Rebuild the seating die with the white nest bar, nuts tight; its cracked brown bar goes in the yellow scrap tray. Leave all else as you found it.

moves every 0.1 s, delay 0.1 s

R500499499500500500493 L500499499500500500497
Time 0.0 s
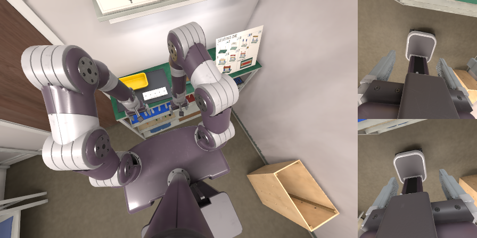C569 R500687337500600499594500535094e505560329 L443669322500600501594500535094e444547294 E480569

R499492500500504500500 L501498500500506500500
R497481502500510500483 L502495501500517500496
R494469504500515500500 L504492502500527500500
R492460505500520500489 L505491502500533500496
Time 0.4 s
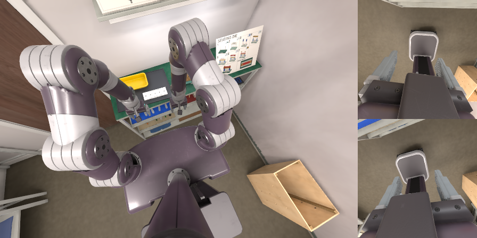C569 R498679338500600499598500522075e507553324 L444668322500600501599500512087e444546293 E480569

R492455506501523500500 L505490503500536500500
R492454506500524500491 L504490504500538500496
R491455507500523500500 L504490504500538500500
R491456507500523500495 L505490504500537500495
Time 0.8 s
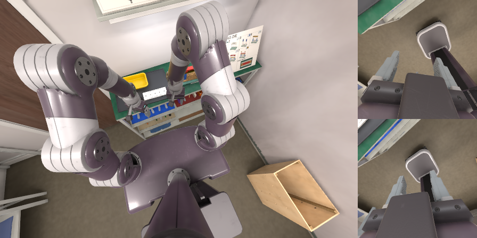C569 R494659341500600501599500487055e513541313 L446663325500600500590500456079e445544291 E480569

R493461505499520500500 L505490504500537500500
R494469504499516500500 L505490503500538500496
R496481502500510500500 L505490503500538500500
R499492500500504500500 L504490504500537500496
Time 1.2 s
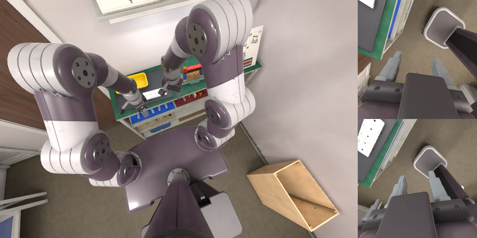C569 R492646344500600500593500463050e517535306 L448659327500600500551500414070e447543289 E480569

L504490503500537500500
L505490504500538500497
L505490504500538500500
L504491503500537500496
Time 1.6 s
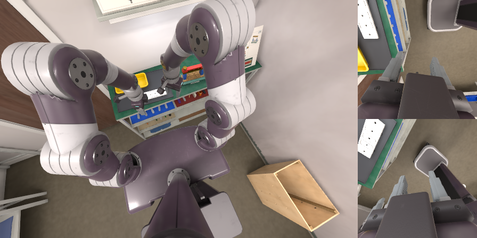C569 R492646344500600500593500463050e517535306 L450655329500600500496500400063e448541287 E480569

L504491503500537500500
L505490503500538499497
L505489503500537499500
L505490503500537500496
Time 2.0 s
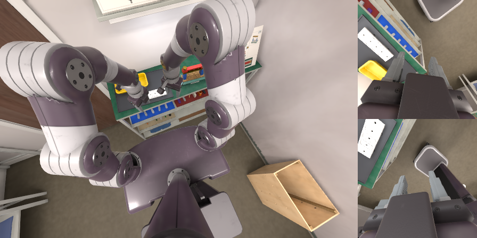C569 R492646344500600500593500463050e517535306 L452651330500600500442500418056e448540286 E480569

L505490504500538500500
L505490504500538500500
L504491503500533500500
L503493501500526500500
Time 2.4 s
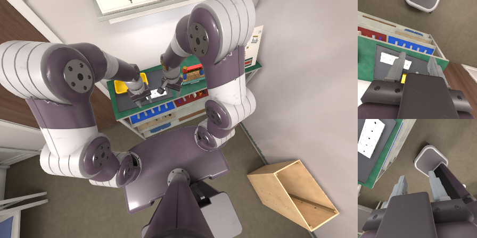C569 R492646344500600500593500463050e517535306 L454647332499600500408500461052e449539284 E480569

L502495501500516499500
L501498500500507499497
L500499499500501500497
hold
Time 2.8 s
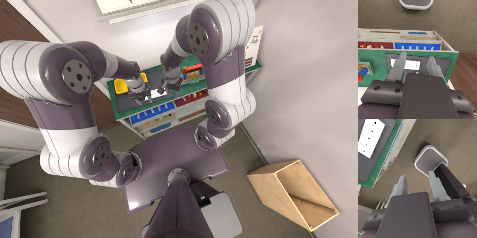C569 R492646344500600500593500463050e517535306 L454646333500600500403500475049e449539284 E480569

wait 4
R500499498 L500499498
L500499497
hold
hold
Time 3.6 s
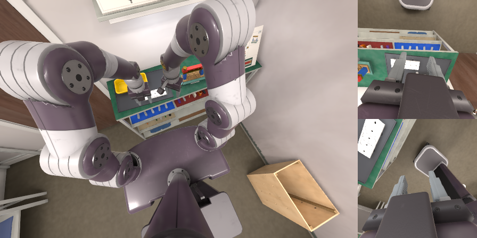C569 R492646344500600500593500463050e517535306 L454646333500600500403500475049e449538284 E480569

hold
R500501499 L500502499
R500508499e500508500 L500508499e500508501
R500516499e500516501 L500516499e500516500
R500522499e499521502 L501522499e500521502
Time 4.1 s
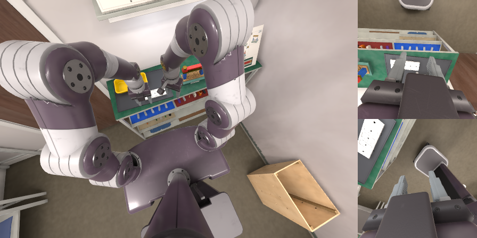C569 R492647344500600500593500463050e517536306 L454647333500600500403500475049e449539284 E480569

R500522499e499521502 L501522499e500520502
R501520499e499520501 L500520499e500520501
R501518498e500519500 L500518499e500519500
R500518498e500519500 L500518499e500518500
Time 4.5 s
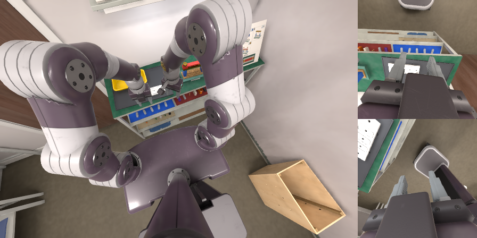C569 R492648343500600500593500463050e517536306 L454648333500600500403500475049e449539285 E480569

R500517499e500519500 L500517498e500518499
R500517499e500519500 L500517498e500518499
R500514499e501517498 L500514499e500517498
R500508499e503513496 L500508499e500513496
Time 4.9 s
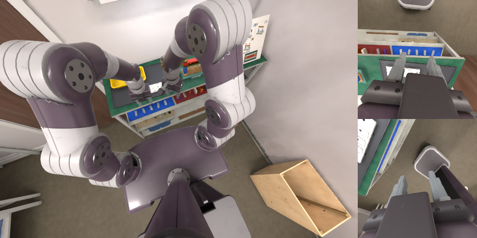C569 R492647343500600500593500463050e517536306 L454647333500600500403500475049e449539285 E480569

hold
hold
hold
hold
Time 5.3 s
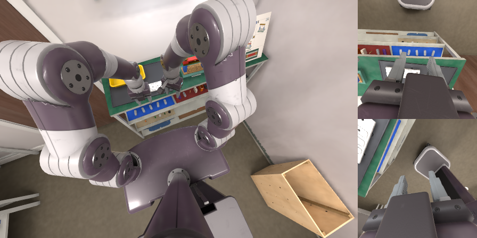C569 R492646344500600500593500463050e517535306 L454646333500600500403500475049e449538284 E480569

hold
B501498500
B505492501
B510484501
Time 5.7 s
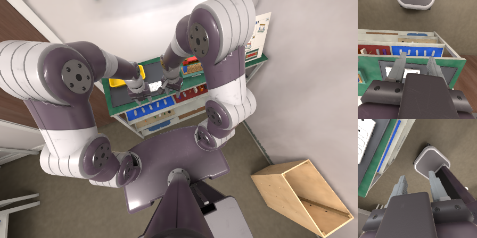C569 R492646344500600501593500463050e518535306 L454646333500600500403500475049e449538285 E480569

B514476502
B519469503
L503500502 B523462503
B526456503
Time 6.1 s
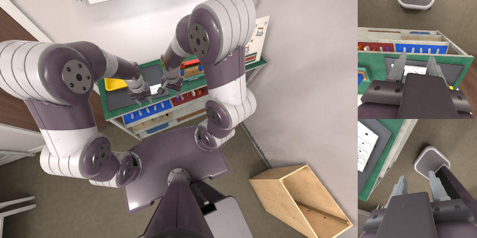C569 R492646344500600500593500463050e518535306 L454646333500600500403500475049e450538285 E480569

B529451504
B532447505
B534444505
B535442504
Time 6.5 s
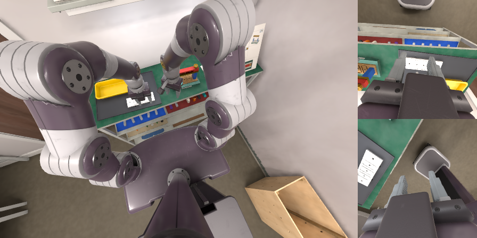C569 R492646344500600500593500463050e517535306 L454646333500600500403500475049e449538284 E480569

B536441504
B535442505
B535443505
B533445505
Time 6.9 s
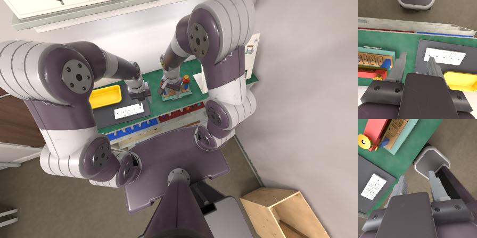C569 R492646343500600500593500463050e517535305 L454646333500600500403500475049e449538284 E480569

B531449504
B528453504
B524459503
B521466503
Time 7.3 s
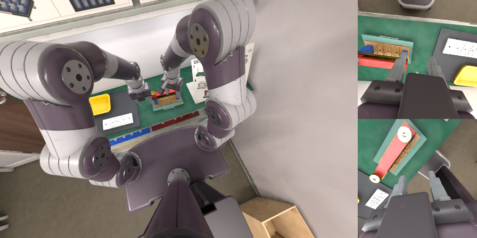C569 R491646343500600500593500463050e517535304 L454646332500600500403500475049e448538283 E480569

B517473502
B512480502
B507488501
hold
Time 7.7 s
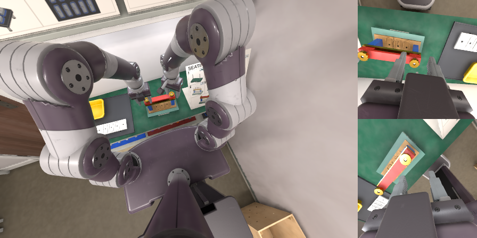C569 R491646343500600500593500463050e517535304 L454646332500600500403500475049e448538283 E480569

hold
hold
hold
hold
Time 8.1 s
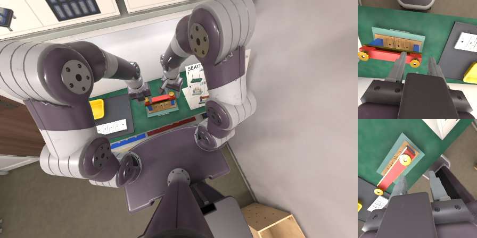C569 R492646344500600500593500463050e518535306 L454646333500600500403500475049e449538285 E480569

hold
hold
hold
hold
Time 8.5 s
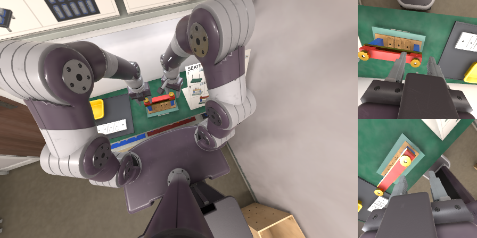C569 R492646343500600500593500463050e517535305 L454646333500600500403500475049e449538284 E480569

E510496
E535485
E566471
E590460
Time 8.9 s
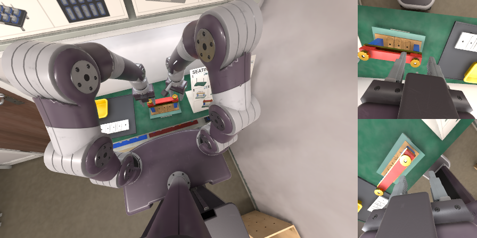C566 R505647343500600500588500452050e525536302 L466647337500600500401500487049e455539289 E487566

E595458
E579466
E548479
hold
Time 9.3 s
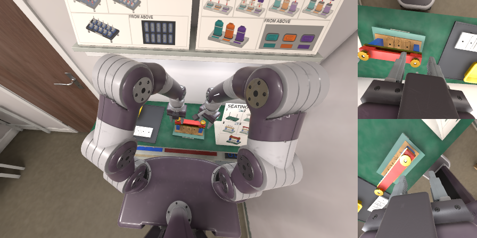C557 R542649332500600500565500424050e547539286 L503649339500600500402500522049e476542299 E507557

hold
hold
hold
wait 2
R502501511500500500496 L502500511500500500497
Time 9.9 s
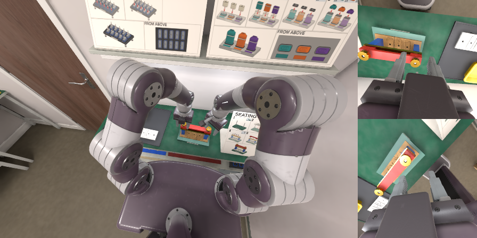C556 R544649331500600500563500423050e548539285 L506649339500600500403500525049e478542299 E509556

R503503522500501500494 L505502522500500500495
R503511523 L506509527501500499500
R502519518 L505516523
R501524509500500500500 L503522513
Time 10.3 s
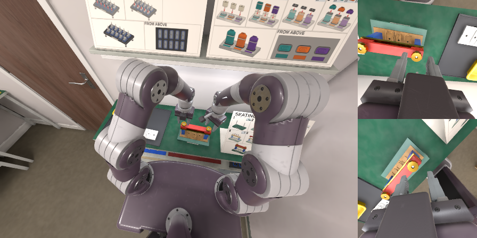C556 R545653339500600499563500422044e548543294 L508652348500600500403500525044e481547307 E509556

R500526502 L500526503
R500523498 L499523498
R499517498 L499517498
R499509499 L500509499
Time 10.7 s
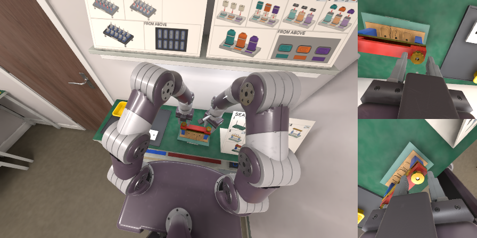C556 R546664340500600499563499422044e548549301 L509662350500600500403500525044e484552312 E509556

hold
hold
R500499499500500500475 L499499499500500500475
hold
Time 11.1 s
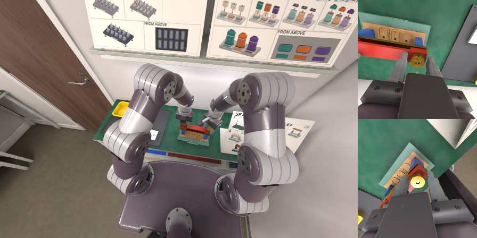C556 R546665340500600499563500422044e548549302 L509664350501600501403500525044e484553312 E509556

L500499499
hold
hold
hold
R500499499500477500500 L500499499500477500500
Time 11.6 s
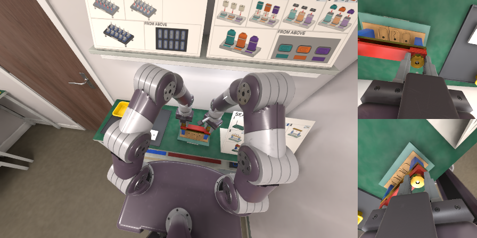C556 R546665340500600499563499422030e548549302 L509664350500600501403500525030e485553312 E509556

R500499499500454500500 L500499499500454500500
R500499499500446500500 L500499499500446500500
R500499499500445500500 L500499499500445500500
R500499499500445500500 L500499499500445500500
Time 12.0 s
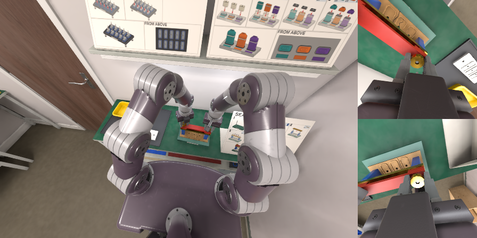C556 R546665340500600499599500487030e548549302 L509664350501600501413501451030e485553312 E509556

R500499499500445500500 L500499499500445500500
R501499499500446500500 L500499499500445500500
R501499499500445500500 L500499499500445500500
R501499499500445500500 L500499499500446500500
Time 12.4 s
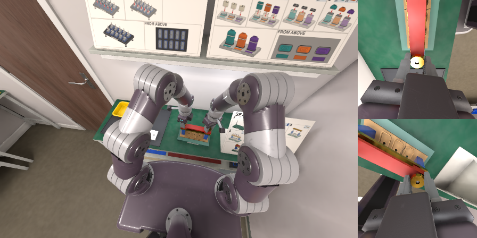C556 R546665340500600499576500565030e548549302 L509664350500600501478501402030e485553312 E509556

R501499499500446500500 L500499499500446500500
R501499499500446500500 L500499499500445500500
R501499499500445500500 L500499499500445500500
R501499499500445500500 L500499499500446500500
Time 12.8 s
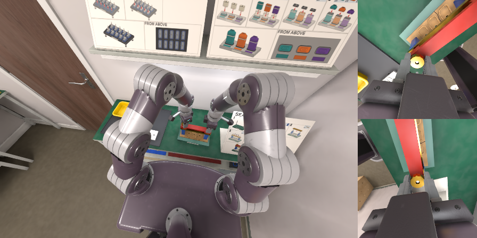C556 R545665340500600499503501600030e548549301 L509664350500600501558500418030e485553312 E509556

R502499500500445500500 L500499499500446500500
R502499500500445500500 L500499499500445500500
R501499500501446500500 L500499499500445500500
R501499500501445500500 L500499499500445500500
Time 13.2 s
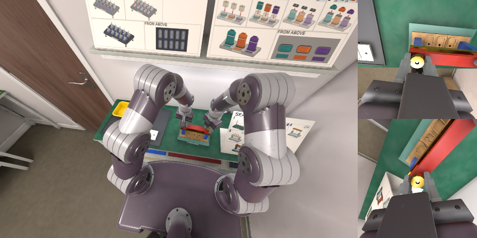C556 R545665340500600499428500570030e548549302 L509664351500600501599500488030e485553312 E509556

R501499500501449500500 L500499499500449500500
R501499500501468500500 L500499499500468500500
R501500500501493500510 L500499499500493500510
R501500501501522500500 L500499499500522500500
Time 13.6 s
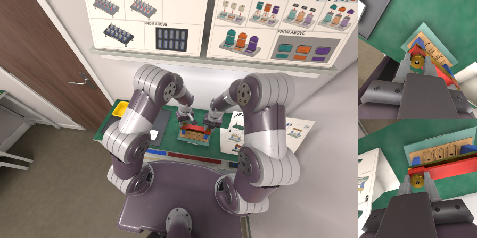C556 R546665340500600499404500529040e548549301 L509664351500600501594500534040e485553312 E509556

R501499500500544500500 L500499499500544500500
R500499499500553500500 L500499499500553500500
R499499499500555500500 L500499499500555500500
R499499499500555500500 L500499499500555500500
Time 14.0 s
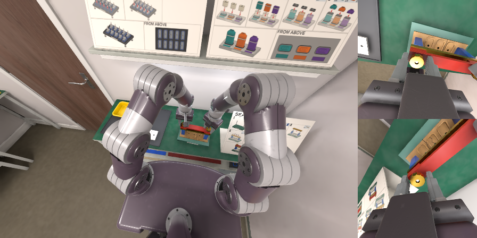C556 R546665340500600499449500586040e548549301 L509664350500600501592500462040e484553312 E509556

R499499499500555500500 L500500499500555500500
R500499499500555500500 L499500499500555500500
R500499499500554500500 L499499499500554500500
R500500499500554500500 L500499499500554500500
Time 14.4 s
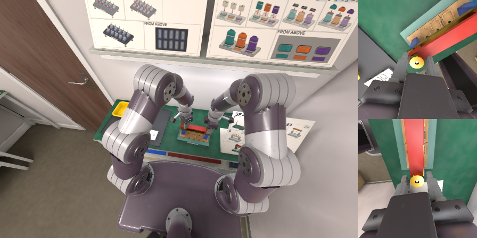C556 R546665340500600500530500595040e548549301 L509664350500600500533500406040e484553312 E509556

R499500499500555500500 L500499499500555500500
R499499499500555500500 L500499499500555500500
R500499499500554500500 L500499499501554500500
R500499499500555500500 L499499499501555500500
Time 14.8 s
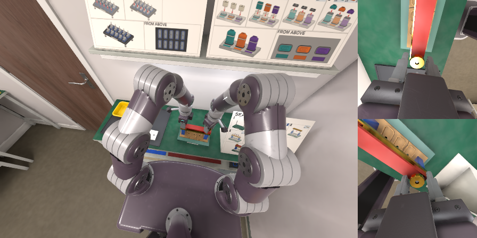C556 R546665340500600500591500542040e548549301 L509664350500600501452501412040e484553312 E509556

R499499499500555500500 L499499499500555500500
R499499499500555501500 L500499499500555500500
R500499499500554501500 L500499500500554500500
R500499499500554500500 L500499500500554500500
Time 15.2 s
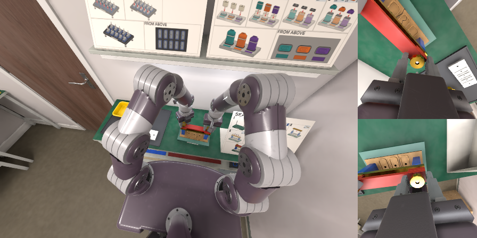C556 R546665340500600499592500461040e548550301 L509664350500600501403500476040e484553312 E509556

R500499499500551500500 L499499499500551500500
R499499499500532500500 L499499499500531499500
R499499499500507500484 L500499499500507499484
R499499499500478500500 L500500499500478500500
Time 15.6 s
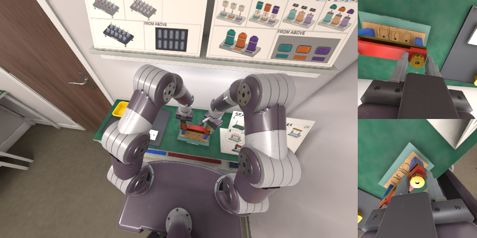C556 R546665340500600499564500423031e548550301 L509664350501600500403501523032e484553312 E509556

R500499499500456500500 L500499499500456500500
R500499499500446500500 L500499499500446500500
R500499499500445500500 L500499499500444500500
R500499499500445500493 L500499499500445500493
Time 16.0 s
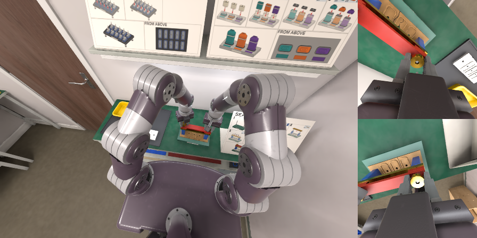C556 R546665340500600499599500486030e548550301 L509664350501600500413501451030e484553312 E509556

R500499499500445500504 L500499499500445500500
R501499499500445500500 L500499499500446500500
R501499499500445500500 L500499499500445500500
R501499499500445500500 L500499499500445500500
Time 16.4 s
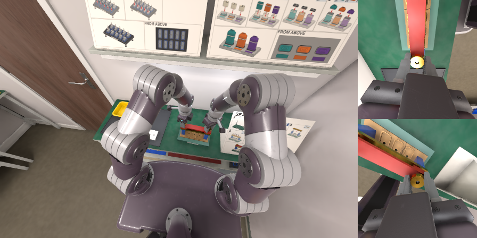C556 R546665340500600499576501565030e548550301 L509664350501600501478501402030e484553312 E509556

R501499499500445500500 L500499499500446500500
R501499499500446500500 L500499499500446500500
R501499499500445500500 L500499499500445500500
R501499499500445500500 L500499499500445500500
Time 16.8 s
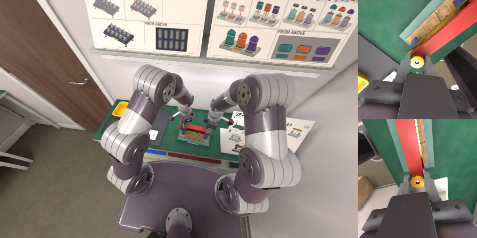C556 R545665340500600499503501600030e548550301 L509664350500600501557500418030e484553312 E509556

R501499500501445500500 L500499499500445500500
R501499500501446500500 L500499499500445500500
R501499500501445500500 L500499499500445500500
R501499500501445500500e500498503 L500499499500445500500e500501500
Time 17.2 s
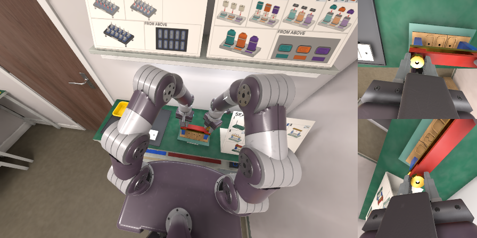C556 R545665340500600499428500570030e548550301 L509664351500600501599500488030e484553312 E509556

R501499500501449500500 L500499499500449500500
R501499500501468500500 L500499499500469500500
R501499500501493500510 L500499499500493500510
R501499500500522500500 L500499499500521500500
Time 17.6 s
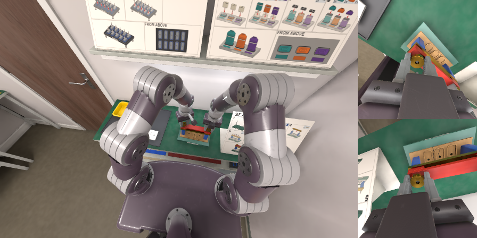C556 R546665340500600499404500529038e548550302 L509664350500600501594500534041e484554312 E509556

R501499500500544500500 L500499499500544500500
R500500499500553500500 L500500499500553500500
R499499499500555500500 L500499499500555500500
R499499499500555500500 L500499499500555500500
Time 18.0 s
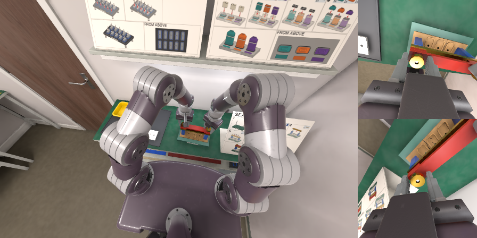C556 R546665340499600499449500586040e548550301 L509664350500600501592500461040e484554311 E509556

R499499499500555500500 L500499499500554500500
R500500499500555500500 L499500499500555500500
R500499499500554500500 L499499499500555500500
R500499499500554500500 L500499499500554500500
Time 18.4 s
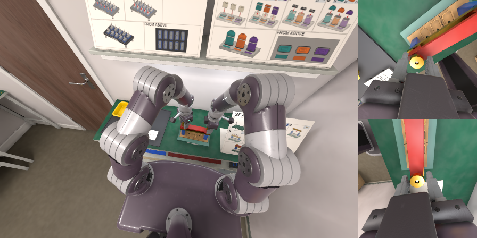C556 R546665340499600500530500595040e548550301 L509664350500600500533500406040e484554312 E509556

R499499499499555500500 L500499499500555500500
R499499499499555500500 L499499499500555500500
R500499499500555500500 L499499499501554500500
R500499499500554500500 L500499499501554500500
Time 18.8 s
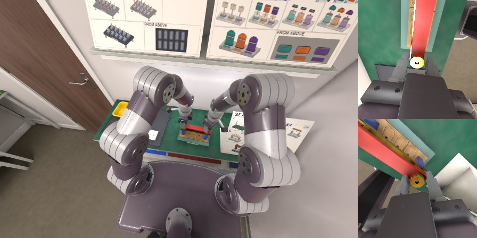C556 R546665340500600499591501542040e548550301 L509664350500600501453501412040e484554311 E509556

R500499499500555500500 L500499499500555500500
R499499499500555500500 L500500499500555500500
R499500499500554500500 L499500499500555500500
R500499499500554500500 L499499499500555500500
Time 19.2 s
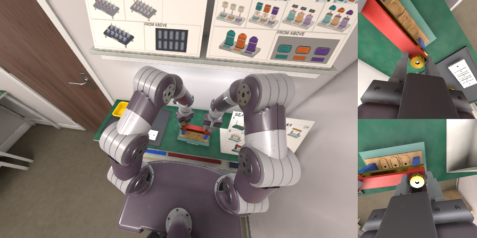C556 R546665340500600499592500461040e548550301 L509664350500600500403500477040e484554311 E509556

R500499499500551500500 L500499499500551500500
R499499499500532500500 L500499499500531500500
R499499499500511500500 L500499499500510500500
hold
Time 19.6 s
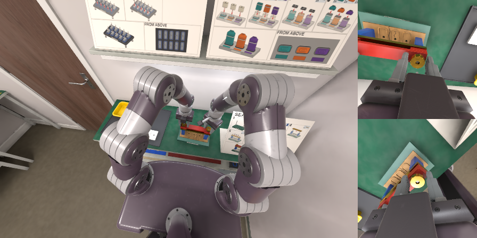C556 R546665340500600499562499422040e548550301 L509664350500600500403500525040e484554312 E509556

hold
R500500499500477500484 L499499499501477500484
R500499499500453500500 L499499499501454500500
R500499499500445500500 L499499499500446499500
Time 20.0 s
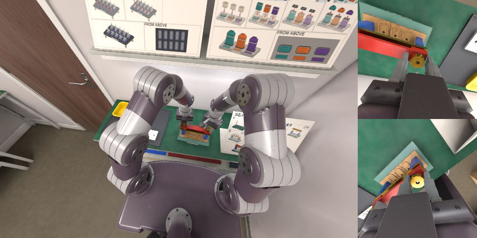C556 R546665340500600499585500448030e548550301 L509664350500600501400500491031e484554311 E509556

R500499499500445500500 L500500499500445499500
R500499499500445500493 L500500499500445500500
R500499499500446500504 L500500499500445500492
R501499499500446500500 L500500499500445500500
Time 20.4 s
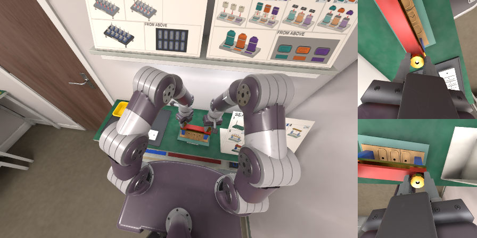C556 R545665340500600499596500528030e548550301 L509664350500600501440501420030e484554311 E509556

R501499499500445500500 L500500499500445500500
R501499499500445500500 L500500499500446500500
R501499499500445500500 L500500499500446500500
R501499499500445500500 L500500499500445500500
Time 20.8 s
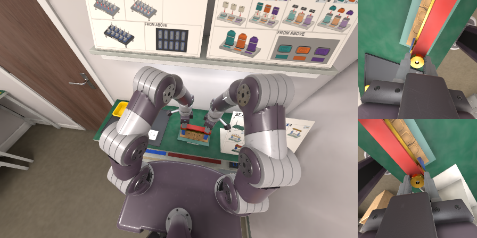C556 R545665340500600499544501590030e548550301 L509664351500600501519501402030e484554311 E509556

R501499499500445500500 L500500499500445500500
R501499499500446500500 L500500499500446500500
R502499500501446500500 L500500499500445500500
R502499500501445500500 L500500499500445500500
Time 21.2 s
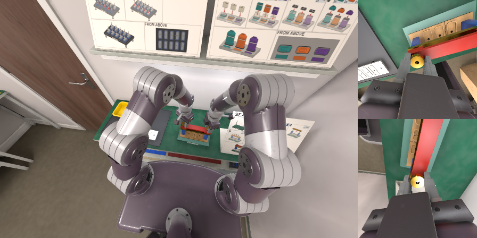C556 R545665340499600499463501593030e548550301 L509664351500600501586500449030e484554312 E509556

R501499500501445500500 L500500499500445500500
R501499500501445499500 L500500499500445500500
R501499500501449500500 L500500499500449500500
R501499500500469500500 L500500499500469500500
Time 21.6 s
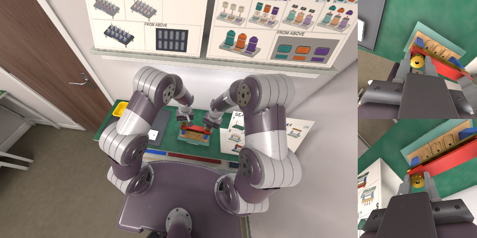C556 R545665340500600499407500536030e548550301 L509664351500600500596500527030e484554312 E509556

R501499500500493500510 L500500499500493500510
R501499500501521500500 L500500499500521500500
R500499500500544500500 L500500499500544500500
R500499499500554500500 L500499499500554500500
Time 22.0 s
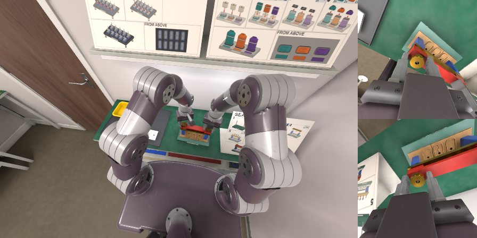C556 R545665340499600499418500558040e548550301 L508664350500600500600500503040e484554311 E509556

R500499499500555500500 L500498499500556500500
R499499499500554500500 L500499499500555500500
R499500499500555500500 L500499499500554500500
R500500499500555500500 L500499499500555500500
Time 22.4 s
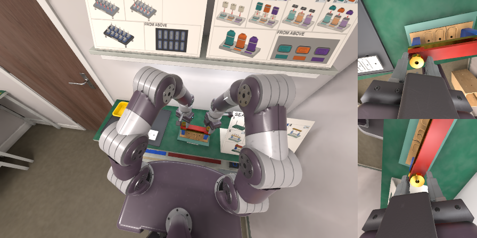C556 R546665340499600500489500599040e548550301 L509664350500600500569500428040e484554311 E509556

R500499499499555500500 L500499499500555500500
R499499499499555500500 L499499499500554500500
R499499499500555500500 L499499499500555500500
R500499499500554500500 L499499499500555499500
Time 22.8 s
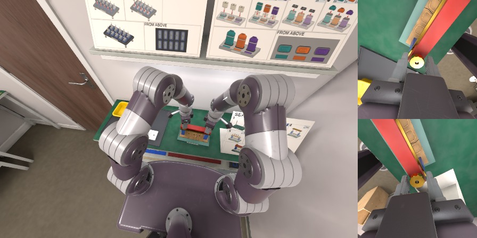C556 R545665340500600499567501575040e548550301 L509664350500600500492500400040e484554311 E509556

R500499499500554500500 L500500499500554499500
R500499499500555500500 L500500499501555500500
R499499499500555500500 L500499499501555500500
R499500499500555500500 L500499499500554500500
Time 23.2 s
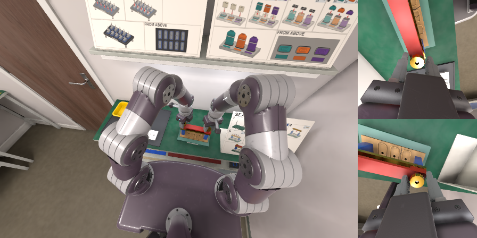C556 R546665340500600500600500501040e548550301 L509664350501600501421501439040e484554311 E509556

R500500499500554500500 L499499500500554500500
R500499499500554500500 L499499499500555500500
R499499499500551500500 L500499499501551500500
R499499499500532500500 L500499499501531500500
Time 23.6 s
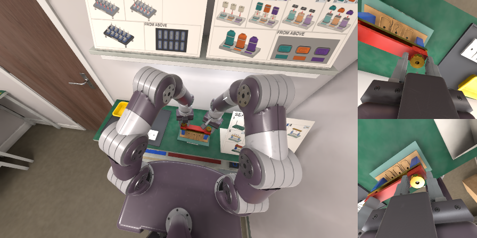C556 R546665340500600499570499428040e548550301 L509664350500600501401500516040e484554311 E509556

R500499499500507500484 L499499499500507500483
R500499499500478500500 L499499499500478500500
R500499499500456500500 L500499499500456499500
R500499499500446500500 L500499499500447499500
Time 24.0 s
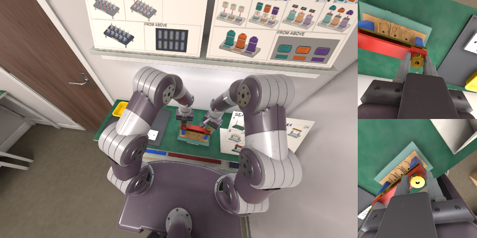C556 R546665340500600499590500457040e548550301 L509664350500600501402501481030e484554311 E509556

R499499499500445500500 L500499499500445500492
R499499499500445500500 L500499499500444500500
R500499499500446500500 L500499499500445500500
R501499499500445500500 L500499499500445500500
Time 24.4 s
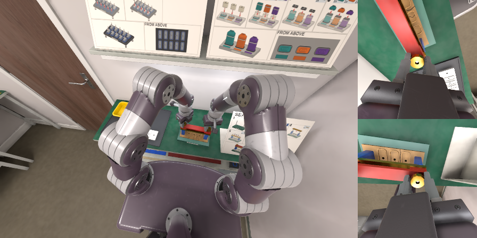C556 R545665340500600499596500528030e548550301 L509664350500600501441501420030e484554311 E509556

R501499499500446500493 L500499499500446500500
R501499499500446500500 L500499499500445500500
R501499499500445500500 L500499499500445500500
R501499499500445500500 L500499499500446500500
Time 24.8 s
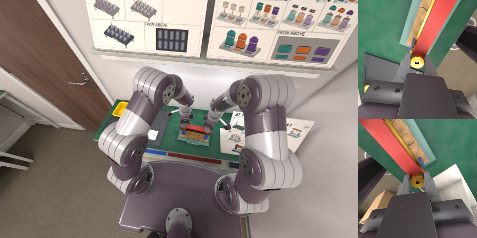C556 R545665340500600499544501590030e548550301 L509664350500600501520501402030e484554311 E509556

R501499499500445500500 L500499499500446500500
R501499499500445500500 L500499499500445500500
R501499500501445500500 L500499499500445500500
R501499500501446500500 L500499499500445500500
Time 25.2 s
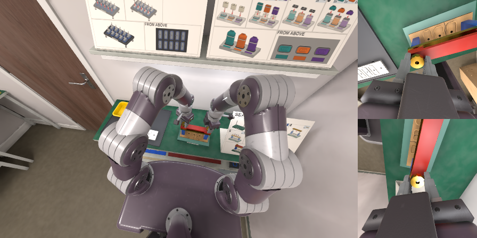C556 R545665340500600499462501593030e548550301 L509664351500600501586500448030e484554311 E509556

R501499500501445500500 L500499499500445500500
R501499500501445500500 L500499498500445500500
R501499500501449500500 L500499498500449500500
R501499500501468500500 L500499498500469500500
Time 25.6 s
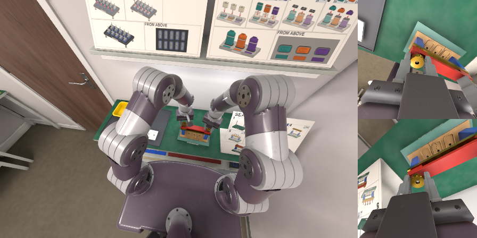C556 R546665340500600499405500531030e548550300 L509664350500600501595500532030e484554311 E509556

R501499500501493500510 L500499498500493500510
R501499501501522500500 L500499499500521500500
R501499500500544500500 L501499499500544500500
R500500499500554500500 L500499499500554500500
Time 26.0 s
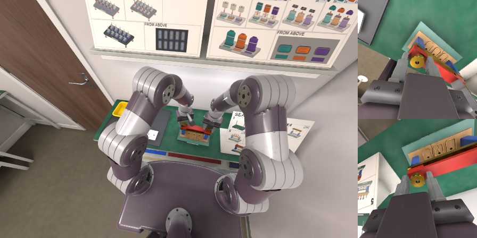C556 R546665340500600499418500558040e548550300 L509664350500600501600500503040e484554311 E509556

R499500499500555500500 L500499499500555500500
R499499499500555500500 L499499499500555500500
R500499499500555500500 L499499499500555500500
R500499499500554500500 L500500499500554500500
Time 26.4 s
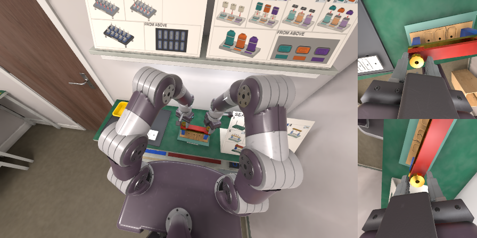C556 R546665340500600499489501599040e548550300 L509664350500600500569500427040e484554311 E509556

R500499499500554500500 L500500499500554500500
R499499499500555500500 L500499499500555500500
R499499499500555500500 L499499499500555500500
R499499499500554500500 L499499499501555500500
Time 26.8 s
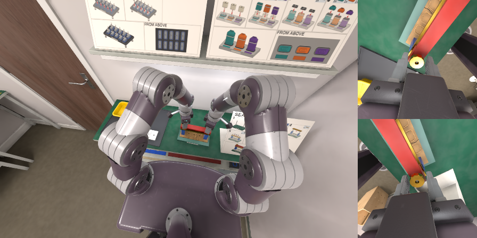C556 R546665340500600500566500575040e548550300 L509664350500600500492500400040e484554311 E509556

R500499499500555500500 L500499499501555500500
R500499499500555500500 L500499499500555500500
R500499499500554500500 L500499500500554500500
R499499499500555500500 L499499500500554500500
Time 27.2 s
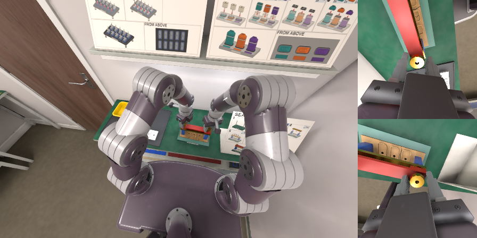C556 R546665340500600500600500502040e548550300 L509664350500600501421501439040e484554311 E509556

R499499499500555501500 L499499499500555500500
R500499499500554501500 L500500499500555500500
R500500499500551500500 L500500499500551500500
R500500499500532500500 L500499499500531500500
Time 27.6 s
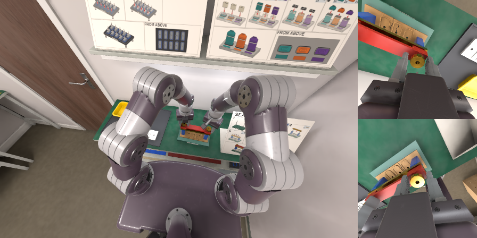C556 R546665340500600499570500428040e548550300 L509664350500600500401500516040e484554311 E509556

R499499499500511500500 L499499499500510499500
hold
L499499499500500500500
L500499499
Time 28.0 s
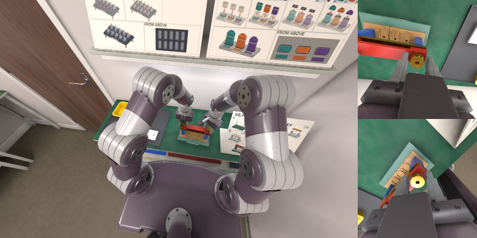C556 R546665340500600499562500422040e548550300 L509664350501600500403500525040e484554311 E509556

R500499499500496500484 L500499499501496500484
R500499499500477500500 L500499499501476500500
R500499499500456500500 L500499499500456500500
R500499499500447500500 L500499499500447500500
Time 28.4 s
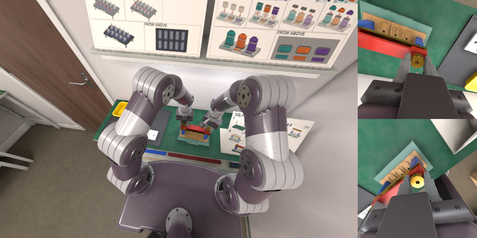C556 R546665340500600499585500447030e548550300 L509664350500600501400500491030e484554311 E509556

R500499499500445500500 L500499499500445500500
R500499499500445500493 L500499499500445500493
R500499499500445500500 L500499499500446500500
R501499499500445500504 L500499499500445500500
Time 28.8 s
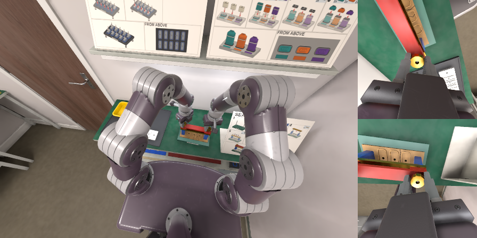C556 R545665340500600499596500528030e548550300 L509664350500600501440501420030e484554311 E509556

R501499499500445500500 L500499499500445500500
R501499499500445500500 L501499499500445500500
R501499499500445500500 L501499499500445500500
R501499499500445500500 L501499499500445499500
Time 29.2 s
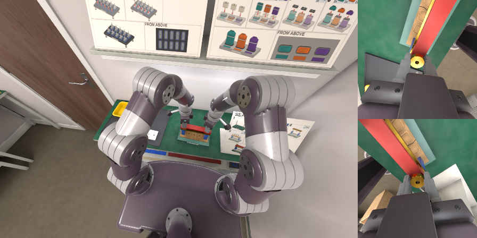C556 R546665340500600499543501590030e548550300 L509664350500600501520501402030e484554311 E509556

R501499499500446500500 L501499499500446500500
R501499499500446500500 L500499499500446500500
R501499500500445500500 L500499499500445499500
R501499500500445500500 L500499499500445500500
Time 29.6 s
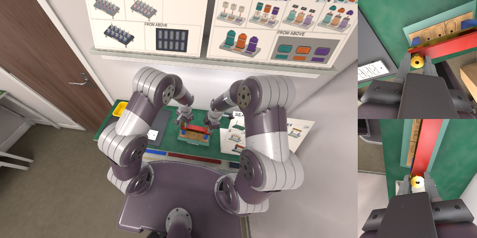C556 R545665340500600499462501593030e548550300 L509664350500600501586500449030e484554311 E509556

R501499500501446500500e500498503 L500499499500445500500e500501500
R501499500501446500500 L500499499500445500500
R501499500501449500500 L500499499500449500500
R501499500501468500500 L500499499500469500500
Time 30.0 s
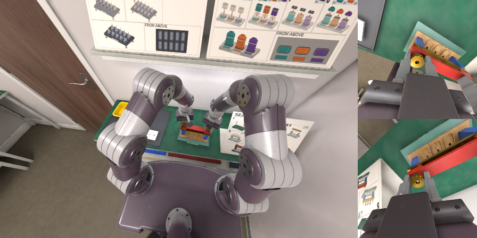C556 R545665340500600499407500537030e548550301 L509664350500600501596500527030e484554311 E509556

R501499500501492500510 L500499499500493500510
R501499500500521500500 L500499499500521500500
R501499500500545500500 L500499499500544500500
R500500500500554500500 L500500499500554500500
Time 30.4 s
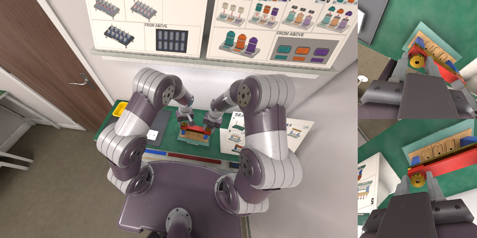C556 R546665340500600499419500558040e548550301 L509664350500600500600500502040e483554311 E509556

R499500499500555500500 L500500499500555500500
R499499499500555500500 L500499499500555500500
R500499499500554500500 L500499499500555500500
R500499499500554500500 L499499499500554500500
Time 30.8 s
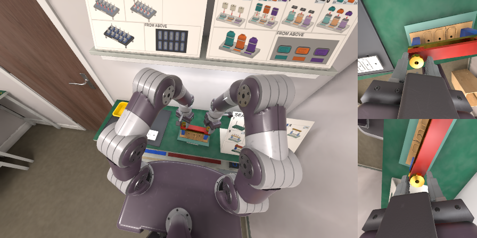C556 R546665340499600499489500599040e548550301 L509664350500600500568500427040e484554311 E509556

R500499499500555500500 L499499499500554500500
R499499499500555500500 L500499499500555500500
R499499499500555500500 L500499499501555500500
R500499499500554500500 L499499499501554500500
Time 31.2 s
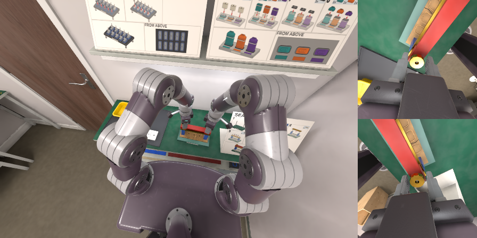C556 R546665340500600500566500575040e548550301 L509664350500600501492501400040e484554311 E509556

R500500499499554500500 L499499499500554500500
R500500499499555500500 L500499499500555500500
R499499499500555500500 L500500500500555500500
R499499499500555500500 L500500499500555500500
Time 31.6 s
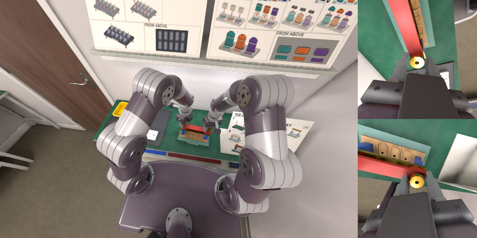C556 R546665340500600499600500501040e548550301 L509664350500600500421501439040e484554311 E509556

R500499499500554500500 L499499499500554500500
R500499499500554500500 L499499499500554500500
R499499499500551500500 L500499499500551500500
R499499499500532500500 L500499499501532500500
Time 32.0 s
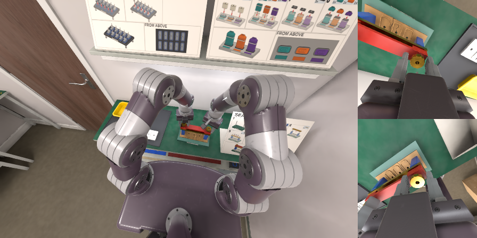C556 R546665340500600499570499428040e548550301 L509664350500600500401500516040e484554311 E509556

R500499499501507500484 L499499499501507499484
R500499499501478500500 L499499499500478499500
R499499499500456500500 L500499499500455500500
R500499499500447500500 L500499499500446500500
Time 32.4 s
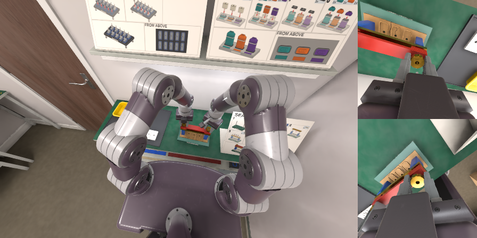C556 R546665340500600500585500447030e548550301 L509664350500600501400501491030e484554311 E509556

R500499498500445500493 L500499499500445500500
R500499498500445500504 L500499499500445500493
R500499498500445500500 L500499499500445500504
R501499498500445500500 L500499499500445500500
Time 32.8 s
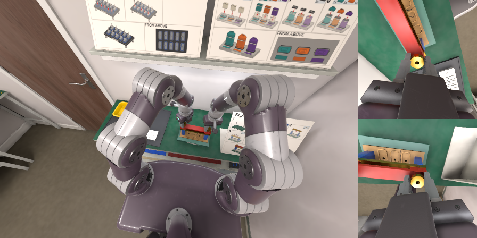C556 R545665340500600500596501528030e548550300 L509664350500600501440501420030e484554310 E509556

R501499498500445500500 L500499499500446500500
R501499498500445500500 L500499499500446500500
R501499499500445499500 L500499499500445500500
R502499499500445499500 L500499499500445500500
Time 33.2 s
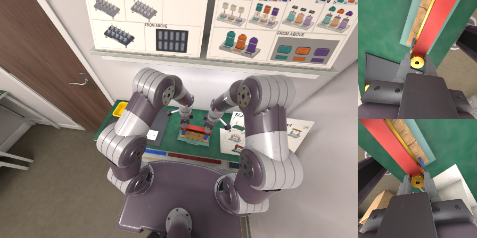C556 R545665340500600499544501590030e548550300 L509664350500600501519501402030e484554311 E509556

R502499499500445500500 L500499499500445500500
R502499499501446500500 L500499499500446499500
R502499500501446500500 L500499499500446499500
R502499500501445499500 L500499499500445500500
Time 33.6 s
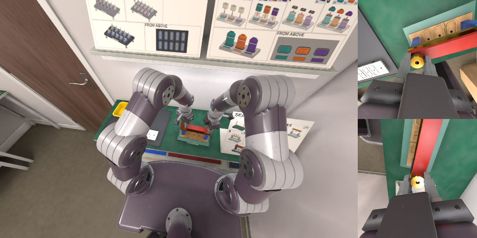C556 R545665340499600499463501593030e548550301 L509664351500600501586500448030e484554311 E509556

R502499500501445499500 L500499499500445500500
R502499500501445500500 L500499499500445500500
R502499501501449500500 L500499499500449500500
R501499501501469500500 L500499499500469499500
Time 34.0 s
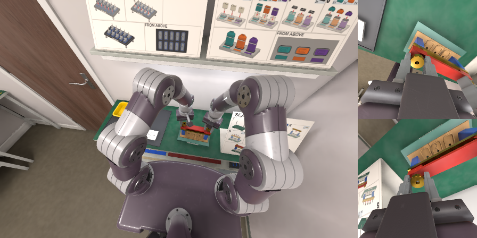C556 R546665340500600499407500536030e548550301 L509664351500600501596500527030e484554311 E509556

R501499501501493500510 L500499499500493499510
R501499501501521500500 L500499499500521500500
R501499501501544500500 L500499499500544500500
R500499499500554500500 L501499498500554500500
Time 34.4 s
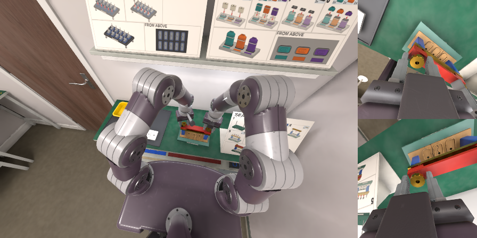C556 R546665340500600499418500558040e548550300 L509664350500600501600500503040e483554311 E509556

R499499498500555500500 L500499498500555500500
R499499499500555500500 L499499499500555500500
R500499499500555500500 L499499500500555500500
R500500499500555500500 L500499500500555500500
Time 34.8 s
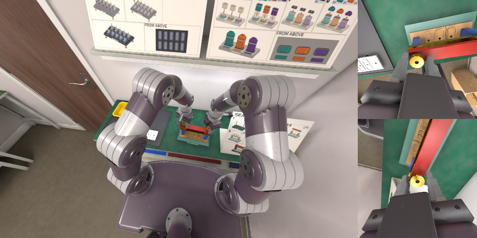C556 R546665340500600500489500599040e548550300 L509664350500600500569500427040e484554311 E509556

R500500499500555500500 L500500499500555500500
R500499499500554500500 L500500499501554500500
R499499499500554500500 L500499499501554500500
R499499499500555500500 L499499499500555500500
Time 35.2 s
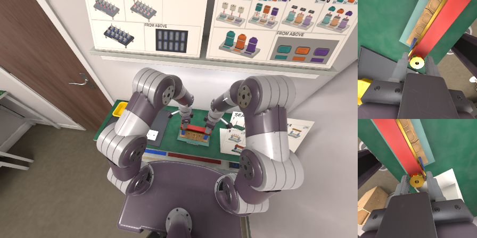C556 R546665340500600500566500575040e548550300 L509664350500600501492501400040e484554311 E509556

R500499499500555500500 L499499499500555500500
R500499499500554500500 L500499499500554500500
R499499499500555501500 L500499499500555500500
R499499499500555501500 L500499499500555500500
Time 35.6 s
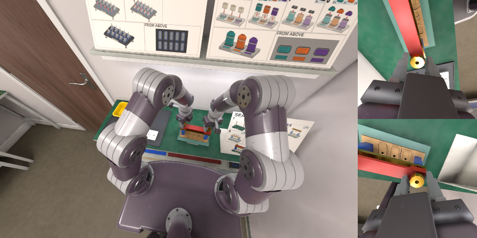C556 R546665340500600500600500501040e548550300 L509664350500600500421501439040e484554311 E509556

R500500499500555500500 L499499499501554500500
R500500499500555500500 L499499499501555500500
R499499499500551500500 L500499499500551500500
R499499499500531500500 L500499499500531500500
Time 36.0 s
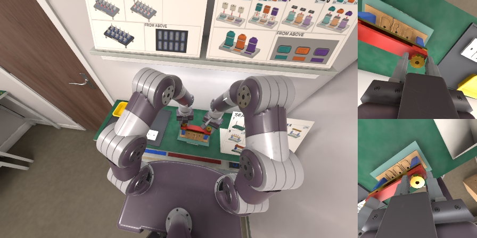C556 R546665340500600499569499428040e548550300 L509664350500600501401500516040e484554311 E509556

R500499499500510500500 L499500499500511500500
hold
L500499499
R499499499500496500484 L500499499500495500484
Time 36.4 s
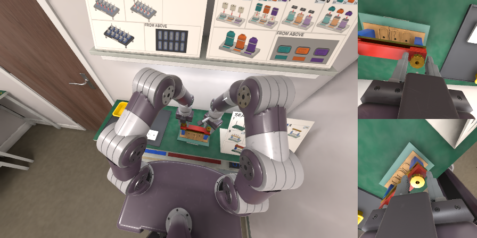C556 R546665340500600499562499422040e548550300 L509664350500600501403500525040e484554311 E509556

R499499499500477500500 L500499499500476500500
R500499499500456500500 L500499499500456499500
R500499499500447500500 L500499499500447499500
R500499499500445500493 L500499499500445500493
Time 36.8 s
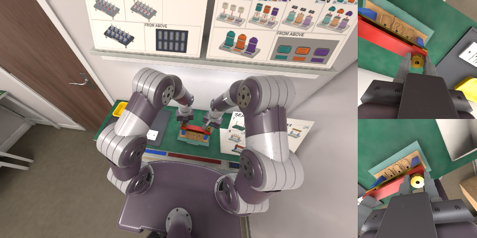C556 R546665340500600499594500466030e548550300 L509664350501600501404501471030e484554311 E509556

R500498499500445500504 L500498499500445500504
R500498499500445500500 L500498499500445500500
R501498499500445500500 L500498499500445500500
R501498499500445500500 L500498499500445500500
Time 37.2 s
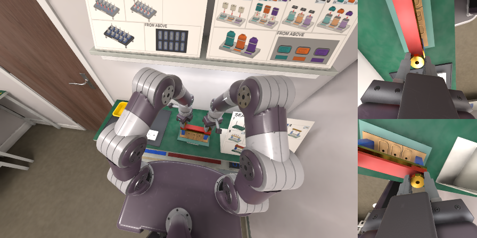C556 R545665340500600499588500547030e548550300 L509664350501600501458501409030e484554310 E509556

R501498499500446500500 L500498499500446500500
R501498499500446500500 L500498499500446500500
R501497499500445500500 L500497499500445500500
R501497499500445500500 L500497499500445500500
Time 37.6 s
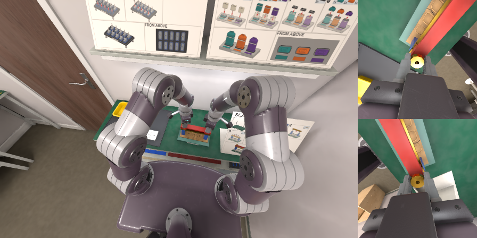C556 R545665340500600499524501597030e548550300 L509664350500600501539500408030e484554310 E509556

R502497499500445500500 L500497499500445500500
R502497499500445500500 L500497499500445500500
R502497500500446500500 L500497499500446500500
R502497500501446500500 L500497499500446500500
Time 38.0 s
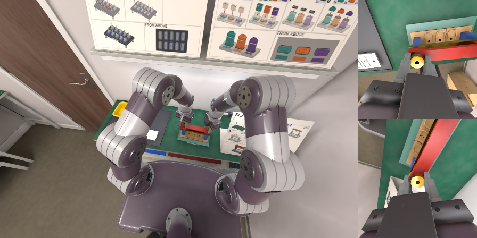C556 R545665340499600499444501583030e548550300 L509664350500600501594500467030e484554310 E509556

R501496500501445500500 L500497499500445500500
R501496500501449499500 L500499499500449500500
R501496500501468500500 L500499498500468500500
R501497500501489500500 L500499498
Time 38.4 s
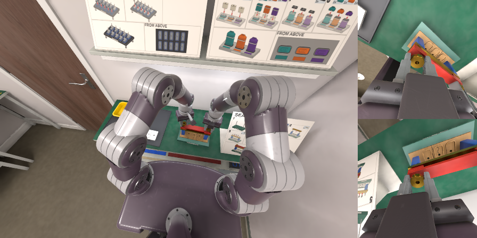C556 R545664340500600499404500529030e548550299 L509663350500600500594500535030e483554310 E509556

hold
hold
R500498500 L500498499
R500495500 L500495499
R500493500 L500493499
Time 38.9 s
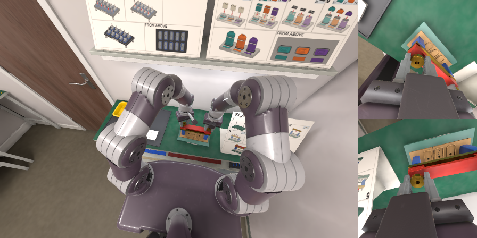C556 R545664340500600499404500527030e548549299 L509663350500600500593500536030e483553310 E509556

R500493500 L500493499
R501493500 L500493499
R500493499 L500493499
R499494499 L500494499
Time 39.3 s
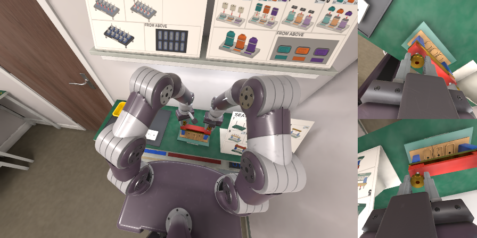C556 R546661340500600500404500527030e548548297 L509660350500600500593500536030e482552309 E509556

R499496499 L499496499
hold
R500498499
hold
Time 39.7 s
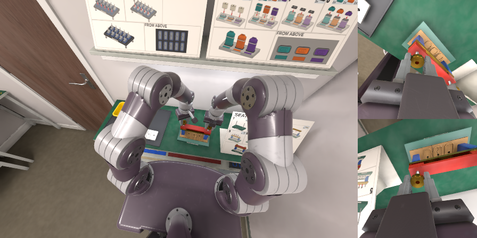C556 R546660340500600500404500527030e548548297 L509659350500600500593500536030e482552309 E509556

hold
R499499497500501500500 L498499500500501500500
R498499487500509500500 L489499505500508500500
R498499475500517500500 L479499510500517500500
R497500469500522500500 L473500513501522500500
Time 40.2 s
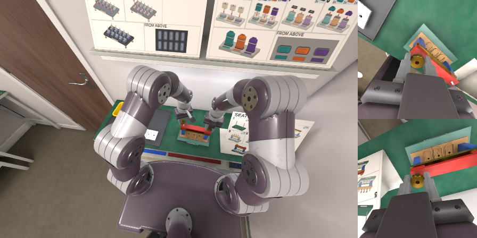C556 R545660335500600500408500540030e548546293 L504659353501600500597499523030e480552310 E509556

R496502467499524500500 L472502514501524500500
R497505469499525500500 L474505513500525500500
R498509473499526500500e498497496 L477508512500526500500e495504506
R498515476499527500500e498502504 L480515512501527501500
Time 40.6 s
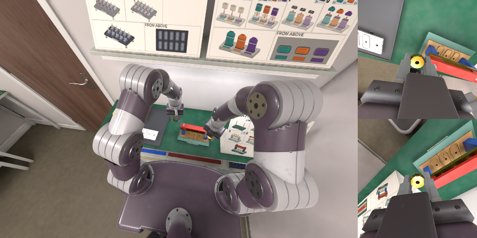C556 R544663322500600500430500572030e548544289 L493662359501600500599499485030e475554314 E509556

R498523478500527500500e498503503 L481523511501528501500e496512519
R498534482500528500500e496519522 L485534508501529500500e499507512
R498543489500529500500 L491543504501529500500e502527523
R499547495500528500500 L496548502500527500500e505531525
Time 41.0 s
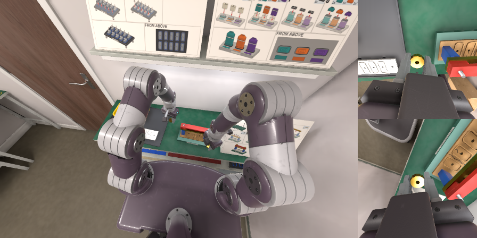C556 R544677315500600499466501594030e546552298 L486676363501600501583500445030e474562324 E509556

R500547498500525500500e495540541 L499547501500525500500e506534522
R500540499501521500500e496536539 L501540499501521500500
R500532499501516500500 L501532498501516500500
R500522499501508500500 L500521498501509500500
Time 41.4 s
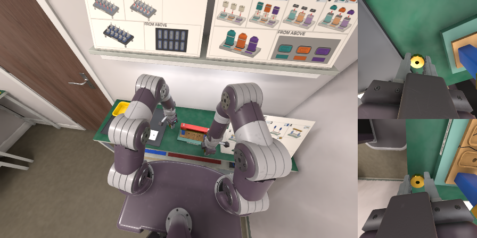C556 R543695314500600499498501600030e544567312 L486694363500600500562500421030e476575331 E509556

R500513498 L500513498
R500506499 L500506499
R500501499500500500516 L500502499500500500516
hold
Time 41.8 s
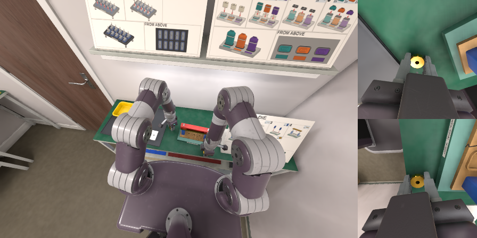C556 R544699314500600499501501600035e544571315 L486698363500600500560500420041e477578333 E509556

L501499499
hold
hold
hold
R499484500 L499485498
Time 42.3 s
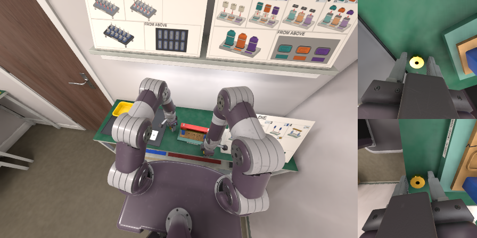C556 R544699314500600499500501600046e543571315 L486698363500600500560500420046e477578333 E509556

R499468501500501500500 L498472496501501500503
R495457503500504500500 L497470491501506500500
R491451507500508500500 L496476487500512500500
R488449512500510500500 L495481484499516500500
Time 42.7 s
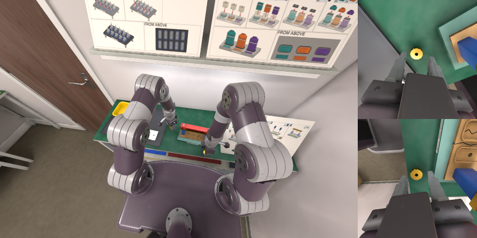C556 R542684315500600500505500600046e543555304 L485688361501600502554501416049e475568327 E509556

R486451516500511500500 L494485483499517500500
R483456523499510500500 L493486482500518500500
R481463531499509500503 L493486481500518500504
R480475540 L493487481500518500500
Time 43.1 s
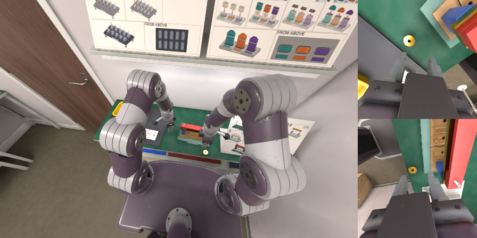C556 R534663327500600499522500598049e542544293 L482680353501600501527501404053e473560321 E509556

R480486545 L493487481500517500500
R483493540 L494487482499517501500
R487496530 L494487481499518501504
R493498515501501501500 L494486480500518500500
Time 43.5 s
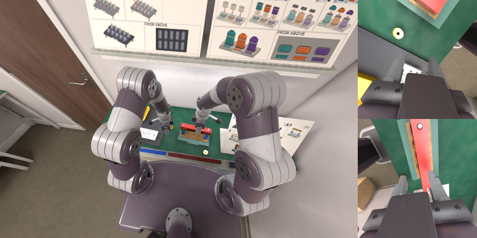C556 R527659343501600498523501597049e539548300 L480675344500600501500501400057e471554314 E509556

R498499504 L494486481500517500500
L495489484500514500500
L496492488500510500500
L498495494499506500500
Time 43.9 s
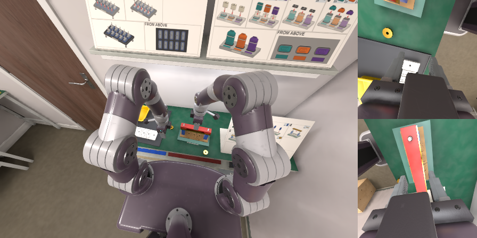C556 R527659345500600499524501597049e539549301 L477670339501600502480502402057e468549308 E509556

L499498498
hold
hold
hold
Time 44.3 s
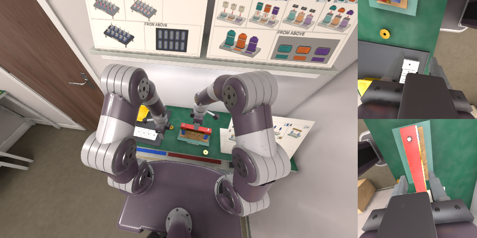C556 R527659345500600499524501597049e539549301 L477670337501600500476501403057e468549308 E509556

hold
R500499499 L501499499
hold
L501499499
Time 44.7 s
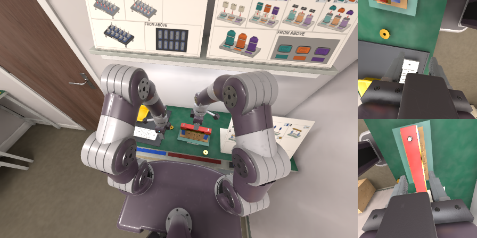C556 R527659345500600499524501597049e539549301 L477670337501600500477501403057e468549308 E509556

hold
hold
R500508499500499500495
R500517499
R500521499
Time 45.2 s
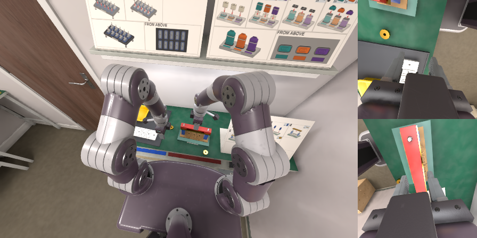C556 R527663345500600499523501597044e538551303 L477669337501600501477501403057e468549308 E509556

R500522499
R500518498
R501513498
R501506499
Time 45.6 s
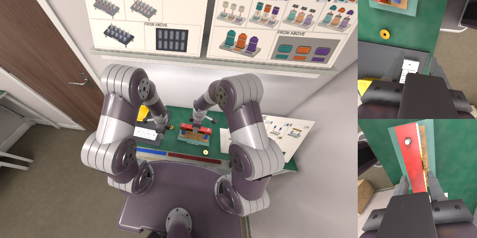C556 R527671344500600499523501597044e537555307 L477670337501600500477501403057e468549308 E509556

R500501499
hold
R500499499500500500472
hold
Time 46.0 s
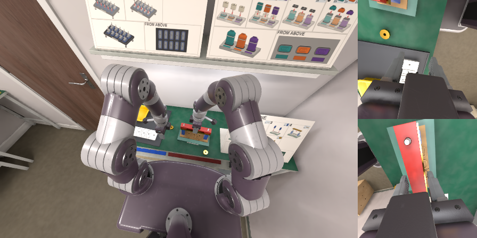C556 R527672344500600499523501597029e537556308 L477669337501600500477501403057e468549308 E509556

hold
hold
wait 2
R500488499
R500477499
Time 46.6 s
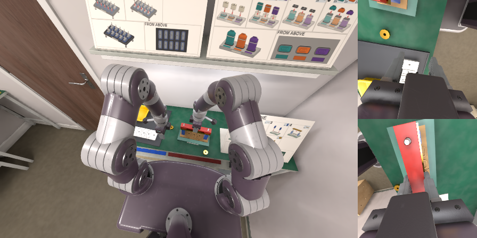C556 R527670344500600499523501597029e537555307 L477670337501600500477501403057e468549307 E509556

R500469499
R500469498
R500479499
hold
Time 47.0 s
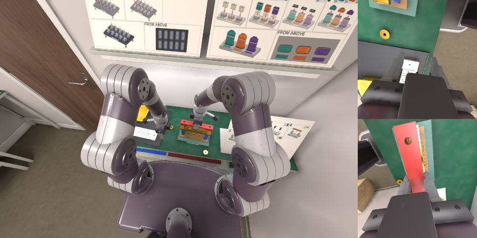C556 R527660344500600499523501597029e539549301 L477669337501600501477501403057e468549308 E509556

hold
hold
hold
R494497487
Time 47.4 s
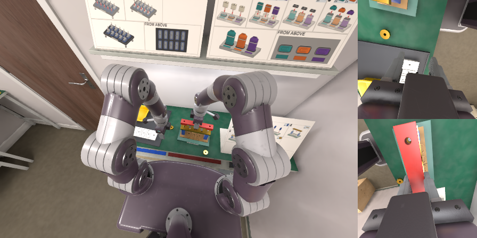C556 R527660344500600499523501597029e539549301 L477670337501600500477501403057e468549307 E509556

R486497474
R480498464
R477502459
R478514462
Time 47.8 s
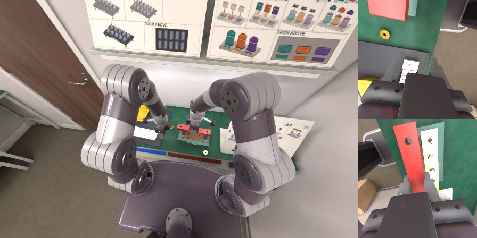C556 R519661331500600500523500597029e535546294 L477669337501600500477501403057e468549308 E509556

R481527469
R488538481
R494544491
R497546497
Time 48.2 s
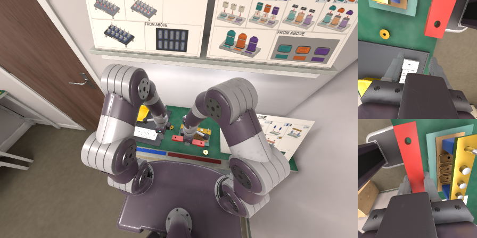C556 R513677322500600499523501597029e526555300 L477669338501600500477501403057e469549308 E509556

R498546498
R499539498
R500530499
R500520499
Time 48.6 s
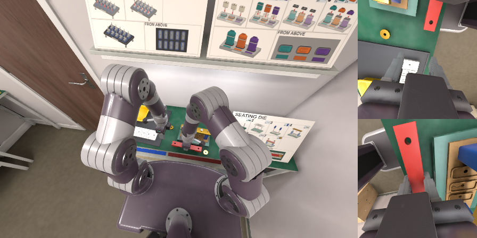C556 R512695322500600499523501597029e520569309 L477669337501600501477501403057e469549307 E509556

R500512499
R501504499
R501501499501500500514
hold
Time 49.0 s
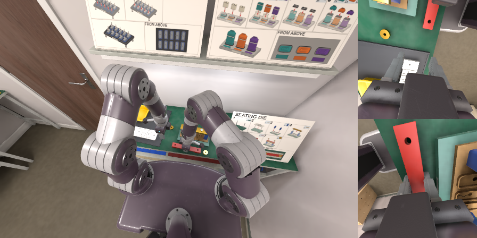C556 R512699322500600500523500597044e519573310 L477670337501600500477501403057e469549308 E509556

hold
hold
hold
hold
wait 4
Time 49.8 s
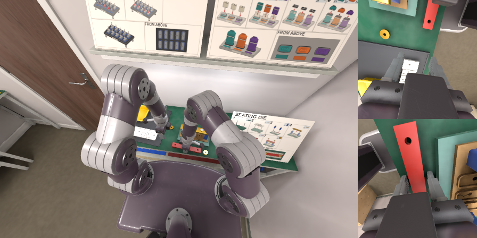C556 R513699322500600500523500597043e519573310 L477670337501600500477501403057e469549308 E509556

R501487499
R502473500
R504463501
R505457503
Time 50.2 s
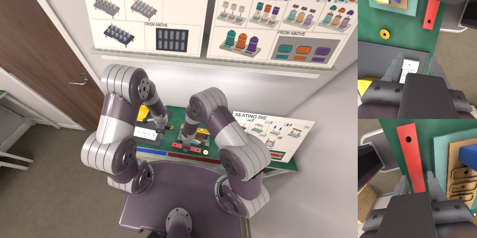C556 R513689322500600500523500597043e523564306 L477670337501600500477501403057e469549308 E509556

R507454505
R510454508499500500503
R514458516
R517465523499500499508
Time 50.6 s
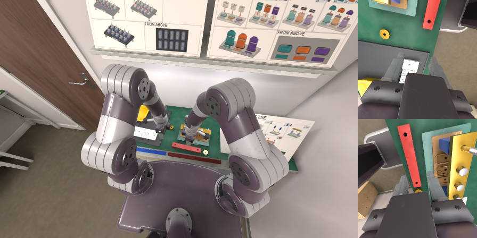C556 R517670327499600500523500597046e532550298 L477670338501600500477501403057e469549308 E509556

R520476531
R521486535500500499503
R519493531
R515497523
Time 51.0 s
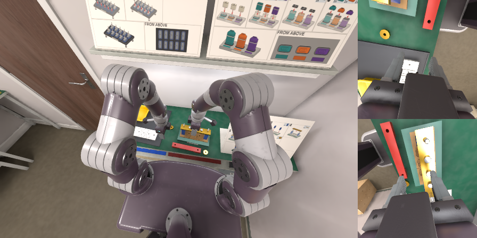C556 R525663341499600499523501597056e538550301 L477670337501600500477501403057e468549308 E509556

R508498512
hold
hold
hold
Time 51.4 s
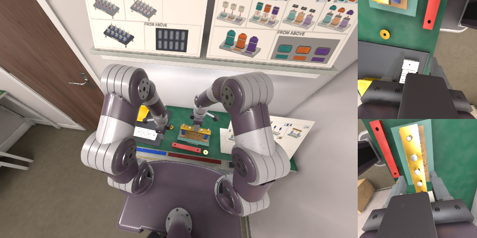C556 R527663344500600499523501597056e539550302 L477669337501600501477501403057e468549308 E509556

R499509500500500500494
R499519500
R499523500
R500523499
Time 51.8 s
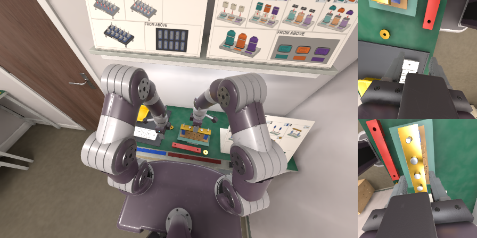C556 R527669345500600499523501597050e537555306 L477670337501600500477501403057e468549308 E509556

R500519498
R500514499
R500507499
hold
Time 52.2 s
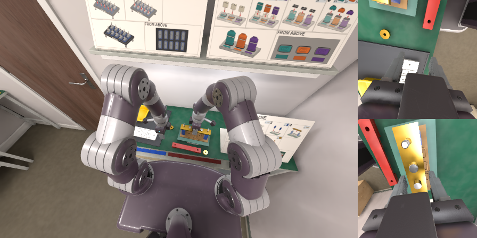C556 R526676345500600499523501597050e536559310 L477669337501600500477501403057e468549308 E509556

hold
R500499499500501500470
hold
hold
hold
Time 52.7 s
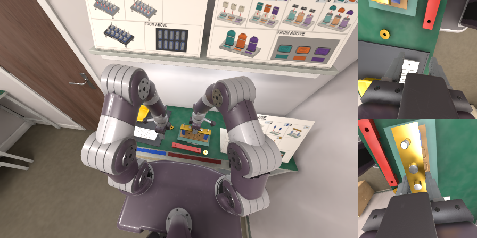C556 R526676345500600499524501597036e536559310 L477669337501600500477501403057e468549308 E509556

hold
hold
R501491500
R501481500
R500472499
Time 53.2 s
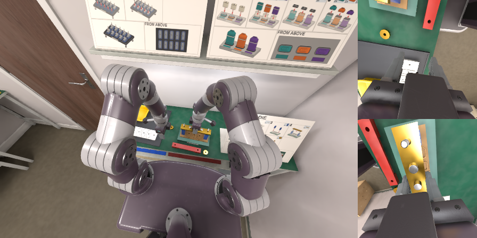C556 R527673344500600499524501597036e537557308 L477670337501600500477501403057e468549307 E509556

R500470499
R500471499
R500473500
R500482500
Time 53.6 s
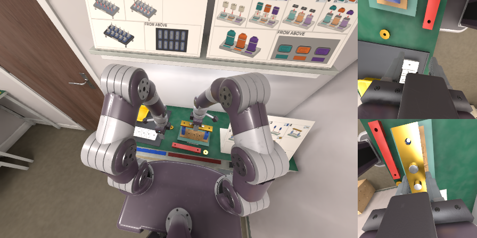C556 R527662345500600499524501597036e538550302 L477669337501600500477501403057e468549308 E509556

hold
R500497499
hold
R500497496
R500497486
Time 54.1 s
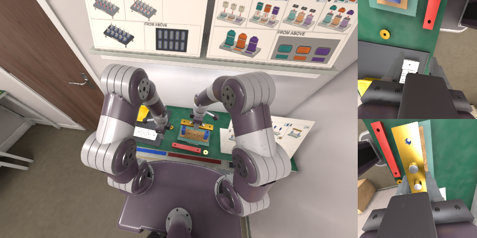C556 R527661344500600499524501597036e539550301 L477670337501600500477501403057e468549307 E509556

R500496473
R500495462
R502496456
R508498456
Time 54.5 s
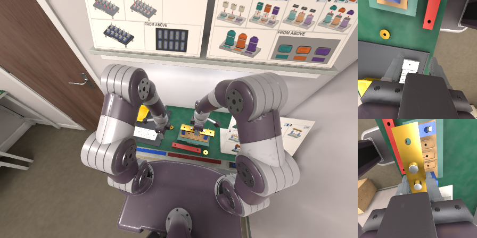C556 R527660330500600500524500597036e539545292 L477669337501600500477501403057e468549308 E509556

R516500459 L502498500
R526503466 L512491503
R535505473 L524484506
R540506479 L534479510
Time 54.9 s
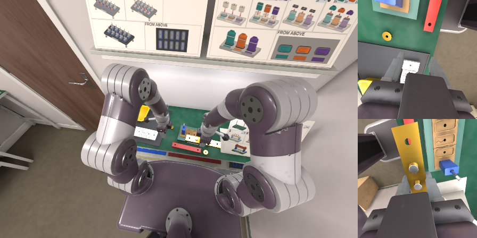C556 R538662315499600500524501597036e545542286 L483666339501600501477501403057e471548306 E509556

R542506482 L541478513
R542507484 L545484517500500500500
R543507485 L545492519
R543507486 L538497518
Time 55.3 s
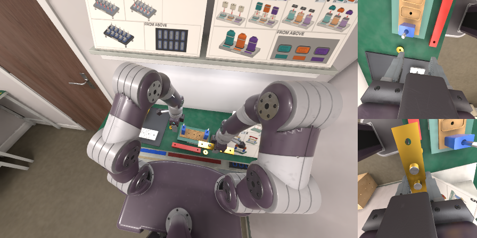C556 R556666309499600499524501597036e554543286 L501659346500600501477501403057e479548307 E509556

R541506486 L528499514
R534505486500500498500 L515499507
R525503488 L504499501
R513500493
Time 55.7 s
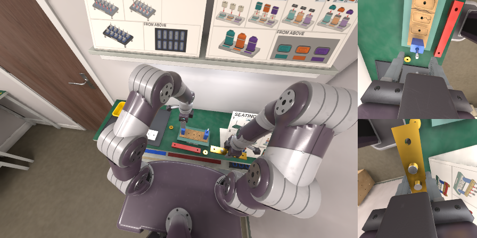C556 R570670303500600500524500597036e563545286 L509659350500600500477500403057e482551309 E509556

hold
hold
hold
hold
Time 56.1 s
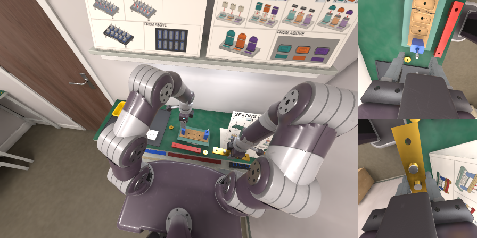C556 R572670303500600499524500597036e564545286 L509659350501600501477501403057e482551309 E509556

hold
L498499499
hold
R498497500
hold
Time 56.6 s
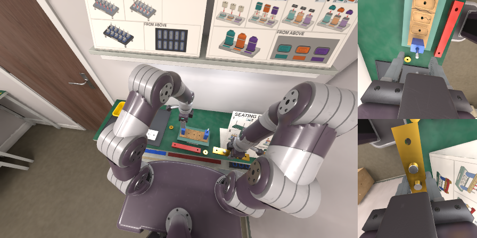C556 R571670303500600499524500597036e564545287 L509659350501600501477501403057e482551309 E509556

hold
hold
L498514499500500500497
L498529499
L498536500
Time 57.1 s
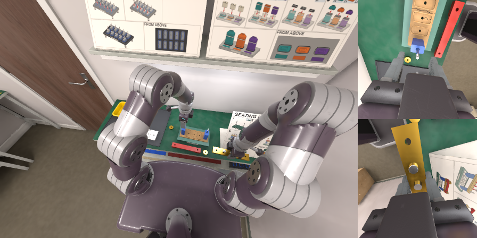C556 R571670303500600500524500597036e564545287 L508664351500600500477500403054e484555313 E509556

L499535500
L499529499
L499521498
L499511499
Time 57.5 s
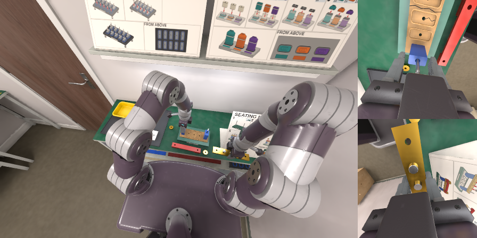C556 R571670303500600499524500597036e564545286 L508678350500600500477500403054e487563318 E509556

hold
hold
L499499499500500500474
hold
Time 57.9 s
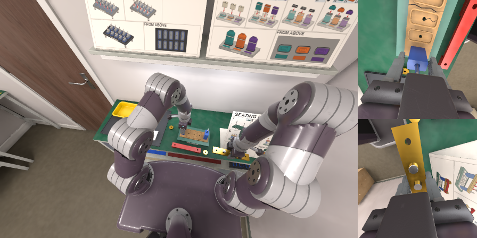C556 R571670303500600499524500597036e564545287 L508680350500600500477500403054e488563318 E509556

hold
hold
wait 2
L499488499
L499476499
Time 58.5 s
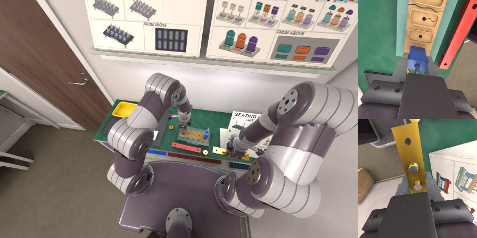C556 R571670303500600499524500597036e564545286 L508680350500600500477500403039e487562318 E509556

L499466499
L499460499
L499457499
L499458499500500500500
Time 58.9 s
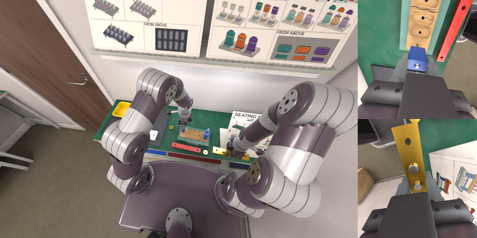C556 R571670303500600499524501597036e564545287 L508664350501600501477501403039e483552310 E509556

L499463499
L499470499
L499482499
hold
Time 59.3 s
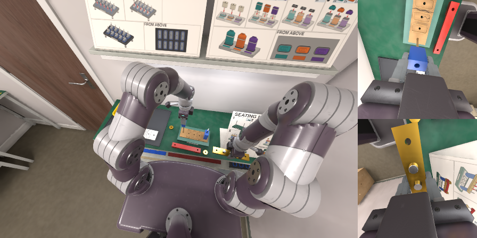C556 R571670303500600499524500597036e564545287 L508650350501600501477501403039e479547305 E509556

hold
hold
hold
L485499496
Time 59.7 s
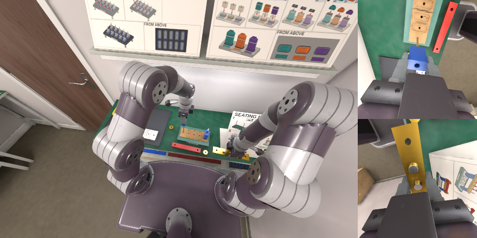C556 R571670303500600499524501597036e564545286 L508649350500600501477501403039e479547305 E509556

L469499493
L458499491
L452502491
L452511491
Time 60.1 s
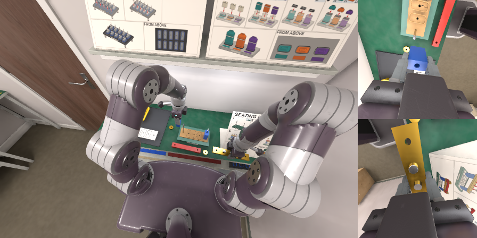C556 R571670303500600499524501597036e564545287 L495650348501600501477501403039e471543302 E509556

L457523491
L470536494
R500497499 L483545497
L493549498
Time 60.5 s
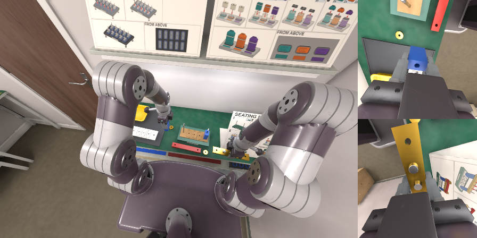C556 R571670304500600500524500597036e564545287 L479662346501600500477500403039e468549309 E509556

L498549499
L499543499
L499535498
L500524498
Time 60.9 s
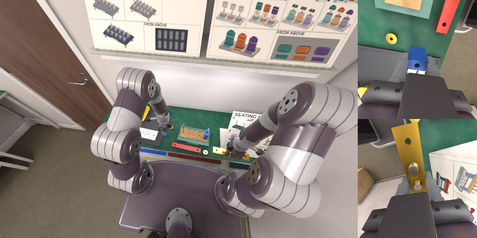C556 R571670303500600499524500597036e564545286 L478682345500600500477500403039e471561321 E509556

L500515498
L500507499
L499502499500500500515
L499500500
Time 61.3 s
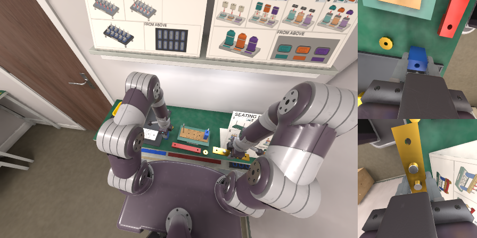C556 R571670303500600500524500597036e564545287 L478688345500600500477500403042e472565323 E509556

hold
hold
L500499499
hold
hold
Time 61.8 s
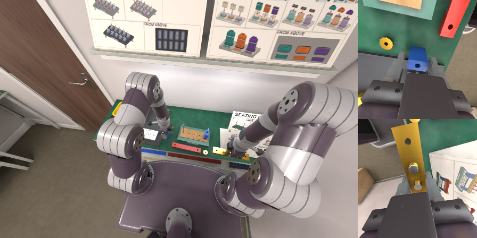C556 R571670303500600499524500597036e564545286 L478688345500600500477500403054e472565323 E509556

hold
L499487499
L500472499
L505462502
L511458506
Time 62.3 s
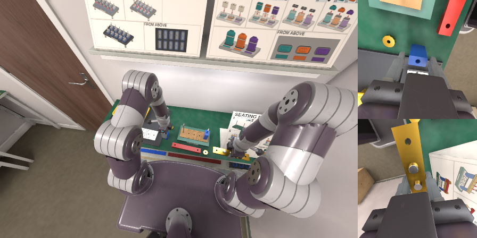C556 R571670303500600499524501597036e564545286 L479680346500600501477501403054e471557317 E509556

L518458507
L525462507
L535473503499500498500
L543485497499500496500
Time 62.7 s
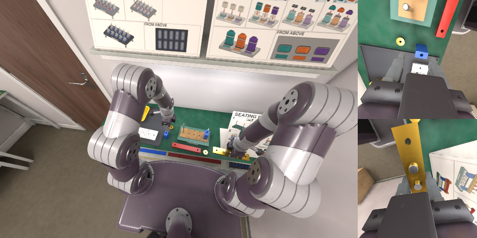C556 R571670303500600499524501597036e564545287 L488664349500600501477501403054e474549309 E509556

L548493494499500496500
L549497492499500496503
L549498492499500496500
L549498492499500495500
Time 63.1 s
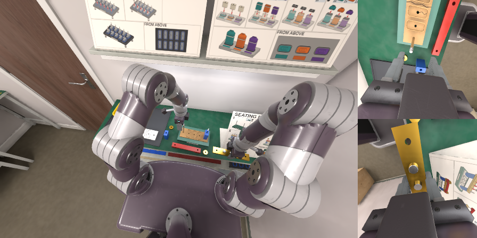C556 R571670303500600499524500597036e564545286 L509661346505600500477501403057e483551308 E509556

L549499492499500495500
L549499492499500496500
L549498493499500496500
L547498493499501495500
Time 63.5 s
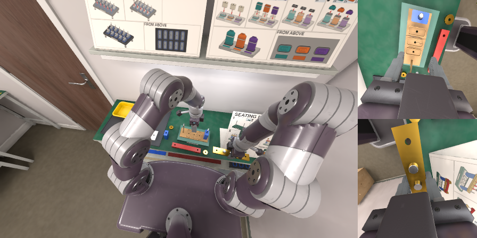C556 R571670303500600499524500597036e564545286 L531661343510599498477501403057e493555308 E509556

L539498493
L529498494500500497500
L515499497
L504499499500500498500
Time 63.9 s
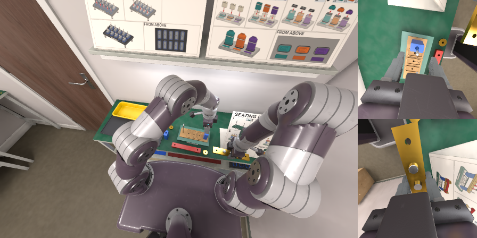C556 R571670303500600499524500597036e564545286 L546660341514599497477501403057e498558307 E509556

hold
hold
hold
L500513499500500500497
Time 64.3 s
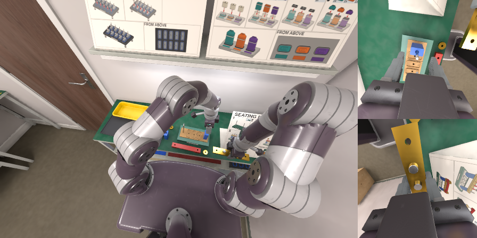C556 R571670303500600499524500597036e564545286 L547660341515599497477501403057e498558307 E509556

L500527499
L499533499
L499532499
L499527499
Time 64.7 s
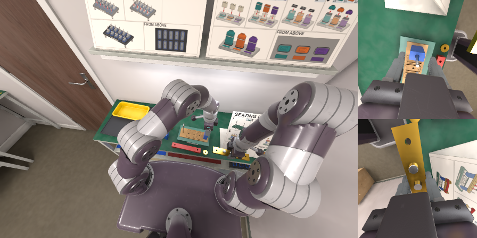C556 R571670303500600499524500597036e564545286 L547672341514599497477500403054e502566311 E509556

L499520499
L498510499
hold
L499499499
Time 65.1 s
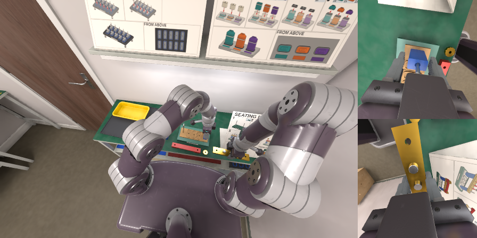C556 R571670303500600499524500597036e564545286 L547679341515599497477500403054e504569312 E509556

L499499499500500500474
hold
hold
hold
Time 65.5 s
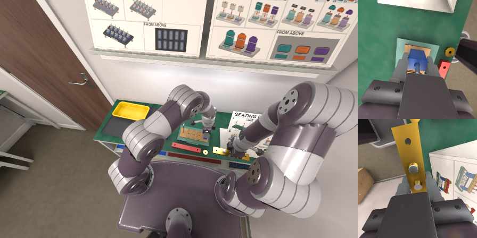C556 R571670303500600499524500597036e564545287 L547679341514599497477500403039e504570312 E509556

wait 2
L499488499
L499476499
L499466499
L498460499
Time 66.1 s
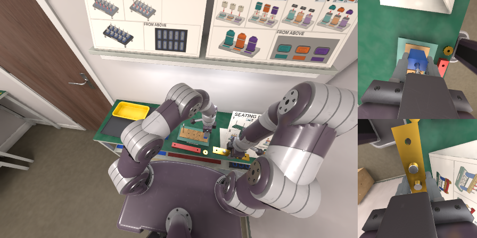C556 R571670303500600499524501597036e564545286 L547673341515599497477501403039e501564310 E509556

L498457499
L499457499
L499463499
L498470499
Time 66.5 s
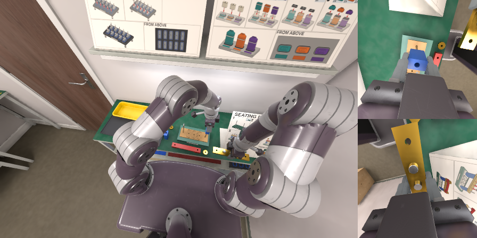C556 R571670303500600499524500597036e564545287 L547655341515599497477501403039e496555305 E509556

L498482499
hold
hold
L499499499
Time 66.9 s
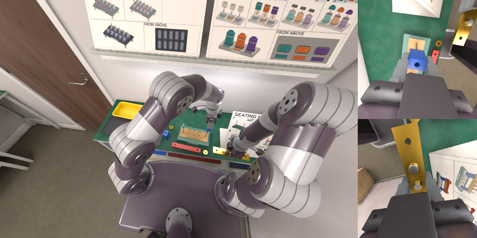C556 R571670303500600499524500597036e564545287 L547649341515599497477500403039e495553304 E509556

L497499499
L486499499
L472499499
L460498500
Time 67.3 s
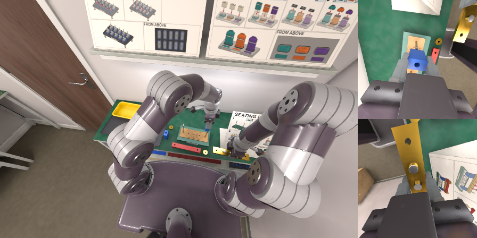C556 R571670303500600499524501597036e564545286 L541649341515599497477501403039e491551303 E509556

L452498499500500500500
L449498499
L449499500
L450499500
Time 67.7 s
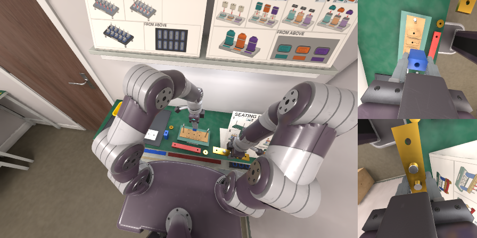C556 R571670303500600499524500597036e564545287 L520649342516599497477501403039e480545301 E509556

L450499500
L449499499
L451502499
L460516500
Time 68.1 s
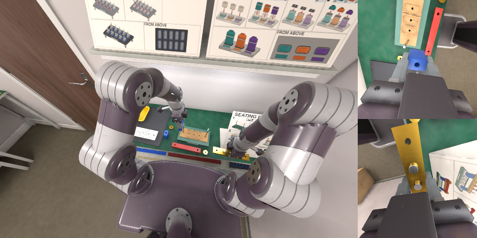C556 R571670303500600499524500597036e564545287 L499649342516599497477501403039e470542299 E509556

L471531500
L485541500
L495546500
L500548500
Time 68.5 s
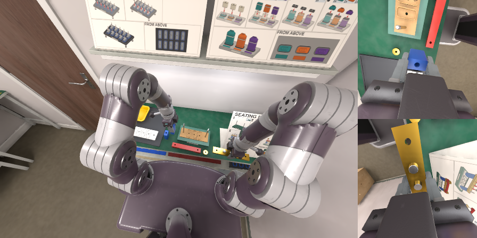C556 R571670303500600500524500597036e564545286 L491666342515599496476500403039e470550309 E509556

L500547499
L499540499
L499531499
L500522499
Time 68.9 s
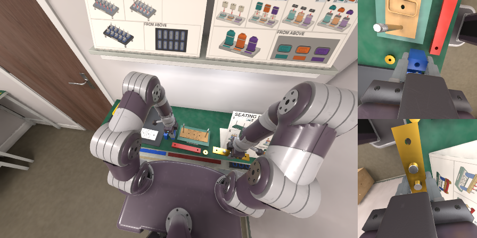C556 R571670303500600499524500597036e564545286 L491684342514599497476500403039e474563318 E509556

L500514499
L499506499
L499501499500500499515
hold
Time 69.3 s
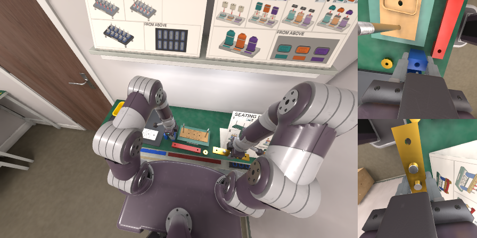C556 R571670303500600500524500597036e564545287 L491688343515599497476501403041e474566320 E509556

hold
hold
hold
hold
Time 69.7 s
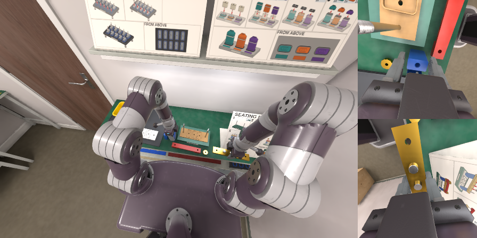C556 R571670303500600499524500597036e564545286 L491688342515599497477500403054e474566319 E509556

L499486499501500500507
L501472500500500500520
L509465502
L518466507500500500510
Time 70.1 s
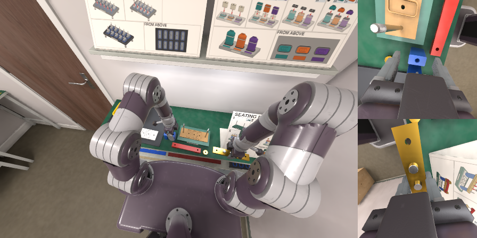C556 R572670303500600499524500597036e564545287 L493678343515599497477501403074e474559315 E509556

L531478512
L541491515500500501504
L543498511501500505500
L541500505502500509500
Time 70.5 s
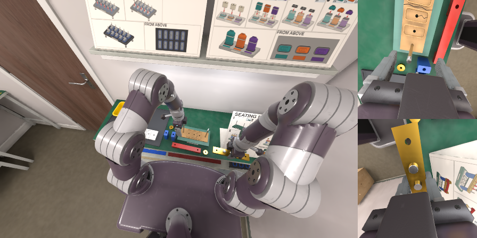C556 R571670303500600499524500597036e564545286 L509673348511599498477500403088e483558315 E509556

L539500498503500512500
L536500493504500514500
L529500492504500513500
L521500494504500509500
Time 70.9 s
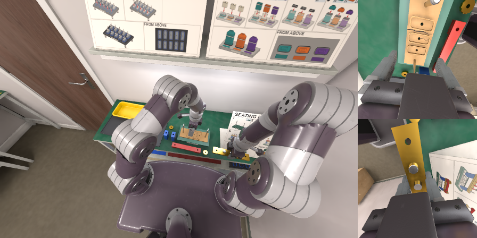C556 R571670303500600500524500597036e564545286 L524673346491600502476500403088e498563312 E509556

L511500497502500505500
hold
hold
hold
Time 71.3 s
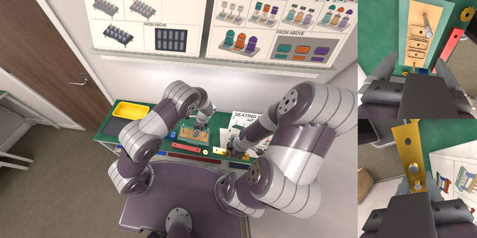C556 R571670303500600499524500597036e564545286 L528674346486599504476501403088e501565311 E509556

hold
L499512499500500499497
L498526499
L498532499
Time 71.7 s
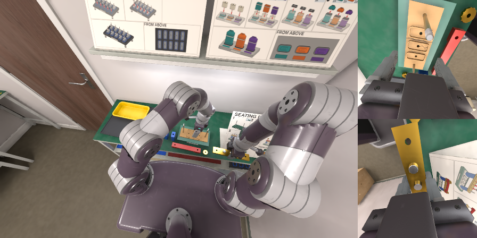C556 R571670303500600500524500597036e564545287 L527679346487599504477500403085e503568313 E509556

L499531500
L499526499
L499520499
L499510499
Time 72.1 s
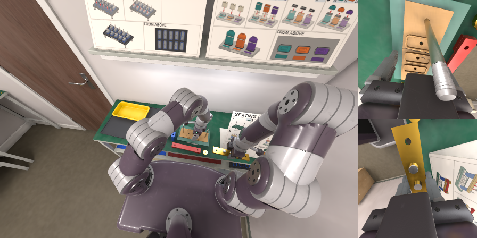C556 R571670303500600499524500597036e564545286 L527691346487599504477500403085e506577316 E509556

L499502499
L499499499
L499499499500500500475
hold
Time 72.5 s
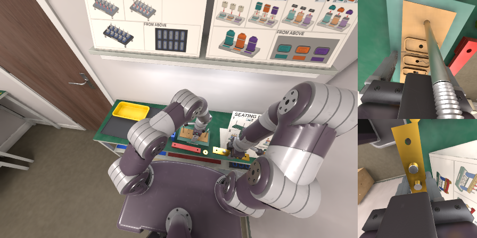C556 R571670303500600499524500597036e564545286 L527692346487599504476500403072e506578316 E509556

hold
hold
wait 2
L499487499
L499474499
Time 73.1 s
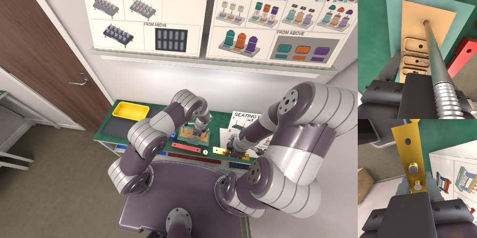C556 R571670303500600499524500597036e564545286 L527692346487599503477500403072e505576316 E509556

L499463499
L498456499
L498453499
L498454499
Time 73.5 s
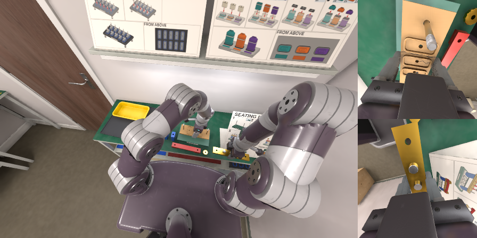C556 R571670303500600499524501597036e564545286 L527675346487599504476501403072e500564311 E509556

L498459499
L499467499
L498481499
hold
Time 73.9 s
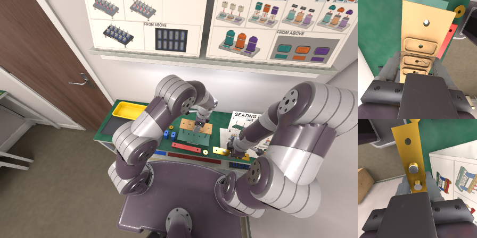C556 R571670303500600499524500597036e564545287 L527660346487599504476501403072e496557307 E509556

L499498499
hold
L496498498
L484499496
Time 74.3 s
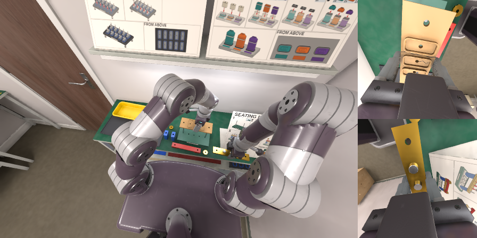C556 R571670303500600499524501597036e564545286 L527659346487599504476500403072e496556307 E509556

L470499494
L458499492
L450499491500500500500
L447498490
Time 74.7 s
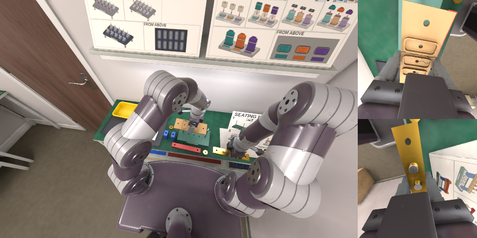C556 R571670303500600499524501597036e564545286 L513659343488599504476501403072e487551305 E509556

L447498490
L447499491
L447500491
L447502494
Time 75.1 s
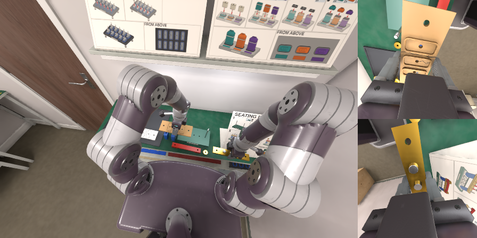C556 R571670303500600499524501597036e564545287 L490659340488599504476501403072e475546302 E509556

L448505498
L449509504
L450513510500500501500
L453516515
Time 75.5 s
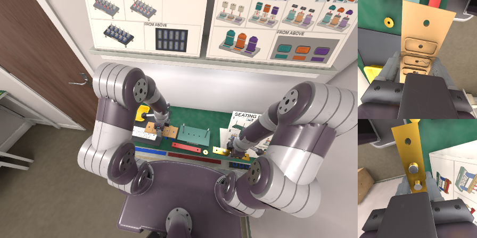C556 R572670303500600500524500597036e564545287 L468663341488599503476501403072e465546306 E509556

L455518518
L456520520
L457520521
L457519522
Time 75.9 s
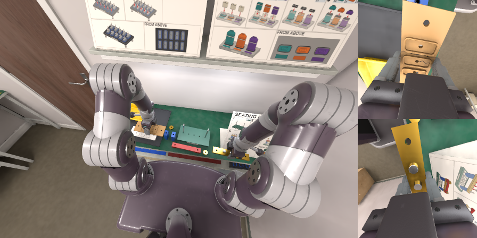C556 R572670303500600500524500597036e564545286 L449672349488599503476500403072e455554317 E509556

L458518524
L459516528
L461512533501500500500
L464509537
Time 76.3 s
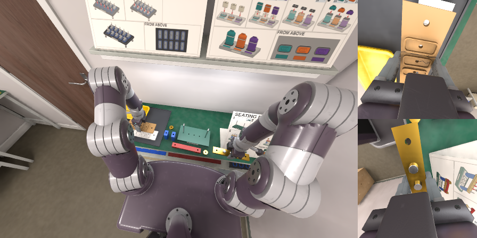C556 R572670303500600500524500597036e564545286 L431680360488599503476500403072e443563326 E509556

L467505541
L470502544
L472500545
L473499546
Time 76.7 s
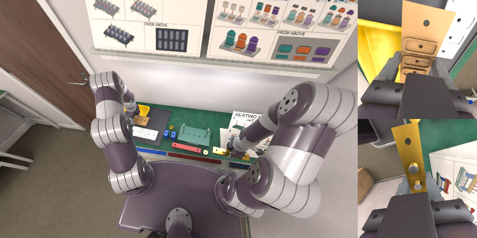C556 R572670303500600500524500597036e564545286 L417683378489599503476500403072e436574334 E509556

L474498545501501501500
L478499538
L484499529
L492498516
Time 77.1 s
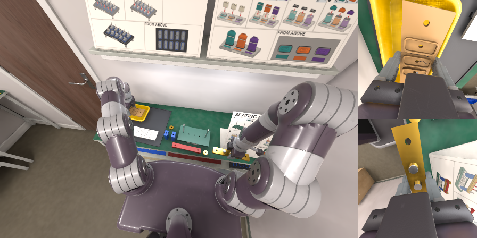C556 R572670303500600499524500597036e565545286 L407683395488599503475500403072e432588340 E509556

hold
hold
L500498499
hold
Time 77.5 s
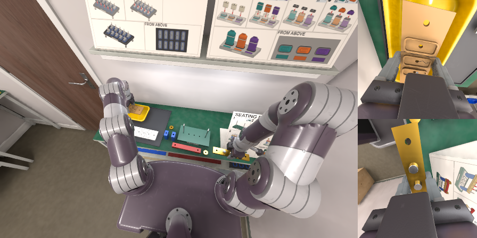C556 R572670303500600499524500597036e564545286 L405683398488599504475500403072e432589340 E509556

L500501499
L500512499
L501521499501499500500
L501524499
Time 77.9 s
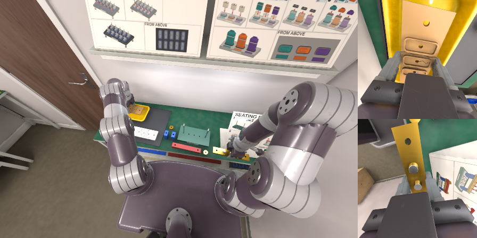C556 R572670303500600499524500597036e564545286 L405687398488599503476500403072e432593341 E509556

L500521500500499500500
L500516499
L500510499
L501504499
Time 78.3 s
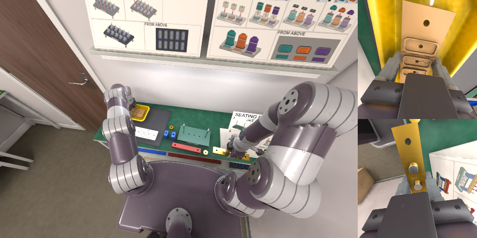C556 R572670303500600499524500597036e565545286 L405696398487599504477501403072e431599342 E509556

L502502498500500499510
L501502498500500499508
hold
hold
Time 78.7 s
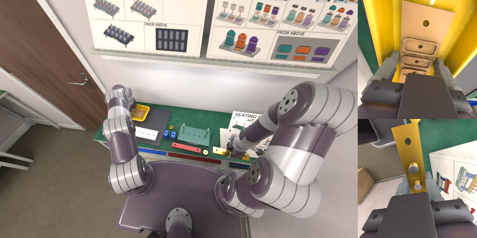C556 R572670303500600500524500597036e564545287 L405696399487599504477501403080e431599343 E509556

hold
hold
L500489499
L500475498
L502463495
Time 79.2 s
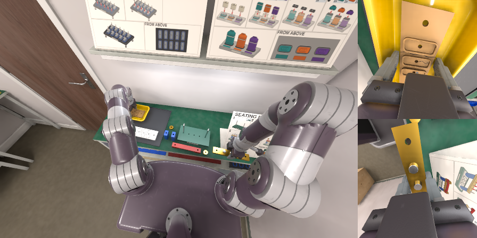C556 R572670303500600499524501597036e565545286 L405693398487599504477501403080e432595342 E509556

L505460488500500499503
L512473474499500498500
L518490461499500496503
L521499456498501496500
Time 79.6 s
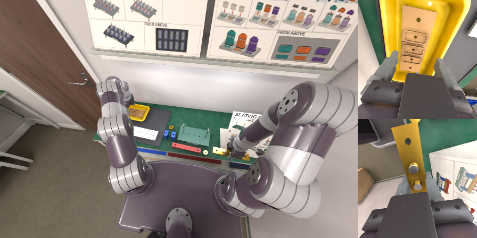C556 R572670303500600499524501597036e564545286 L409681391489599504477501403086e433578336 E509556

L521501455498501496500
L522501455498500496500
L522501455498500496505
L522501455498500495500
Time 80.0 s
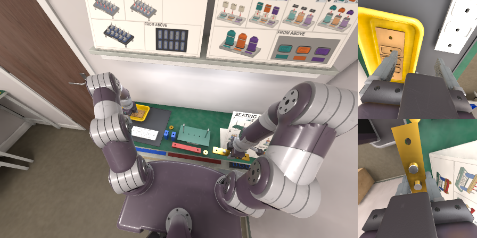C556 R572670303500600499524501597036e564545286 L418681372495600503476501403091e436568329 E509556

L520501456498500496500
L517500463499500497500
L513500473499501497500
L507500485
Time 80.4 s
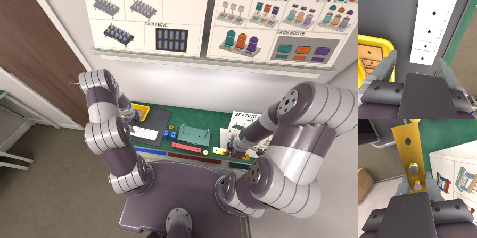C556 R572670303500600499524500597036e564545287 L426682356499600502476501403090e437562323 E509556

L502500494
hold
hold
hold
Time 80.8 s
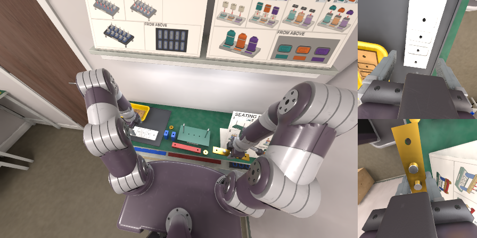C556 R572670303500600499524500597036e564545286 L427682354501600501475501403090e437562323 E509556

hold
L501499499
hold
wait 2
L503507498500499500495
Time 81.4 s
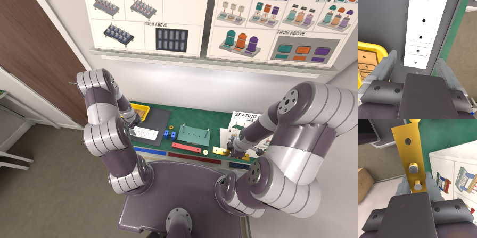C556 R572670303500600499524500597036e564545286 L427682354501600501475501403090e438562323 E509556

L506516497
Re499499497 L504522497500499500500e497515514
Re502499504 L501523498e497508508
Re502497503 L500520499e496516510
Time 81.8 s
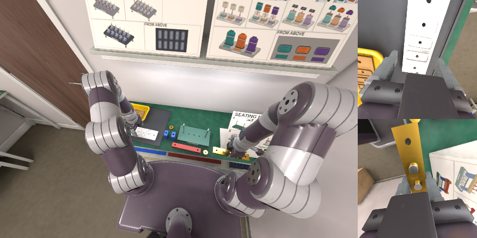C556 R572670303500600500524500597036e565545287 L429690353501600500477500403085e437569328 E509556

L500514500
L500507499
hold
hold
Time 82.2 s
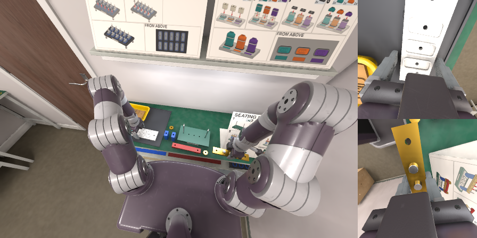C556 R572671303500600500524500597036e565546287 L429696353501600500477500403085e436573330 E509556

L500499499500500500474
hold
hold
hold
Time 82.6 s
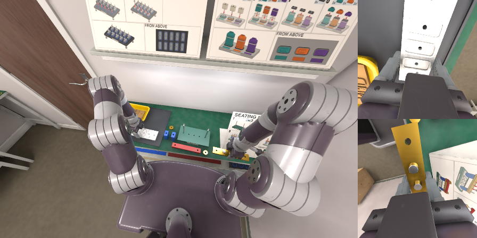C556 R572671303500600499524500597036e565546287 L429696353501600500477500403072e436573330 E509556

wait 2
L500491499
L500483499
L500479499
L500479498
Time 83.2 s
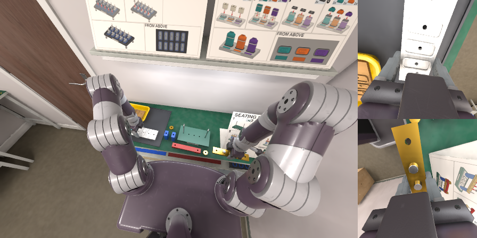C556 R572671303500600499524501597036e565546287 L429692353500600500477501403072e437568327 E509556

L500486499
hold
hold
hold
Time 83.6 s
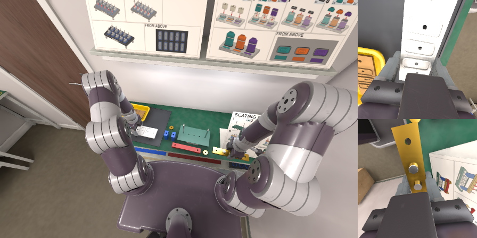C556 R572671303500600499524500597036e565546287 L429687353501600500477500403072e437566326 E509556

hold
L510490495
L522480492
L531473489
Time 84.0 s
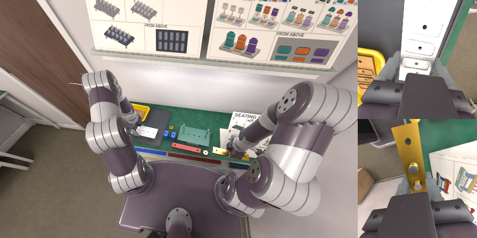C556 R572671303500600499524501597036e565546287 L432685352500600501477501403072e441562324 E509556

L536469487500500499500
L538468487
L539468487
L540469488
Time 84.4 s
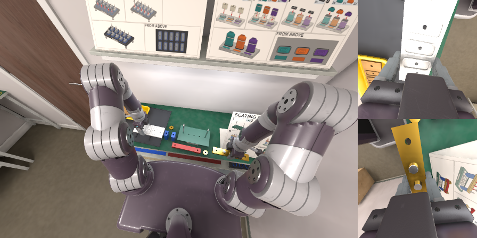C556 R571671303500600499524501597036e565546288 L447672347500600501477501403072e452550314 E509556

L541472489
L544478492
L548484496
L550491499
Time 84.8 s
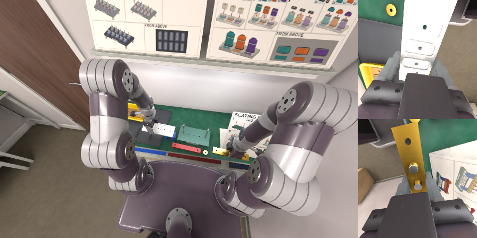C556 R572671303500600499524500597036e565546288 L466661344500600501477501403072e463544306 E509556

L550496501
L551498502
L551498502
L551498502
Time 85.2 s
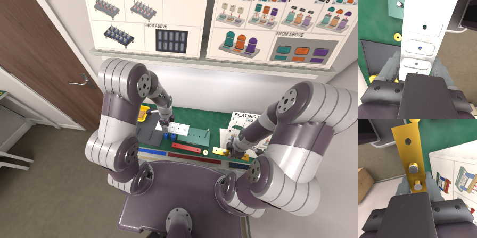C556 R571671303500600499524500597036e565546287 L489660345500600501477501403072e474546306 E509556

L551498502
L548499502
L544500502
L536503503
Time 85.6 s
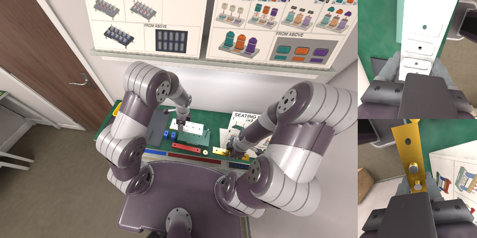C556 R571671303500600500524500597036e564546287 L510660346500600500477501403072e485550308 E509556

L526505503
L514503501
L504500500
hold
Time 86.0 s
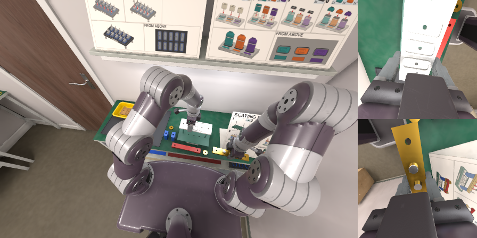C556 R571671303500600499524500597036e564546287 L520661347501600500477501403072e489553309 E509556

hold
hold
hold
L498498500
hold
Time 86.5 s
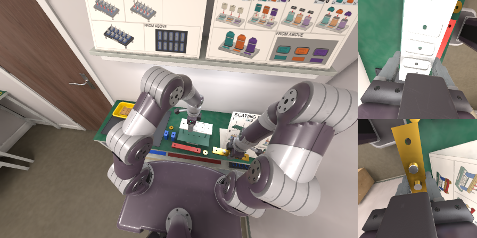C556 R571671303500600499524500597036e564546287 L520661347501600500477501403072e489553309 E509556

hold
hold
L499500499
L500502500
L500504500
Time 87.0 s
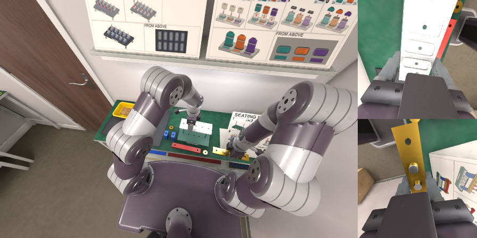C556 R571671303500600500524500597036e564546287 L520662347501600500477501403072e489553310 E509556

L500504500
L499503499
L498503499
L498502499
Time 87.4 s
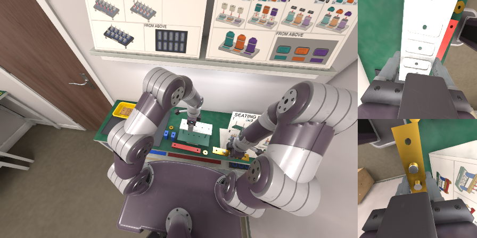C556 R571671303500600499524500597036e564546287 L520664348501600500477501403072e490554311 E509556

L499500499
hold
hold
L499510499
L499522499
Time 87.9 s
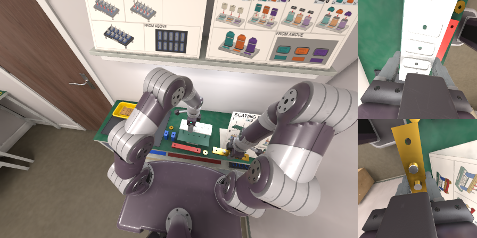C556 R571671303500600500524500597036e564546288 L520666348501600500477501403072e491556312 E509556

L499529499
L499530500
L499531499
L499531499
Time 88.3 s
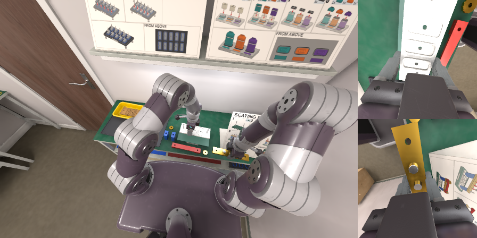C556 R571671303500600500524500597036e564546287 L520680348501600500477500403072e495565317 E509556

L499528499
L499525499
L499519499
L499512499
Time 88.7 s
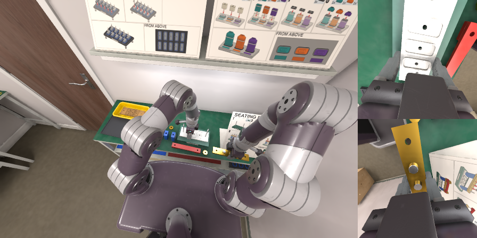C556 R571671303500600500524500597036e564545287 L520692348501600500477501403072e498573321 E509556

L499505499
L499500499500500500514
hold
hold
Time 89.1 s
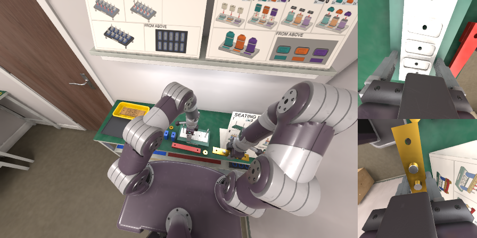C556 R571671303500600499524500597036e564546288 L520694348501600500477500403086e498574322 E509556

hold
hold
hold
L499484499
L498468500
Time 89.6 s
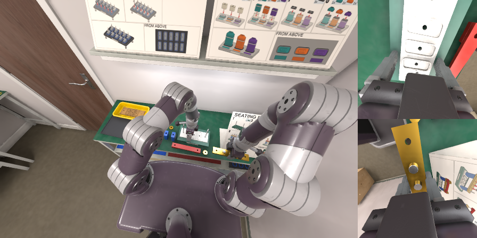C556 R571671303500600499524501597036e564546287 L520691347501600500477501403086e498572320 E509556

L495457500
L489455500500500500497
L472468502500500499500
L456485502499500498485
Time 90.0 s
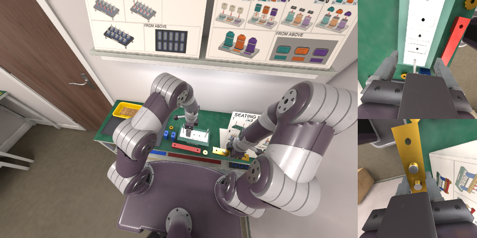C556 R571671303500600500524500597036e564546288 L514675349502600501477502403083e489559316 E509556

L450495494498500495500
L453499485497500492491
L461499482498500492500
L470499485499500494500
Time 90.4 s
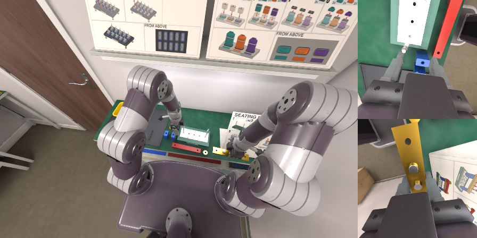C556 R572671303500600499524501597036e565546287 L495673344513599498477501403059e475554315 E509556

L483499491
L494499496499500500500
hold
hold
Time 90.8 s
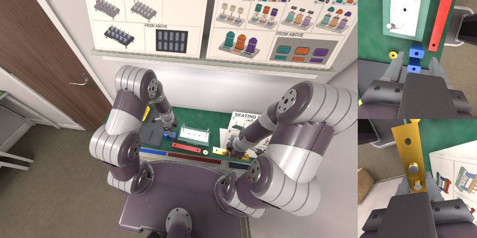C556 R571671303500600499524501597036e565546288 L491673342515599497476501403059e472554314 E509556

hold
hold
L499510499500499500495
L500521500
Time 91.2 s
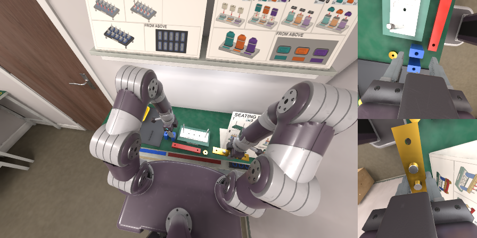C556 R571671303500600500524500597036e565546288 L491675342515599497477501403054e472555316 E509556

L500526500
L500526500
L499522499
L499515498
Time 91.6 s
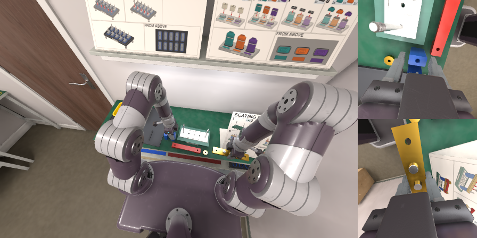C556 R571671303500600499524500597036e564546287 L491687342515599497477500403054e474564321 E509556

L499507499
hold
hold
L500499499500500499474
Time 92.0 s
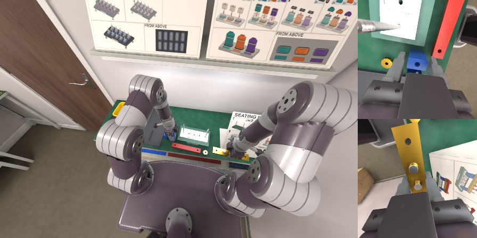C556 R571671303500600499524500597036e565546288 L491689342515599497477500403054e474566321 E509556

hold
hold
L499500500
hold
hold
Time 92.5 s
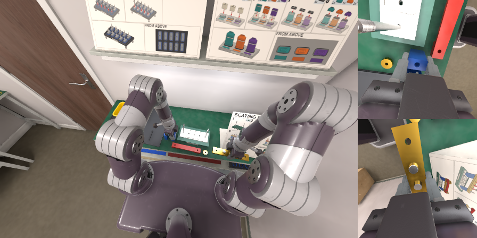C556 R571671303500600500524500597036e564546288 L491689342515599497477500403039e474566322 E509556

L499490499
L499481499
L499477499
L499478498
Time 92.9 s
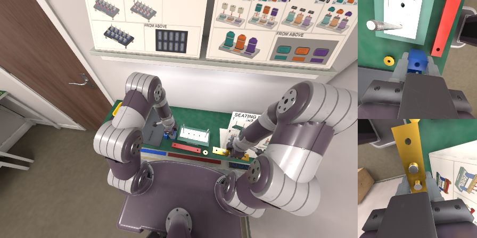C556 R571671303500600499524501597036e565546287 L491682342516599497477501403039e473561318 E509556

L499485498500500501500
hold
hold
hold
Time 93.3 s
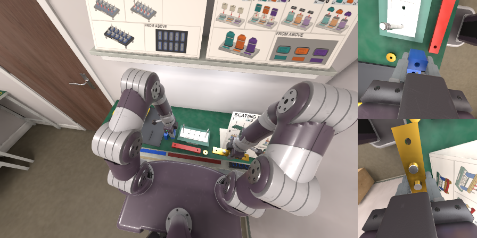C556 R571671303500600499524501597036e565546288 L491679342515599497477501403039e473558317 E509556

hold
L499485499
L499469499
L499457499
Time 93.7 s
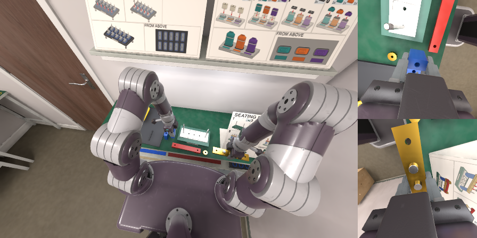C556 R571671303500600499524501597036e565546287 L491672342515599498477501403039e472553313 E509556

L500451499
L506451499
L514455499
L530472498
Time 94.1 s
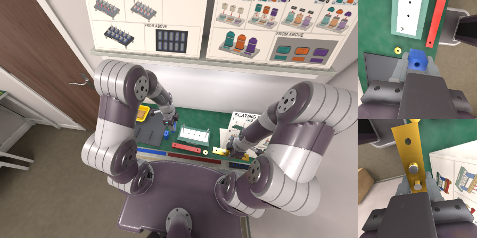C556 R572671303500600499524500597036e565546288 L494652342515599498477501403039e469542301 E509556

L544488498
L551497499
L553499499
L552500498500501498500
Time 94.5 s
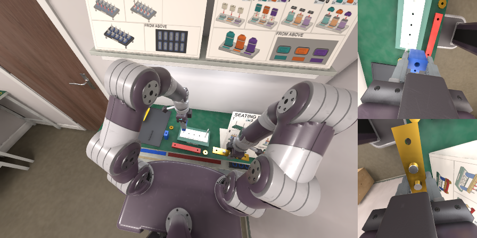C556 R571671303500600499524500597036e564546287 L515649342514599497477500403039e478544301 E509556

L552500497
L552499498500500498500
L550499498
L542500498
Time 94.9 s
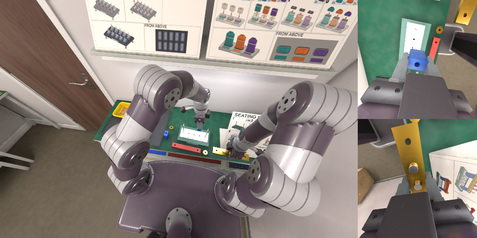C556 R571671303500600500524500597036e564546288 L538650341515599497477500403039e490550304 E509556

L532500498
L517499499
L505499499
hold
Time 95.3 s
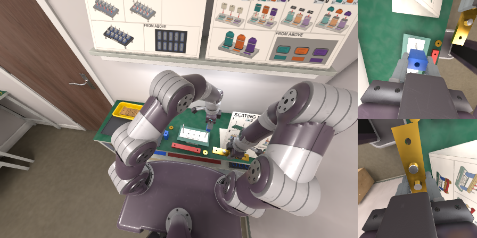C556 R571671303500600499524500597036e564546287 L546650341516599497477500403039e495552304 E509556

hold
hold
hold
L499501499
L499503500
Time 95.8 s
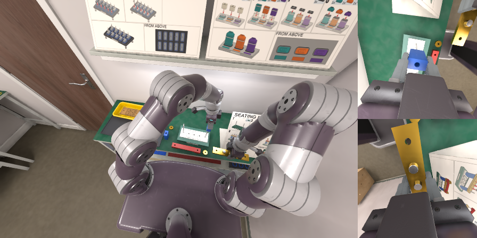C556 R571671303500600499524500597036e564546288 L547650341516599497477500403039e495553305 E509556

L499504500
L498504499
L498503499
L499503499
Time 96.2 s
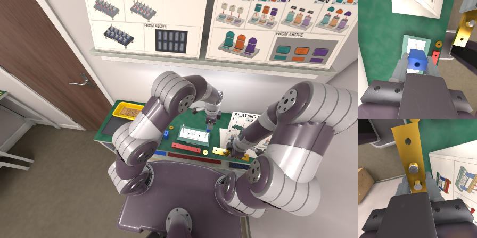C556 R571671303500600499524500597036e564546287 L547652341516599497477500403039e496554305 E509556

hold
hold
hold
hold
hold
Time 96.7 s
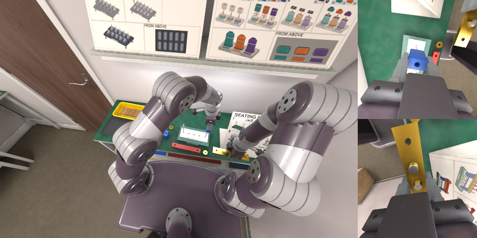C556 R571671303500600499524500597036e564546288 L547653341516599497477500403039e496554305 E509556

L498499499
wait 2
L498509499
L499520499
L499527499
L499530499
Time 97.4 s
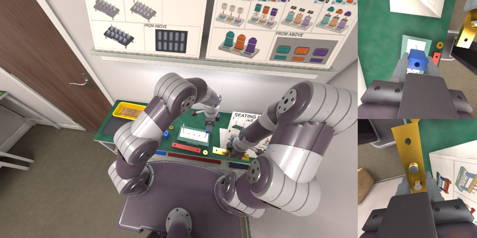C556 R571671303500600500524500597036e564546288 L547661341515599496477500403039e499558308 E509556

L499530499
L498529499
L498527499
L499523499
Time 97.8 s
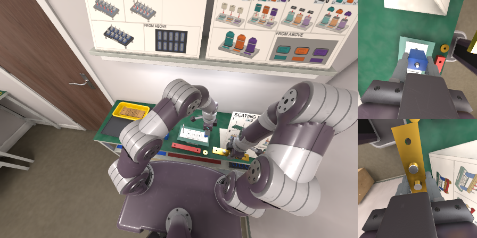C556 R571671303500600500524500597036e564546287 L547673341515599496477500403039e503566312 E509556

L499516499
L499510499
L499505499
L499501499500500500515
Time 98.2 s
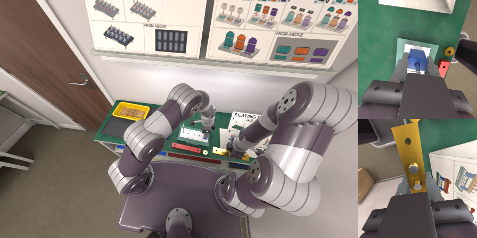C556 R571671303500600500524500597036e564546287 L547680341516599497477500403039e504569313 E509556

hold
hold
hold
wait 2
L498485499500500499505
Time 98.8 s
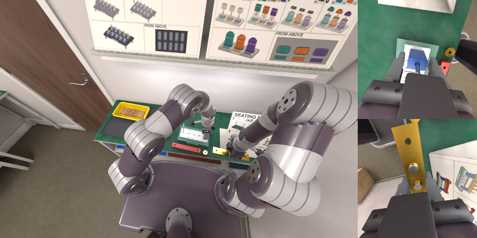C556 R571671303500600499524500597036e564546287 L547680341515599497477500403054e504569313 E509556

L495473500500500499508
L482474502
L468482506
L458491509
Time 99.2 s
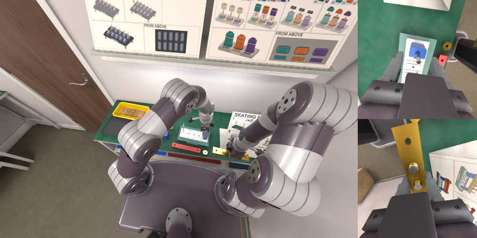C556 R571671303500600500524500597036e564546288 L540670343517599497477501403062e497561312 E509556

L452497510
L451500511
L451501510
L450501507500500502500
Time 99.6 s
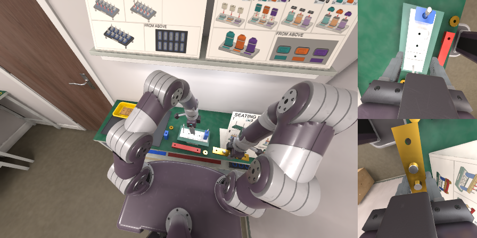C556 R571671303500600499524501597036e564546287 L519670348517599496477501403062e486558314 E509556

L449502504501500503500
L448504499502500505500
L448505494502500507497
L448505492502500508500
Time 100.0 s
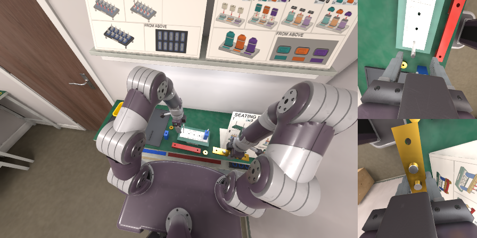C556 R571671303500600499524500597036e565546287 L497672348511599499477501403059e476555315 E509556

L450505492502500508500
L458504493501500507500
L469503494501500506500
L482501496
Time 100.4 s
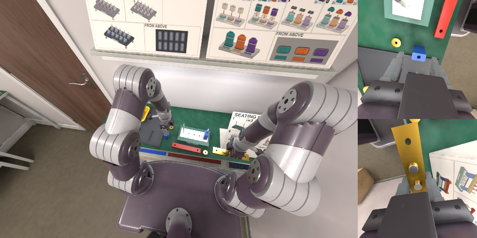C556 R572671303500600499524500597036e565546288 L480673346502600501476501403059e470554315 E509556

hold
L499500499
hold
hold
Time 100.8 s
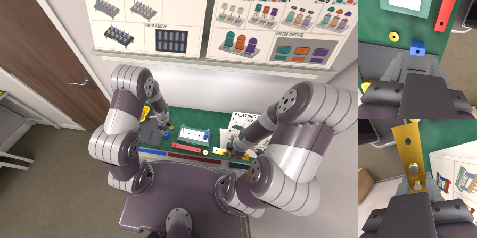C556 R571671303500600499524500597036e565546288 L478674345501600501477501403059e469554315 E509556

hold
hold
L499500500
hold
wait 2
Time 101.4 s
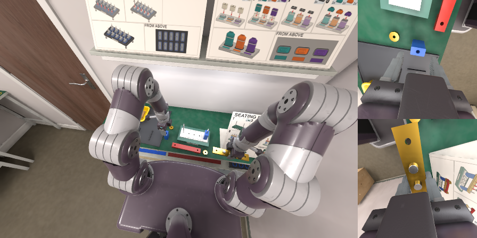C556 R571671303500600499524500597036e565546287 L478674346501600501477501403059e469554315 E509556

L500509498500500500495
L500520497
L500526498
L500526500
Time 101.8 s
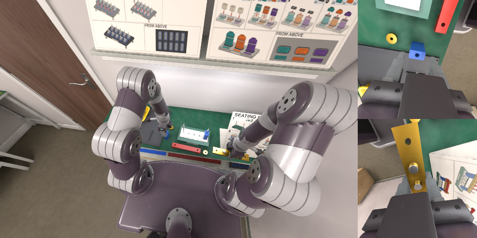C556 R571671303500600500524500597036e565546288 L479681345501600500477500403054e471559320 E509556

L499522499
L499516498
L499507499
hold
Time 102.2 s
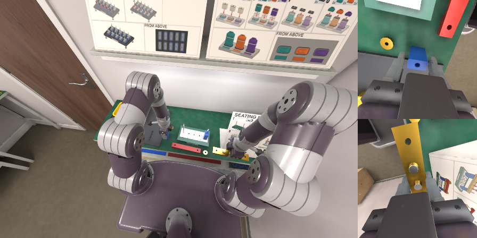C556 R571671303500600499524500597036e565546287 L478689345501600501476501403054e472565324 E509556

hold
L500500499500500500474
hold
hold
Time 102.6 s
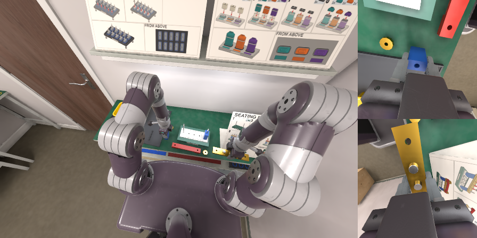C556 R571671303500600500524500597036e565546288 L479689345501600501477501403039e472565324 E509556

hold
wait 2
L499490499
L499481499
L499477499
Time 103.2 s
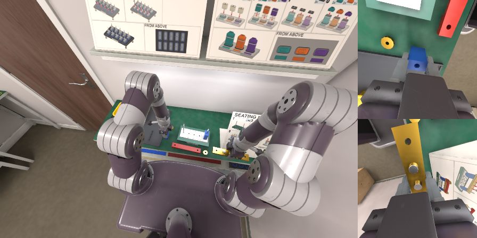C556 R571671303500600499524501597036e565546287 L478685345501600501476501403039e471562321 E509556

L499477498
L500485499
hold
hold
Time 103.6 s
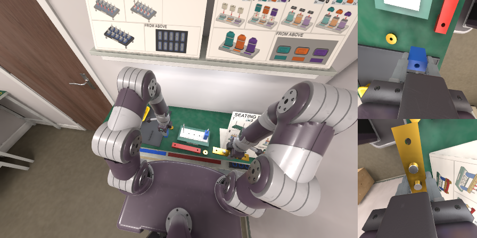C556 R571671303500600500524500597036e565546288 L479679345501600501476501403039e471557318 E509556

hold
L499499499
hold
L500495499
L503483500
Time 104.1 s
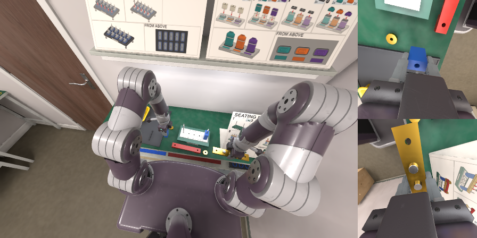C556 R571671303500600500524500597036e565546287 L479679345501600500476501403039e470557318 E509556

L507469500
L510457500
L514451501
L521453503
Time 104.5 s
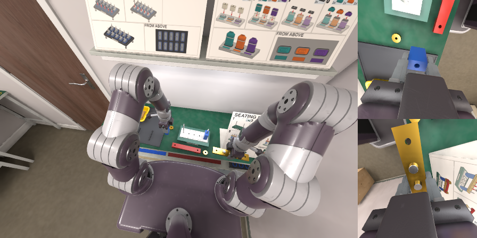C556 R571671303500600499524501597036e565546287 L482664346501600501476501403039e470547307 E509556

L530460505
L541476507
L547490508
L542498507
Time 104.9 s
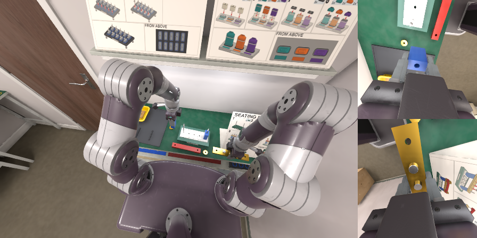C556 R572671303500600500524500597036e565546288 L497650348500600501476501403039e476545304 E509556

L532500504
L517500501
hold
L499499499
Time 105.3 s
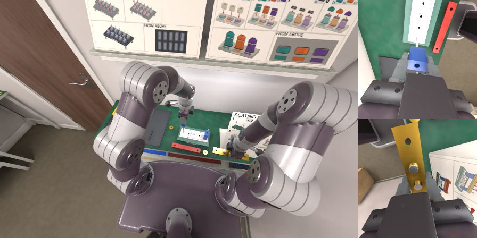C556 R571671303500600499524500597036e564546287 L509651350500600500476501403039e480547305 E509556

hold
hold
hold
L499502500
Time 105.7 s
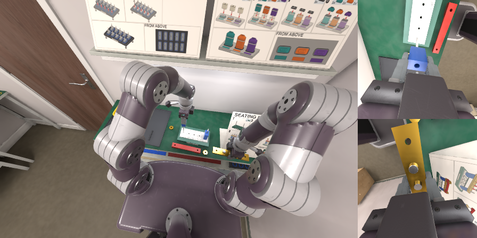C556 R571671303500600499524500597036e564546287 L509651350501600500476501403039e480547305 E509556

L498504501
L498504500
L499503499501500500500
L499503499
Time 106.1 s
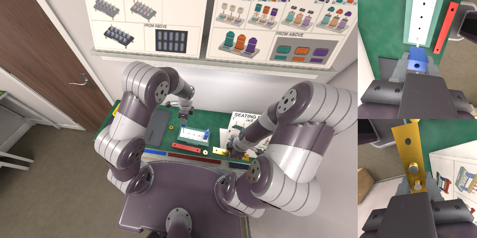C556 R571671303500600499524500597036e564546287 L509653350501600501476501403039e481548306 E509556

L499503499
hold
hold
hold
L499510499
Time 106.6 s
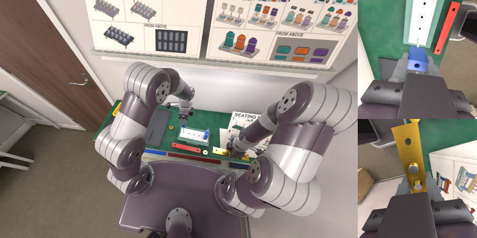C556 R571671303500600499524500597036e564546287 L509654351501600501476501403039e481548307 E509556

L499521499
L499527500
L499529500
L499529499
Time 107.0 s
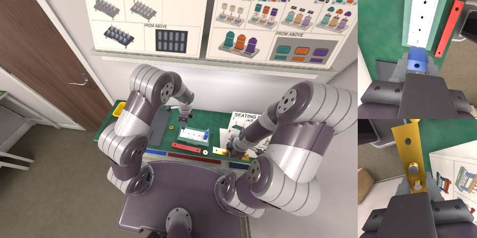C556 R571671303500600499524500597036e564546288 L508664351500600501476501403039e484554312 E509556

L500529500
L500527500
L499523500
L499516500
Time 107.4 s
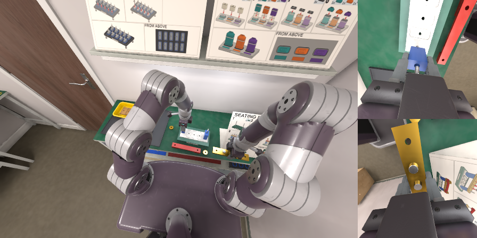C556 R571671303500600500524500597036e565546288 L509677351501600501476501403039e488562318 E509556

L499511500
L500505500
L500501500500500499515
hold
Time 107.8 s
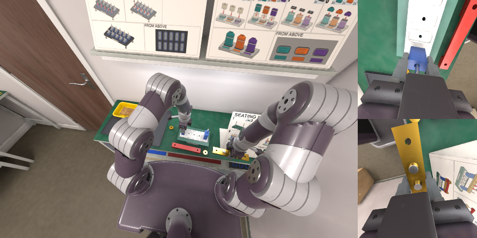C556 R571671303500600500524500597036e565546288 L509681351501600501476501403039e488564319 E509556

hold
L499498499
hold
hold
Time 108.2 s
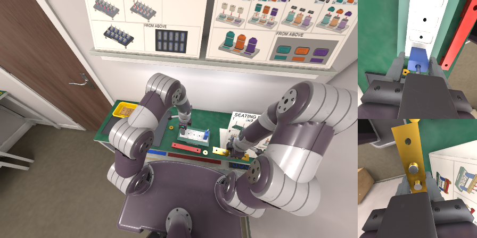C556 R571671303500600499524501597036e564546287 L509681351501600501476501403054e488564319 E509556

hold
hold
L499484499
L495471499
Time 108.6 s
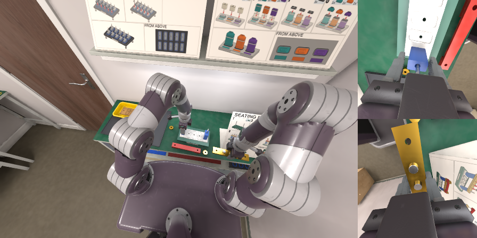C556 R571671303500600499524501597036e564546287 L509680351501600501476501403054e487562318 E509556

L478474502
L462484506500499500500
L457494504500494501500
R497496501 L459500498499489501497
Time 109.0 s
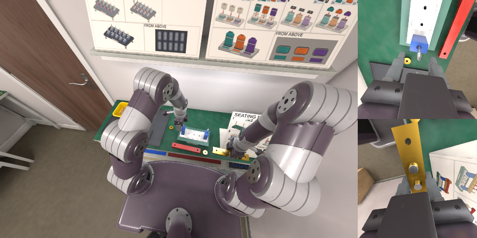C556 R571671303500600500524500597036e564546288 L498671353502600502478502402054e478556316 E509556

R488492503 L463502492499485501500
R478486507 L466502489500482501500
R468482510 L467502487500481500500
R462480512 L467502486500481500500
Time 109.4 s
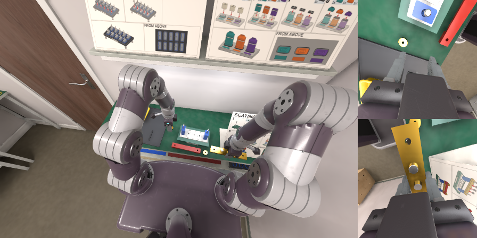C556 R565668306501600499524501597036e557543285 L482672350501600501502501400051e470554315 E509556

R461481516501499502500 L467502487500481501500
R462483520 L469502487499482501500
R465487524 L474502489499485501500
R466490527500500501500 L480502492500488501500
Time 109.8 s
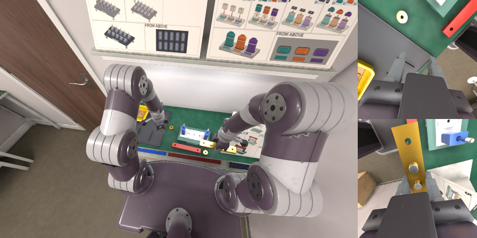C556 R549661313500600500523500597036e549541284 L469673345501600501529500404051e463552314 E509556

R468493531 L489501495500493501500
R470495533
R472496533
R473497533 L500499498
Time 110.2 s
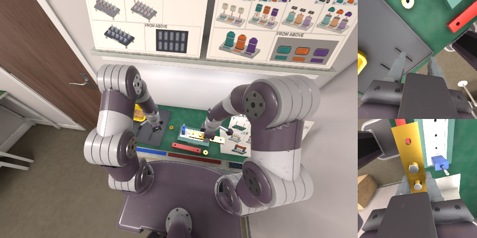C556 R536660327500600499523501597036e543544292 L465673343500600501537500407051e462552314 E509556

R477499532
R482502529
R490504525
R496505520
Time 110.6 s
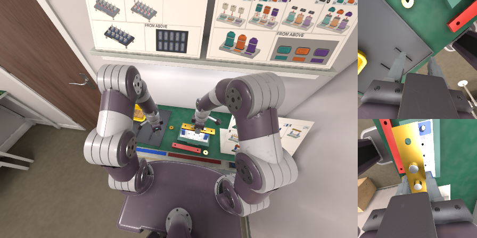C556 R527662340500600499523501597036e539549300 L465673343500600501537501407051e462552313 E509556

R499502511
hold
hold
hold
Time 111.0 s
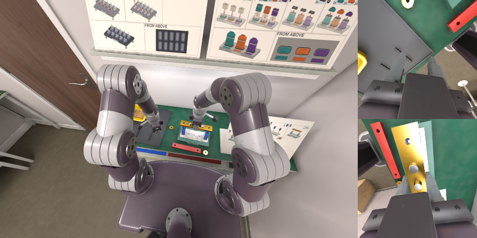C556 R526663344500600499523501597036e538551302 L465673343500600501537500407051e462552313 E509556

hold
hold
R501497500 L501499499
L501499499
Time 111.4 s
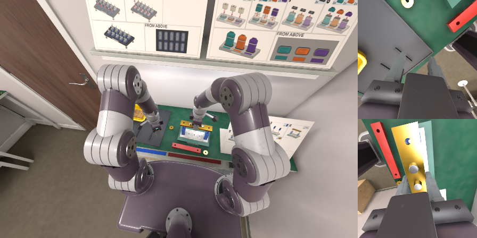C556 R526663344500600499523501597036e538551302 L465673343500600501537500407051e462552313 E509556

hold
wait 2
R501500499
R501502498
R501502498
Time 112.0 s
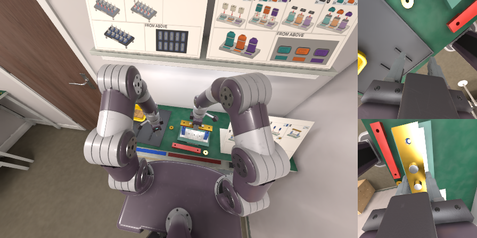C556 R526664344500600499523501597036e538552303 L465673343500600501537500407051e462552314 E509556

R500501499
R500501499
R500500499
hold
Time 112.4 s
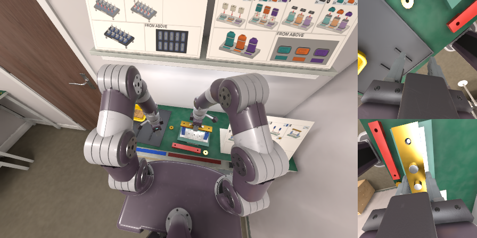C556 R526666344500600500523501597036e538553304 L465673343500600501537500407051e462552313 E509556

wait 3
R500497498
hold
R501497498
hold
hold
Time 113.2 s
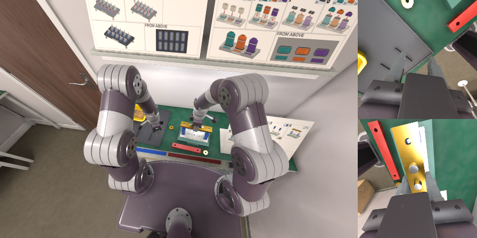C556 R527666344500600500523501597036e538553304 L465673343500600501537500407051e462552313 E509556

hold
R500506499
R500515499
R500518499
R500515499
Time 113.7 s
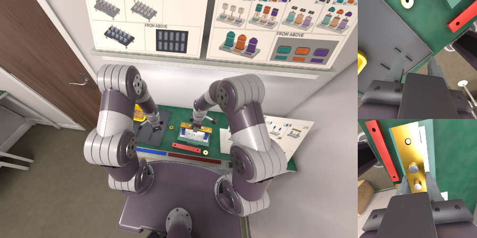C556 R527671344499600499523501597036e537556307 L465673343500600501537501407051e462552314 E509556

R500511498
R500507498
R500502498
R500501499500500501514
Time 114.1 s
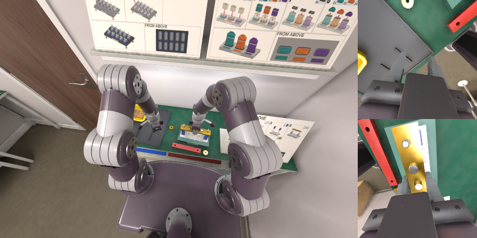C556 R527677344501600499523500597036e536559309 L465673343500600501537501407051e462552313 E509556

hold
hold
hold
R500499499
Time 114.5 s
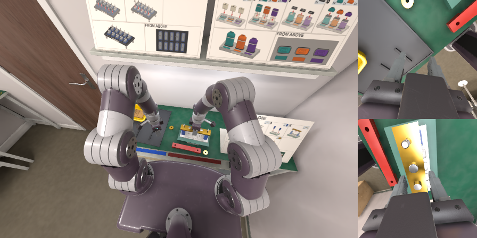C556 R527677344500600499523501597050e536559310 L465673343500600501537501407051e462552314 E509556

hold
hold
R500487498
R499476497
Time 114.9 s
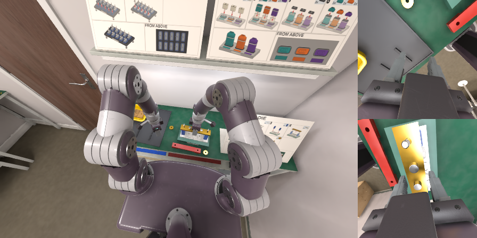C556 R526675344499600499523501597050e537558308 L465673343500600501537500407051e462552314 E509556

R495473487
R489477476
R483486467
R480497461
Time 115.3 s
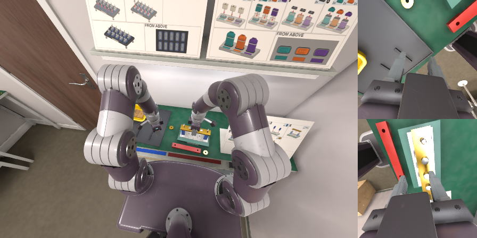C556 R522666335499600500523500597050e535550299 L465673343500600501537500407051e462552314 E509556

R480510462
R481521468
R485532479
R490539490
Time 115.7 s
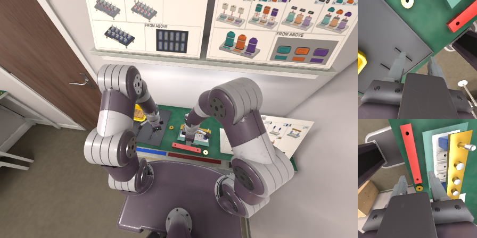C556 R514674323500600500523500597050e528553298 L466673343500600501537501407051e462552314 E509556

R494535496
R497526498
R499514499
hold
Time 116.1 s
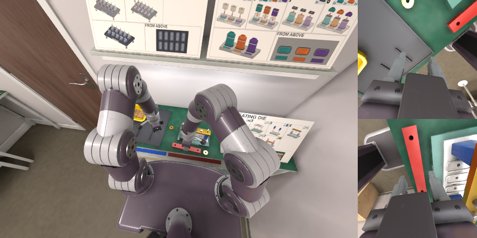C556 R512686322500600499523501597050e523562304 L466673343500600501537500407051e462552314 E509556

hold
hold
R501509499500500500494
R501519500
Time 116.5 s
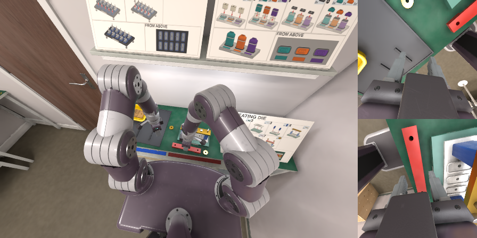C556 R513688322500600499523501597048e523563305 L466673343500600501537501407051e462552314 E509556

R500524500
R500524499
R500520499
R500514499
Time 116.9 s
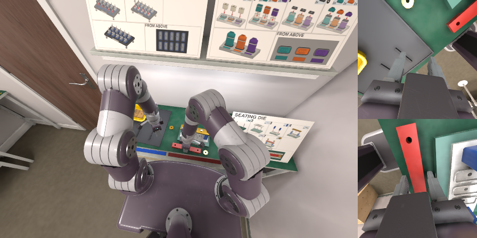C556 R512698322500600499523501597044e520572309 L466673343500600501537501407051e462552314 E509556

R501507499
L501499499
hold
R500499499500500500472
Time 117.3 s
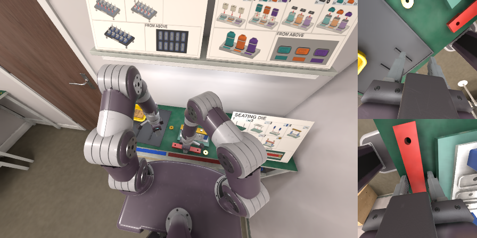C556 R513700322500600499523501597044e520574310 L466673343500600501537501407051e462552314 E509556

hold
hold
hold
hold
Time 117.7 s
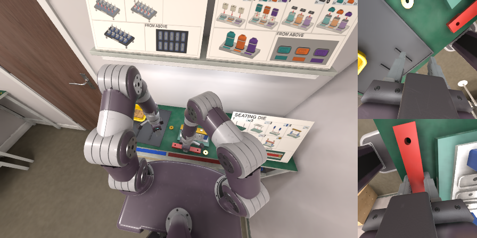C556 R512700322500600499523501597029e520574310 L466673343500600501537500407051e462552314 E509556

hold
R500492499
R500483499
R501477499
R501476499
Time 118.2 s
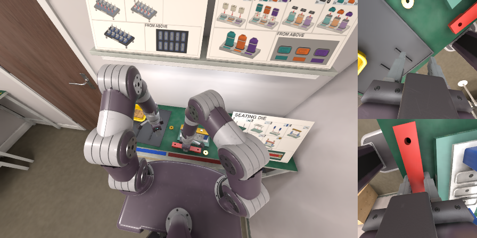C556 R513695321500600499523501597029e521569308 L466673343500600501537500407051e462552313 E509556

R500484500
hold
hold
hold
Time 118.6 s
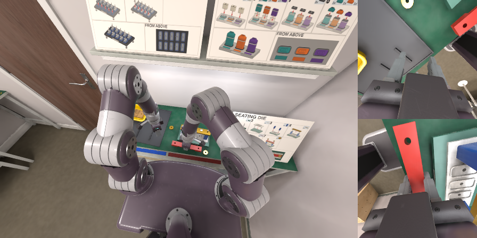C556 R512691322500600499523501597029e522566306 L466673343500600501537500407051e462552314 E509556

hold
hold
R502483501
R504468504
R506456507
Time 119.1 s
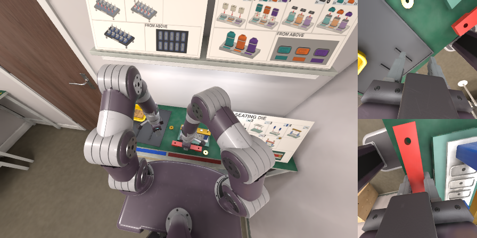C556 R513687322500600499523501597029e524561303 L466673343500600501537500407051e462552313 E509556

R507450508
R510449513
R513454519
R519468529
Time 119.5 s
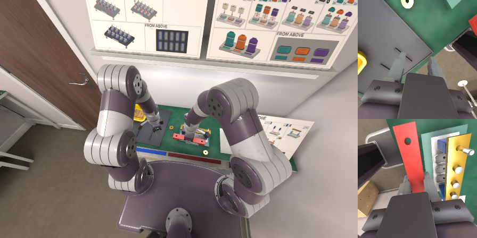C556 R516667328499600499523501597029e533548295 L466673343500600501537500407051e462552314 E509556

R524483537
R523493535501500499500
R518497526
R510498513
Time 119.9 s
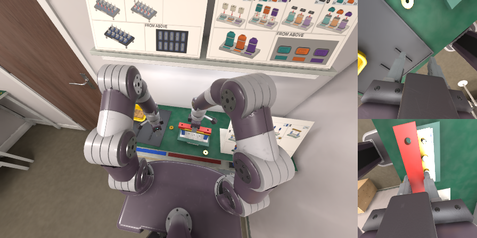C556 R525661342500600499523501597029e538550300 L466673343500600501537500407051e462552313 E509556

R504497503
hold
R500497499
hold
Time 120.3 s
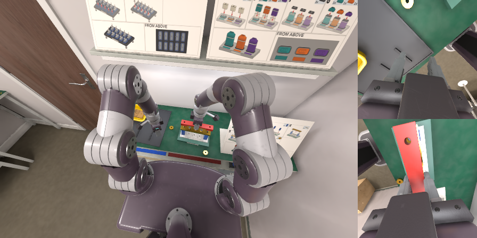C556 R527661344500600500523500597029e539550301 L466673343500600501537501407051e462552314 E509556

hold
R500498500
hold
R500497499
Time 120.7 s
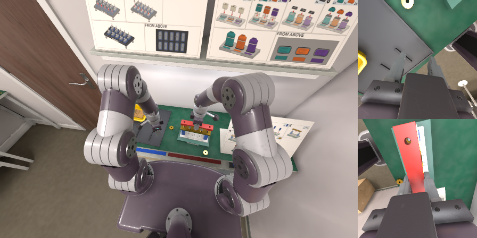C556 R527662344500600499523501597029e539550301 L466673343500600501537500407051e462552313 E509556

hold
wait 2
R500500499500500501500
R500502498
R500502498
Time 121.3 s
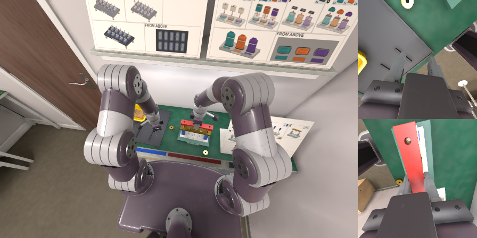C556 R527662345499600499523501597029e539551302 L466673343500600501537500407051e462552314 E509556

R500502499
R500502499
R500501499
hold
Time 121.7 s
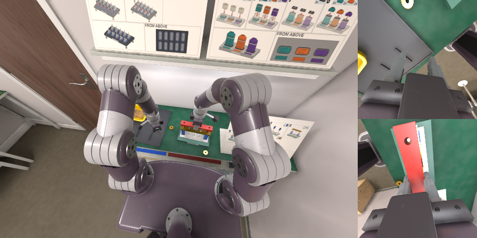C556 R527665344499600499523501597029e538552303 L466673343500600501537500407051e462552313 E509556

hold
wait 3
R501497498
hold
hold
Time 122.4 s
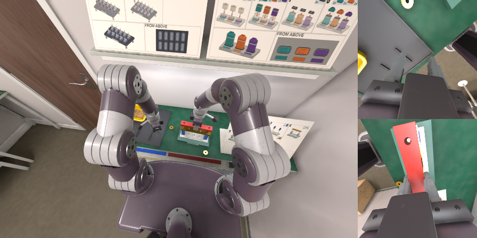C556 R527665344499600499523501597029e538552303 L466673343500600501537500407051e462552313 E509556

hold
R500507499
R500517499
R500517499
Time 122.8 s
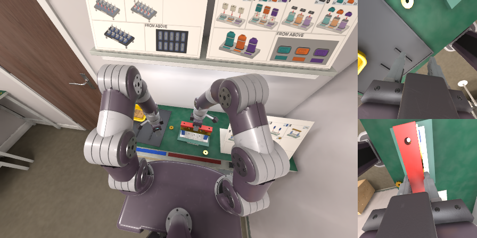C556 R527669344499600499523501597030e538554305 L466673343500600501537501407051e462552314 E509556

R500511499
R500503498
R500500498501500500514
hold
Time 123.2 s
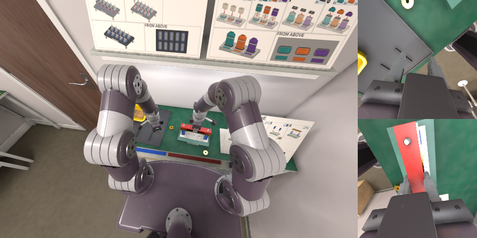C556 R527673344499600500523500597038e537556307 L466673343500600501537501407051e462552313 E509556

hold
hold
hold
hold
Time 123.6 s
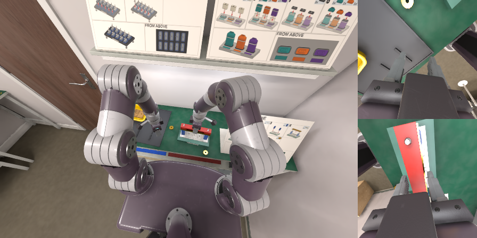C556 R527672344499600500523500597043e537556307 L466673343500600501537500407051e462552314 E509556

hold
R501486498
R502475495
R507478481
R512488464 L502499500
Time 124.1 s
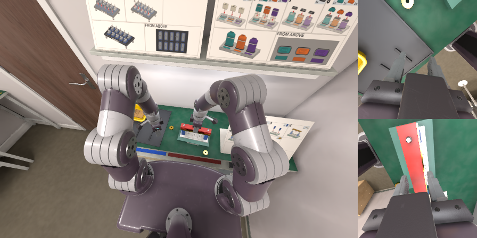C556 R527666343499600500523500597043e539551301 L466673343500600501537500407051e462552314 E509556

R515496456 L508503506500499500500
R517504454 L516508514
R519514458499500500500 L523512523500498500500
R520523464499500500504 L528515527501497500497
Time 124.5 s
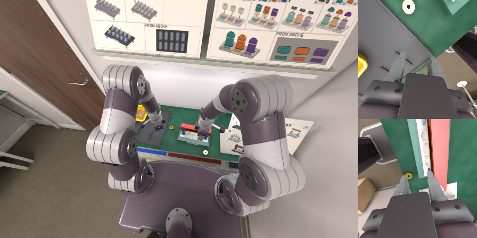C556 R534666325499600501523500597043e543546293 L470676348500600500538500407051e466557319 E509556

R519533474499499500500 L530516529501497500500
R517538483499498499500 L530515528501498499500
R514534491 L525512523501498499500
R510526496500499500500 L518509517
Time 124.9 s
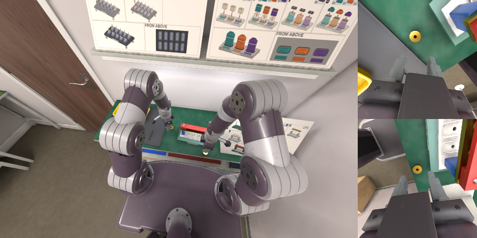C556 R542680315499600499521501598047e544556302 L483683360500600500541500409048e474566327 E509556

R505514497501499500500 L509504508
hold
hold
hold
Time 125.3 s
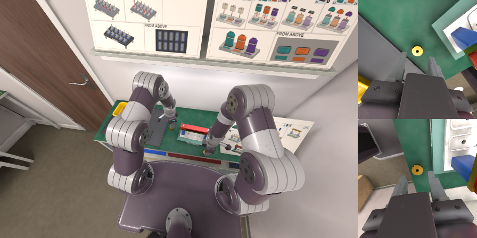C556 R544686314500600500520500598047e545559303 L486685363500600501542501409048e475568328 E509556

hold
hold
hold
R500500500
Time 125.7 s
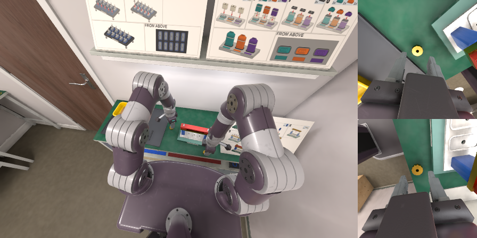C556 R544686314500600500520500598047e545559303 L486685363500600501542501409048e475568328 E509556

hold
hold
hold
R500508499500500500496 L500509499500499500496
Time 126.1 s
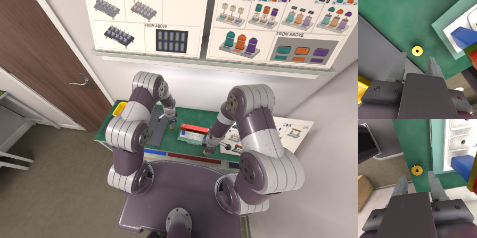C556 R544686314500600500521500598047e545559303 L486685363500600501542501409048e475568328 E509556

R499518498 L499519499
R499523498 L499524500
R500523499 L500524499
R500519499 L500519499
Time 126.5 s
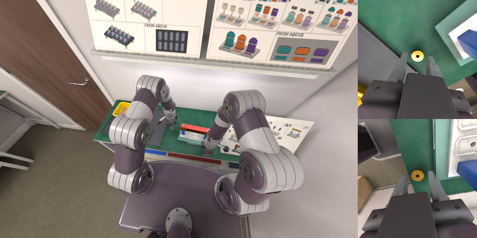C556 R544696314500600499520501598043e545569305 L486695363500600500543500410044e476575332 E509556

R500513499 L500513499
R500506499 L500506499
hold
L500499499
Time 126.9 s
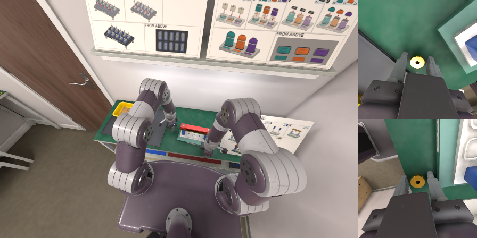C556 R544700314500600499520501598043e545573304 L486699363500600501543501410044e477578333 E509556

R500499499500500500475 L500499499500500500475
hold
hold
hold
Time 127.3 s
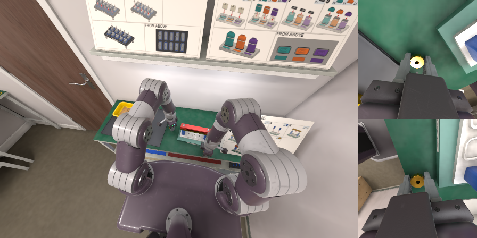C556 R544699314500600499520501598030e545573304 L486699363500600501543501410030e477578333 E509556

L500500499
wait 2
R500492500e500493501 L500493499e500501499
R500485500 L500486499
R500483499 L500481499
R500484498 L499482498
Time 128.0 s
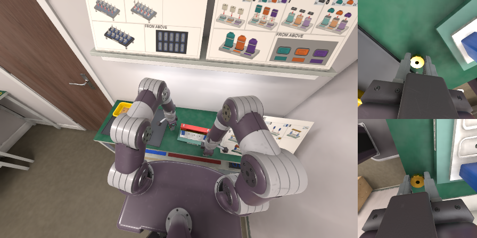C556 R544695314500600499520501598030e545568303 L486695363500600501543501410030e476575331 E509556

R500489499 L500489499
L500496499
Re499499506 Le500500499
L500499500
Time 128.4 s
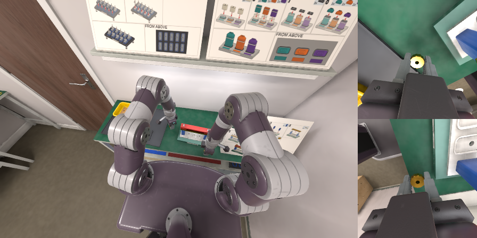C556 R544693314500600499521501598030e545566304 L486692363500600501543500410030e476573330 E509556

hold
hold
hold
hold
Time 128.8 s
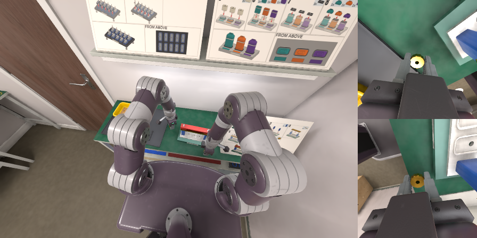C556 R544693314500600499520501598030e545566304 L486692363500600501543500410030e476574330 E509556

R500484501500490500500 L502484498500490500500
R500468504500480500500 L504468497500480500500
R501456505500472500500 L506455495500472500500
R501449507500467500500 L507449493499467500500
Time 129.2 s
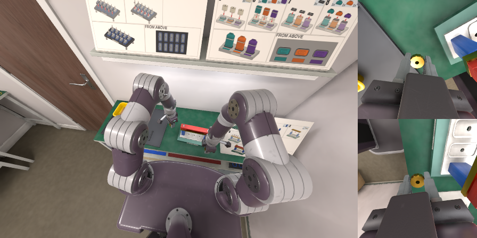C556 R544681316499600500494500600030e546556296 L488681362500600501565501424030e475565324 E509556

R501450512500464499500 L511450492499464500500
R502456517500462499500 L515456491499463500500
R502469522499462500500 L520469489499462500500
R502482526499461500500 L523482486499461500500
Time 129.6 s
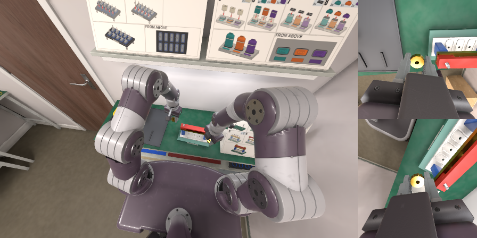C556 R544663324500600499442500582030e548546287 L494662359500600501595500470030e476554315 E509556

R502492530500461500500 L527492485499461500500
R502498532501463500500 L529497484500462499500
R502500529501468500500 L526500485500468499500
R502500521501476500500 L520500487500476499500
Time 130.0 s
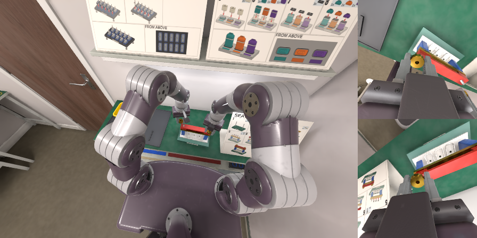C556 R545662337500600498408500539030e548549294 L506661352500600501597500524030e481552310 E509556

R500499512501487500500 L511500492500486499500
R499499503501496500500
hold
hold
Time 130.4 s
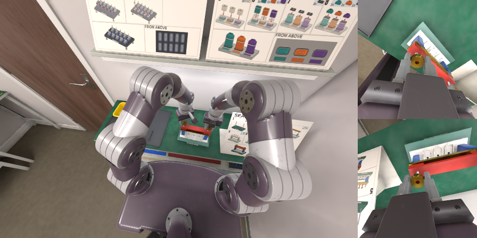C556 R545662340500600499404500528030e548550296 L509661351501600501593499536030e483553310 E509556

R500499499
hold
R500500499 L500500499
R500503499 L499502498500500501500
R500504499 L499504498
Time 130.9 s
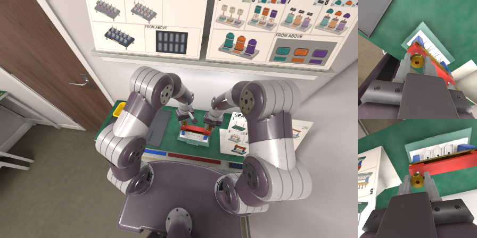C556 R546663340500600499404500528030e548550297 L509662351500600501593500536030e483553310 E509556

R499504499 L500504499
R499504499 L500504499
R500504499 L499504499
R500504499 L499505499
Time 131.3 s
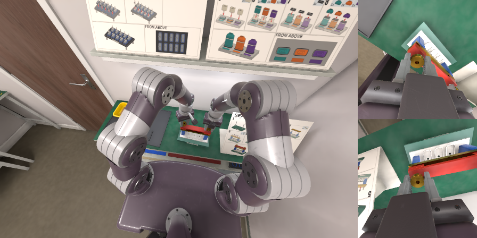C556 R546665340500600499404500528030e548551298 L509663350500600500593500536030e484554311 E509556

R500504499 L500505500
R500504499 L500503500
L500501499
hold
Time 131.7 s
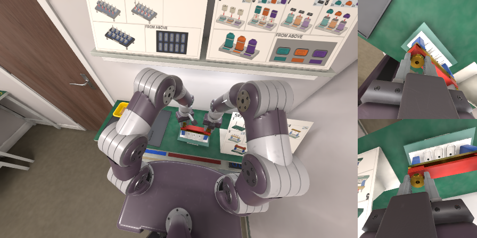C556 R546666340500600499404500528030e548552299 L509665351500600500593500536030e484555312 E509556

hold
R500499500 L500499500
hold
hold
hold
R500499499 L500499499
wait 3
R500500499500523500500 L500500499500523500500
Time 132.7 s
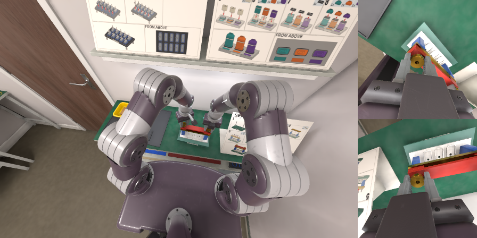C556 R545666340500600499404500528030e548552299 L509665351500600500593500536030e484555311 E509556

R500501499500546500500 L500501499500546500500
R501501499500554500500 L500501499500554500500
R501501499500555500500 L500501499500555500500
R501501499500555500500 L500501499500555500500
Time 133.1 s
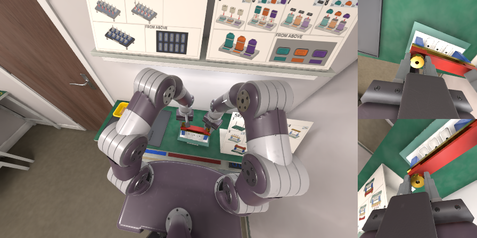C556 R546666340500600499441500581030e549552299 L509665351500600501596500472030e484555312 E509556

R501501499500554500500 L500501499500555500500
R501501499500555500500 L500501499500555500500
R501501498500555500500 L500501499499555500500
R501501498500555500500 L500501500499555500500
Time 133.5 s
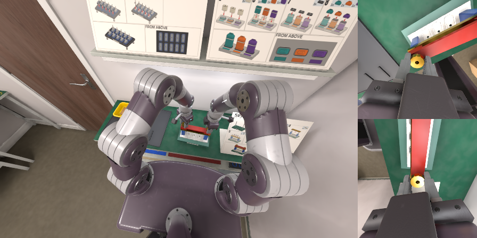C556 R545666340500600500520500598030e548552299 L509665351500600501543501410030e484555312 E509556

R501501498500555500500 L500501500500555500500
R501501498500554500500 L500501500500554500500
R501501498500554500500 L500501500500554500500
R501501498500555500500 L500501500500555500500
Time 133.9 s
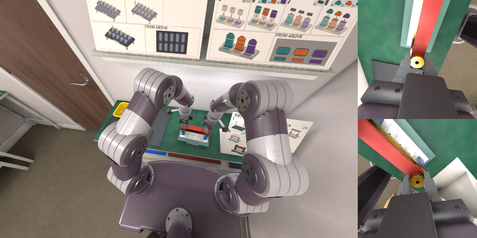C556 R545666340500600500586500551030e548552299 L509665351500600500463500407030e484555312 E509556

R501501497500555500500 L500501500500555500500
R500501497500554500500 L500501500500554500500
R500501497500555500500 L500501500500555500500
R500501497500555501500 L500501500500555500500
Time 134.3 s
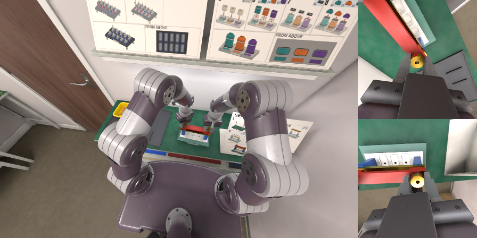C556 R546666340500600500596500470030e548552299 L509665351500600501406500466030e484555312 E509556

R500501497500551501500 L500501500500551500500
R500501497500532501500 L500501500500532500500
R500501498500507501510 L500501500500507500510
R499501498500478500500 L500501500500478500500
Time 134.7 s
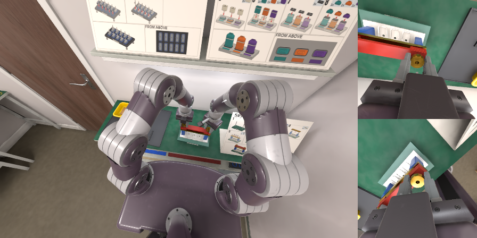C556 R546666340500600500563500422030e548552300 L509665351500600501403500524030e484555312 E509556

R499500499500456500500 L500501500500456500500
R500499499500446500500 L500500499500447500500
R500499498500445500500 L500499498500445500500
R499499498500446500500 L500498498500445500500
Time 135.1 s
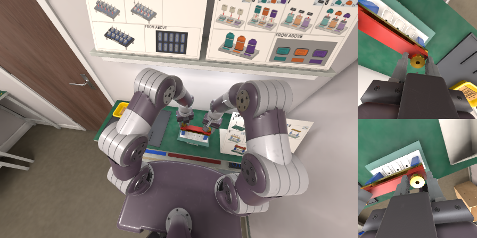C556 R546667340500600500597500476040e548552299 L509666351500600500408500461040e484555312 E509556

R499499499500445500500 L499499499500445500500
R500499499500445500500 L499499499500446500500
R500499499500445500500 L500499499500445501500
R500499499500445500500 L500499499500445501500
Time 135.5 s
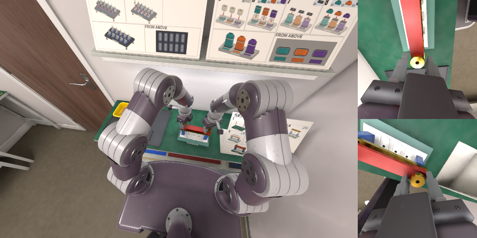C556 R546667340500600500583501556040e548552299 L509665350500600500468500405040e484555312 E509556

R500499499500446499500 L500499499500446500500
R500499499500445499500 L499499499500445500500
R499499499500445500500 L499499499500445500500
R499499499500446500500 L500499499500445500500
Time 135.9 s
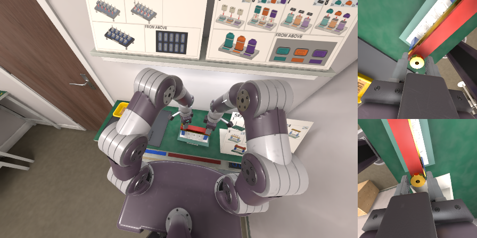C556 R546667340500600499513501599040e548552299 L509665350500600500549500413040e484555312 E509556

R500499499500446500500 L500499499500445500500
R500499499500445500500 L500499499500446500500
R500499499501445500500 L499499499500446500500
R499498499501445500500 L499499499500445500500
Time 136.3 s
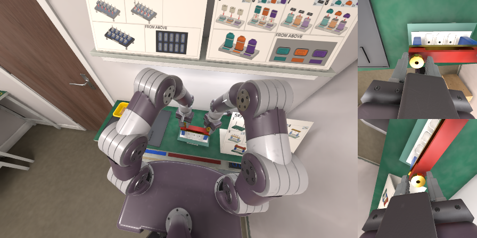C556 R546666340500600499436501577040e548552299 L509665350500600500597500477040e484555312 E509556

R499498499500449500500 L500499499500449500500
R500499500500469500500 L500499499500469500500
R500500500500493500484 L500499499501493500484
R500500499500522500500 L500499499501522500500
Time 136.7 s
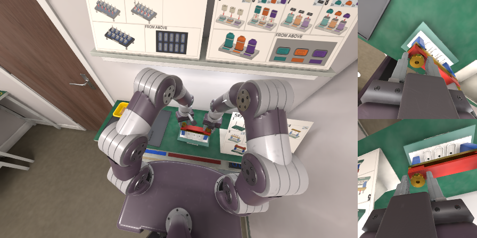C556 R546666340500600499404500528040e548552299 L509665350500600500594500535038e484555311 E509556

R500499498500544500500 L500499500500544500500
R500499498500554500500 L500499500500553500500
R500499498500555500493 L500499500500555500493
R500499498500555500500 L500499500500556500500
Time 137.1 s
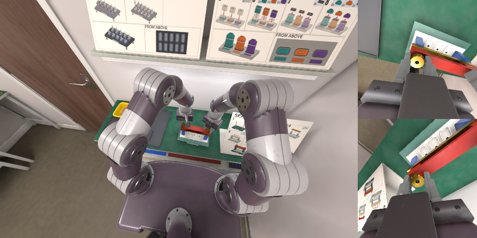C556 R545666340500600500440500580030e548552299 L509665350500600500596500472030e484555311 E509556

R500499498500555500500 L500499500500556499500
R500499498500555500500 L500499500500555499500
R500499498500555500504 L500499500500555500500
R500499498500555500500 L500499500500555500500
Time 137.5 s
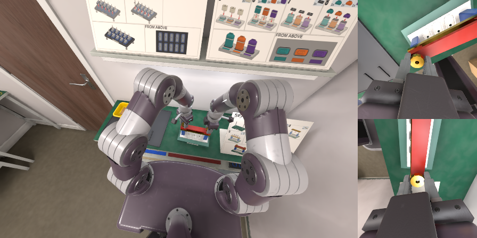C556 R545666340500600499520501598030e548552299 L509665350500600500543500410030e484555311 E509556

R500499498500555500500 L500499500500555500500
R500499498500555500500 L500499500500555500500
R500499498500555500500 L500499500500555499500
R500499498500555500500 L500499500500555499500
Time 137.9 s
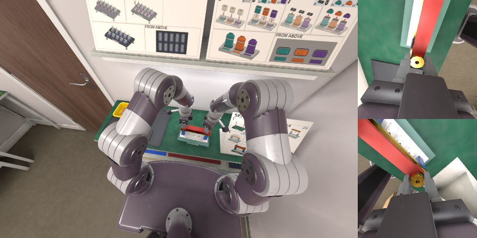C556 R545666340500600499586500551030e548552299 L509665350500600500462500408030e484555311 E509556

R500499498500555500500 L500499500500554500500
R500499498500555500500 L500499500500555500500
R500499498500555500500 L500499500500555500500
R500499498500555500500 L500499500501555500500
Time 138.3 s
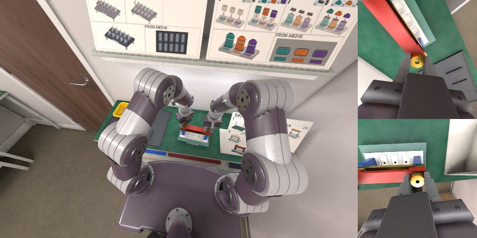C556 R545666340500600499596500470030e548552299 L509665350500600500406500466030e484555312 E509556

R500499498500551500500 L500499500501551500500
R500499498500532500500 L500499500500532500500
R500499498500507500510 L500499500500507499510
R500499498500479500500 L500499500501478500500
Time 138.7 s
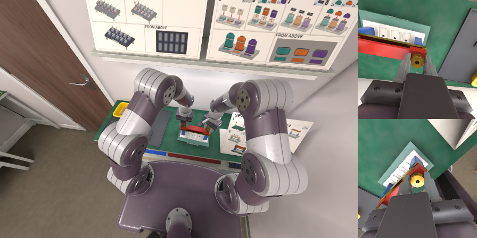C556 R545666340500600499563500422030e548552299 L509665350500600500403500524030e484555312 E509556

R500499498500456500500 L500499500501456500500
R500499500500446500500 L500499500500447500500
R500499500500445500500 L500499500500444500500
R500499500500446500500 L500500499500445500500
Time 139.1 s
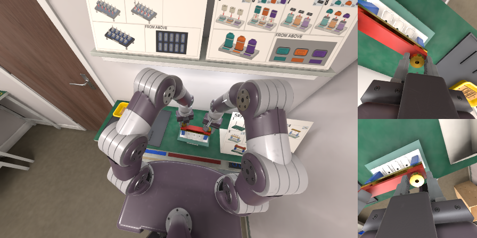C556 R545666340500600499597500477040e548552300 L509665351500600500408500461040e484555312 E509556

R500499499500445500500 L500500498500445500500
R499499499500445500500 L500499498500445500500
R499499499501445500500 L499499499500445501500
R500500499501446500500 L499499499500446501500
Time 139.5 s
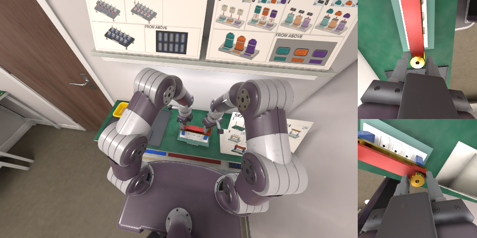C556 R545666340500600499583501556040e548552299 L509665350501600500468500405040e484555312 E509556

R500500499500446500500 L500499499500446500500
R500499499500445499500 L500499499500445500500
R500499499500445499500 L499499499500445500500
R499499499500445500500 L500499499500445500500
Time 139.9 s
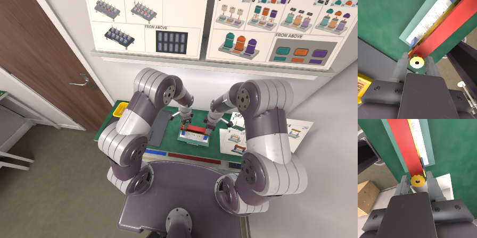C556 R546666340500600499514501599040e548552299 L509665350500600500549500413040e484555312 E509556

R499499499500445500500 L500500499500445500500
R500499499501446500500 L500500499500446500500
R500499499501445500500 L499499499500445500500
R500499499500446500500 L499499499500446500500
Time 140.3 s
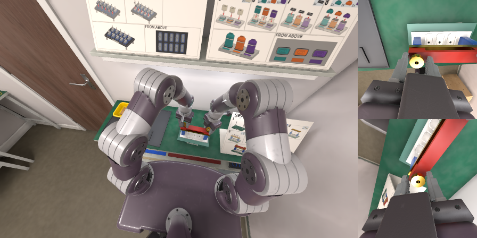C556 R545666340500600500436500577040e548552299 L509666350501600500597500478040e484555312 E509556

R499499499500450500500 L500499499500450500500
R499499499500468500500 L500499499500468500500
R500499499
hold
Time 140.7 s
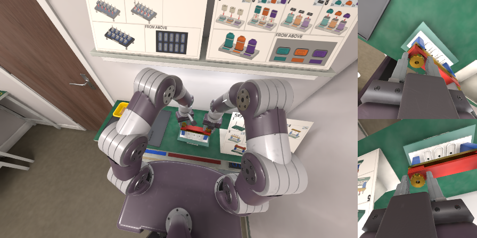C556 R545666340500600499404500527040e548552299 L509665350500600500593499536040e484555312 E509556

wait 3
R499499499
hold
hold
R499499499500523500484 L500499499500523500484
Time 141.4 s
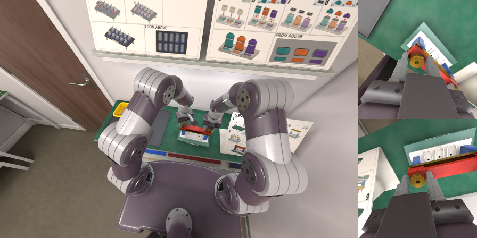C556 R545666340500600499404500528040e548552299 L509665350501600500593499536040e484555312 E509556

R499499499500546500500 L500499500500546500500
R500500499500554500500 L499500500500554500500
R500500499500555500500 L500500500501555500500
R500500498500555500500 L500500500500555500500
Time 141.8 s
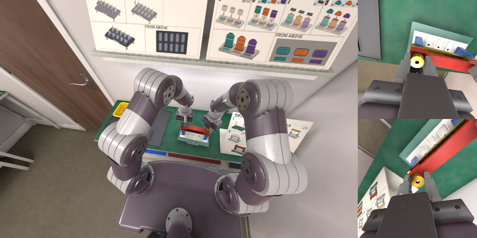C556 R545666340500600499449500586030e548552300 L509665351500600500592500462030e484555312 E509556

R500500498500555500492 L500500500500555500493
R501500498500555500500 L500500500500555499500
R501500498500555500500 L500500500500555499500
R501500497500555500500 L500499500501554500500
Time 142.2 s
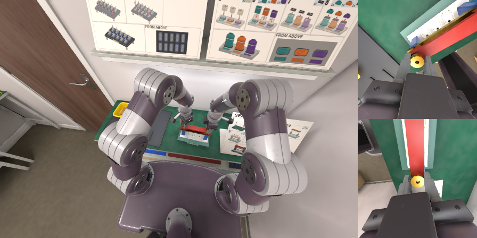C556 R545666340500600500530500595030e548552300 L509665350500600500534500406030e484555312 E509556

R501500497500555500500 L500499500501555500500
R500500497500554500500 L500499500500555500500
R500500497500554500500 L500499500500555500500
R500500497499555500500 L500499500500555499500
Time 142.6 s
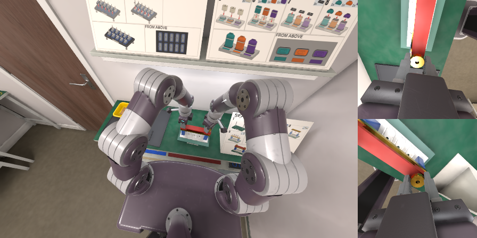C556 R545666340500600500591500542030e548552299 L508665350500600500453500412030e484555312 E509556

R500500496499555500500 L500499500500555499500
R500500496500555500500 L500500500501554500500
R500500496500555501500 L500500500501554500500
R499500496499554501500 L500499500500555499500
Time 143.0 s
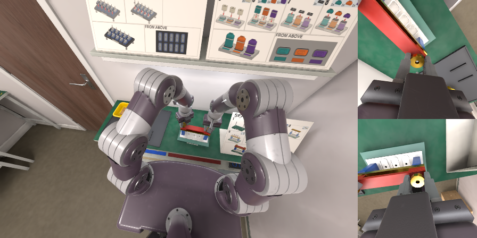C556 R546666340500600500592500460030e548552299 L509666350500600500403500476030e484555312 E509556

R499499496499550501500 L500499500500551499500
R499499497499532501500 L500499500501532499500
R499499497500507500510 L500499500501507499510
R499499497500478500500 L500499500501478500500
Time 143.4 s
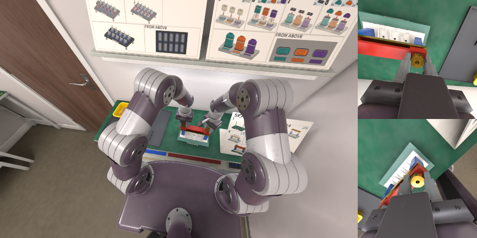C556 R545667340500600500564500423040e548552299 L508666350500600500403500523030e484555311 E509556

R499499498500456500500 L500499499501456500500
R499500499499447500500 L500500499500447500500
R499500499499445500500 L500500499500445500500
R500499499500445500500 L500499499500445500500
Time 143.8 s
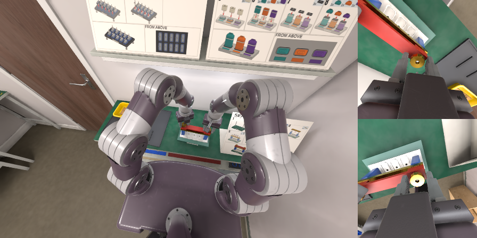C556 R545667340500600499599500486040e548552300 L509666351500600500413500451040e484555312 E509556

R500499499500445500500 L500499499500445500500
R500499499500445500500 L499499499500445500500
R500499499500445500500 L499499499500445500500
R499499499500446500500 L500499499500446500500
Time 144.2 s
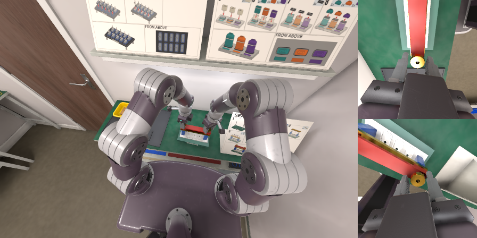C556 R545666340500600499576501565040e548552300 L509665351500600500478500402040e484555312 E509556

R499499499500445500500 L500500499500446500500
R500500499500445500500 L500500499500445500500
R500500499501445500500 L499499499500445501500
R500499499501446500500 L500499499500446501500
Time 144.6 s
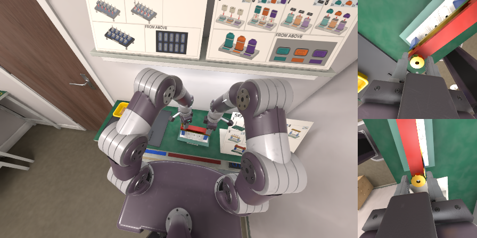C556 R545667340500600499503501600040e548552300 L509666351500600500558500418040e484555312 E509556

R500499499500446499500 L500499499500446500500
R500499499500446499500 L499499499500445500500
R499499499500445500500e500502497 L499499499500445500500e500499501
R499499499500445500500 L500499499501445500500
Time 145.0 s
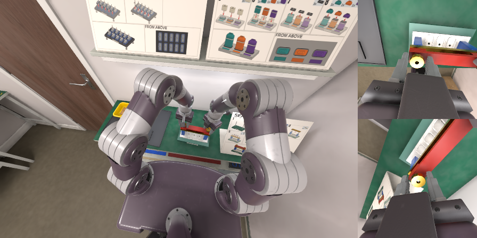C556 R545666339500600499428501570040e548552299 L509665351500600500599500488040e484555312 E509556

R500499499500449500500 L500500499501449500500
R500499499500469500500 L500499499500469500500
R500499499500493500483 L500499499500493500484
R499499499501522500500 L499499499500522500500
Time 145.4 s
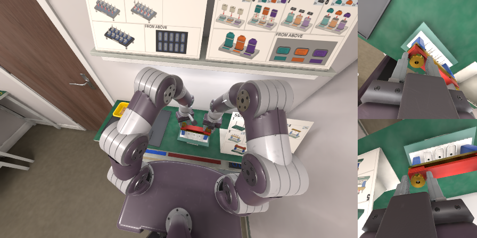C556 R545666340500600499404501529038e548552299 L509665350500600500594500534031e484555312 E509556

R499500499501544500500 L500499500500544499500
R500500499500553501500 L500499500500554499500
R500500499500555501500 L500500500500555500493
R500500499500556500493 L500500500500555500504
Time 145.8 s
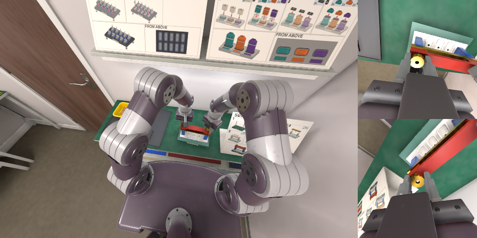C556 R545666340500600500449500586030e548552299 L509665351500600500593500462030e484555312 E509556

R501500498500556500500 L500500500500555500500
R501500498500555500500 L500500500500556500500
R501500498500555500500 L500500500500555499500
R501500497500555500500 L500500500500555499500
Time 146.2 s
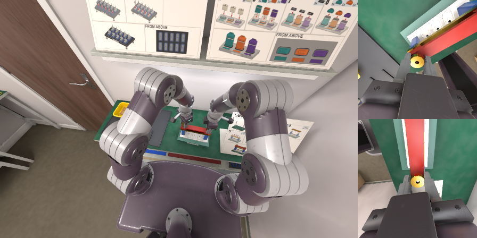C556 R545666340500600500530500595030e548552299 L509665350500600500534500406030e484555312 E509556

R501500497500555500500 L500500500500555500500
R501500497500555500500 L500499500501555500500
R500500497499555500500 L500499500501555500500
R500500496499555500500 L500499500501556500500
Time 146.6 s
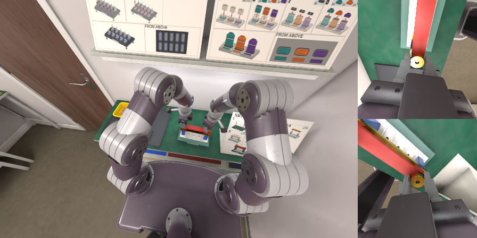C556 R545666340500600500591500542030e548552299 L509665350500600500453500412030e484555312 E509556

R500500496500555500500 L500499500500555500500
R500500496500555501500 L500499500500555500500
R500500496499555501500 L500499500501555499500
R499500496499555501500 L500499500501555499500
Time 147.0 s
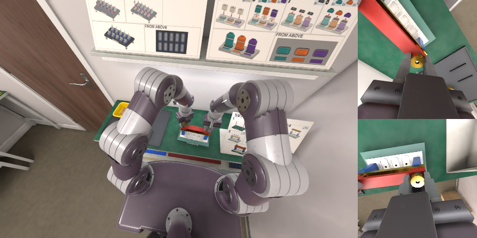C556 R545666340500600500592500461030e548552299 L509665350500600500403500476030e484555312 E509556

R499500496499551501500 L500500500500551499500
R499500496499532501500 L500500500500532499500
R499500497500508501510 L500499500501508499510
R499500497500479500500 L500499500501479500500
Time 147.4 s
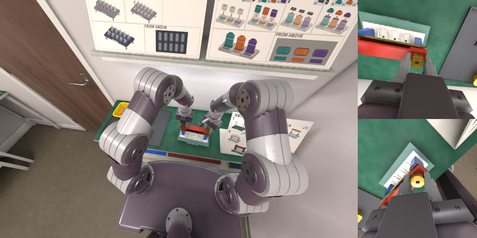C556 R545667340500600500564500423041e548552299 L509665350500600500403500523040e484555312 E509556

R499499498500456500500 L500500499500456500500
R499499499500446500500 L500500499500447500500
R499499500500445500500 L500500499500445500500
R500499499500445500500 L500499499500445500500
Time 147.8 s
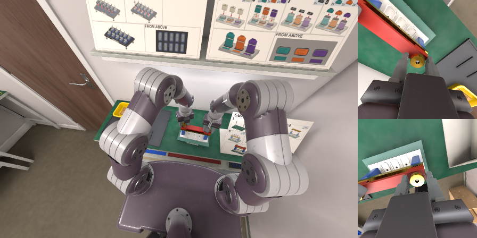C556 R545666340500600500599500487040e548552299 L509666351500600500413500451040e484555312 E509556

R500499499500445500500 L499499499500445500500
R500499499500446500500 L499499499500446500500
R499499499500446499500 L500499499500446500500
R499499499500445499500 L500499499500445501500
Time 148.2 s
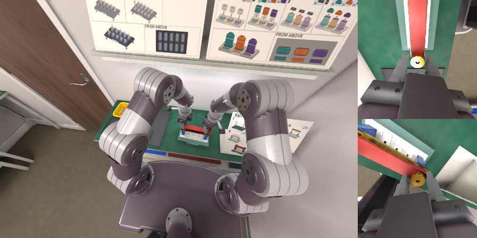C556 R545666340500600500577500564040e548552299 L509665351501600500478500403040e484555312 E509556

R500499499500445500500 L500499499500445501500
R500500499500446500500 L500500499500446500500
R500500499500446500500 L499500499500446500500
R499499499500445500500 L499499499500445500500
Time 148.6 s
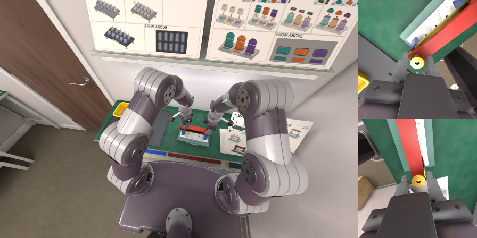C556 R545667340500600499504501600040e548552299 L509666351500600500557500418040e484555312 E509556

R499499500501445500500 L500499499500445500500
R500499499501445500500 L500499498500445500500
R500499499500445500500 L500499498500445500500
R500499499500445500500 L499499499500445500500
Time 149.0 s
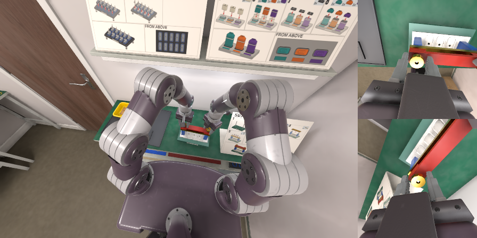C556 R545666340500600499421500561040e548552299 L509665350500600500600500499040e484555312 E509556

R500499499500449500500 L499499500500449500500
R500499499500469500500 L500500499500469500500
L500500499500489500500
R499499499501499500500
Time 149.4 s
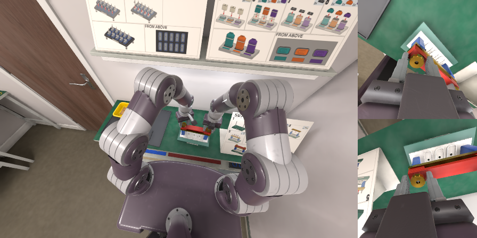C556 R545666340500600499404500527040e548552299 L509666351500600500593500537040e484555312 E509556

hold
hold
hold
hold
R500500499500523500484 L500499499500524500484
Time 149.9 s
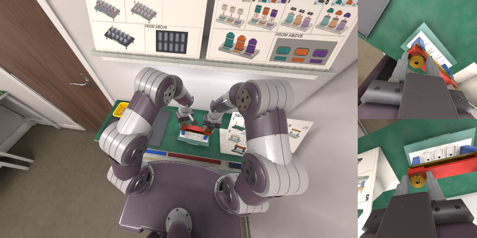C556 R545666340500600500404500528040e548552299 L509666351500600500593500536040e484555312 E509556

R500500499500546500500 L500499499500547500500
R500499499500554500500 L499499499500554500500
R500499499500555500500 L500499499501554500500
R500499499500555500500 L500499499500555500500
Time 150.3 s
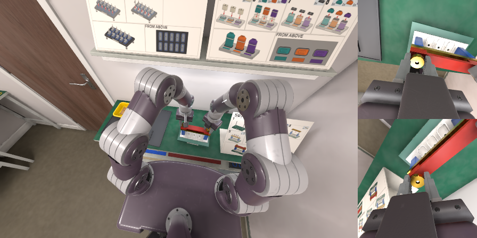C556 R545666340500600500449500586030e548552299 L509665350500600500593500462030e484555312 E509556

R501499498500555500492 L500499499500555500493
R501499498500555500500 L500499499500555499500
R501499498500555500500 L500499499500555499500
R501499497500555500500 L500499499500555500500
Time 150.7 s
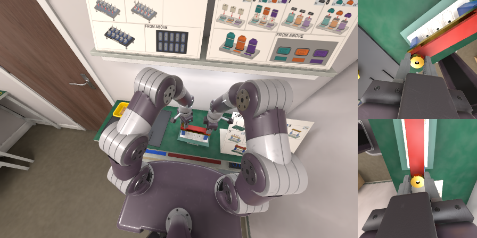C556 R545667340500600500530500595030e548552299 L509666350501600500534500406030e484555311 E509556

R501499497500555500500 L500499500500555500500
R501499497500554500500 L500499500500554500500
R501499497500554500500 L500499500500554500500
R500499496500555500500 L500499500500555500500
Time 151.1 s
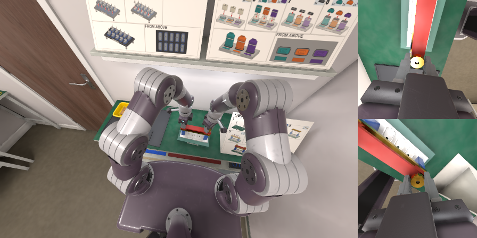C556 R545667340500600500595500532030e548552299 L509666350500600500444500417030e484555312 E509556

R500499496499555501500 L500499500500555500500
R500499496499555501500 L500499500500555500500
R500499496499555501500 L500499500500555500500
R499499496499554501500 L500499500500555499500
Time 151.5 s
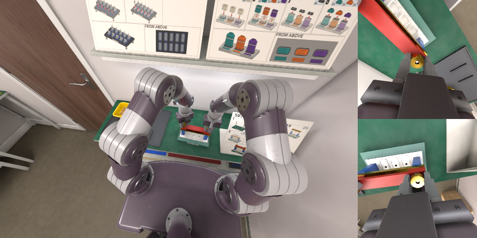C556 R546667340500600500592500460030e548552299 L509666350500600500403500476030e484555312 E509556

R499499496500550501500 L500499500500551499500
R499499496500532501500 L500499500501531499500
R498499497500507501510 L500499500501507499510
R498499497499478500500 L500499500501479500500
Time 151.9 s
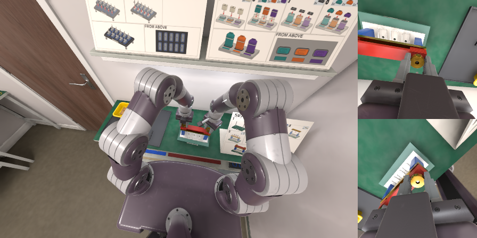C556 R545667340500600500564500423035e548552299 L508666350500600500403500523035e484555312 E509556

R499499497500456500500 L500499500501456500500
R500499499500447500500 L500499499500446500500
R500499500500445500500 L500499499500445500500
R499499500500445500500 L500500500500445500500
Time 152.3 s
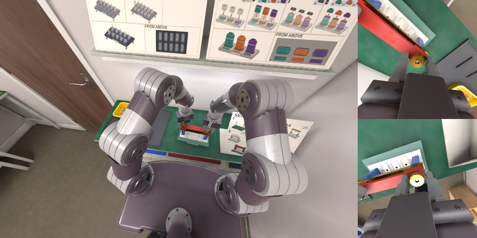C556 R545667340500600500600500497040e548552299 L509666351500600500418500442040e484555312 E509556

R499499499500445500500 L500500499500445500500
R500499499500445500500 L499499499501446500500
R500499499500445500500 L499499499501446500500
R500499499500445500500 L500499499500445500500
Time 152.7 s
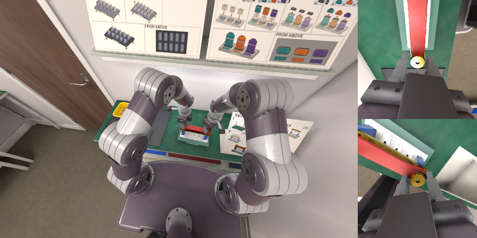C556 R545667340500600499576501565040e548552299 L509666351500600501478501403040e484555312 E509556

R499499499500446500500 L500499499500445500500
R500500499500446499500 L500499499500445500500
R500500499501445499500 L500499499500445500500
R499499499500445500500 L500499499500445500500
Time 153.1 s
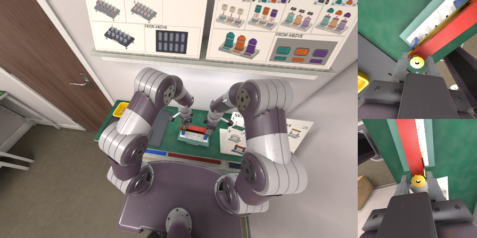C556 R545667340500600500503500600040e548552299 L509666351500600501558500418040e484555312 E509556

R499499499500446500500 L499499499500446500500
R500499499500445500500 L499499499500446500500
R500499499500445500500 L500499499500445500500
R500499499500446500500 L500500499500445500500
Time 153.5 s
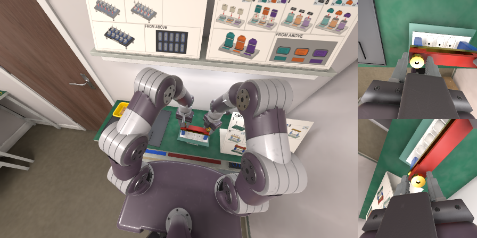C556 R545667340500600499428501570040e548552300 L509665351500600500599500488040e484555312 E509556

R500499499501449500500 L500500499500449500500
R499499499501468500500 L499499499500469500500
R499499499500493500483 L499499499500493500484
R500499499500522500500 L500499499500522500500
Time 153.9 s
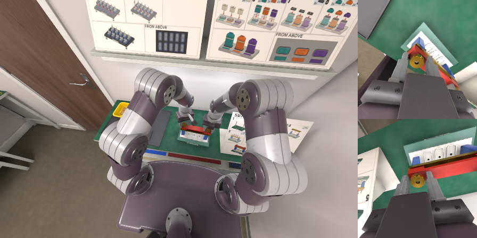C556 R545667340500600500404500529035e548552299 L508666351500600500594500534030e484555312 E509556

R500499499500545500500 L501499499500544499500
R500500499500553500500 L500499499500553499500
R500500499500555500500 L500499499500555500493
R501500499500555500493 L500499499500555500504
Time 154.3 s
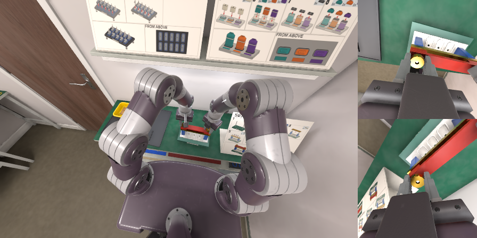C556 R545667340500600499449501586030e548552300 L509666350500600500593500462030e484555312 E509556

R501500499500555500500 L500499499500555500500
R501500498500555500500 L500499499500555500500
R501500498500555500500 L500499499500555500500
R501500497500555500500 L500499499500555500500
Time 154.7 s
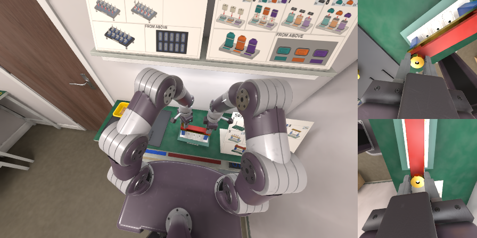C556 R545667340500600499530501595030e548552300 L509666350500600500534500406030e484555312 E509556

R501500497500555500500 L500499500500555500500
R501500497500555500500 L500499500500555500500
R501500496500555500500 L500499500500555500500
R501500496499554500500 L500499500500554500500
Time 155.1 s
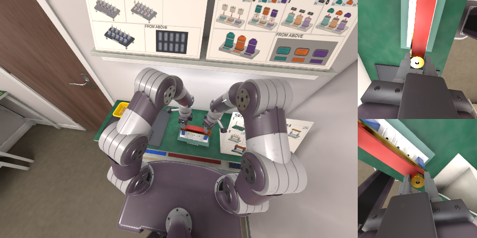C556 R545667340500600500591500542030e548552299 L509666350500600500453500412030e484555312 E509556

R500500496499555500500 L500499500500555499500
R500500496499555500500 L500499500500555499500
R499500496499555501500 L500499500501555500500
R499500496499554501500 L500499500501555500500
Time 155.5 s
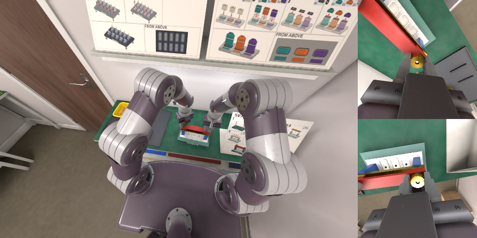C556 R545667340500600500587500451030e548552300 L508666350500600500401500486030e484555312 E509556

R499500496499551501500 L500499500500551499500
R499500496500532501500 L500499500500532499500
R498500496500507501510 L500499500501507499510
R498500496499478500500 L500499500501478500500
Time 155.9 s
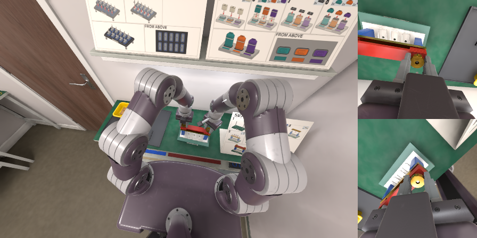C556 R545667340500600500564500423040e548552300 L508666350500600500403500523038e484555312 E509556

R499499498500456500500 L500499500500456500500
R500499500500447500500 L500500500500447500500
R500499500500445500500 L500500499500445500500
R499499499500445500500 L500499499501445500500
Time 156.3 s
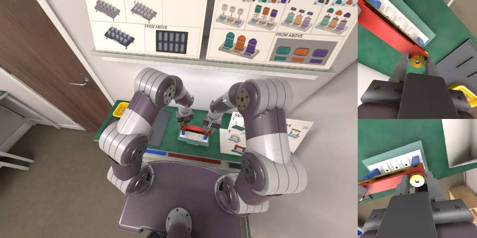C556 R545667340500600500599500486040e548552300 L509666351500600500413500451040e484555312 E509556

R499499498500445500500 L500499499501445500500
R500499499500445500500 L500499499500445500500
R500499499500445500500 L499499499500445500500
R500500499500445500500 L499499499500445500500
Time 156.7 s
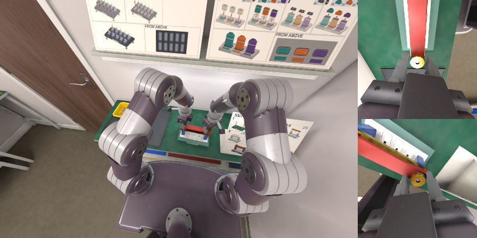C556 R545667340500600499569501572040e548552300 L509666351500600501489501401040e484555312 E509556

R500500499500446499500 L500499499500446500500
R500499499500446499500 L500499499500446500500
R499499499500445500500 L500499499500445500500
R499499499500445500500 L500500499500445500500
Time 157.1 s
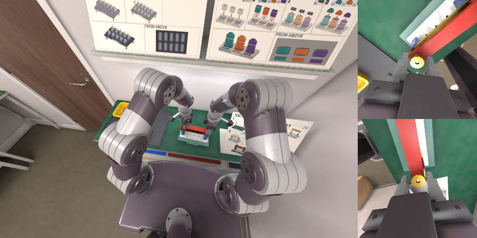C556 R545667340500600499504501600040e548552300 L509666351500600501557500418040e484555312 E509556

R500499499500445500500 L500500499500445500500
R500499499500446500500 L499499499500446500500
R500499499501446500500 L499499499500446500500
R499499499501445500500 L500499499500445500500
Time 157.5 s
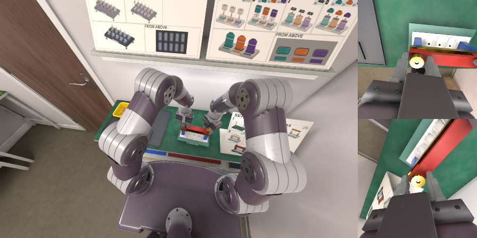C556 R545667340500600499428500570040e548552300 L509666351500600500599500488040e484555312 E509556

R499499499500449500500 L500499499500449500500
R500500499500468500500 L500499499500468500500
R500500499500489500500
hold
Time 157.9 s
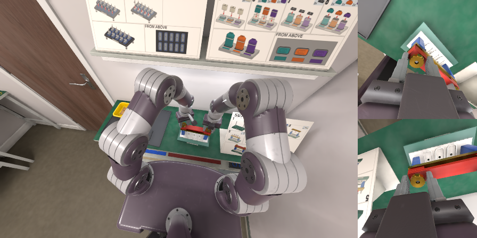C556 R545667340500600499404500527040e548552300 L509666351500600500593500536040e484555312 E509556

hold
hold
L499499499
hold
hold
L499499498
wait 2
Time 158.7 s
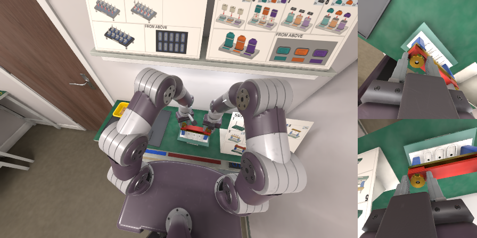C556 R545667340500600499404500528040e548552300 L508666350500600500593500536040e484555312 E509556

R500499499500523500479 L500500499500523500479
R500499499500546500500 L500500500500546500500
R500499499500554500500 L500499500500554500500
R500499499500555500500 L500499500500555500500
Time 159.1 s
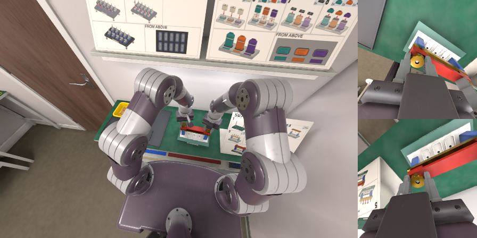C556 R545667340500600500425500566030e548552300 L509666350500600500600500492030e484555312 E509556

R500499499500555500500 L500499500500555499500
R501499498500555500500 L500499500500555499500
R501499498500555500500 L500499499500555500500
R501499498500555500500 L500499499500555500500
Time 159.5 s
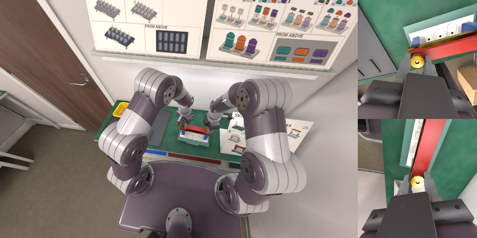C556 R545667340500600500499500600030e548552300 L509666350500600500561500421030e484555312 E509556

R501499497500555500500 L500499499500555500500
R501499497500554500500 L500499499500555500500
R501499497500555500500 L500499499500555500500
R500499497500555500500 L500499499500554500500
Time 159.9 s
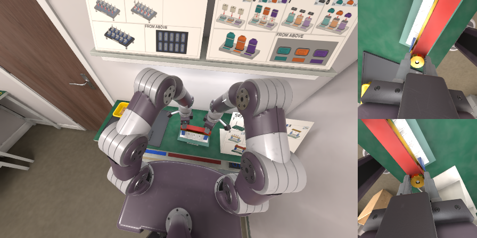C556 R545667340500600500574500568030e548552300 L509666350500600501482501402030e484555311 E509556

R500499496500554500500 L500499499500554500500
R500499496500555500500 L500499499499555500500
R500499496500555500500 L500499499499555500500
R500499496500554501500 L500499499500555500500
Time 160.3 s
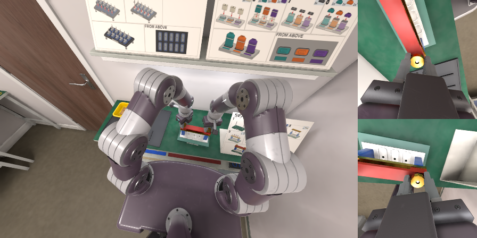C556 R545667340500600500600500491030e548552299 L508666350500600500415500447030e484555311 E509556

R499499496500555501500 L500499499500555500500
R499499496499552501500 L500499499500551500500
R499499496499532501500 L500499499500532500500
R499499499500498500500 L499499499500498500500
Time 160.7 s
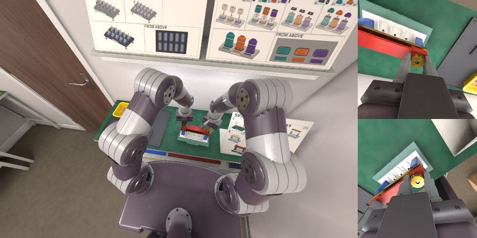C556 R545667340500600500566500425031e548552300 L508666350500600500402500521030e484555311 E509556

hold
hold
hold
hold
L499499499500499500510
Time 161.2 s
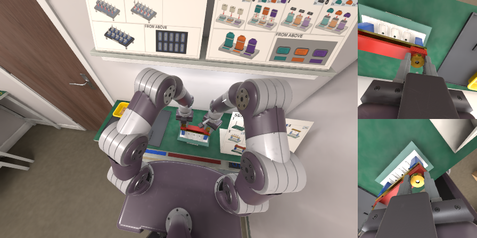C556 R545667340500600500571500429030e548552300 L508666351500600500401500514030e484555312 E509556

hold
hold
L500499499500496500500
L500499499500477500500
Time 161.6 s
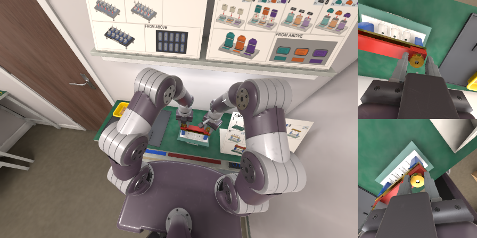C556 R545667340500600500571500429030e548552300 L508666351500600500401500512040e484555312 E509556

L500499499500457500500
L500499499501447500500
L500500499501445500500
L500500499500445500500
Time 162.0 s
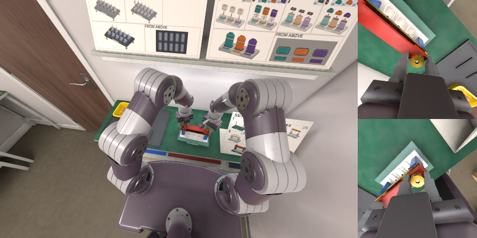C556 R545667340500600500571500430030e548552300 L509666351500600501414500450040e484555312 E509556

L499499499500445500500
L499499499500445501500
L500499499500449500500
L500499500500469500500
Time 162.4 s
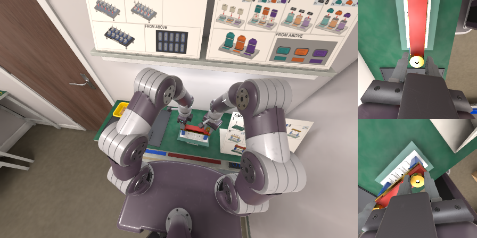C556 R545667340500600500571500430030e548552300 L508666350500600500479500402040e484555312 E509556

L499499499500493500479
L500500499500522500500
L500500499500545500500
L500500499500554500500
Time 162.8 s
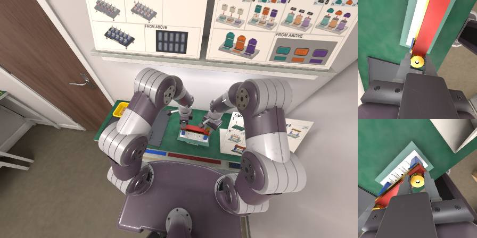C556 R545667340500600500571500430030e548552300 L508666351500600500474500404030e484555312 E509556

L500500499500553500500
L500499499500493500500
hold
R500499499
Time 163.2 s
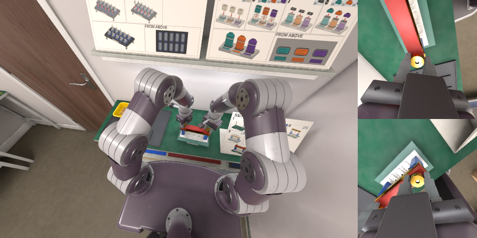C556 R545667340500600500571500430030e548552300 L508666351500600501449500414030e484555312 E509556

hold
hold
R500499499500500500520 L499499499500499500520
hold
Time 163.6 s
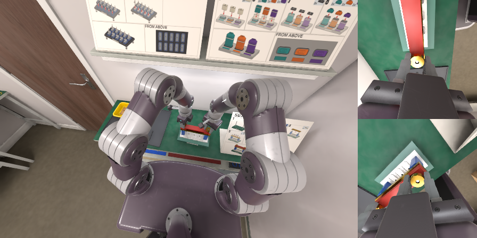C556 R545667340500600500571500430039e548552300 L508666350500600500450500413049e484555312 E509556

hold
hold
R499498499 L500498499
R500486497 L499486498
R502473494500499500500 L496473496500499500500
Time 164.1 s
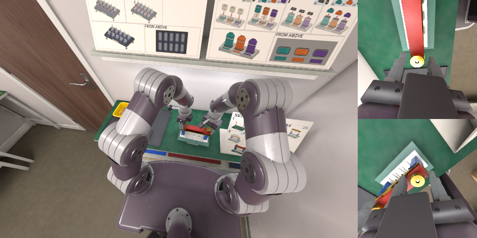C556 R545665340500600499571500430050e548551298 L508663350500600500451500413050e483554310 E509556

R506475483500493500500 L487475487500493500500
R510484471500487500500 L477485478500486500500
R513491463500483500500 L471493473500483500500
R515496460499482499500 L468497471500482500500
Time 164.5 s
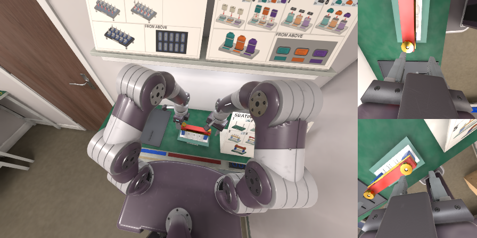C556 R550657329500600500582501443050e551544287 L500656343501600501467501406050e476546302 E509556

R516498459499481499500 L467498470499481500500
R516498459499481500500e506489476 L467498471499482500500
R514498464499484500500 L472499474499485500500
R511498473499488499500 L479499480500488501500
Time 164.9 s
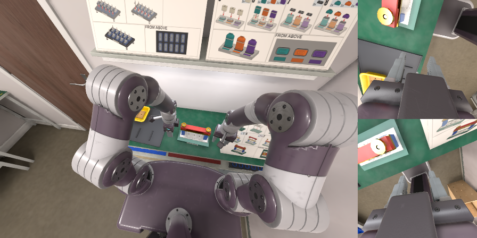C556 R556657313499600500594501467050e553540276 L486656331502600501492501400050e469542294 E509556

R506499484499493499500 L487500488500493501500
Le497501495
hold
hold
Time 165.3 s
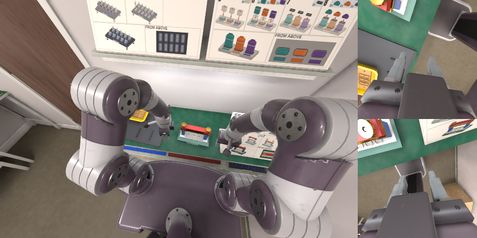C556 R558656309500600499596500473050e553539273 L483656328501600501498501400050e467541291 E509556

hold
hold
hold
hold
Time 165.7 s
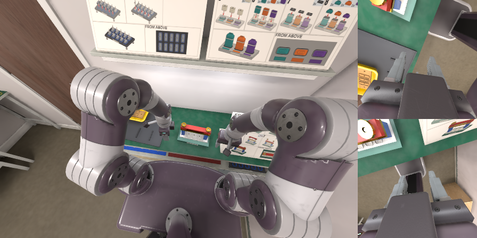C556 R558656309500600499596500473050e553539273 L483656328501600501498501400050e467541291 E509556

hold
hold
hold
hold
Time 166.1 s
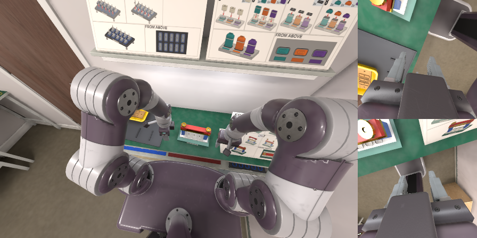C556 R558656309500600499596500473050e553539273 L483656328501600501498501400050e467541291 E509556

done
